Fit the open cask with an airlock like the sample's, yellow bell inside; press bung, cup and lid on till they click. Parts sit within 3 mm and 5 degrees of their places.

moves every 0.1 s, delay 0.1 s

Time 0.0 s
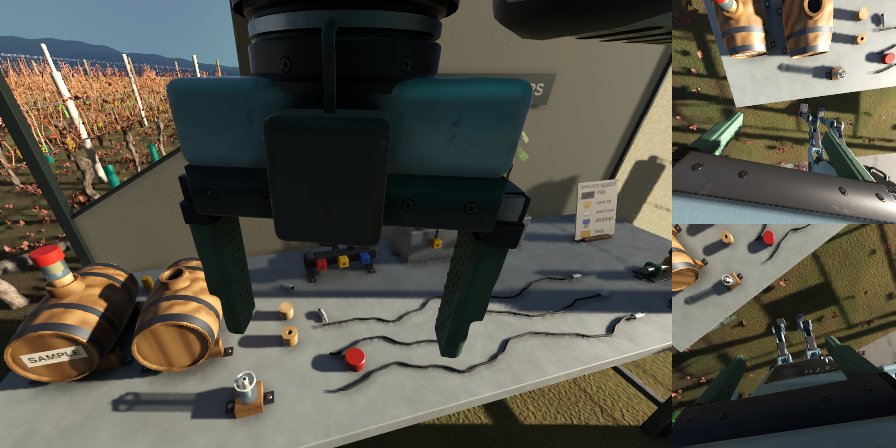C529 R504533275500600500599500490110e579496271 L402535304500600500599500489110e374502235

hold
B502501504
B508504515
B516509529
B523514543
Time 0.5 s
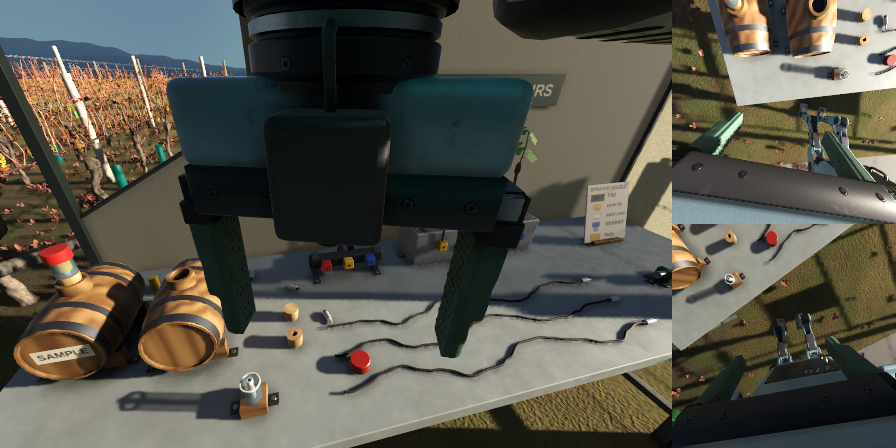C529 R504532275500600501599500490110e578496272 L402535304499600501599501489110e373502235

B529517555
B533520564
B536523570
B538524573
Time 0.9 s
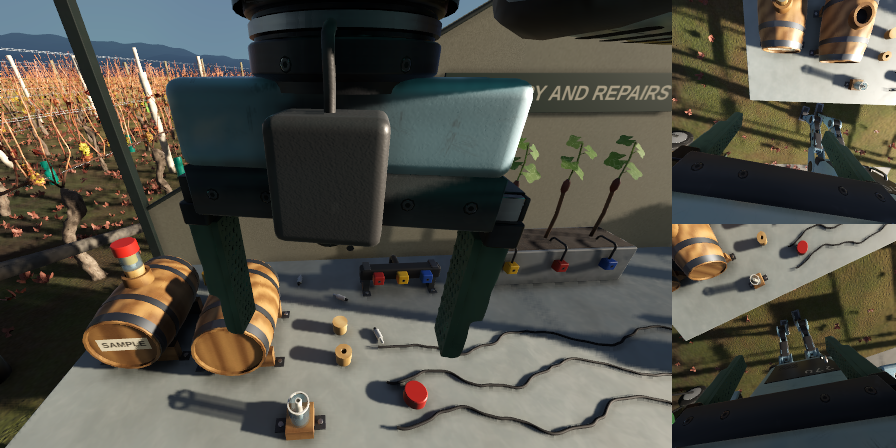C529 R504532275500600500599500490110e578496271 L402535304500600500599500489110e373502235

B537523573
B535522569
B532520562
B527516552
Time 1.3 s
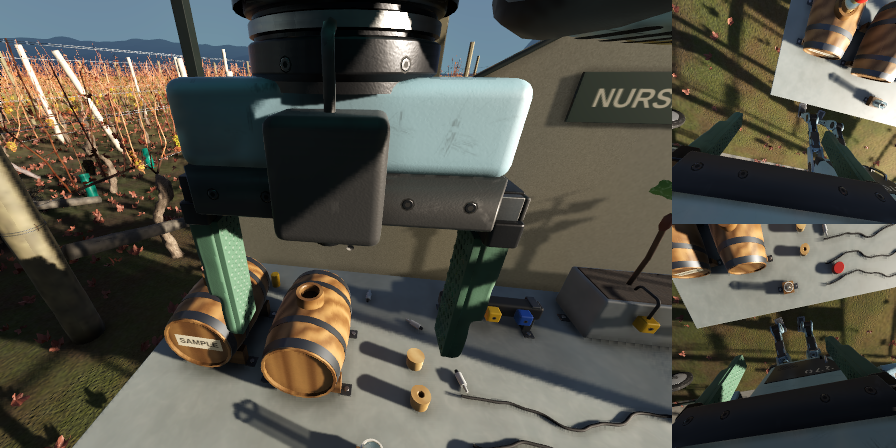C529 R504533275501600500599500490110e579496270 L402535304500600500599500489110e374502234

B521512540
B514508527
B506504513
hold
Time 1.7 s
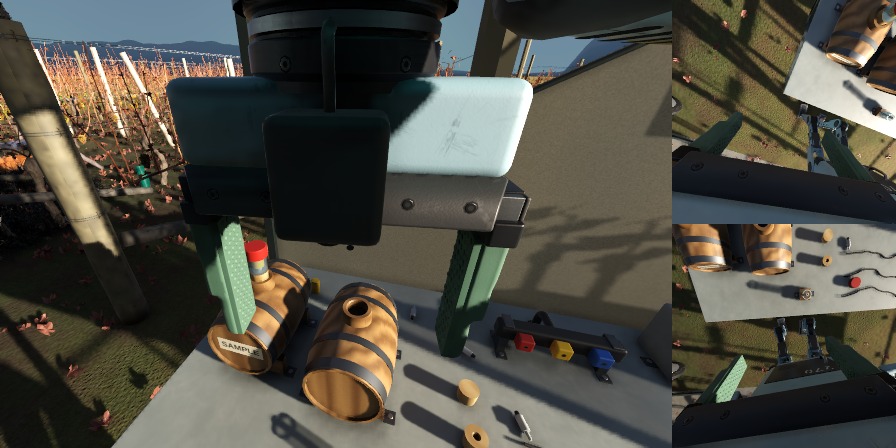C529 R504533275501600500599499490110e579496270 L402535304500600500599500489110e374502234

hold
hold
hold
hold
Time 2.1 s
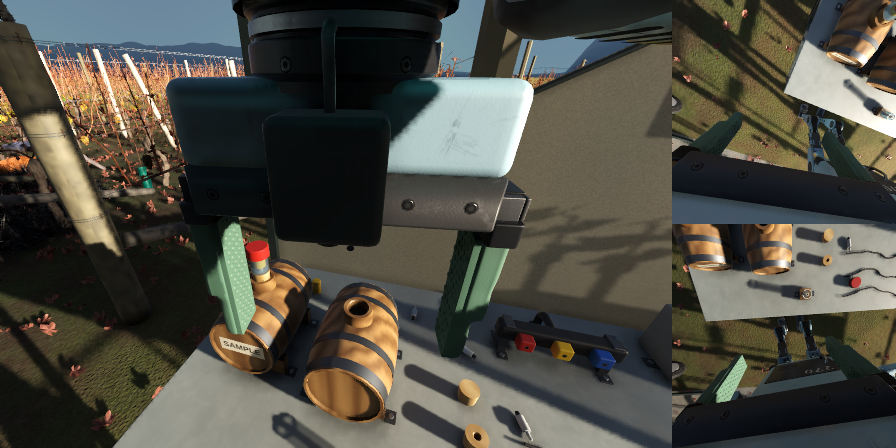C529 R504533275500600500599500490110e579496271 L402535304500600500599500489110e374502235

hold
hold
hold
hold
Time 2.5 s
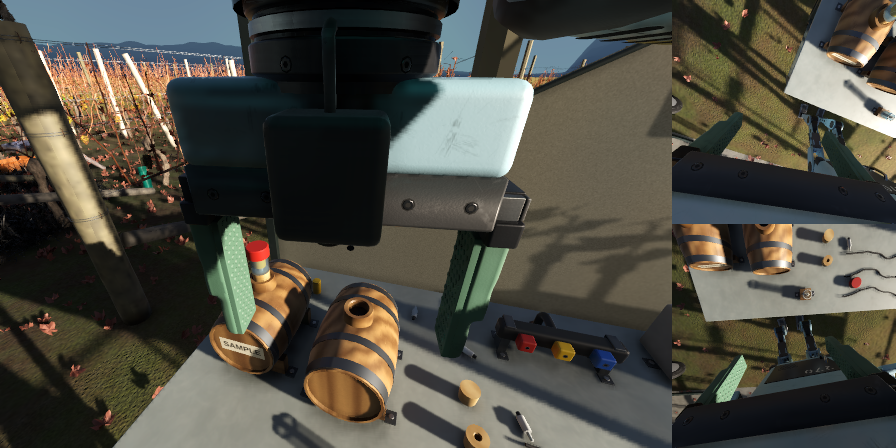C529 R504533275500600500599500490110e579496271 L402535304500600500599500489110e374502235

R508505505
R518510509500500500494
R527518514
R532525517500500500495
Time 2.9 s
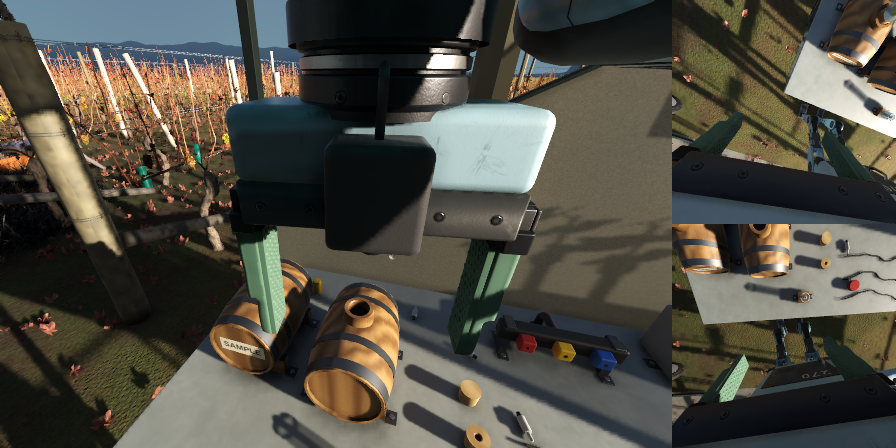C529 R511537279500600500599500490104e586500272 L402535304500600500599500489110e374502235

R533531518
R533535517500500500496e533523501
R532537516e532523499
R531537516500500500495e529523498
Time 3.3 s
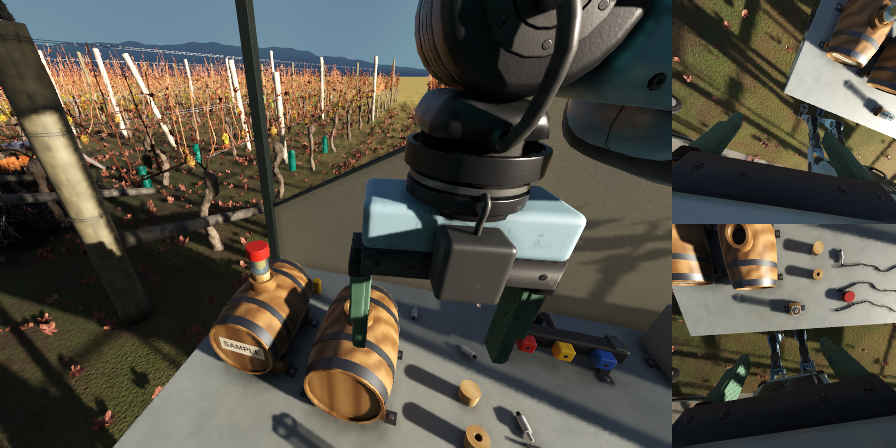C529 R525551287500600500599500490096e600510273 L402535304500600500599500489110e374502235

R530538516
R530540516500500499496
R529541515
R527541514500501500496
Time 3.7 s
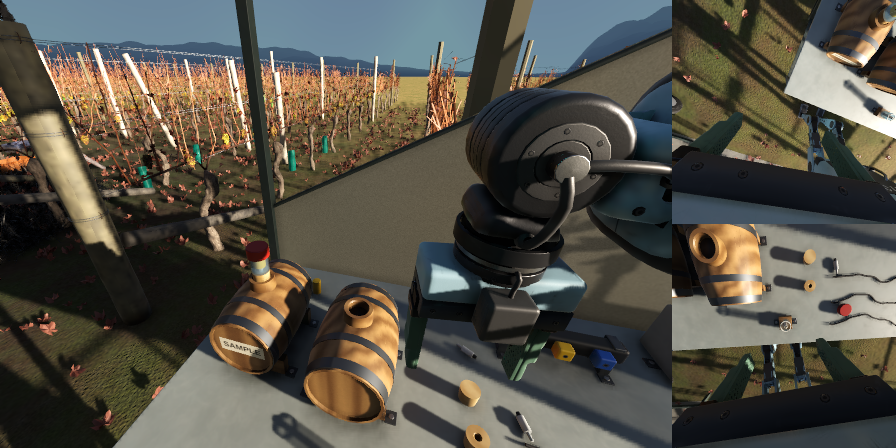C529 R537569294500600500600500490087e611522272 L402535304500600500599500489110e374502235

R526542514e521523493
R526542514500500500495
R525543513
R524544512501500500496
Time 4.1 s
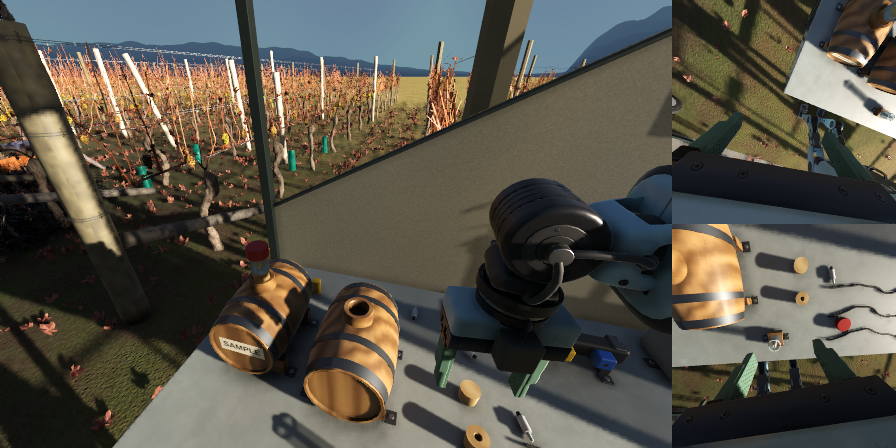C529 R548587300500600500599500490078e620533270 L402535304500600500599500489110e374502235

R523545511
R522545511500500499496
R520546510e508520495
R518546510500500500496e507519495
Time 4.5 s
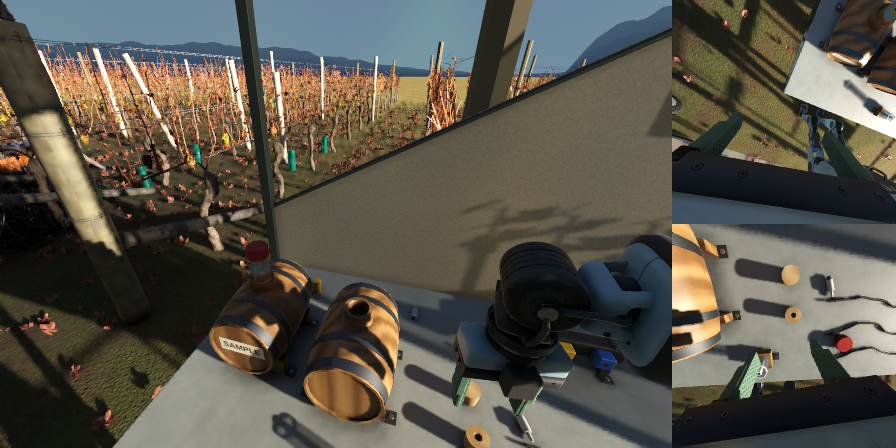C529 R558607305500600500599500490070e624544267 L402535304500600500599500489110e374502235

R516544508e505519496
R513540506
R509530505
R506521503
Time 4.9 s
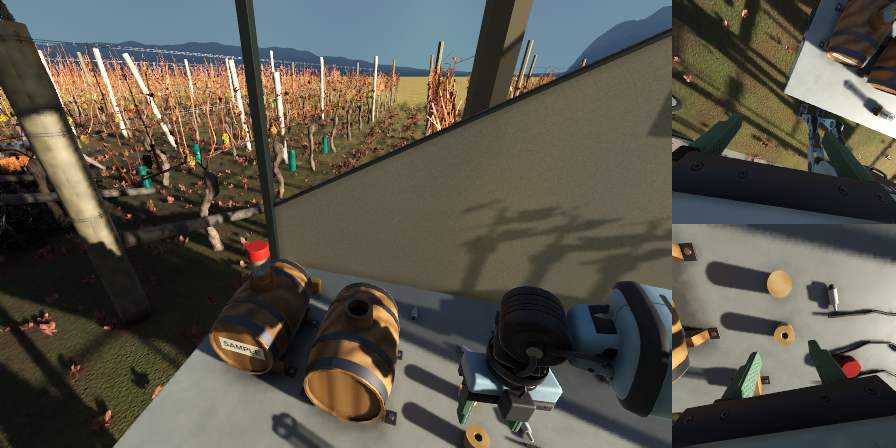C529 R563624308500600499599500490066e626551266 L402535304500600500599500489110e374502235

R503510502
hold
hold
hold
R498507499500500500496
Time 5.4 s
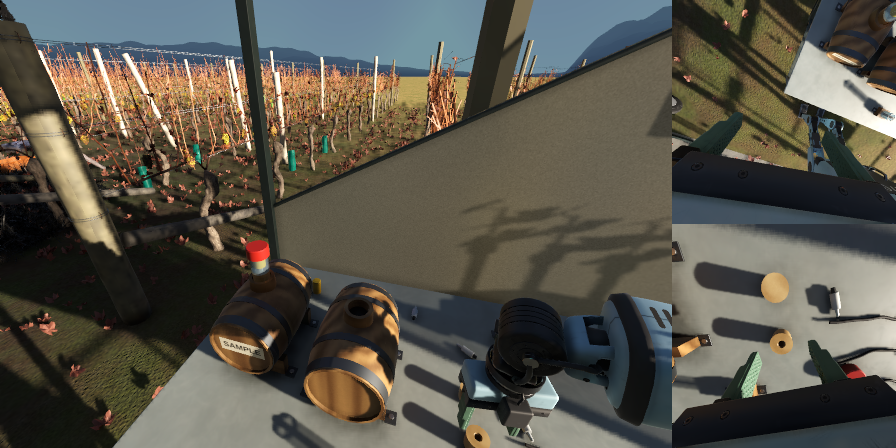C529 R564627308500600500599500490066e626553266 L402535304500600500599500489110e374502235

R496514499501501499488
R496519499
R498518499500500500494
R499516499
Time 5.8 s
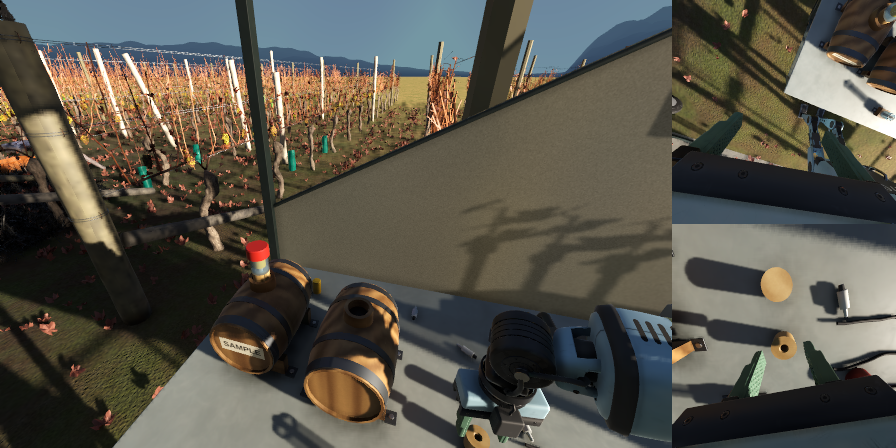C529 R563634308501600500599499489048e625556267 L402535304500600500599500489110e374502235

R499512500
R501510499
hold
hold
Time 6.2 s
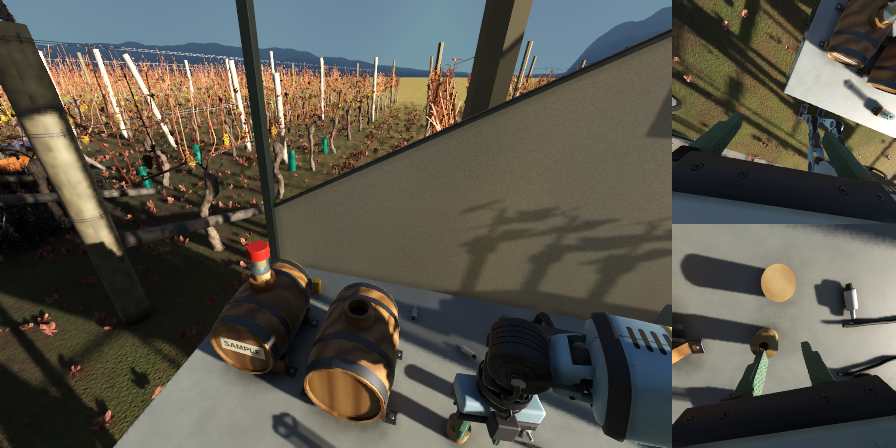C529 R562635309499600501599501489047e625557267 L402535304500600500599500489110e374502235

hold
R501501499
R499493500499500497510
R493491506499500497500
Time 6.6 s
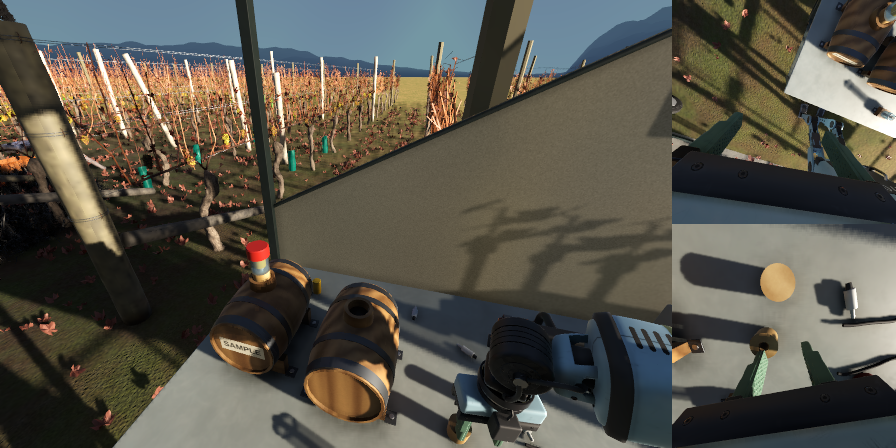C529 R562634308500600500599500489050e624557267 L402535304500600500599500489110e374502234

R486494511499500498503
R487505510
R492514507499500500495e489504509
R497518504
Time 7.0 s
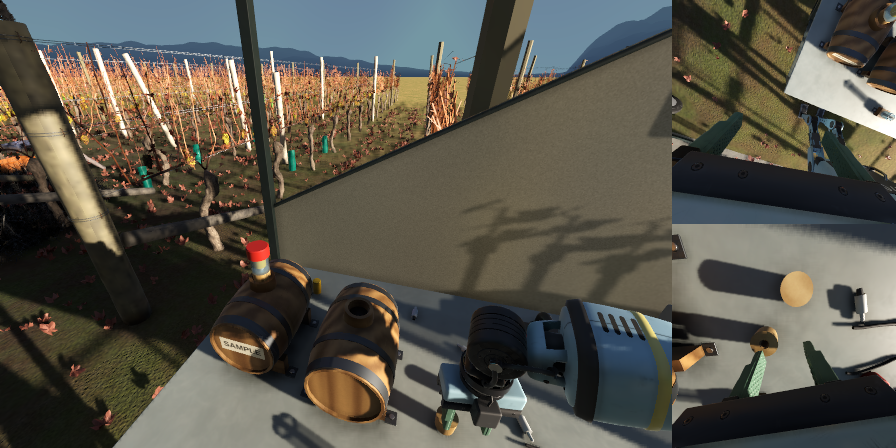C529 R557635312501600499599499489048e619557272 L402535304500600500599500489110e374502235

R500518501
R503519497499500498500
hold
hold
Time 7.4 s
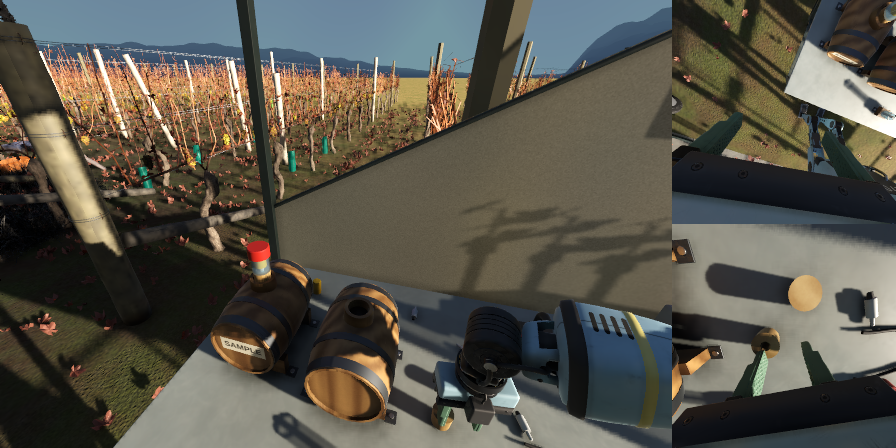C529 R556635314499600501599501489048e619558273 L402536304500600500599500489110e374502235

hold
R503510497
R502503498497500496509
R496501503497500496500
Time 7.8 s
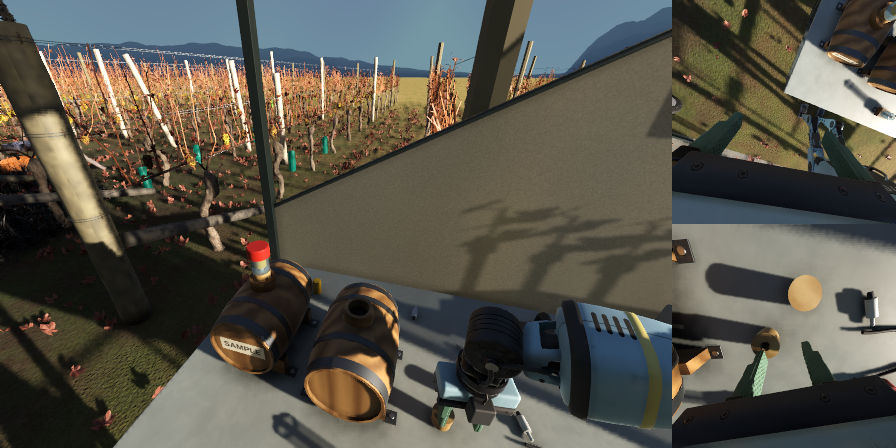C529 R556635313499600500599501489048e619557272 L402535304500600500599500489110e374502235

R490501508498500496505
R488508509
R492517507499499498495
R498523502
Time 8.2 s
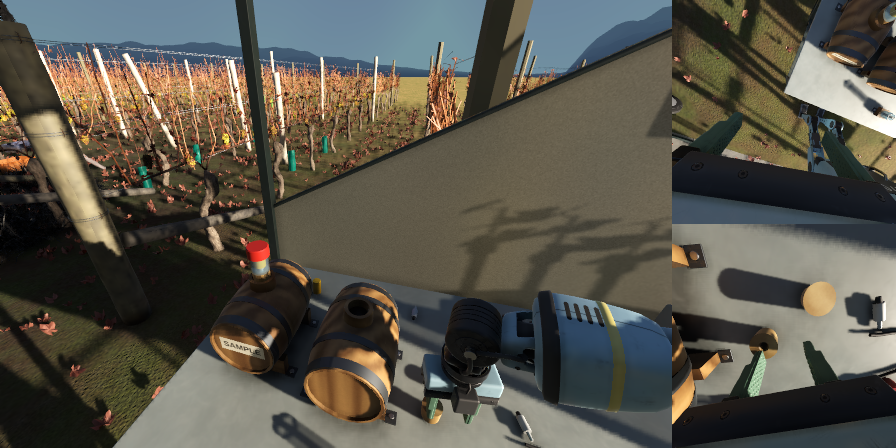C529 R552635318501600500599499490048e613558277 L402535304500600500599500489110e374502235

R503528497
R506529495
R506529495
hold
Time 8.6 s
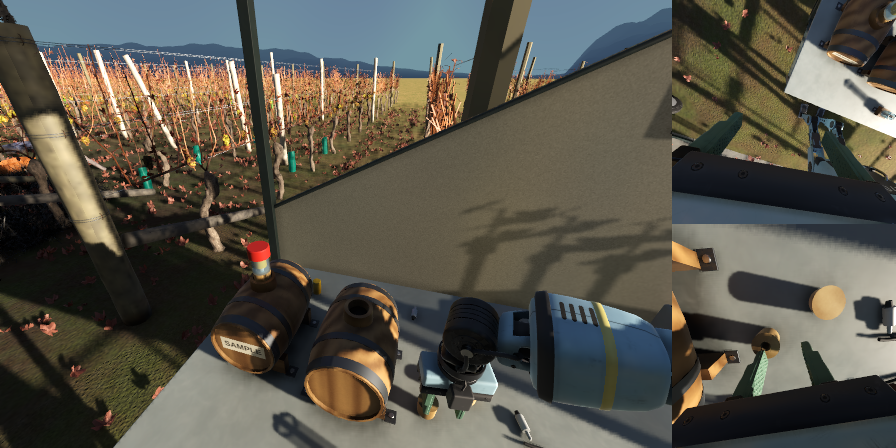C529 R551635319498600501600502490048e613559277 L402536304500600500599500489110e374502236

hold
R506522496498488495500
R505515497501475495503
R502511498502469495500
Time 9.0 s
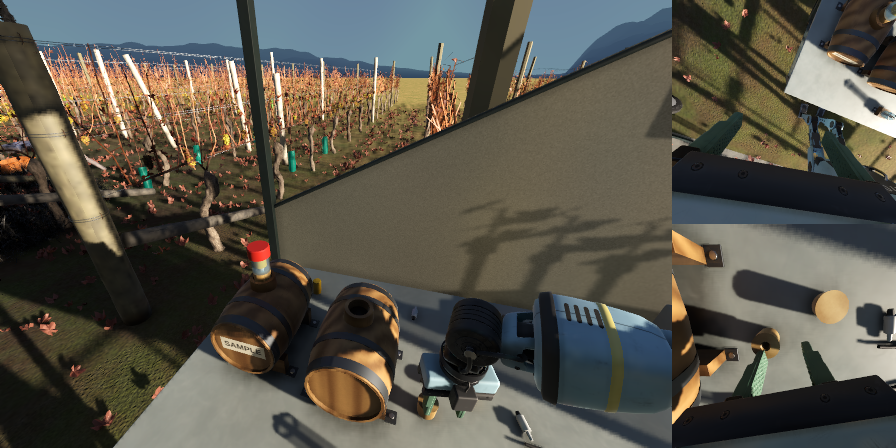C529 R551635319497600504600502507048e615558276 L402535304500600500599500489110e374502235

R499507499503468496510
R494508502503467498500e494498504
R491511507504469499496
R493516507503477498500
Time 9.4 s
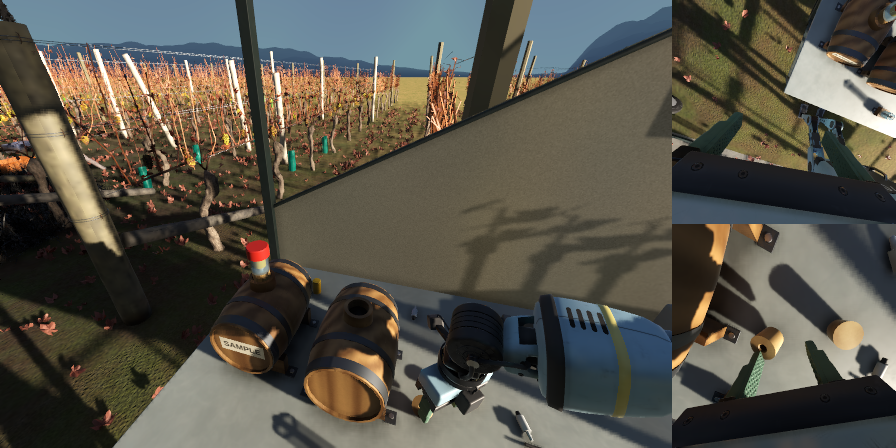C529 R548636320494599509586500552057e614558277 L402535304500600501599500489110e374502235

R496520505502486498491
R499516503501493500500
R500515500
R500510499
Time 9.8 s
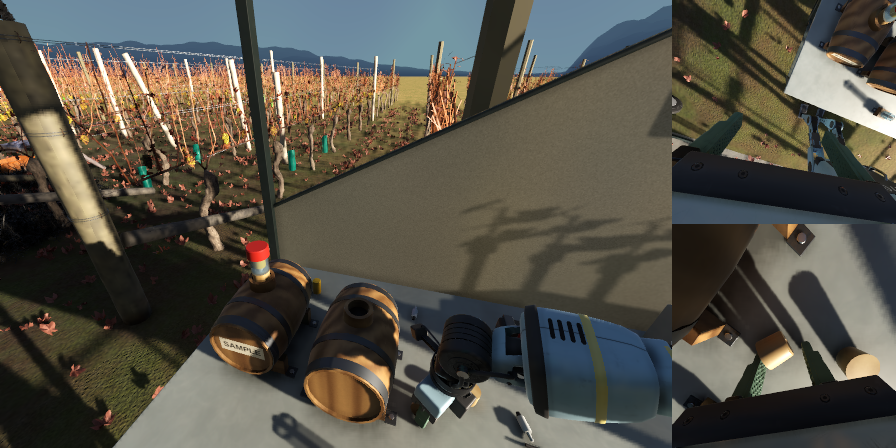C529 R547642321494599510578499563048e612561277 L402535304500600500599500489110e374502235

R500508499500500499500
hold
hold
R498502500504494503506
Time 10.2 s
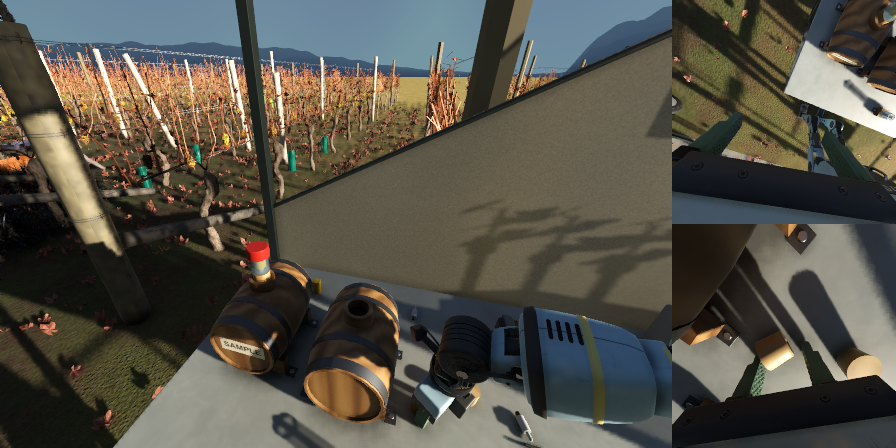C529 R547643321494599510578499563048e611561277 L402535304500600500599500489110e374502235

R494496501507487506500
R491494503507485507500
R490493506506488506500
R493497504504493504500
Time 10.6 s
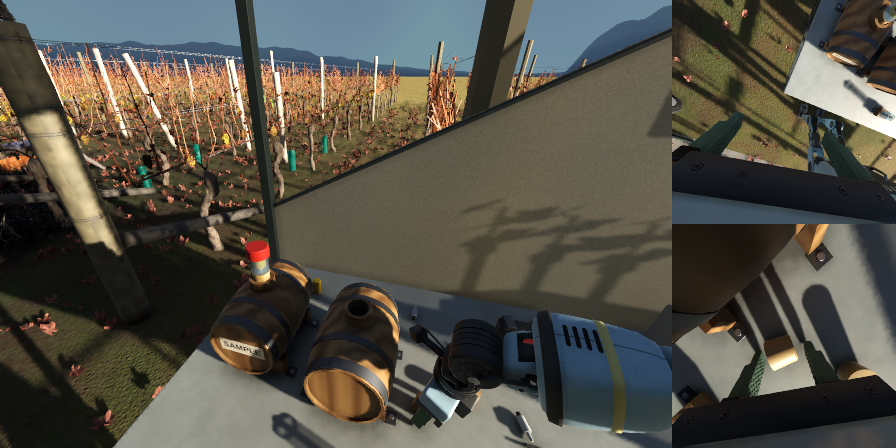C529 R543640322482597516565499576054e615561275 L402535304500600500599500489110e374502235

hold
hold
hold
hold
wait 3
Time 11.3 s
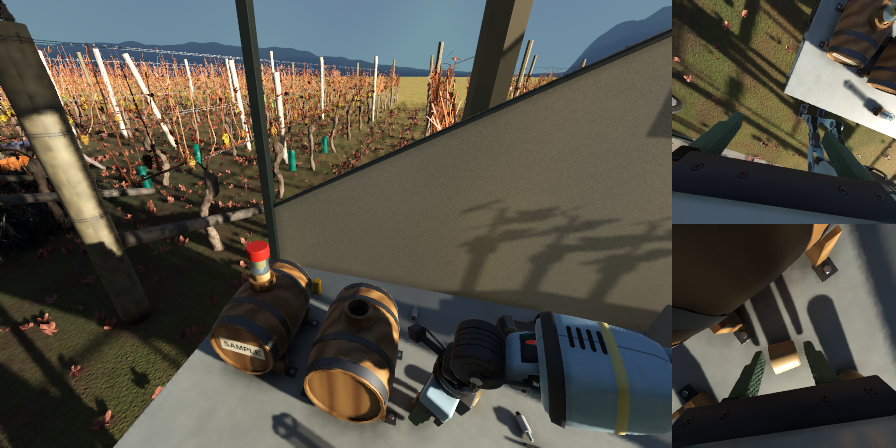C529 R543640323480597517563499577054e615561274 L402535304500600500599500489110e374502235

hold
R500501499500500500460
R500501499500500500460
R500501500500500500460
R500500500500500500462
hold
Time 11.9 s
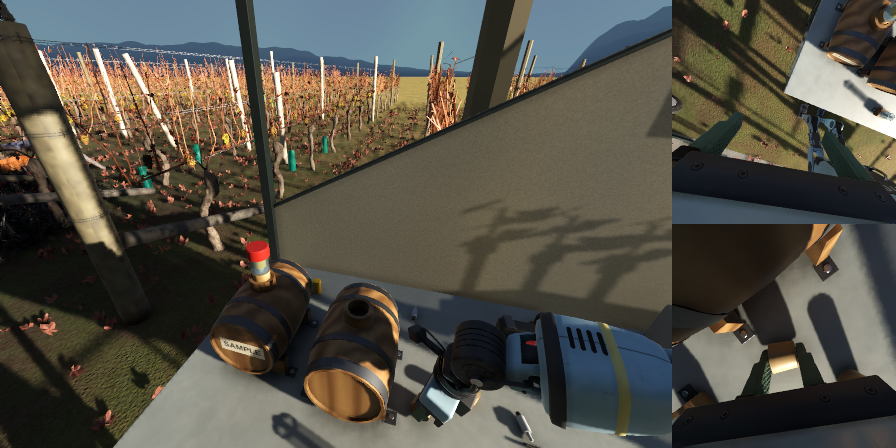C529 R543640323480597517563499577032e615561274 L402535304500600500599500489110e374502235

hold
R503496498
R508487494
R517483488
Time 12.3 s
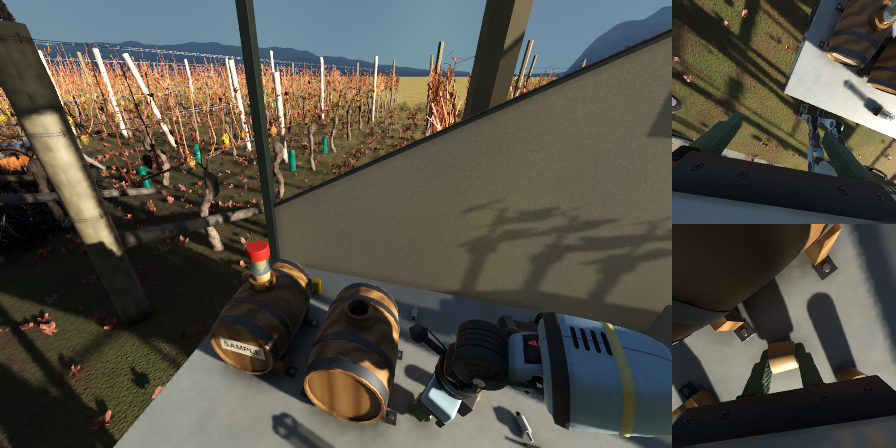C529 R545638321480597517563499577032e618560273 L402535304500600500599500489110e374502235

R526486480
R535493472
R540497469e534491463
R539500470
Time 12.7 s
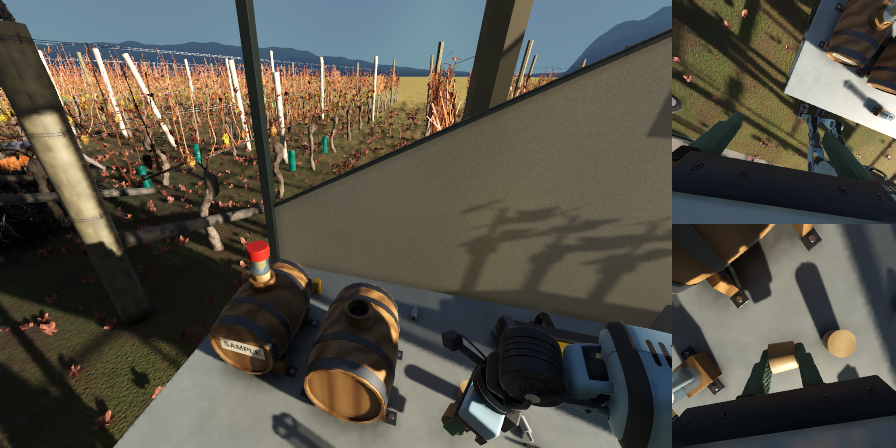C529 R559634311480596518563499577032e631556260 L402535304500600500599500489110e374502235

R533502474
R525507480
R518512486
R511514491
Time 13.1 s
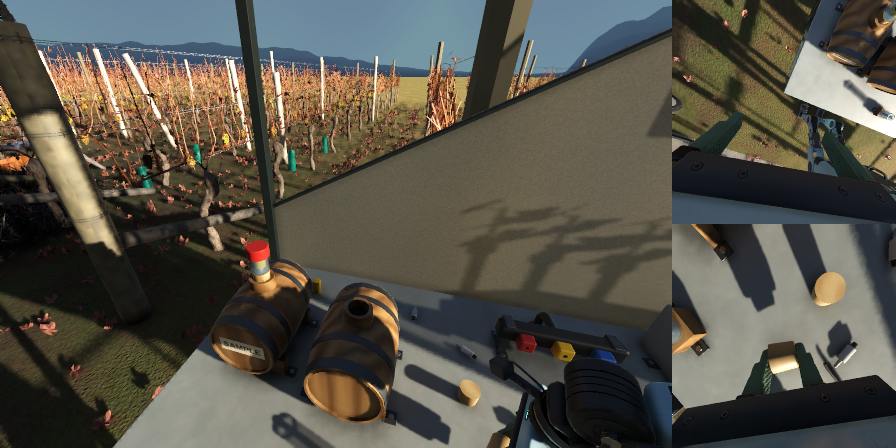C529 R571636302480596517563499578032e639556248 L402535304500600500599500489110e374502235

R506513495
R503509498499500500522
R501504500
hold
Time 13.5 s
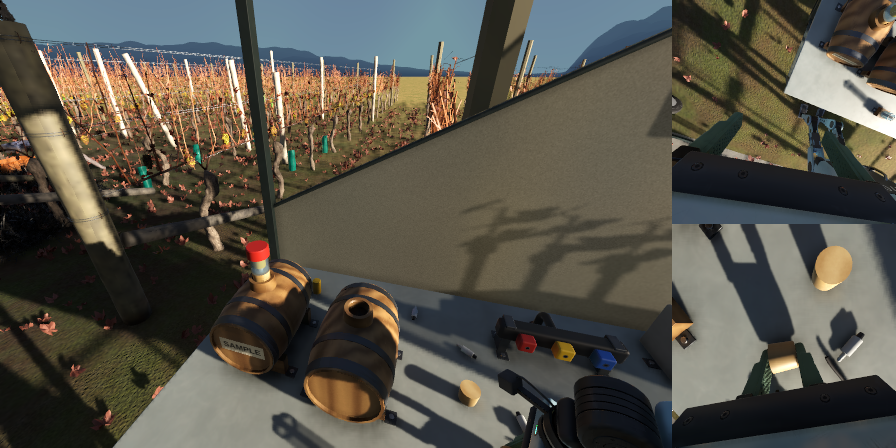C529 R572640301480597516563500578032e639558247 L402535304500600500599500489110e374502235

hold
hold
hold
hold
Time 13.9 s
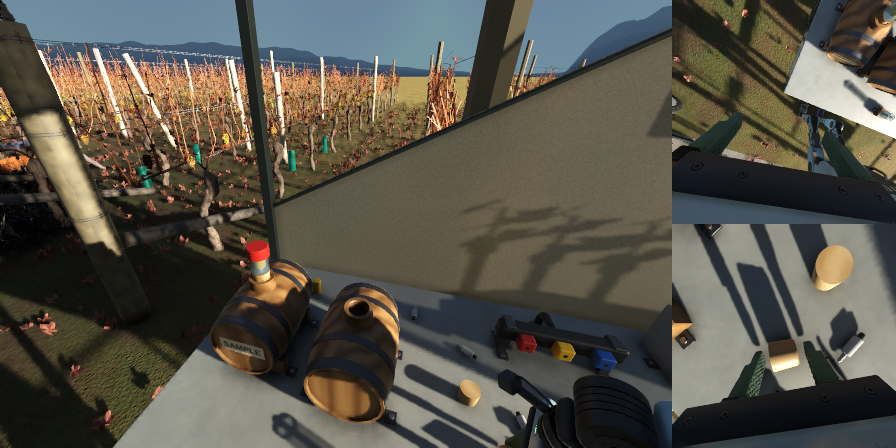C529 R572640301480597516563500578054e639558247 L402535304500600500599500489110e374502235

hold
hold
hold
R500489500
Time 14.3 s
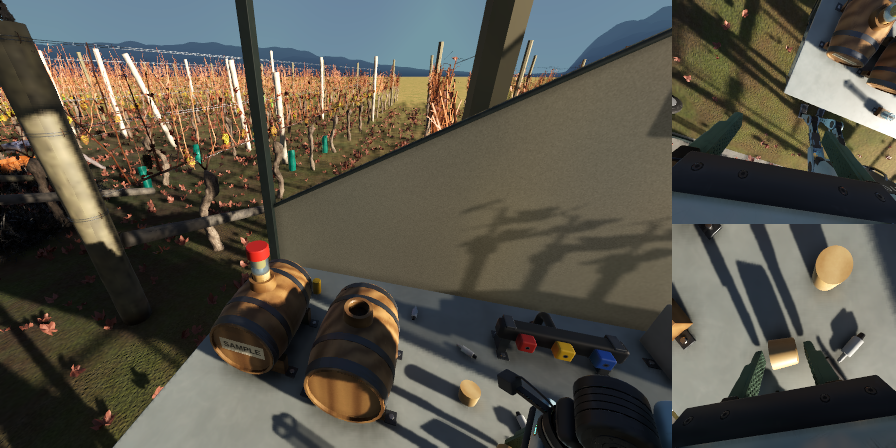C529 R572640301480597516563500578054e639558247 L402535304500600500599500489110e374502235

R500478500
R500475500e502484498
R499479500501502500500e502485498
R499485501502514501500e502490497
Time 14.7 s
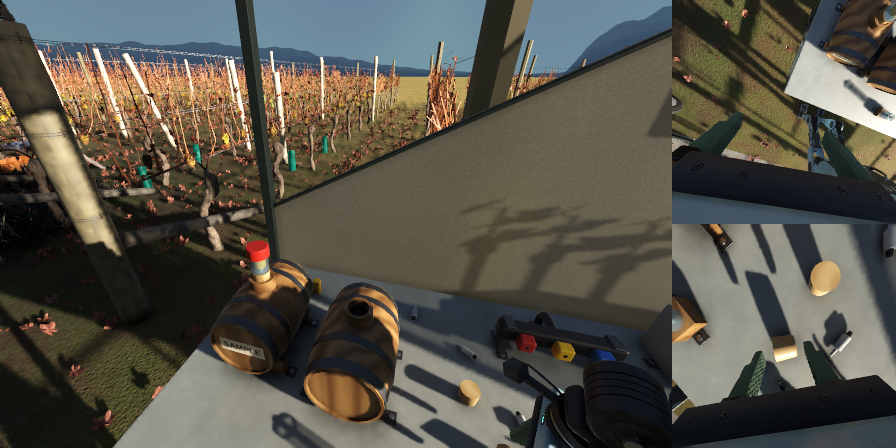C529 R572631301480596517564499577054e640552246 L402535304500600500599500489110e374502235

R499491502504526503503
R499493502505533504500
R500493501506535504500
R500494501507535503500
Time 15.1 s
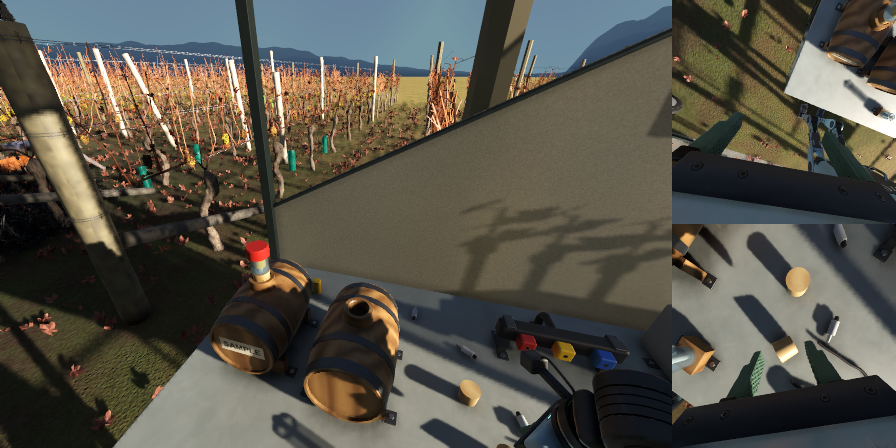C529 R572627302486594532591499541057e641553244 L402535304500600500599500489110e374502235

R499495501507536502504
R499494501507536501500
R500494500507536500500
R500495500507536499500e485507526
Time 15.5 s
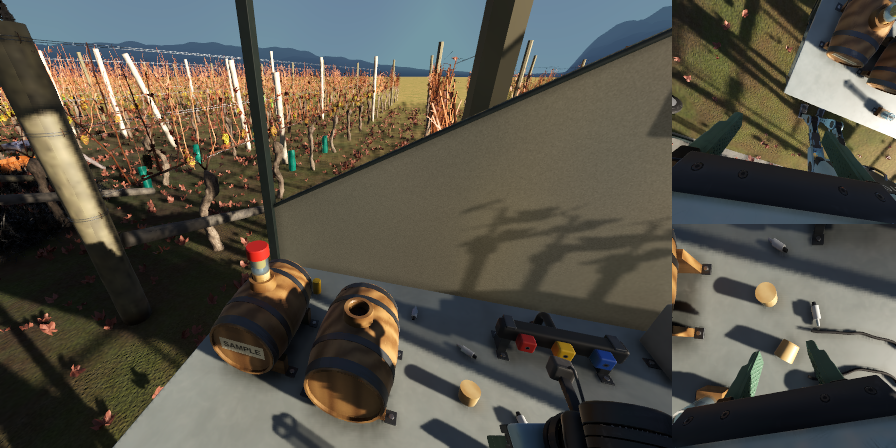C529 R572624302505590544599499489061e638557249 L402535304500600500599500489110e374502235

R499495499506536498503e481507531
R499496497506536498500e477509532
R499497497506533497500
R500497498504521498500
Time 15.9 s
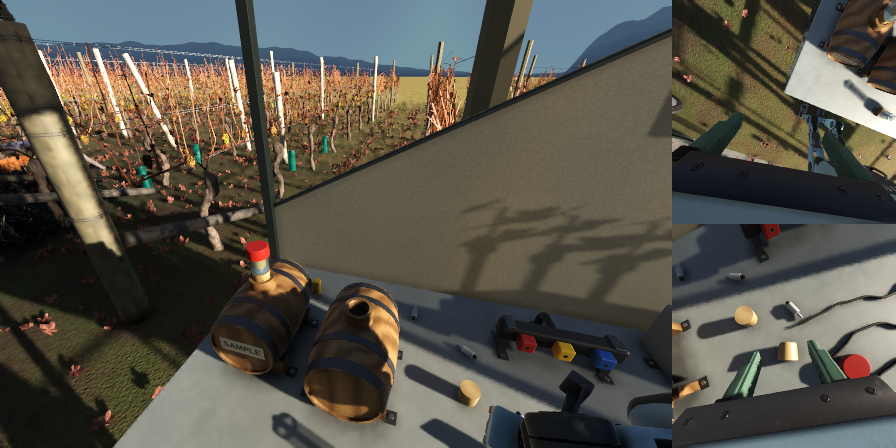C529 R572622301531585542581500441064e629561262 L402535304500600500599500489110e374502235

R500499499
hold
hold
R500509500500500500496
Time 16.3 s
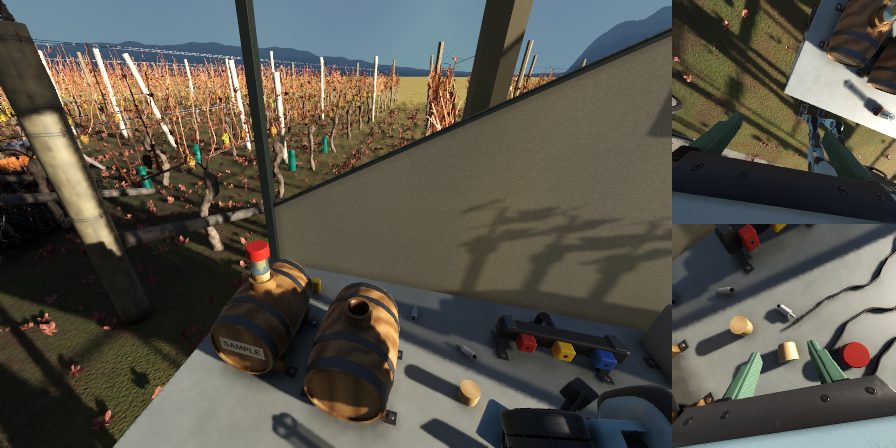C529 R571622301534584541577501436064e627561263 L402535304500600500599500489110e374502235

R500518499500500500492
R499523499
R500522499500500500497
R500521499
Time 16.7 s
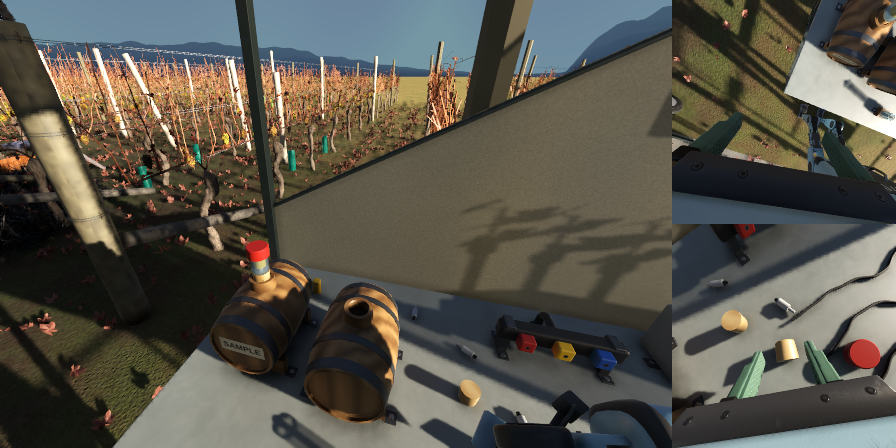C529 R571631300534584541576500435053e626566263 L402535304500600500599500489110e374502235

R500519499500500500497
R500517500
R500514500500499500460
R500509500499499500460
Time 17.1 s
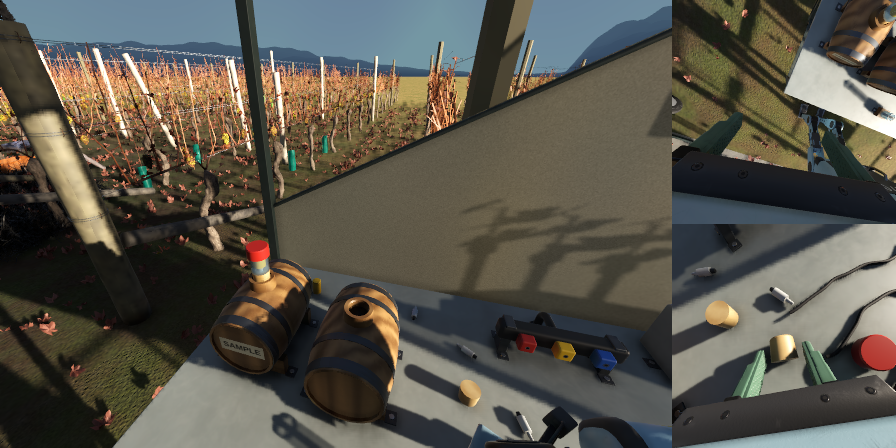C529 R571638300534584541577500436038e625570263 L402535304500600500599500489110e374502235

R500503499499500500462
hold
R500503499499500500500
hold
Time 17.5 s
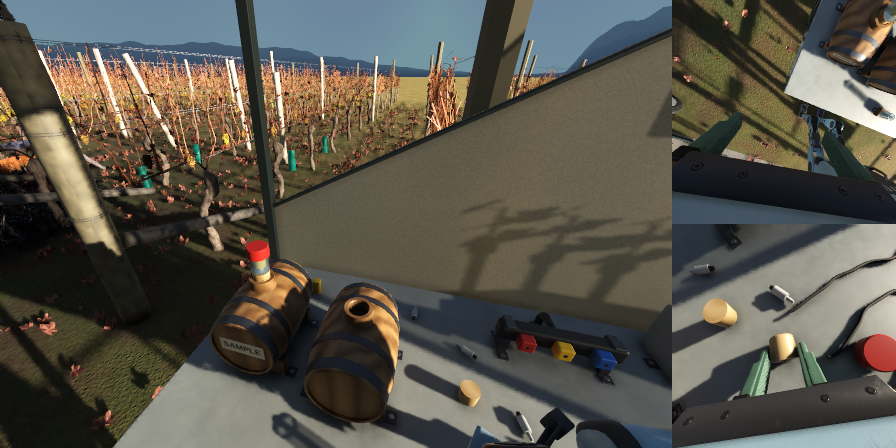C529 R571638300535584541577500436036e625570263 L402535304500600500599500489110e374502235

hold
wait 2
R498494500497501502500
R495484502495502505500
R490471507491505509500
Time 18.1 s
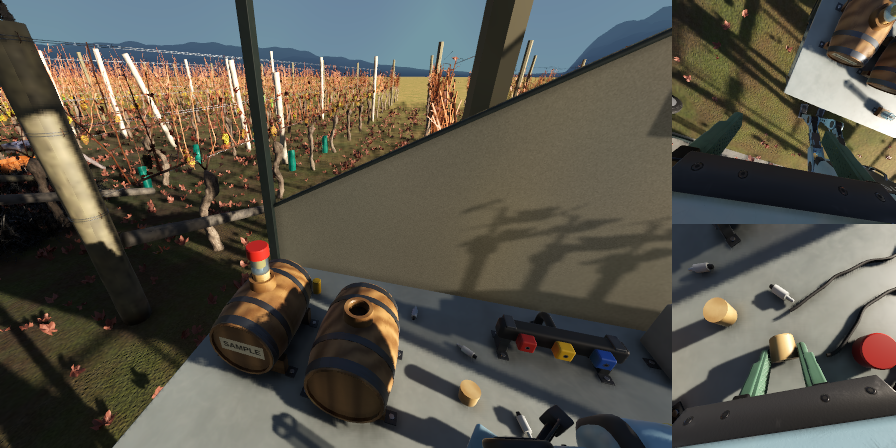C529 R570635301532587537576500435036e626568263 L402535304500600500599500489110e374502234

R483464509487507512500
R477460512485508515500
R474460514484508518500
R471460516484508519500
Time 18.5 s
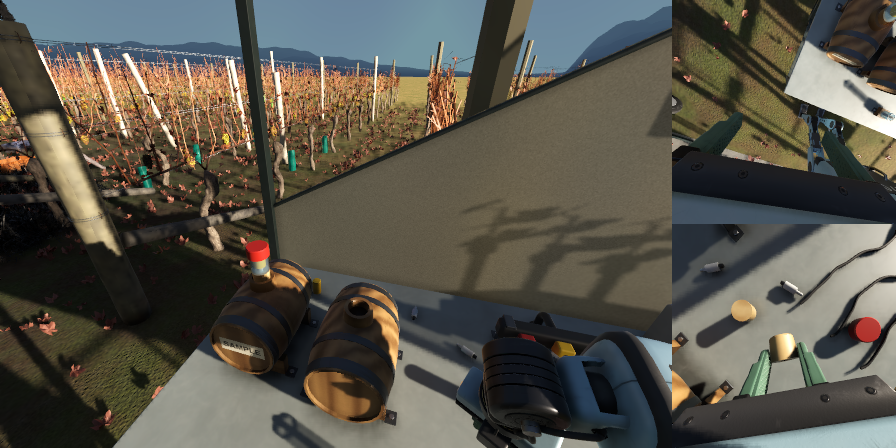C529 R562619305516598514568500427036e624560267 L402535304500600500599500489110e374502235

R468460518484508519500e486486515
R466462519485508519500
R465464521486509520500
R464467522487509520500
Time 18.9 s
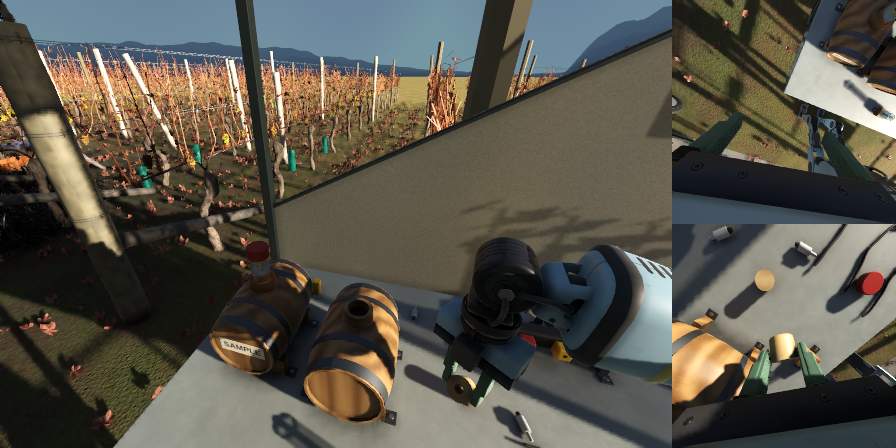C529 R547602314488599490558499419036e616556274 L402536304500600500599500489110e374502235

R463467523488508521500
R461469525488508521500
R460472527488509521500
R459475529489509521500
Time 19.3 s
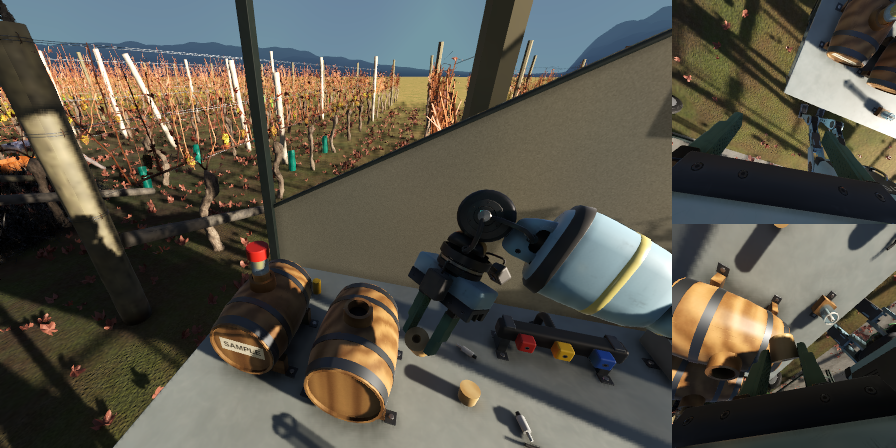C529 R530589324457587475548499412036e604557282 L402535304500600500599500489110e374502235

R458478530491509522500
R460483529492509521500
R464489526493508518500
R472494521495506514500
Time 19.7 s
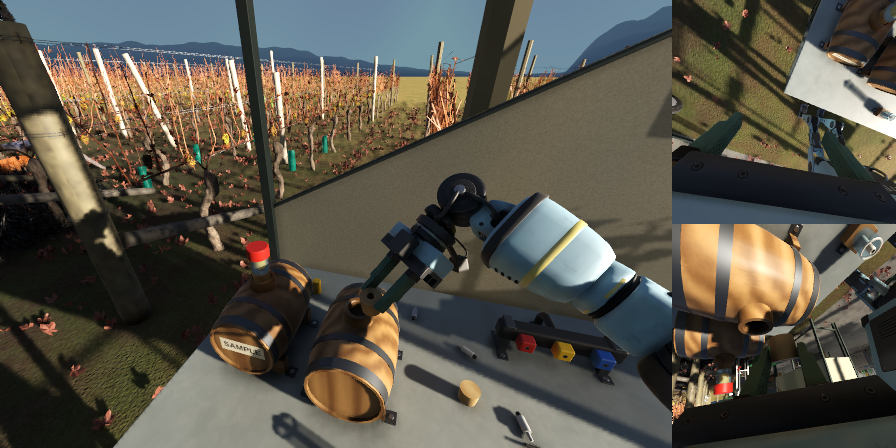C529 R512581336430566471537499407036e590561287 L402535304500600500599500489110e374502235

R481498515497504510500
R490500507
R497500502500501501500
hold
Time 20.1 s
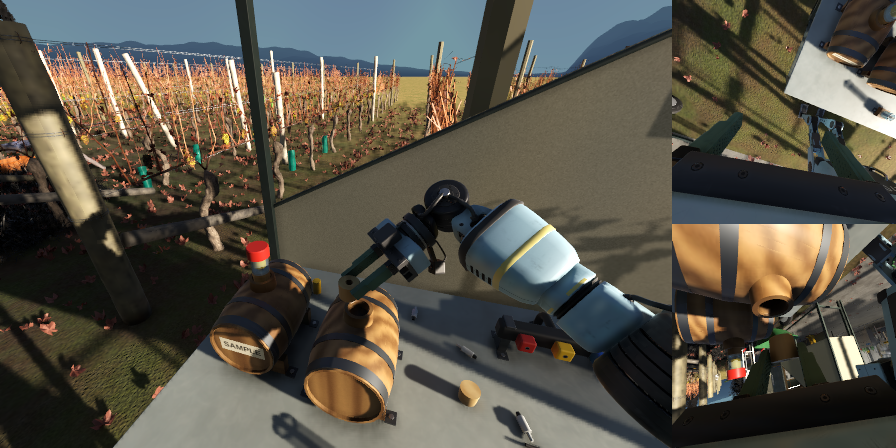C529 R507580340424558472534499406036e585562288 L402535304500600500599500489110e374502235

hold
R507508502
R512516504
R513519503
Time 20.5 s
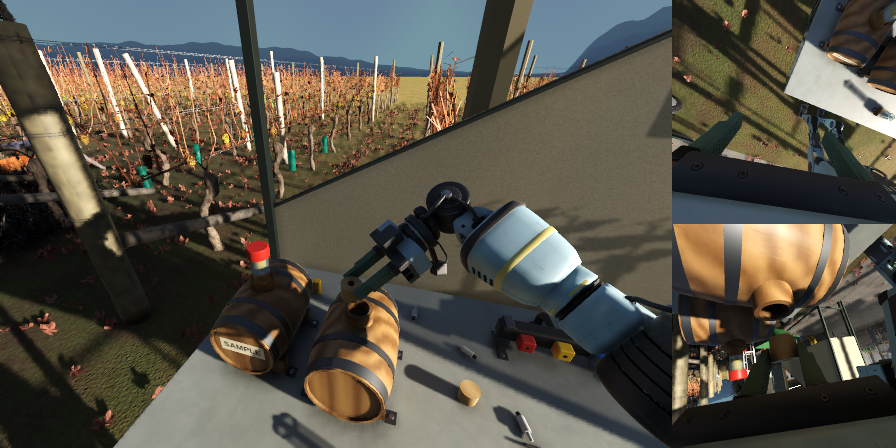C529 R509583341424558472534499406036e586564288 L402536304500600500599500489110e374502235

R509519502
R504517501
R501515500500500500511
R500509500
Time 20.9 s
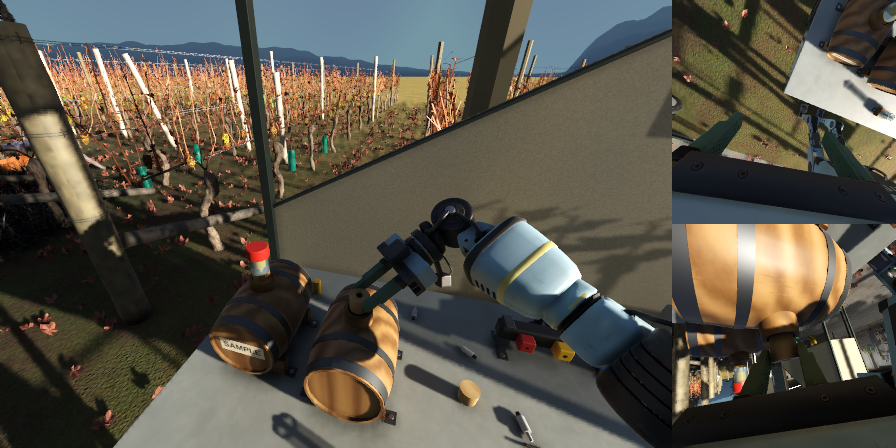C529 R512590341424558472534499406042e587567287 L402536304500600500599500489110e374502235

R500504500
hold
R500499500501500498500
R500499500504500488500
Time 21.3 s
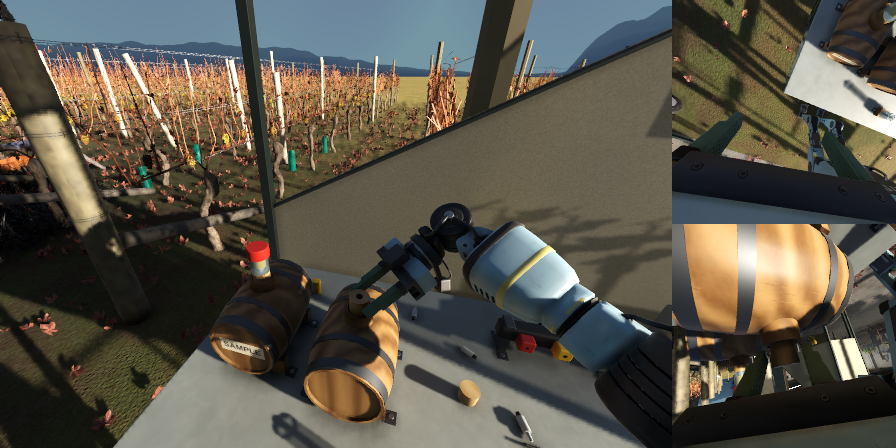C529 R512591341424559472534499406047e587567287 L402536304500600500599500489110e374502235

R500497500508499476500
R499496500510499471500
R500496500510500470500
R502495500510500470500
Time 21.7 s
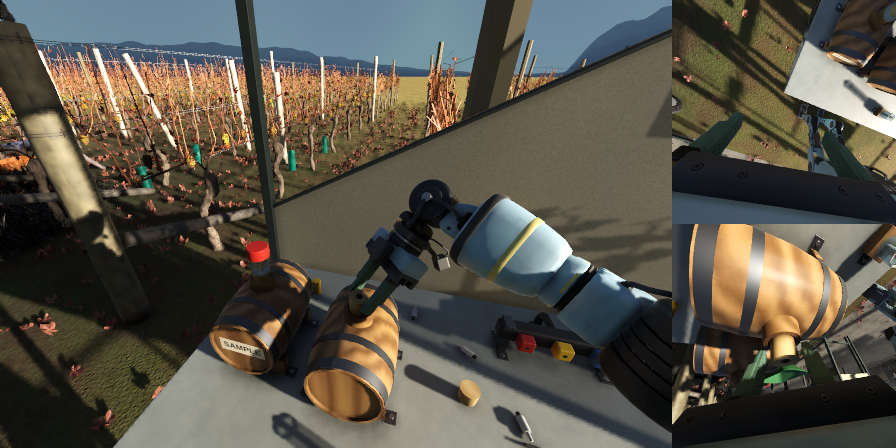C529 R512590341453587483534499406047e583555289 L402536304500600500599500489110e374502235

R502493500510500470500
R502493500509500470500
R502493501509500473468
R501495501506500483500
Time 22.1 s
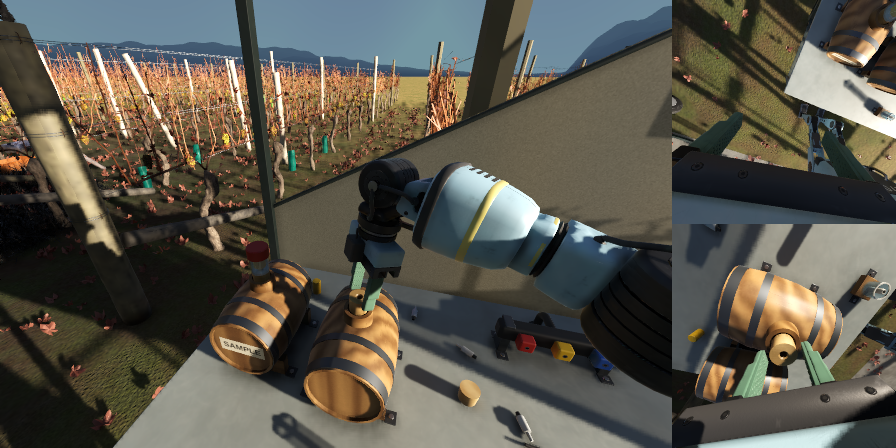C529 R513587342494600497534500406042e572542291 L402536304500600500599500489110e374502235

hold
hold
R501501500
R500506500
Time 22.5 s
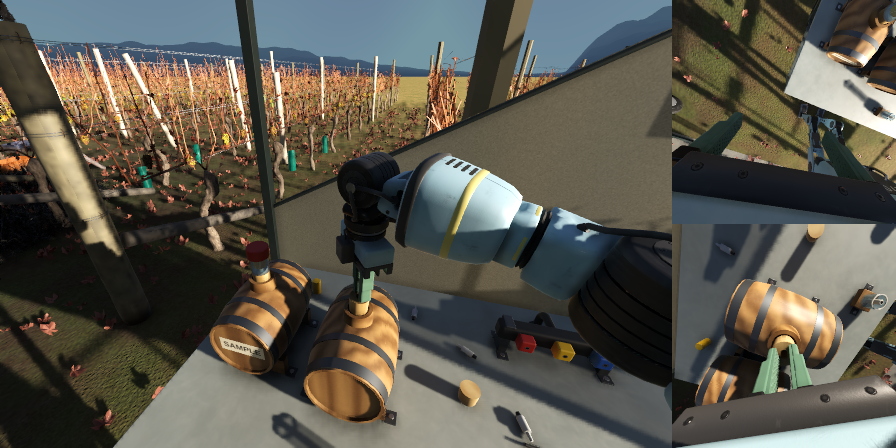C529 R513587342499600499534500406015e571541291 L402535304500600500599500489110e374502235

R499511499
R499516499
R499521499e500507502
R499522499
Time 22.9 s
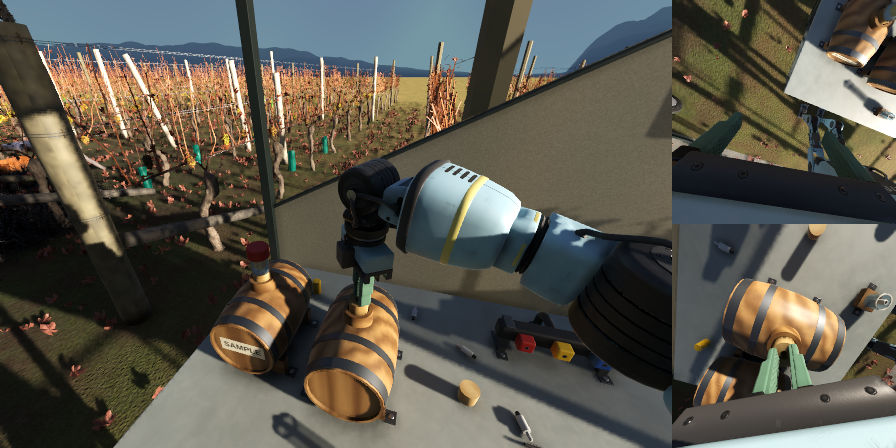C529 R513589342499600500533501406016e571541291 L402536304500600500599500489110e373502235

R499526499
R499526500498499499500
R500501502500500500500 L500501502
hold
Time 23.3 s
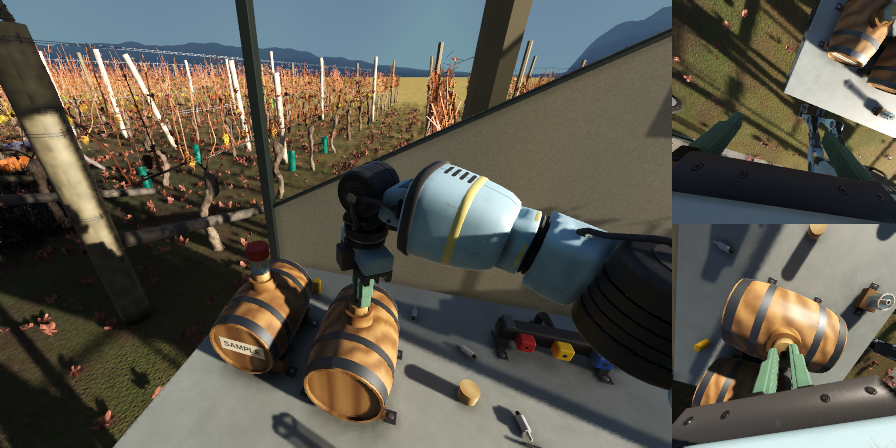C529 R513590342499600500533501406015e571541291 L402535304500600500599500489110e374502235

hold
L500499500
hold
hold
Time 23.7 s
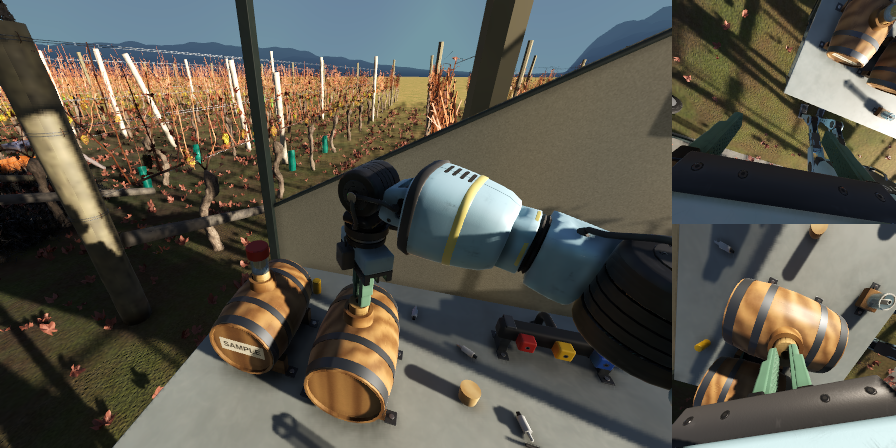C529 R513590342499600501533501406015e571541291 L402535304500600500599500489110e374502235

R500497499
R499492498499499500500
hold
hold
R500500500
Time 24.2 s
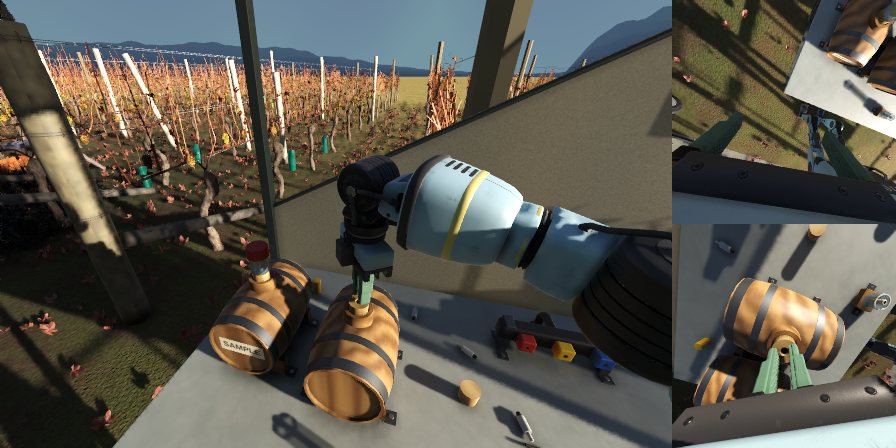C529 R513588341499600500534500406015e571540291 L402535304500600500599500489110e374502235

hold
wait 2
R501496497
R503493492500500499506
R506491482
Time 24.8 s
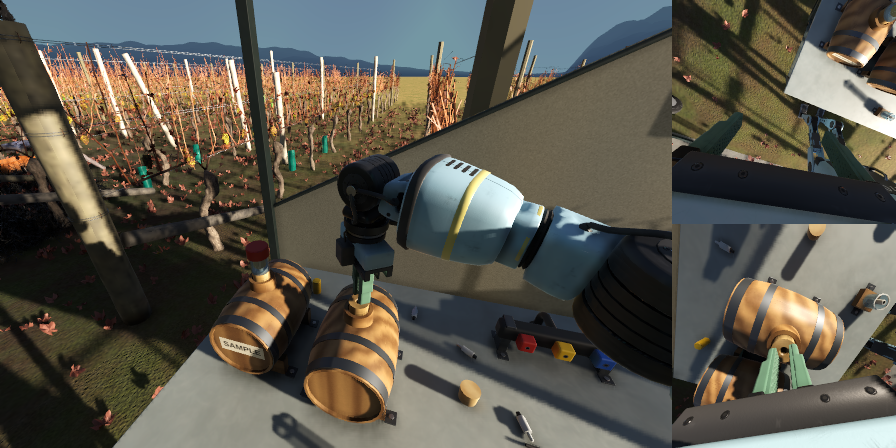C529 R513587340499600500534500406016e573539290 L402535304500600500599500489110e374502235

R508492473500500500507
R512495464
R514499457500500500507
R515505455
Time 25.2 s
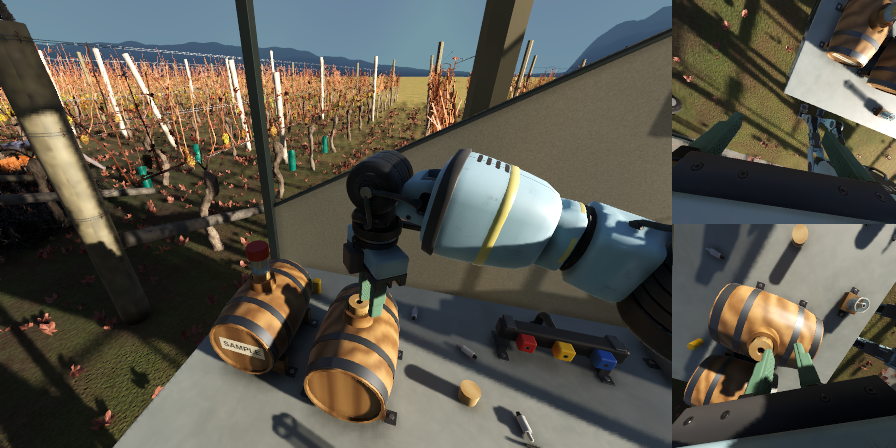C529 R518584328500600501534501406035e586538288 L402535304500600500599500489110e374502235

R515511455499500500507
R514517456
R514521457499500500507
R513526459
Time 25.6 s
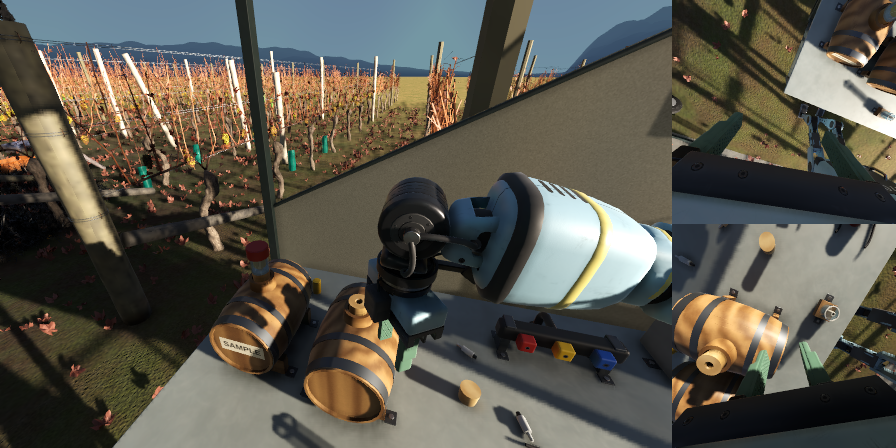C529 R524589308500600501534501406049e600542284 L402535304500600500599500489110e374502235

R512530462500500499507
R512533465e516514492
R510535469499500500506e515515492
R509535474
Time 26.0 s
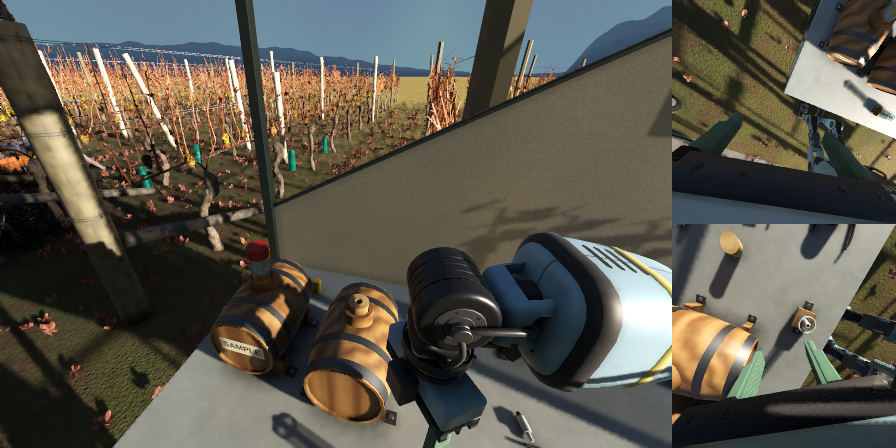C529 R530602292500600501534501406062e607548280 L402535304500600500599500489110e374502235

R507533479
R505527486
R503518492
R501509496
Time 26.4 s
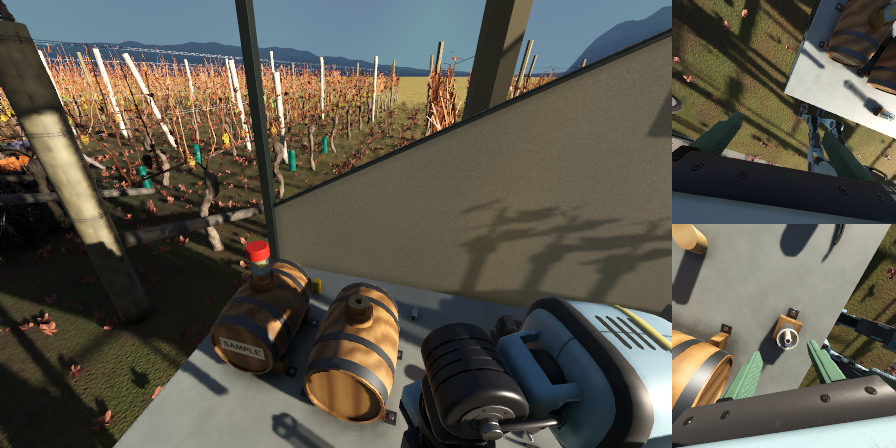C529 R533615285500600500534500406063e610555279 L402536304500600500599500489110e374502235

R500503499500500500503
R500500500
hold
hold
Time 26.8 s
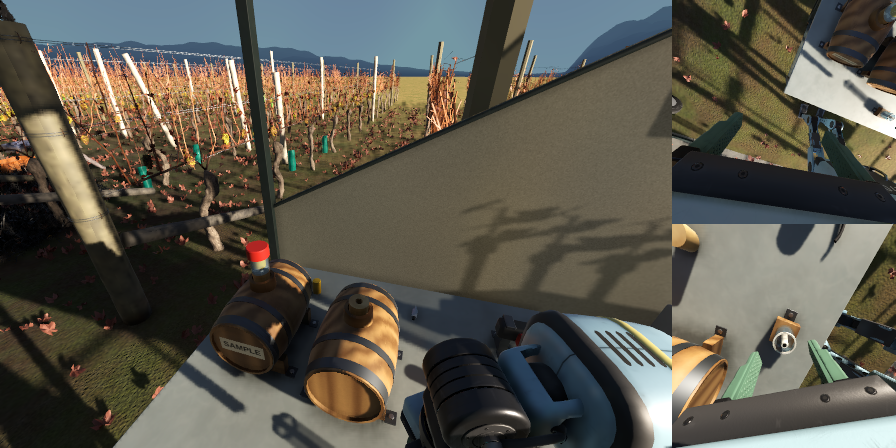C529 R533617284500600500534500406066e610556278 L402536304500600500599500489110e374502235

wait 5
R499509500500500499494
R499519499500500499488
R499525499
R500525499500500501495
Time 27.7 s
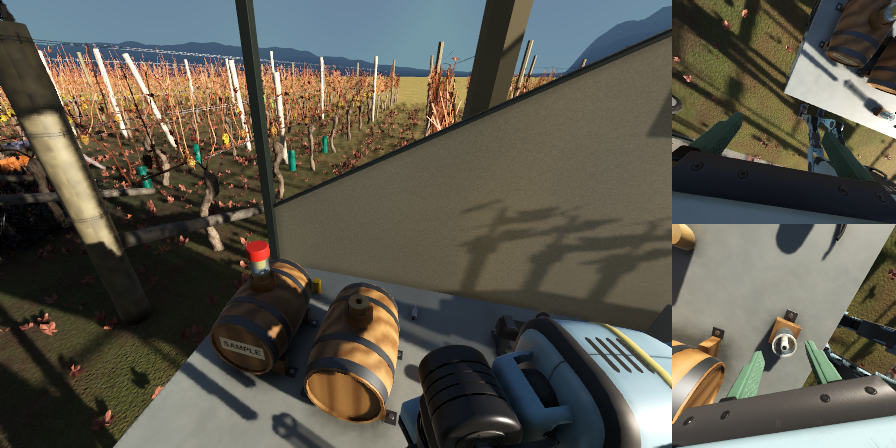C529 R533622284501600500534500406054e609559279 L402536304500600500599500489110e374502235

R500522499
R500518500
R500511500
hold
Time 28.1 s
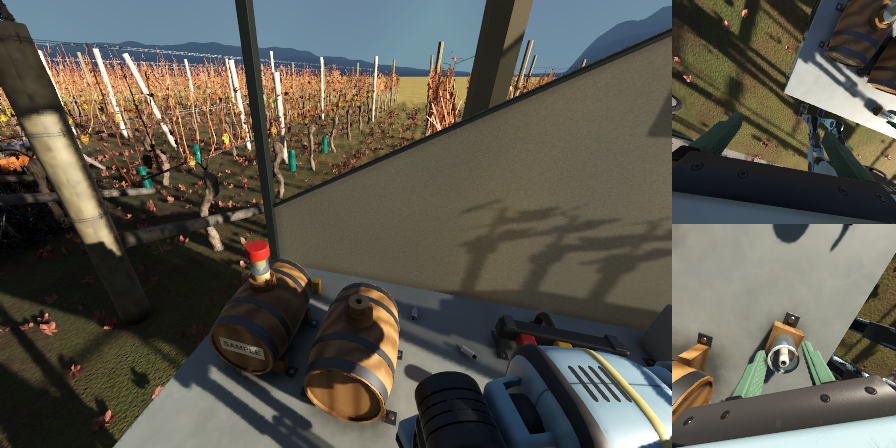C529 R533631284500600500534500406049e609564278 L402536304500600500599500489110e374502235

R500500500
hold
R500500500500500499460
R500500500500500499460
R500500500500500500460
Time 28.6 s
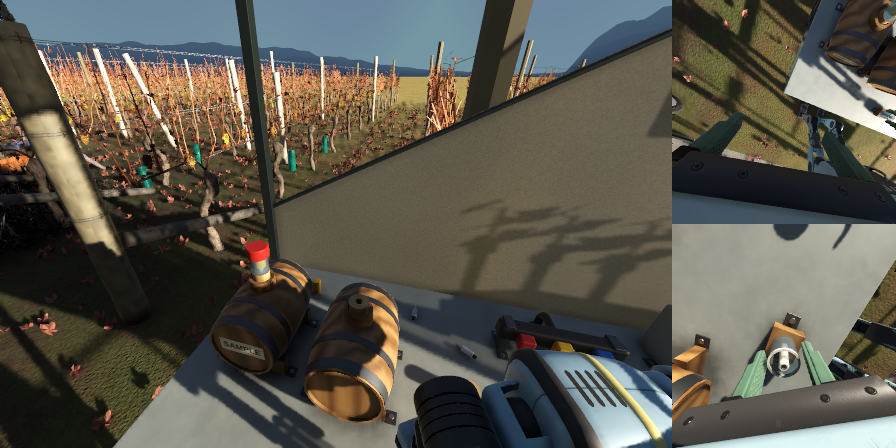C529 R533631284501600500534500406037e609564278 L402536304500600500599500489110e374502235

R500500500500500501490
R500498500500500500490
R500490500500500500490
R499480501e501485502
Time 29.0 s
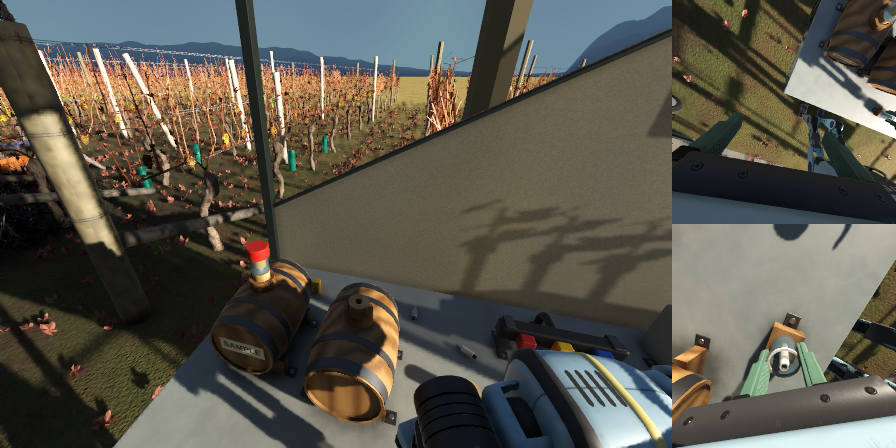C529 R533630284501600500534500406037e609563278 L402536304500600500599500489110e374502235

R499472503
R497468507
R495463513
R493458520
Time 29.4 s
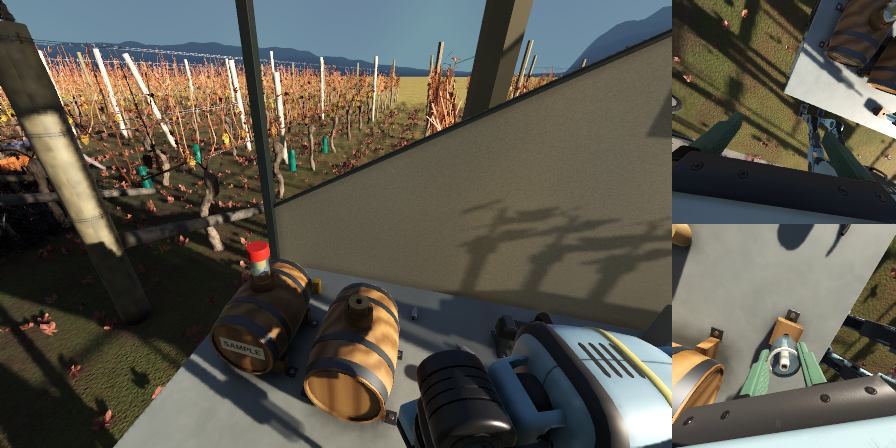C529 R532618286500600500534500406036e608555280 L402536304500600500599500489110e374502235

R492456525
R490458527
R489460529
R489461531
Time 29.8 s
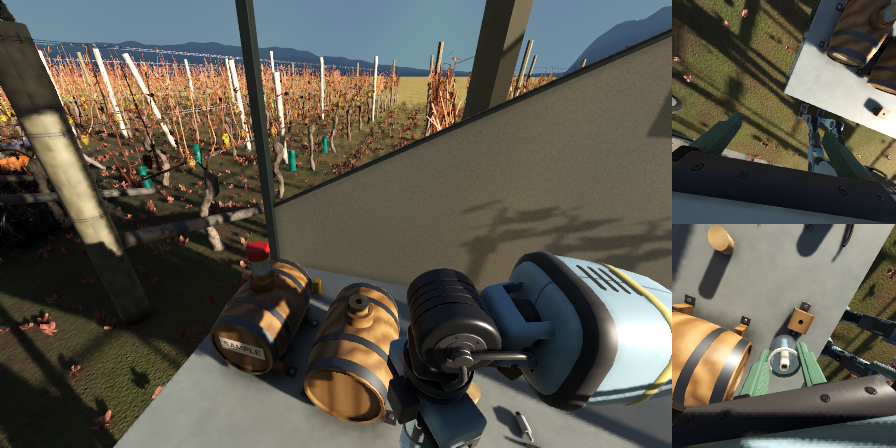C529 R528600297500600500534500406036e603545283 L402536304500600500599500489110e374502235

R489463534
R488465536e479479507
R487468537
R487471539
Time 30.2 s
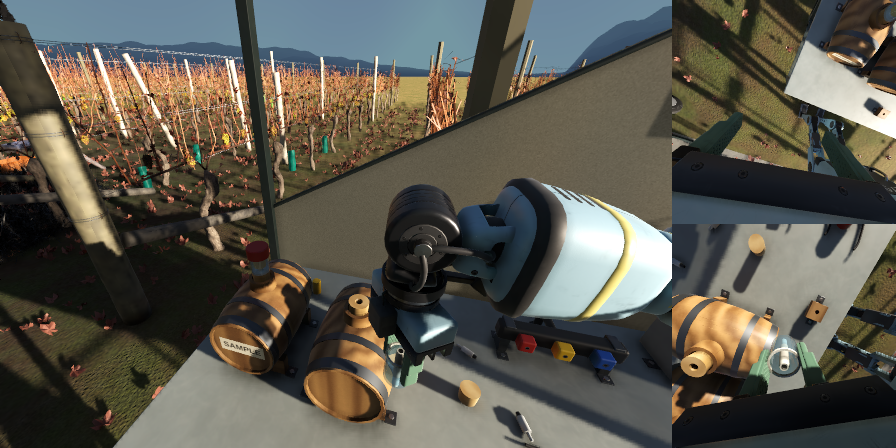C529 R523583311501600500534499406036e593536286 L402535304500600500599500489110e374502235

R486474541
R486478543
R487485542
R487491539
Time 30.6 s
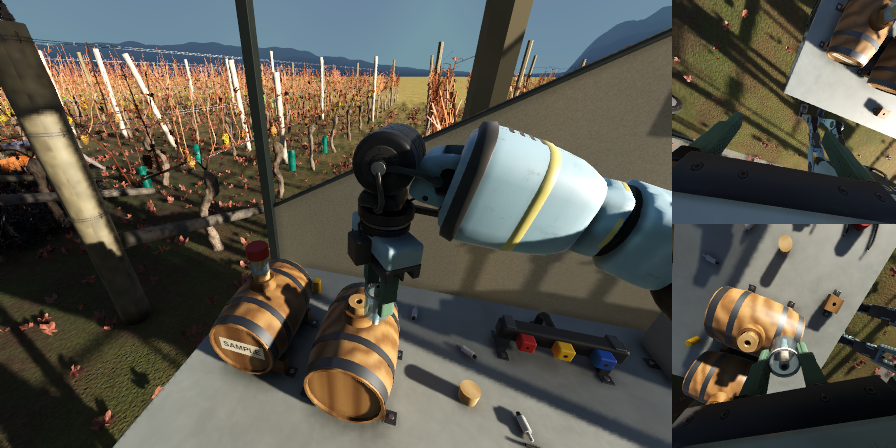C529 R516572329501600499534499406036e578532289 L402535304500600500599500489110e374502235

R490496530
R494499521
R498500511
hold
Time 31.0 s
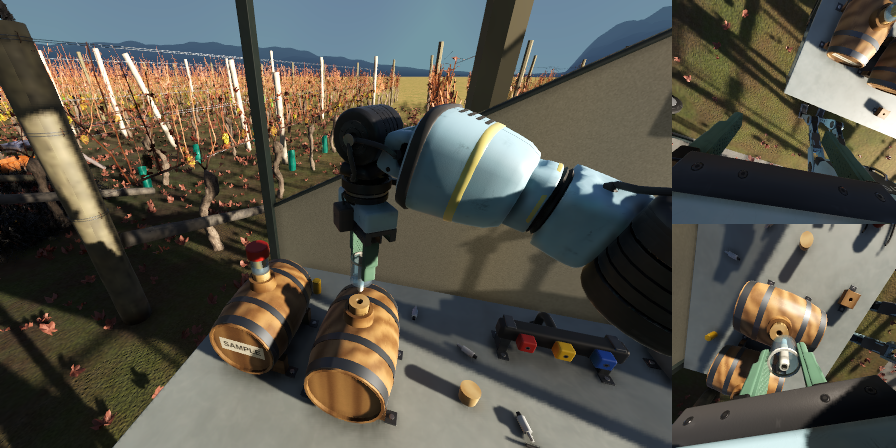C529 R512571340501600500534499406036e567531289 L402535304500600500599500489110e374502235

hold
R500501500
hold
hold
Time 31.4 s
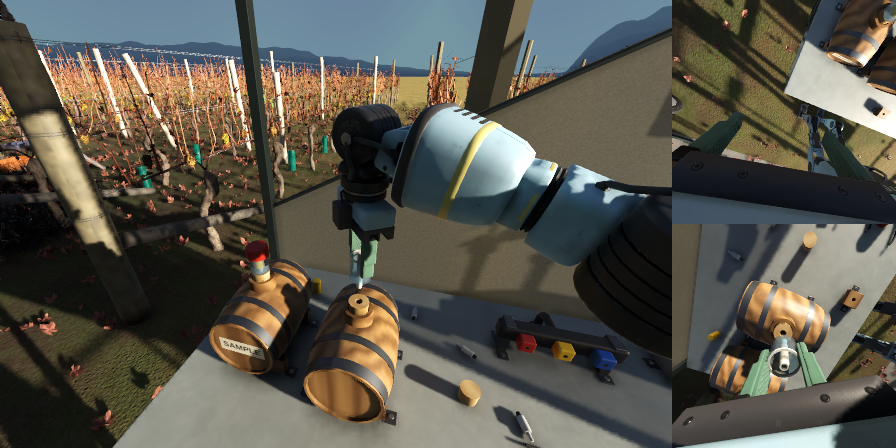C529 R512571341501600500534500406036e567531289 L402535304500600500599500489110e374502235

R500510501
R500519502
R500521502
R499517501
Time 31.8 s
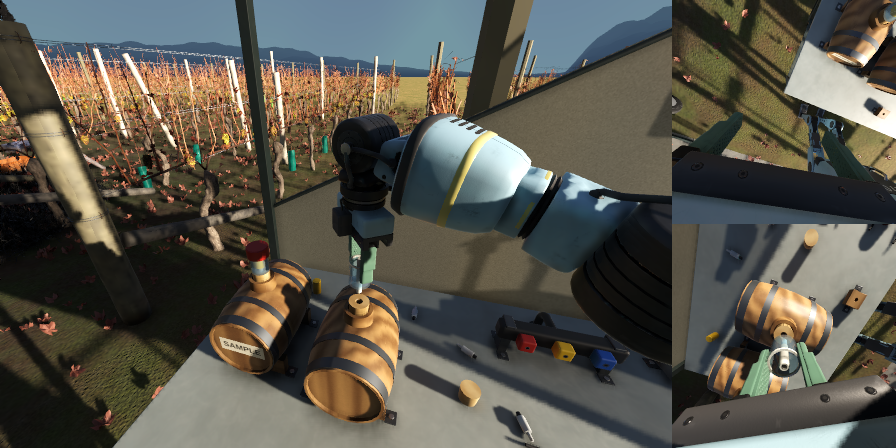C529 R512576341501600500534500406036e568534290 L402535304500600500599500489110e374502235

R500515500
R500515500
R500517500
R499516500
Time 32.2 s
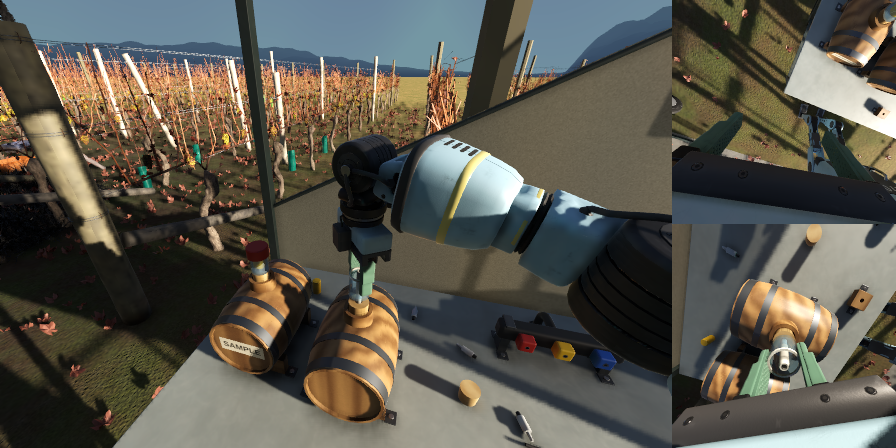C529 R512583341501600500534500406036e569538291 L402535304500600500599500489110e374502235

R499514500
R499513500
R499514501
hold
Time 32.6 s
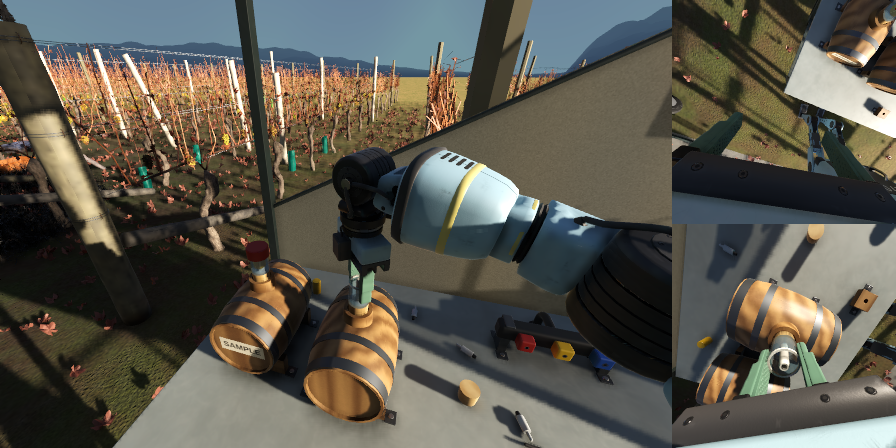C529 R512585342501600500534500406036e569539291 L402535304500600500599500489110e374502235

R499509501
R499505501
R499504501500500501500
hold
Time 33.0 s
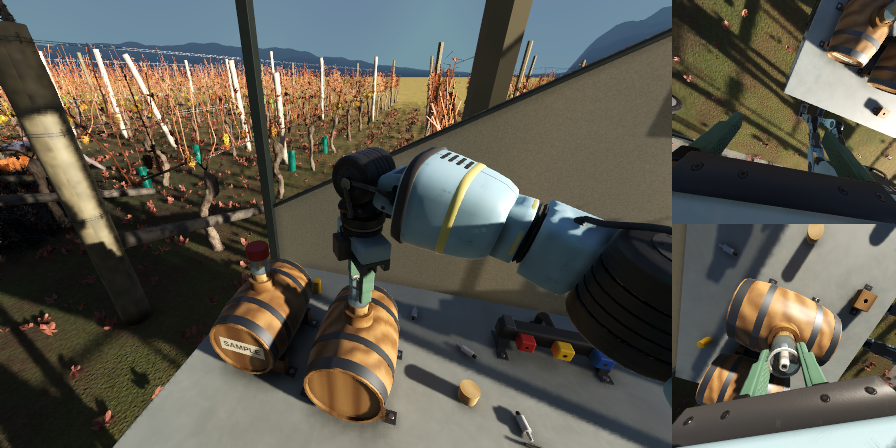C529 R512585341501600500534500406036e569539291 L402535304500600500599500489110e374502235

hold
hold
R499501501500500501509
R499498501
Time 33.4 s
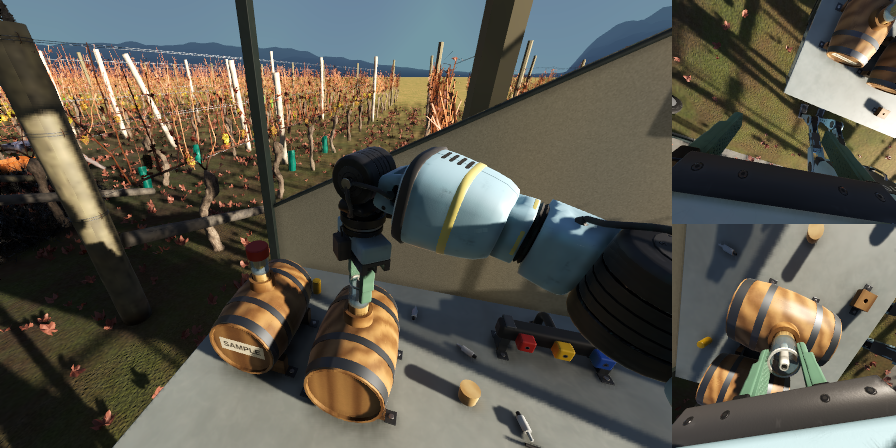C529 R512585341501600500534500406037e569539291 L402535304500600500599500489110e374502235

R499496501
R499493500500500500509
hold
R499494500500500500509
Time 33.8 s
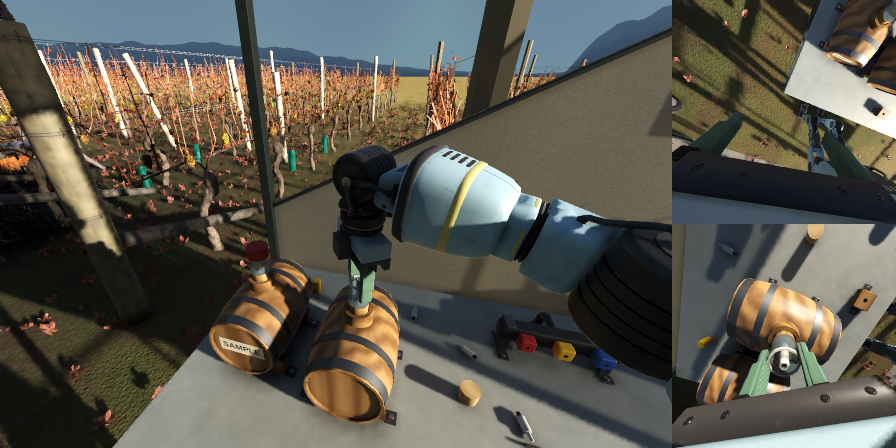C529 R512584341501600500534500406037e569538290 L402535304500600500599500489110e374502234

hold
hold
R500498500500500500515
R500495500500500500519
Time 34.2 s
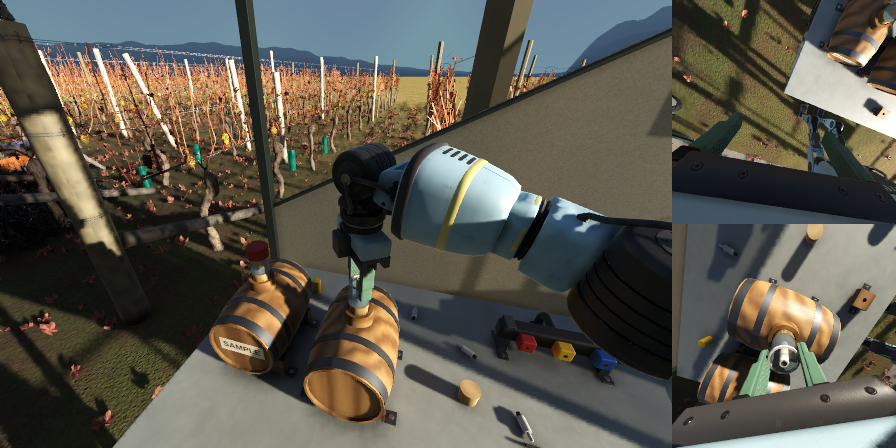C529 R512583341501600500534500406051e569538290 L402535304500600500599500489110e374502235

R500488500
R500477500500500500506
R500466500
R501461500500500500503
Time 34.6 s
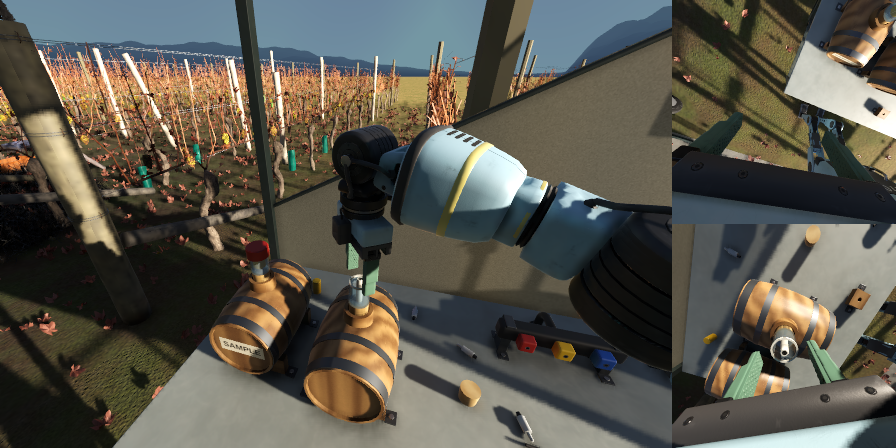C529 R512573341501600500534500406062e567533289 L402535304500600500599500489110e374502235

R500467500
R500477500
R500488500
hold
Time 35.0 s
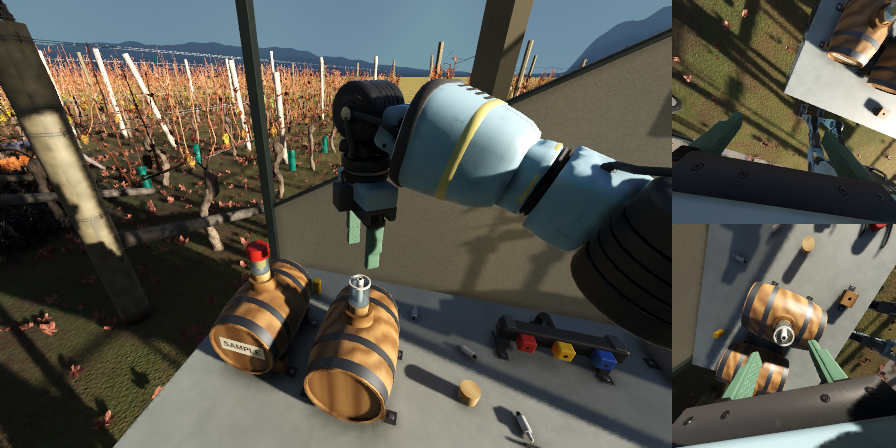C529 R512562341501600500534500406065e564527288 L402535304500600500599500489110e374502235

hold
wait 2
B501500497
B505501487
B511501472
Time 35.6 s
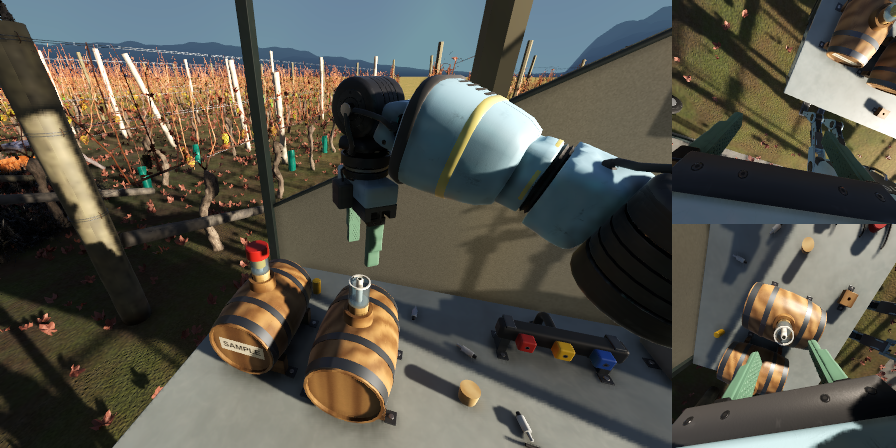C529 R512563341501600500534500406065e565527288 L402535304500600500599500489110e374502236

B516502457
B521502446
B524502437
B527502431
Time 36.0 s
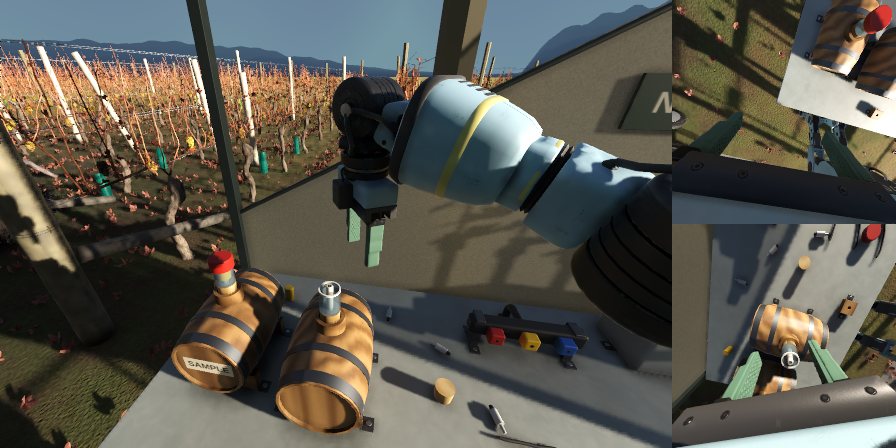C529 R512563341501600500534500406065e567527288 L402535304500600500599500489110e375502239

B528503428
B527503428
B526502430
B524502437
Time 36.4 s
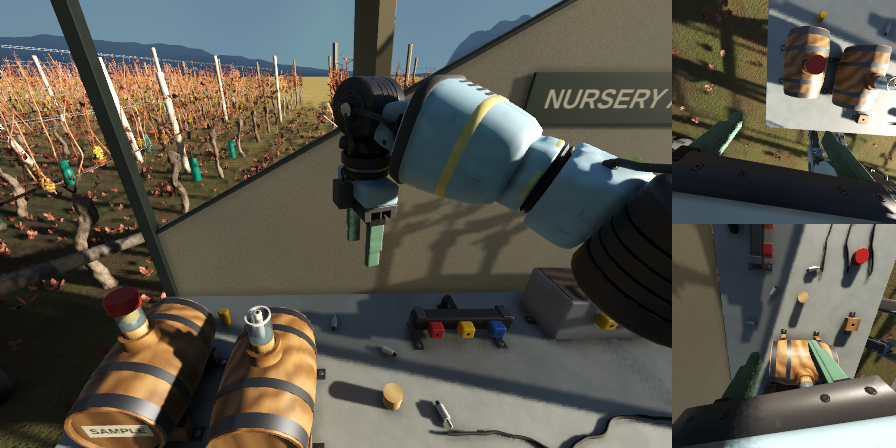C529 R512563341501600500534500406065e567527288 L402536304500600500599500489110e375502239

B520502447
B516501458
B511501471
B505501486
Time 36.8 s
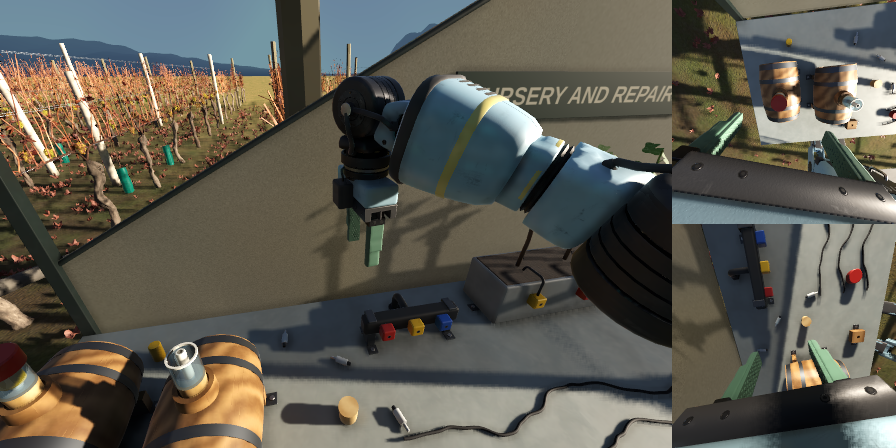C529 R512563341501600500534500406065e565527288 L402535304500600500599500489110e374502236

hold
hold
hold
hold
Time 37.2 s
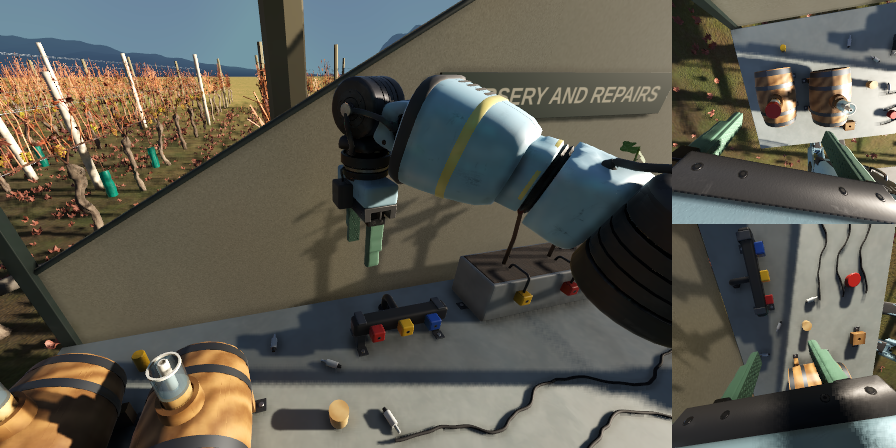C529 R512563341501600500534500406065e565527288 L402535304500600500599500489110e374502235

hold
hold
hold
L498507507500497500497
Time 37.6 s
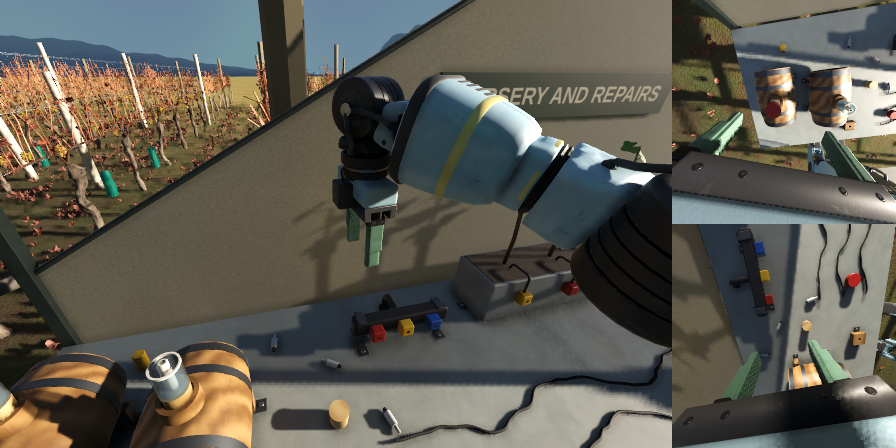C529 R512563341501600500534500406065e564527288 L402535304500600500599500489110e374502235

L497515516500495500490
L496526523500492500500
L496535526500490500493
L496541526500488500500
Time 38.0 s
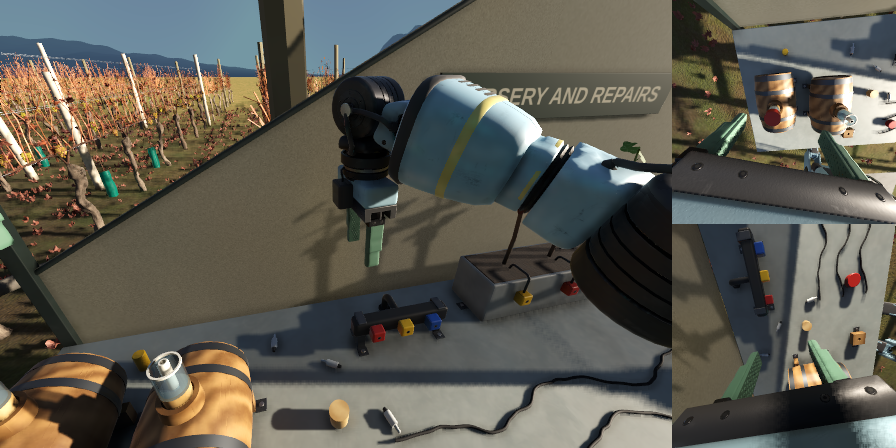C529 R512563341501600500534500406065e564527288 L400544311500600500600500498094e374503240

L495544525500488500494
L495545524501488500500
L496546523501488500493
L496547522500488500500
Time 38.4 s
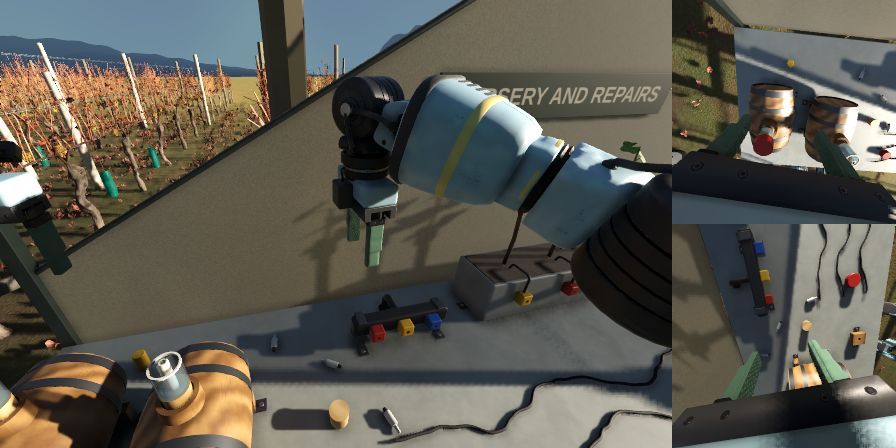C529 R512563341501600500534500406065e564527288 L398563322500600500599500517081e375506249

L496547521500488500493
L497547520501488500500
L497547518501488500493
L497547517501488500500
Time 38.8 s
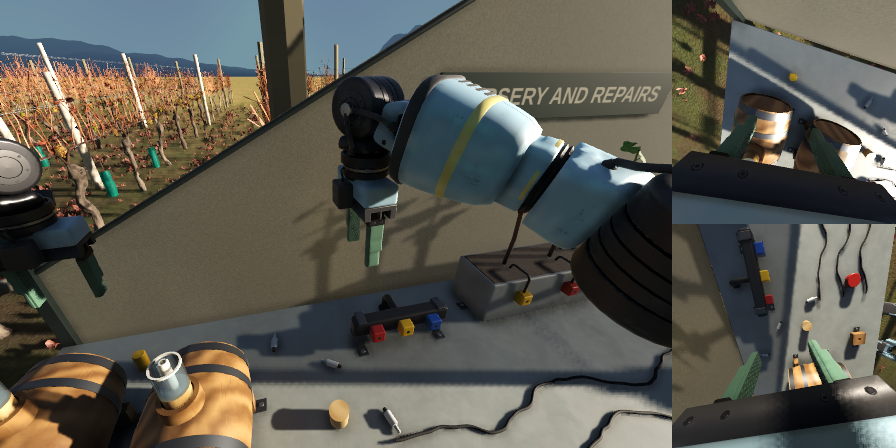C529 R512563341501600500534500406065e564527288 L397584331500600499594500534067e377511259

L497548516501488500493
L497549515500488501500
L497548514500488501494
L498545512501489500500
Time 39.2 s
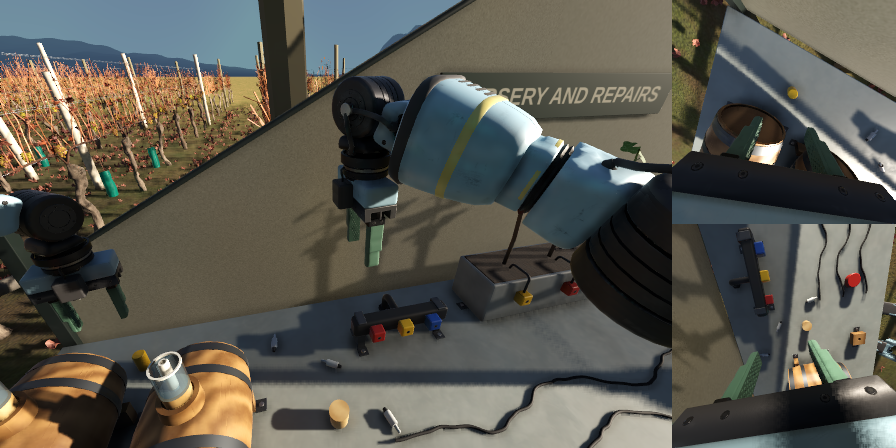C529 R512563341501600500534500406065e564527288 L395605337500600499586501551054e381519270

L498541509501491500500
L499531506501493500500
L499521504501495500500
L500510502
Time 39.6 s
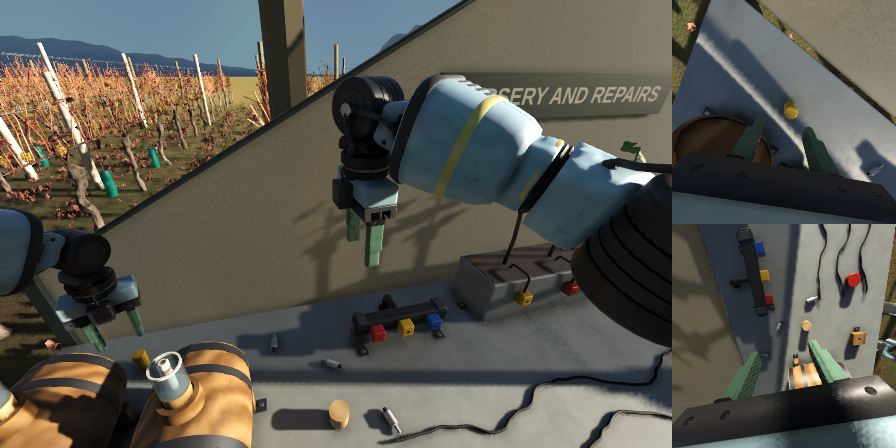C529 R512563341501600500534500406065e564527288 L395621341500600500579500561053e383525276

L500503500500499500497
L500500500500500500497
L500500500
Le502498501
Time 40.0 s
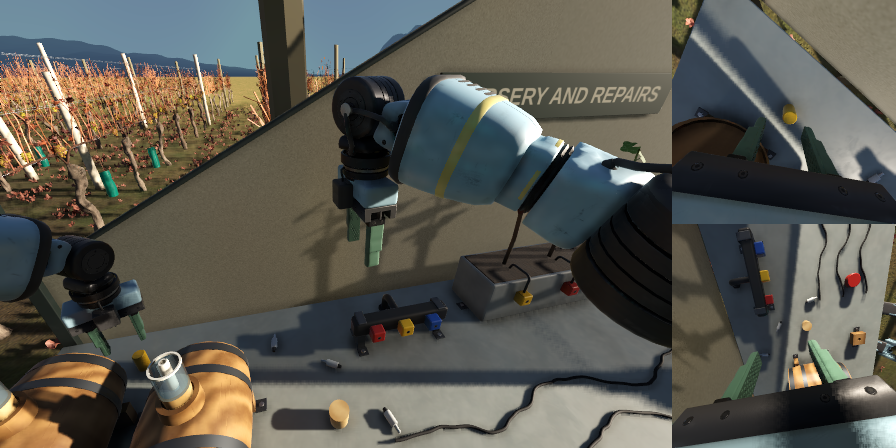C529 R512563341501600500534500406065e564527288 L395623341500600500578500562050e383526277

hold
hold
hold
L502507502
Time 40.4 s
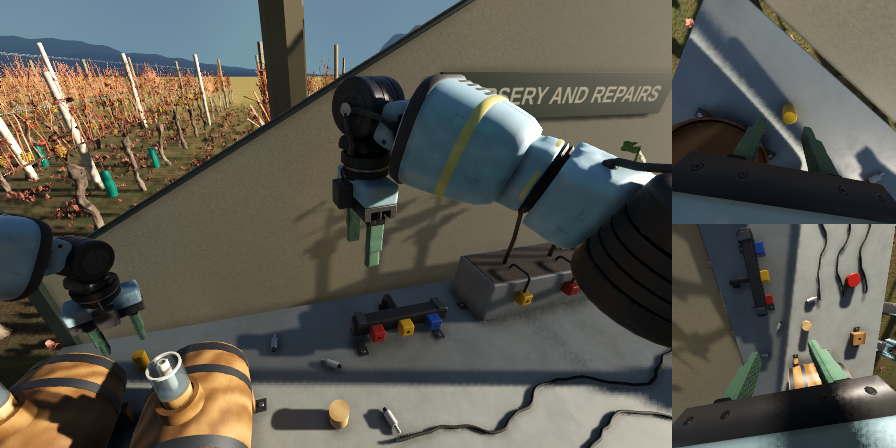C529 R512562341501600500534500406065e564527288 L395623341500600500578500562050e384525277

L504515504500499500492
L504520504
L504520503500500500487
L502518502
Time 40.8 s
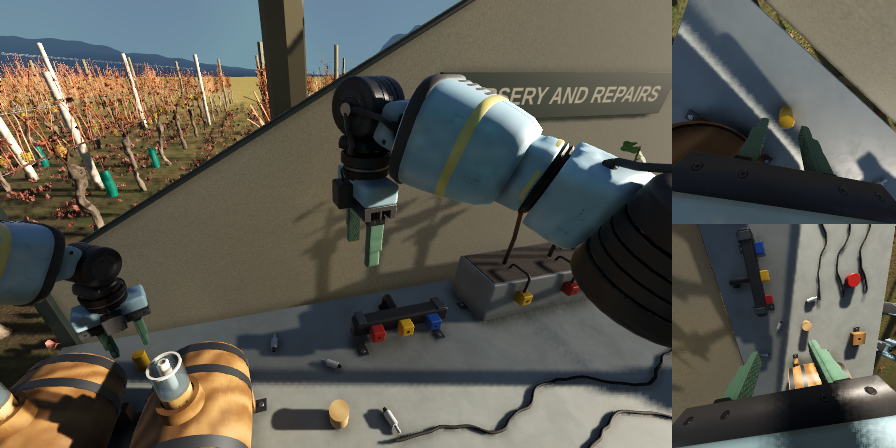C529 R512563341501600500534500406065e564527288 L396629342500600500578500563036e386529281

L501514501
L500508500
hold
hold
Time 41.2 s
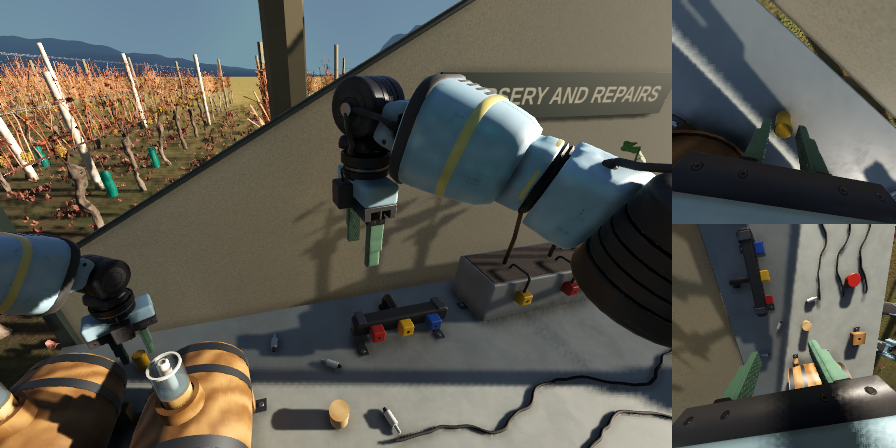C529 R512562341501600500534500406065e564527288 L397635343500600500578500563035e387531282

hold
L500500500500500500487
hold
hold
hold
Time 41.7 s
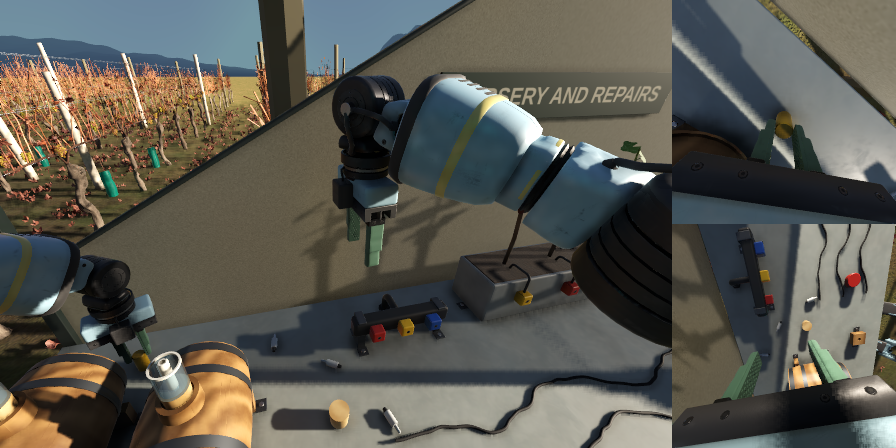C529 R512563341501600500534500406065e564527288 L396635343500600500578500563024e387531282

L501494500
L502483499
L504471496
L506461494
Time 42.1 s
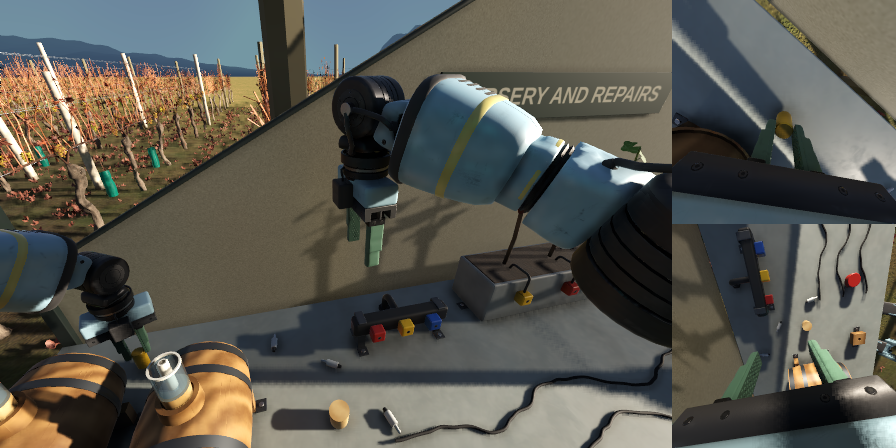C529 R512563341501600500534500406065e564527288 L397630342500600500578500563024e386527280

L509454492500500499500
L513451490e497470482
L515451488
L517451487
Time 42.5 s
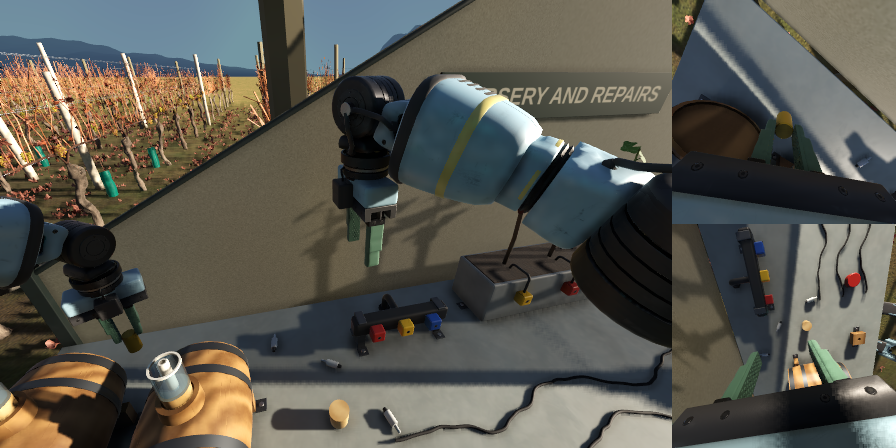C529 R512563341501600500534500406065e564527288 L402610339501600500578499563024e384515272

L519454485
L521455483
L524456481
L526458480
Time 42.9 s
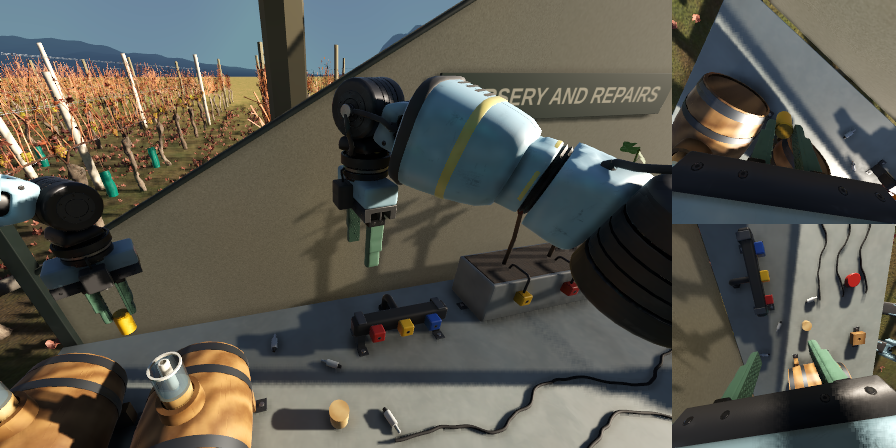C529 R512563341501600500534500406065e564527288 L410589332500600500578500563024e384505263

L528461479
L530464477e503484484
L532466475e501489486
L534469473e502490488
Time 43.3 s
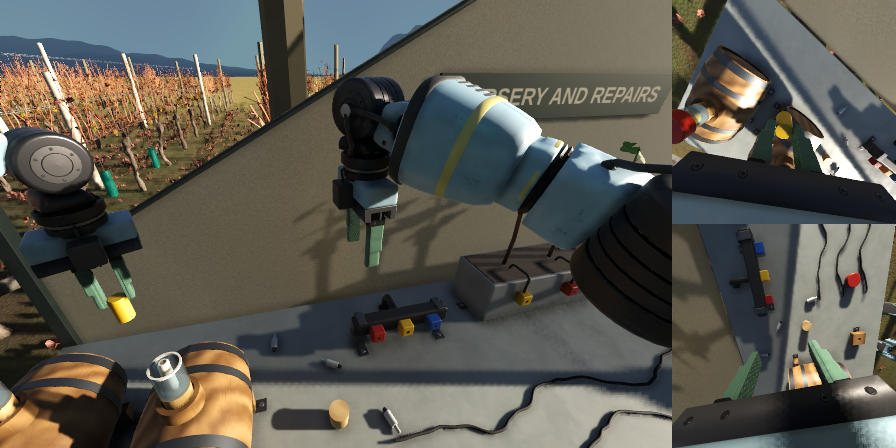C529 R512563341501600500534500406065e564527288 L423573323500600500578500563024e385498256

L536474472e502492491
L538478471e504493494
L538485471e503496499
L536493473e505496502
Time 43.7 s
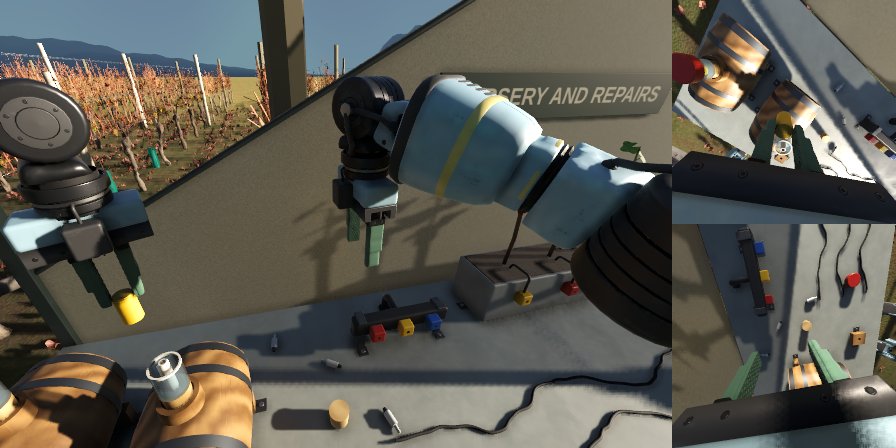C529 R512563341501600500534500406065e564527288 L439561310500600500578500563024e387494253

L530501477e504500506
L522505484e502502507
L513505491500500499500e501501505
Le501500502
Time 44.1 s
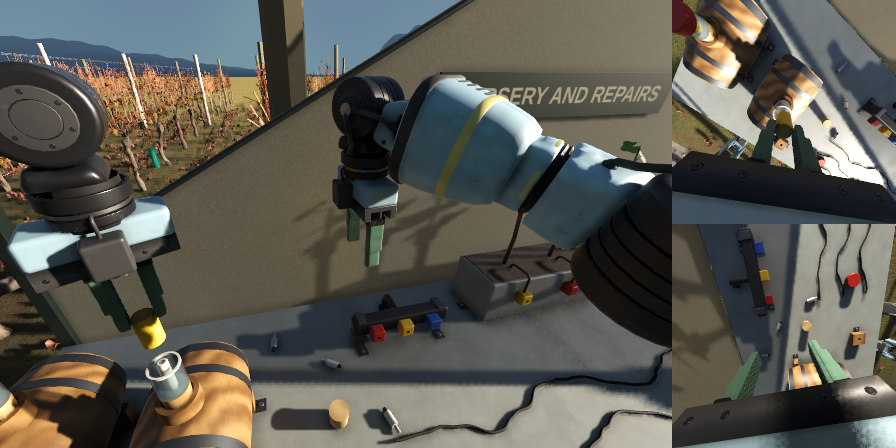C529 R512563341501600500534500406065e564527288 L450562302500600500578500563024e389494256

hold
hold
L500500500
L499505499
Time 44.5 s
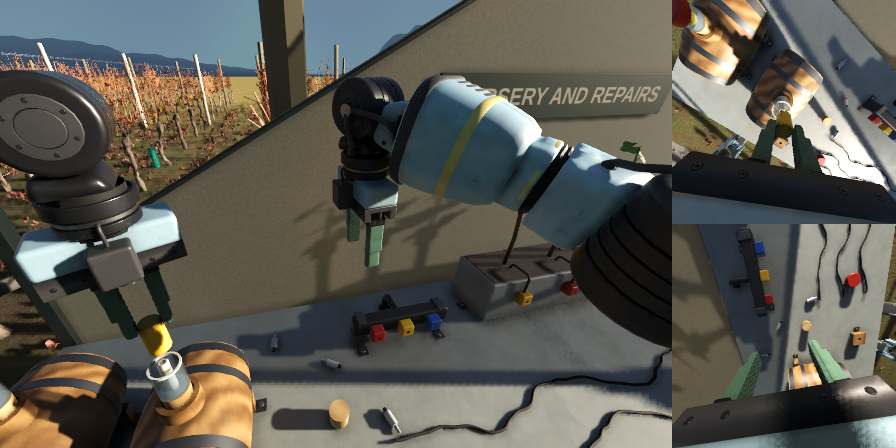C529 R512563341501600500534500406065e564527288 L451562301501600500578500563024e389494256

L498514498
L497521499
L498523500
L500522500
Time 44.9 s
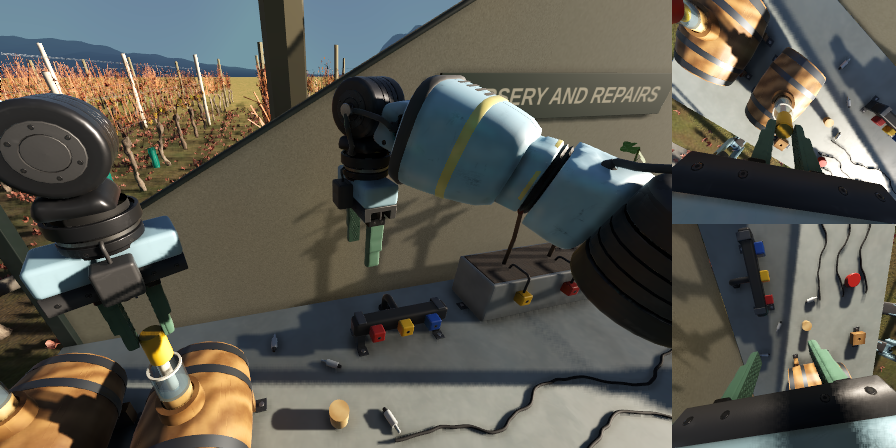C529 R512563341501600500534500406065e564527288 L450569301501600500578500563024e388496257

L500520500
L500517500
L500514500
L500509500501500500515
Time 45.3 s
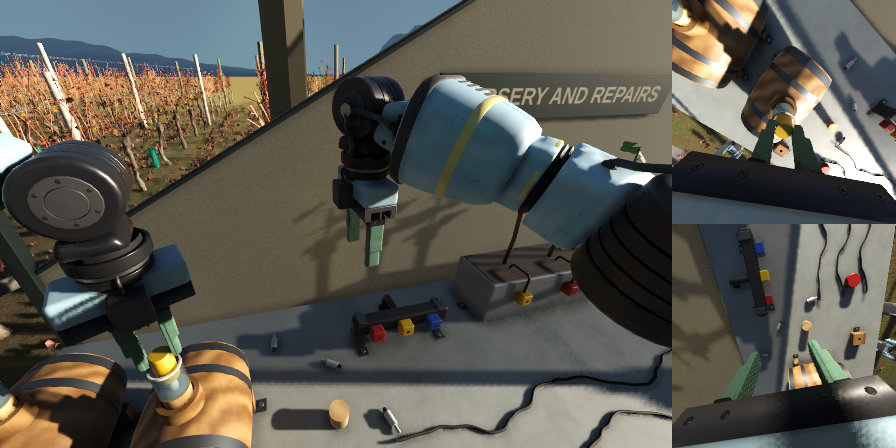C529 R512563341501600500534500406065e564527288 L450577300501600500578500563024e388498260

L500504500
hold
hold
hold
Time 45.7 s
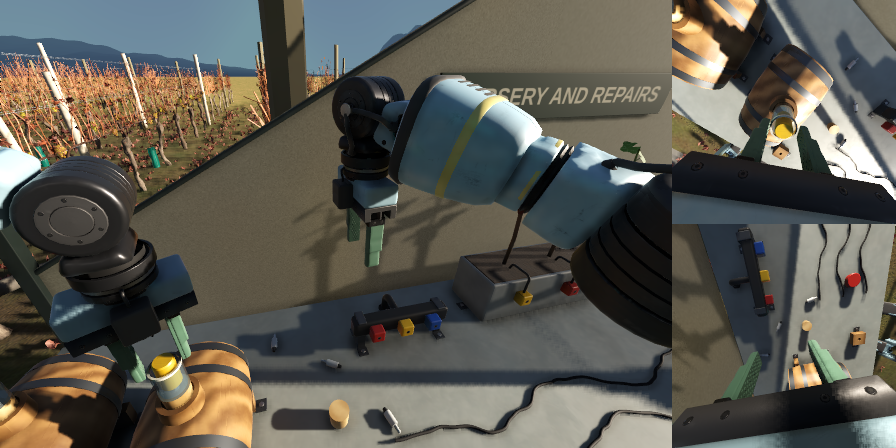C529 R512563341501600500534500406065e564527288 L450579300501600501578499563039e388498260

hold
L500491500500500500508
L500481500500500500520
L501473500
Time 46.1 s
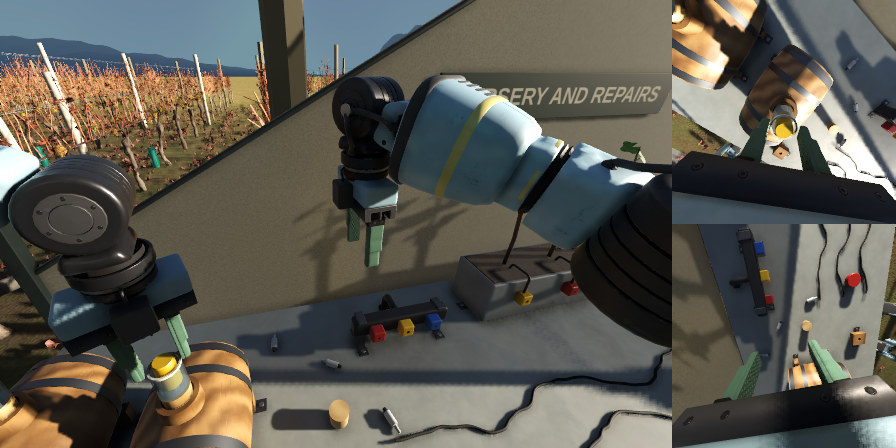C529 R512563341501600500534500406065e564527288 L450576300501600501578499563053e388497258

L501471500499500500506
L500475500
L500483500
L500491500
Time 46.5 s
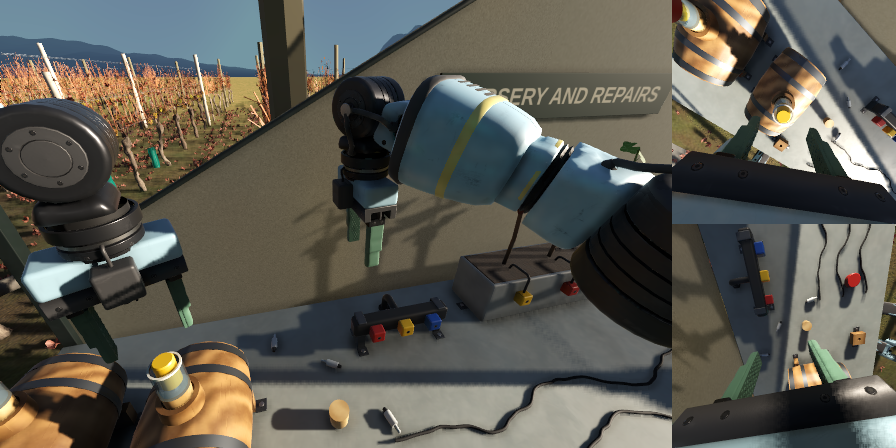C529 R512563341501600500534500406065e564527288 L450565301501600500578499563065e388495255

hold
hold
hold
B498502505
B493507518
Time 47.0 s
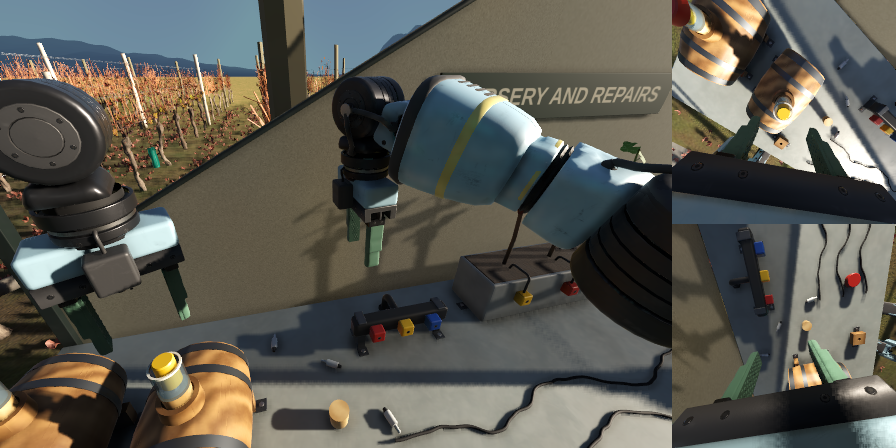C529 R512563341501600500534500406065e564527288 L450564301501600500578500563065e388494255

B486514536
B480521551
B476524559
B476524559
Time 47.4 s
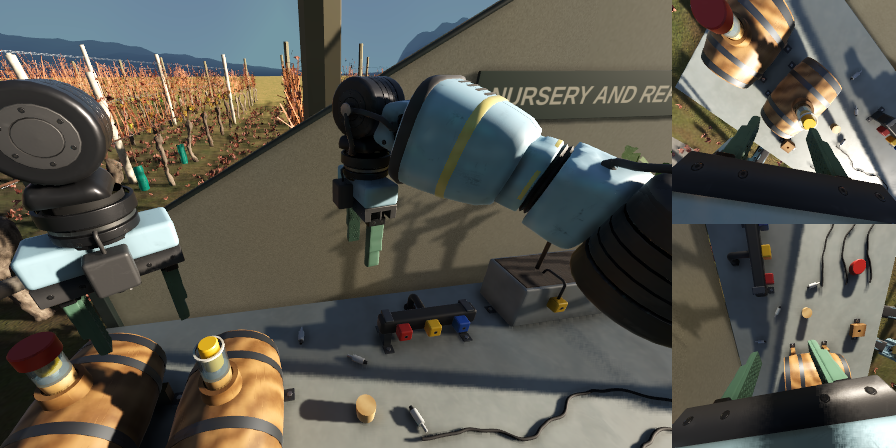C529 R512563341501600500534500406065e560527288 L450564301501600500578500563065e385494251

B480520551
B486515537
L503500502500500501500 B493507519
hold
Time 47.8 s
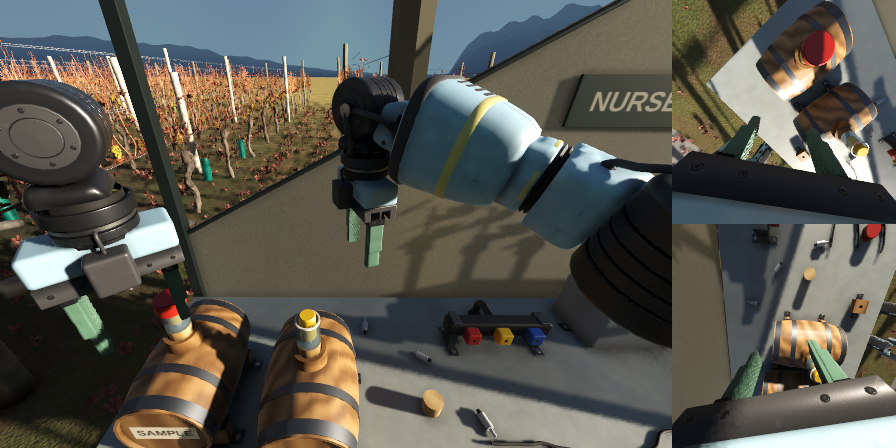C529 R512563341501600500534500406065e565527289 L451564301501600500578499563065e389494255

hold
hold
L499500499
hold
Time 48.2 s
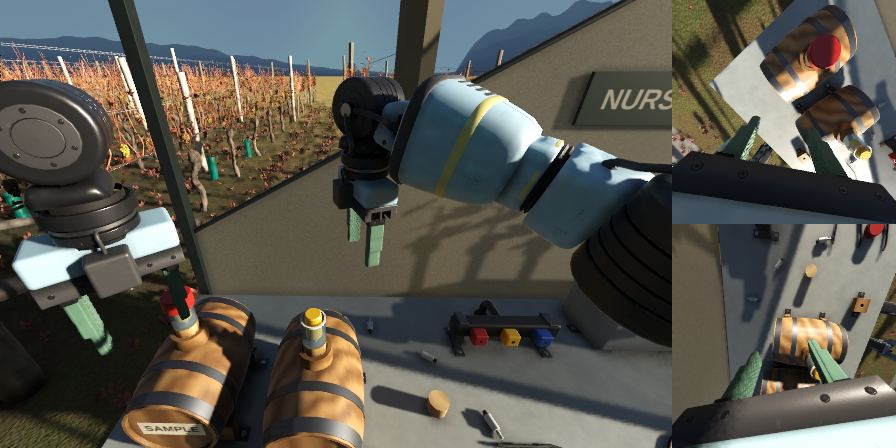C529 R512563341501600500534500406065e564527288 L450564301500600500578500563065e388494255

hold
hold
R509502494500497500500 L495494501
R517504485500494500500 L487488501
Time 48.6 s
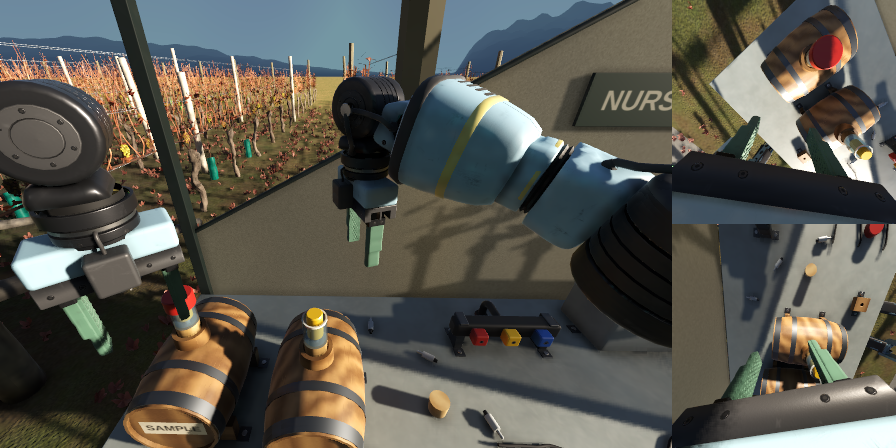C529 R512563341501600500534500406065e567527288 L450564301500600500578500563065e388494254

R526508477500492500500e545500496 L478485502
R531512472500489500500e552500491 L471486503
R535517470500488500500e554504488 L468489503
R536520469499487501503 L470492503
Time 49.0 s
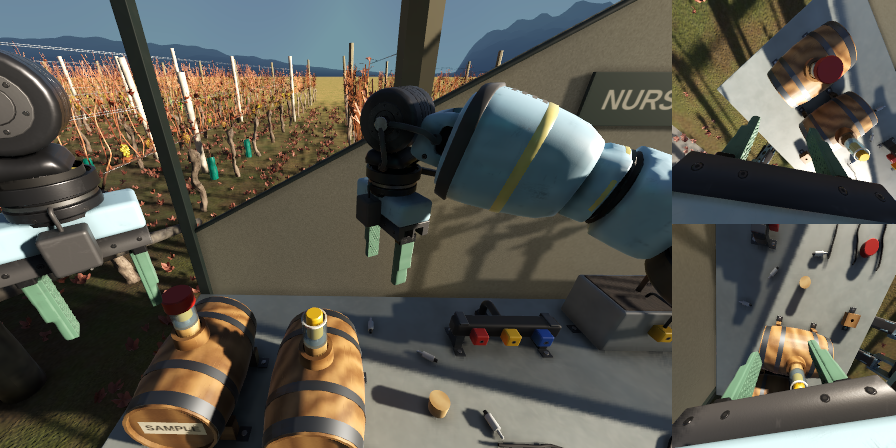C529 R524567331501600501547501412065e588528285 L440557302501600500578499563065e380499249

R536523469499487500500 L477498503
R535523470499487500500 L484500502
R535525470499487500500 L492501501
R535525470499487500500
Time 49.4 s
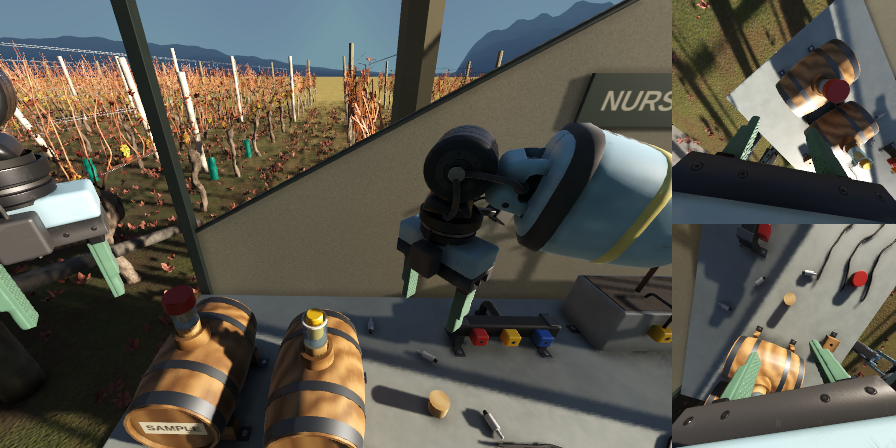C529 R540577318500600501563500423068e608535278 L431556303501600500578499563065e376503246

R534526471500487500500
R534528471500487500500
R533529471499487500500 L500500500
R532529472499487500500e530513470
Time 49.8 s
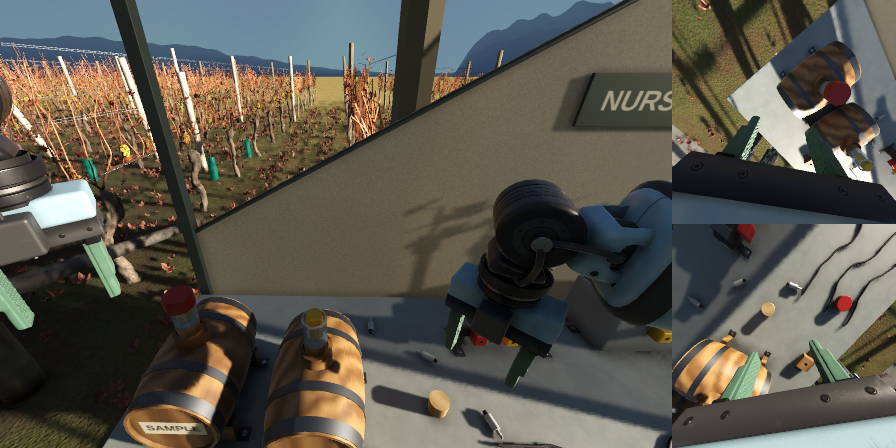C529 R555589306500600501577501437068e625543267 L430557303500600500578500563065e376503246

R532530473499488500500
R532531473500488500503
R531533473500487500500
R530534474500487500500
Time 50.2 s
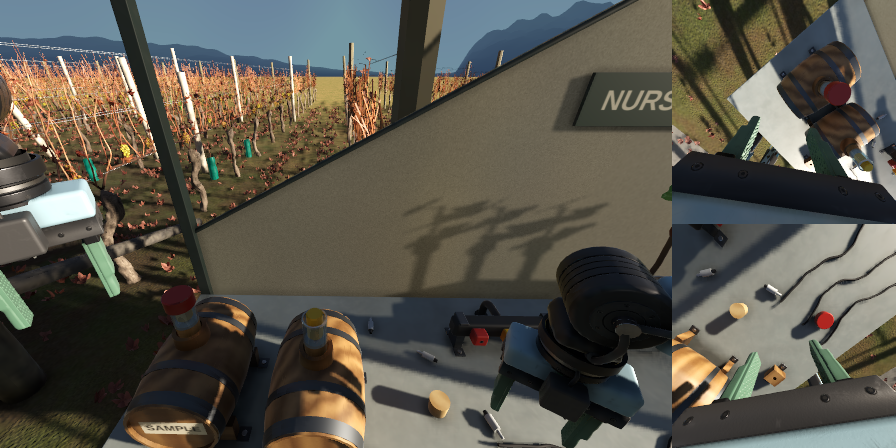C529 R569602294500600501588501453071e637549252 L430556303500600500578500563065e376503246

R528536476499487499500
R526538477499487499500
R523537479500488500500
R520534483500490500500
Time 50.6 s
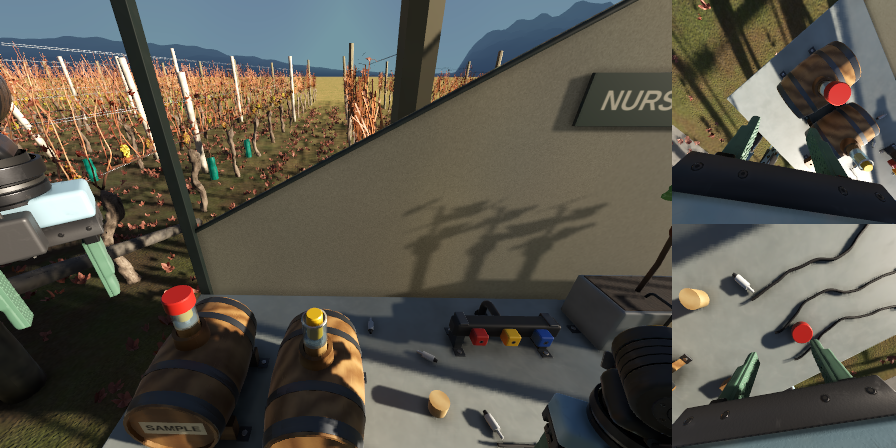C529 R581618284500600500596500471071e644555237 L430556303500600500578500563065e377503246

R514527488500492500500
R509519493500495500500
R505510496
R501503499500499500500
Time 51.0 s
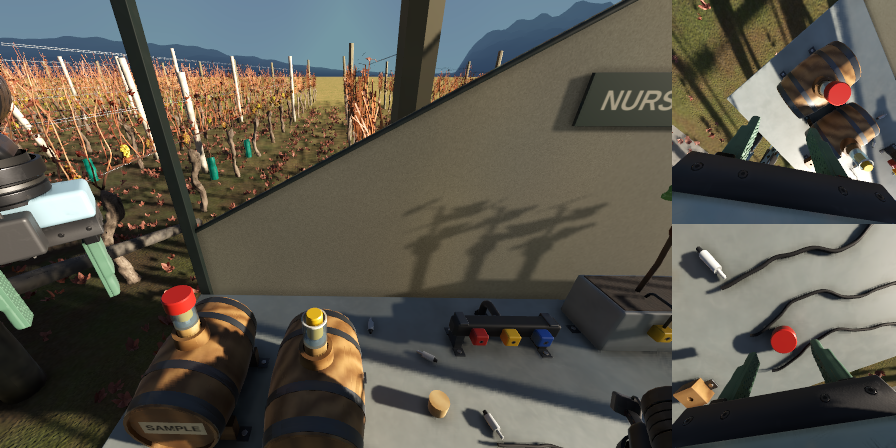C529 R587629279500600500598500481071e646557231 L430556303500600500578500563065e376503246

R500500500
hold
R500501500500501500497
R498508500e498500505
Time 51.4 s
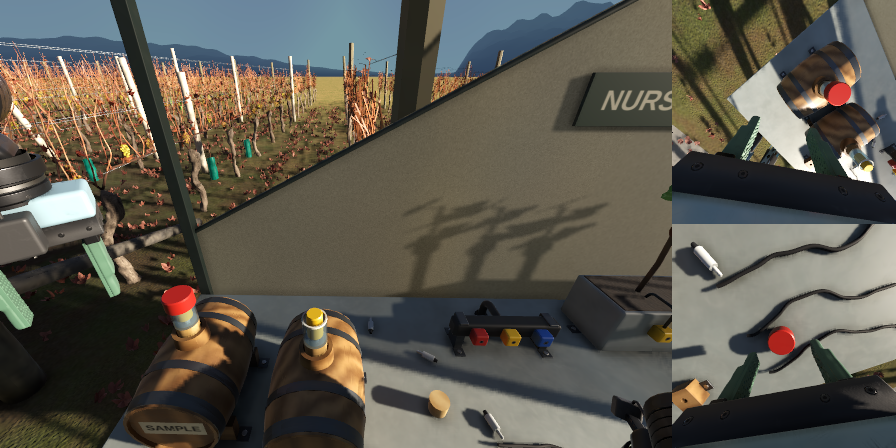C529 R587629279500600500598500482071e646557231 L430556303500600500578500563065e377503246

R497515500500500499492
R497519501
R498520500500500500495
R499518500
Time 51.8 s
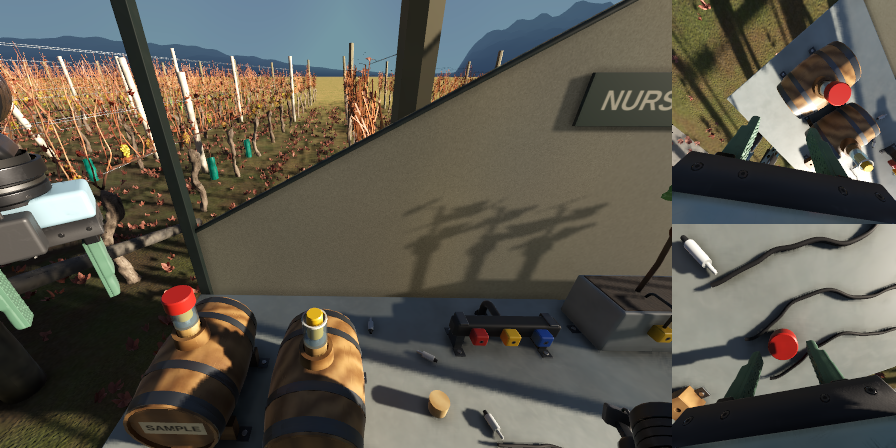C529 R586635279500600500598500481056e645560234 L430556303500600500578500563065e377503246

R500514500
R500508500
hold
hold
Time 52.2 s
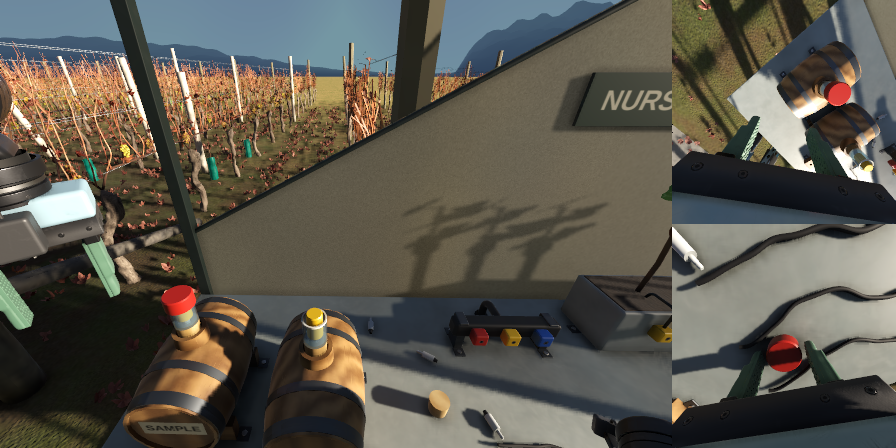C529 R586640279500600500598500481056e644561235 L430556303500600500578500563065e377503246

hold
R500500500500500500460
R500500500500500500460
R500500500500500500460
R500500500500500500490
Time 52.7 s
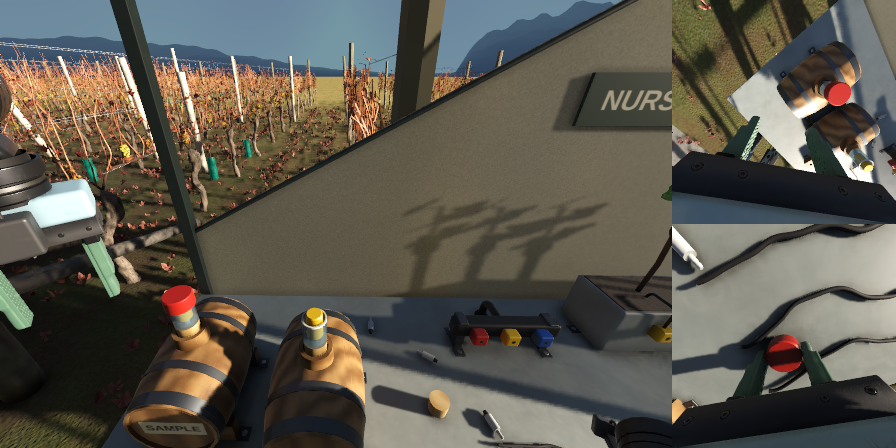C529 R586640279500600500598500481044e644561235 L430556303500600500578500563065e377503246

R499495500500500500490
R497486501500500500490
R492476504
R485468508
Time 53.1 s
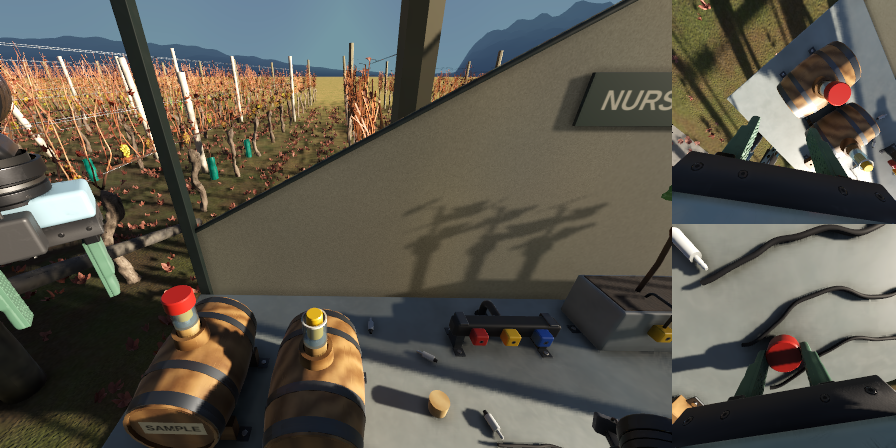C529 R585636280500600500598500481044e644560236 L430556303500600500578500563065e376503246

R478463511
R474460513e490486528
R470460514
R468461515
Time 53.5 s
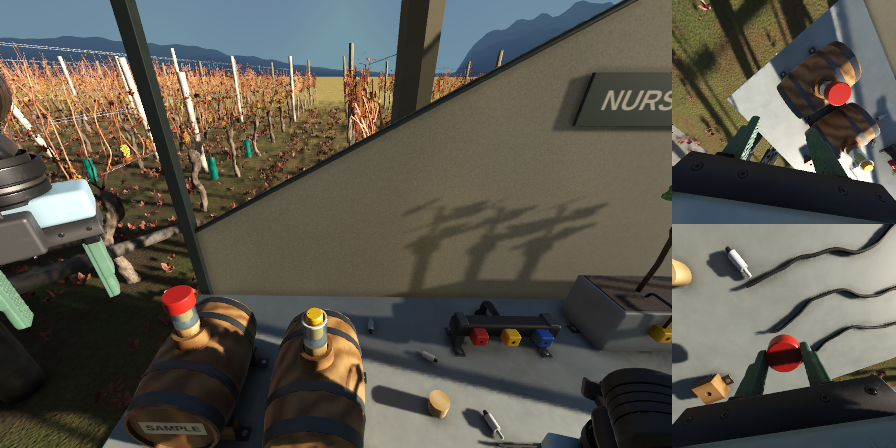C529 R575620284500600500598500481044e640554247 L430556303500600500578500563065e377503246

R466463516
R465465517
R465466517
R464467517e472481533
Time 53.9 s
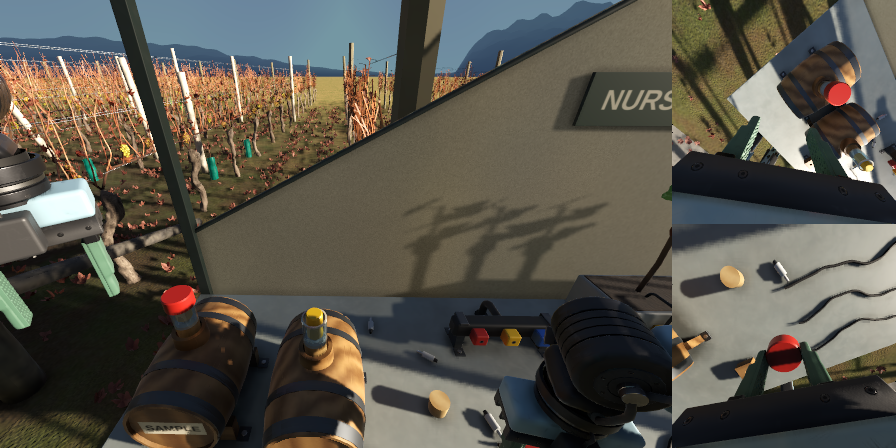C529 R560604291501600500598499481044e629549262 L430556303500600500578500563065e377503246

R463468518
R462469518
R461471518
R461471519
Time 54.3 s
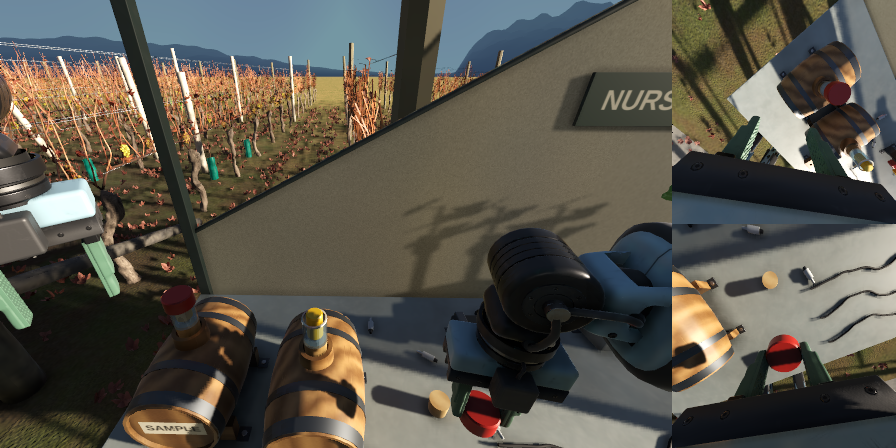C529 R544590298501600500598499481044e614541275 L430556303500600500578500563065e377503246

R461472519
R460473519e460481519
R459474519
R459474520
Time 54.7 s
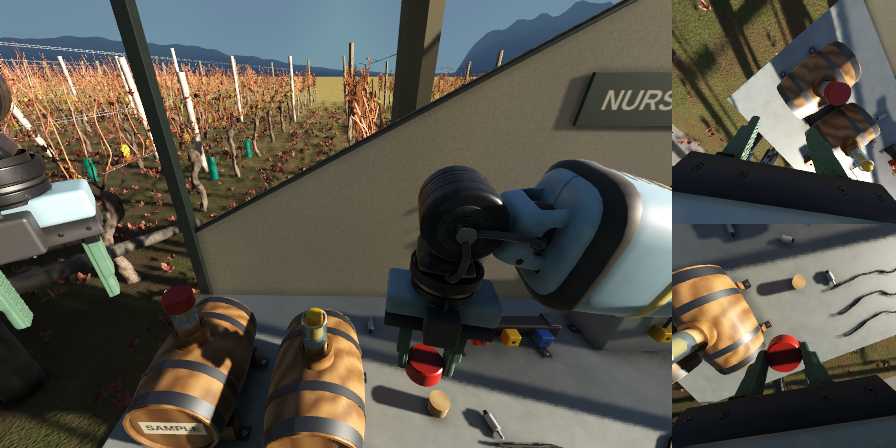C529 R526578306501600500598499481044e596533284 L430556303500600500578500563065e377502246

R459477520
R458478520
R459480520
R461484519
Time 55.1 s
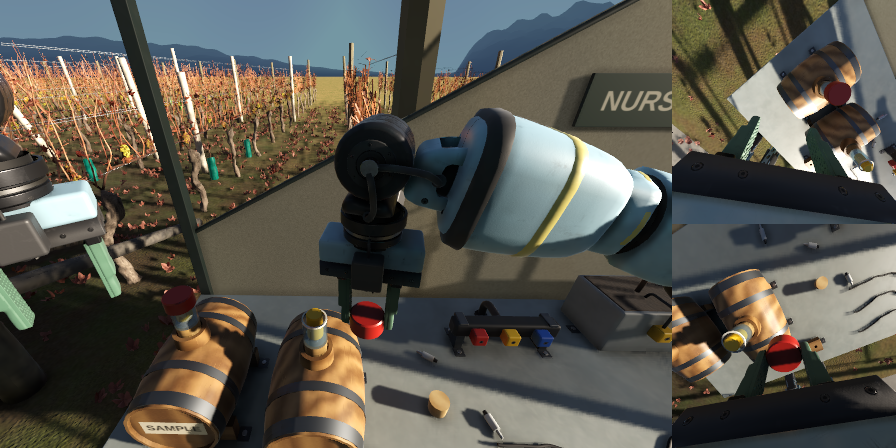C529 R508568314501600499598499481044e576528288 L430557303500600500578500563065e377503246

R467489516
R476493511
R487497507
R495499503
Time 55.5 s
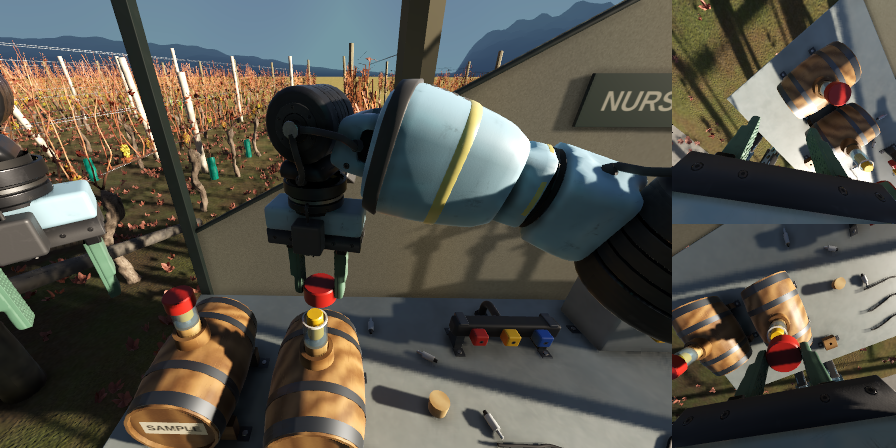C529 R495564320501600500598499481044e562526288 L430557303500600500578500563065e377503246

hold
hold
hold
R500509500
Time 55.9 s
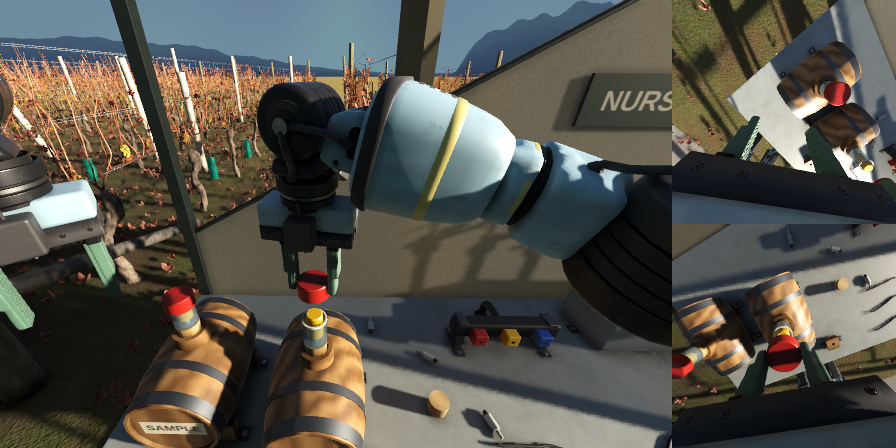C529 R494564320501600500598499481044e562526288 L430557303500600500578500563065e377503246

R499519500
R499524501
R500523501
R500520500
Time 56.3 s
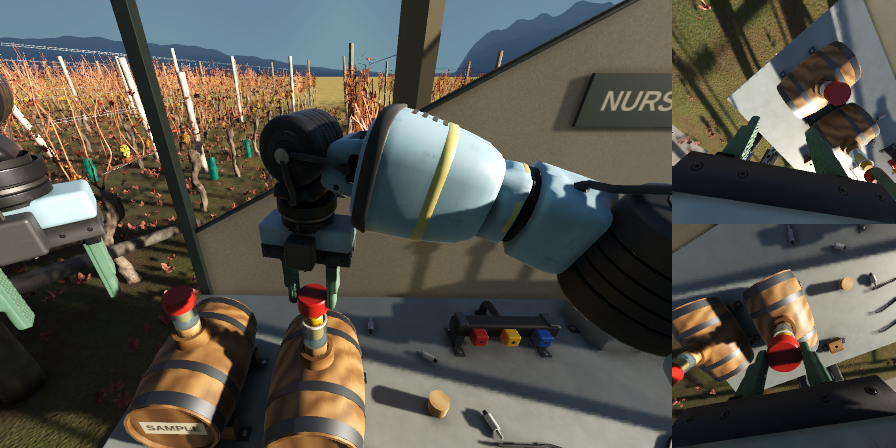C529 R494573320501600500598499481044e563531289 L430557303500600500578500563065e377503246

R500516500
R500513500
R500513500
R500512500
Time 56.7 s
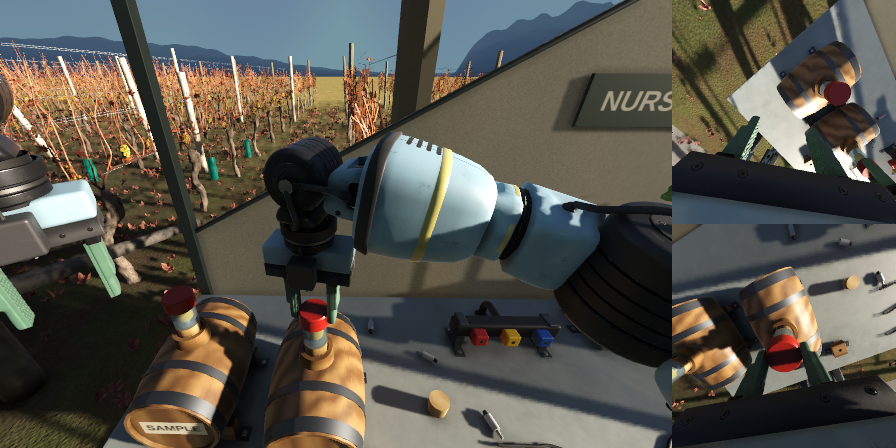C529 R494579320501600500598499481044e564534290 L430557303500600500578500563065e377503246

R500513500
R500514500
R500513500
R500509500
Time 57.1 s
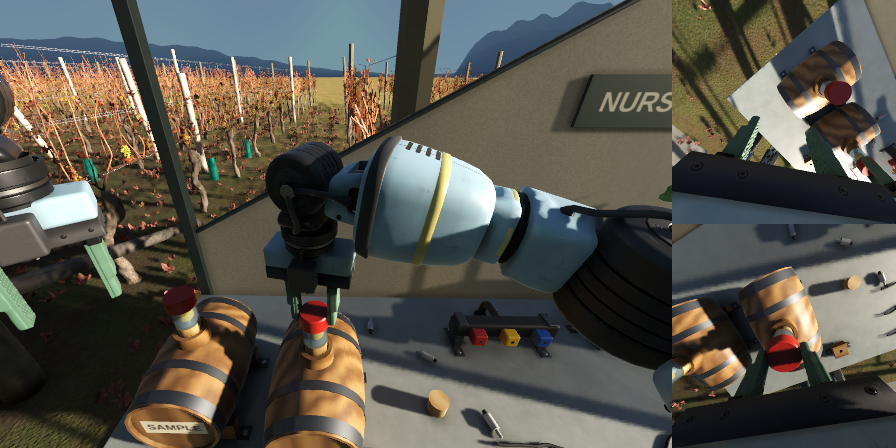C529 R494579321500600500598500481044e564534290 L430557303500600500578500563065e376503247

R500505500
R500504500
hold
hold
hold
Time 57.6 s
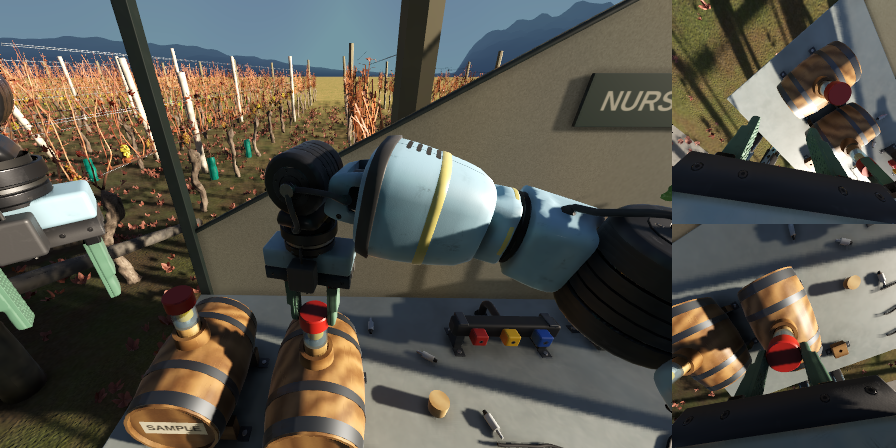C529 R494579320501600500598500481044e564534290 L430557303500600500578500563065e377503247

R500501500500500500509
R500498500
R500495500
R500493500
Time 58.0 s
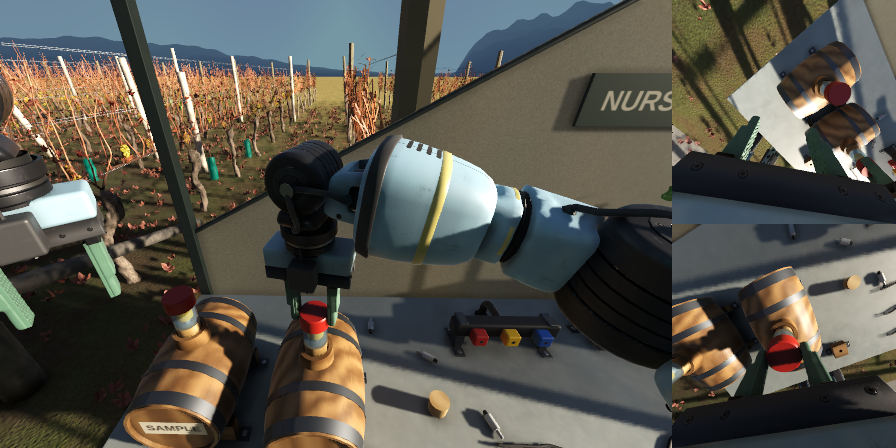C529 R494579320501600500598499481045e564534290 L430557303500600500578500563065e377503246

R500492500500500500509
hold
hold
hold
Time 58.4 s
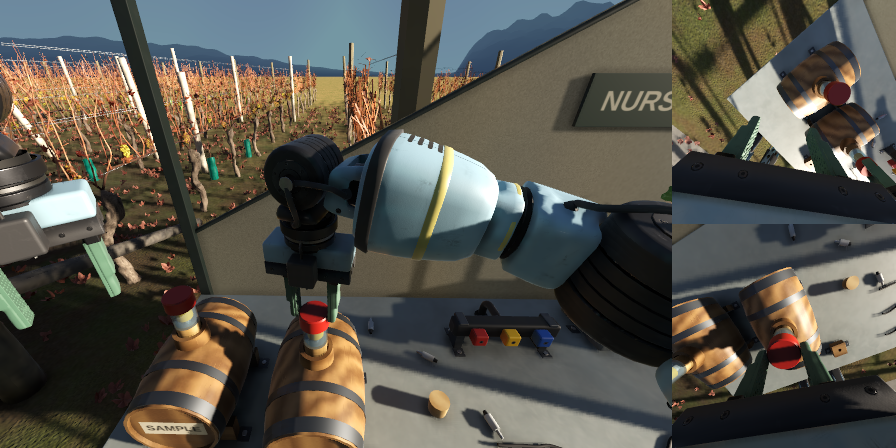C529 R494577320501600500598499481045e564533290 L430556303500600500578500563065e377503246

R500498500500501500515
R500496500500501500519
R500490499500500500500
R503481499500499500507
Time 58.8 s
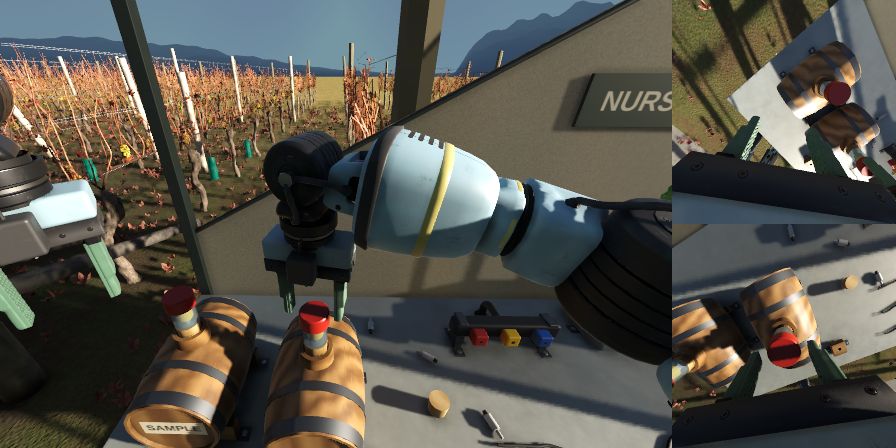C529 R494575320501600500598500481064e564532289 L430557303500600500578500563065e377503246

R511474495e510484496
R520471490500500500507e520483495
R528476487e528487495
R531482486e533487493
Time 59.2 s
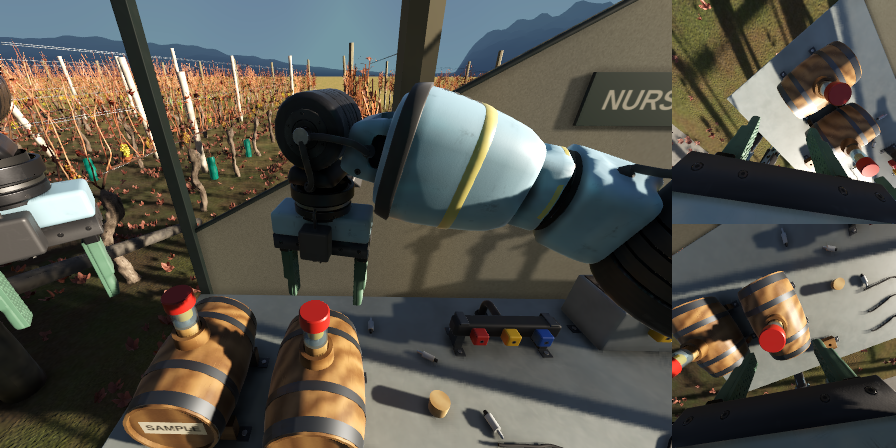C529 R502563317501600501598500481078e571525287 L430556303500600500578500563065e377503246

R525489488e526490493
R517491492e519493494
R508497496e509497497
R502498499500500500503e503499499
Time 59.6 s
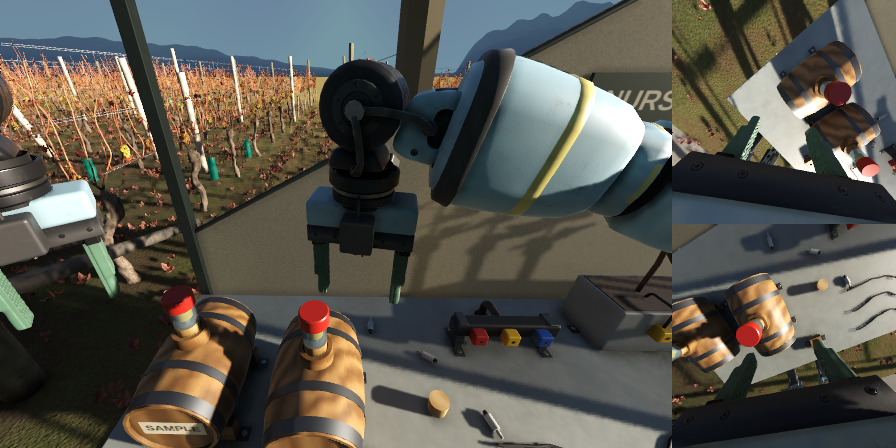C529 R510559313500600500598500481078e580522285 L430556303500600500578500563065e376503246

hold
hold
hold
hold
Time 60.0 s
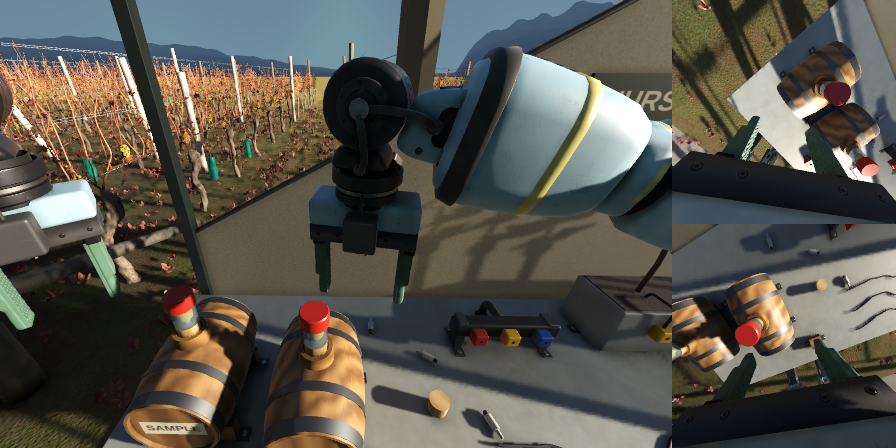C529 R510559313500600500598500481081e580522285 L430557303500600500578500563065e377503246

hold
hold
hold
hold
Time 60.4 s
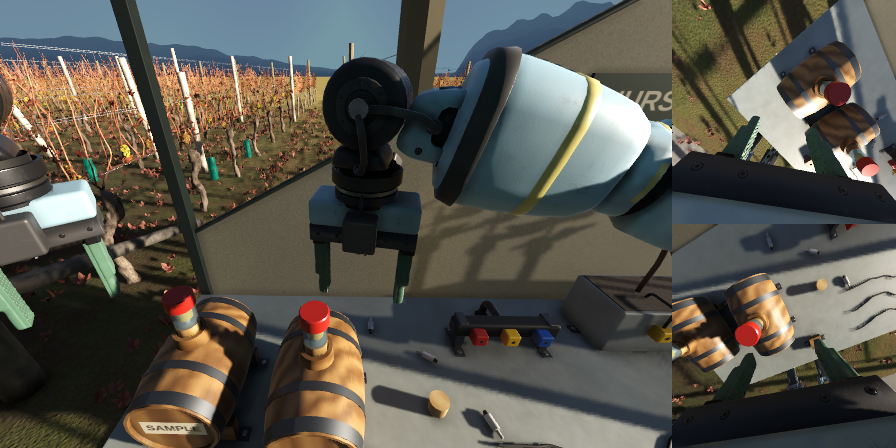C529 R510559313500600500598500481081e580522285 L430556303500600500578500563065e377503246

hold
hold
hold
hold
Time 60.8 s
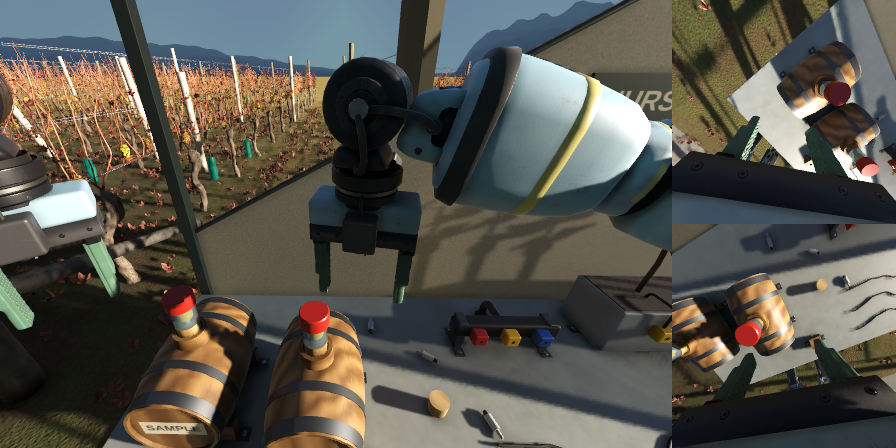C529 R510559313500600500598500481081e580522285 L430556303500600500578500563065e377503246

done
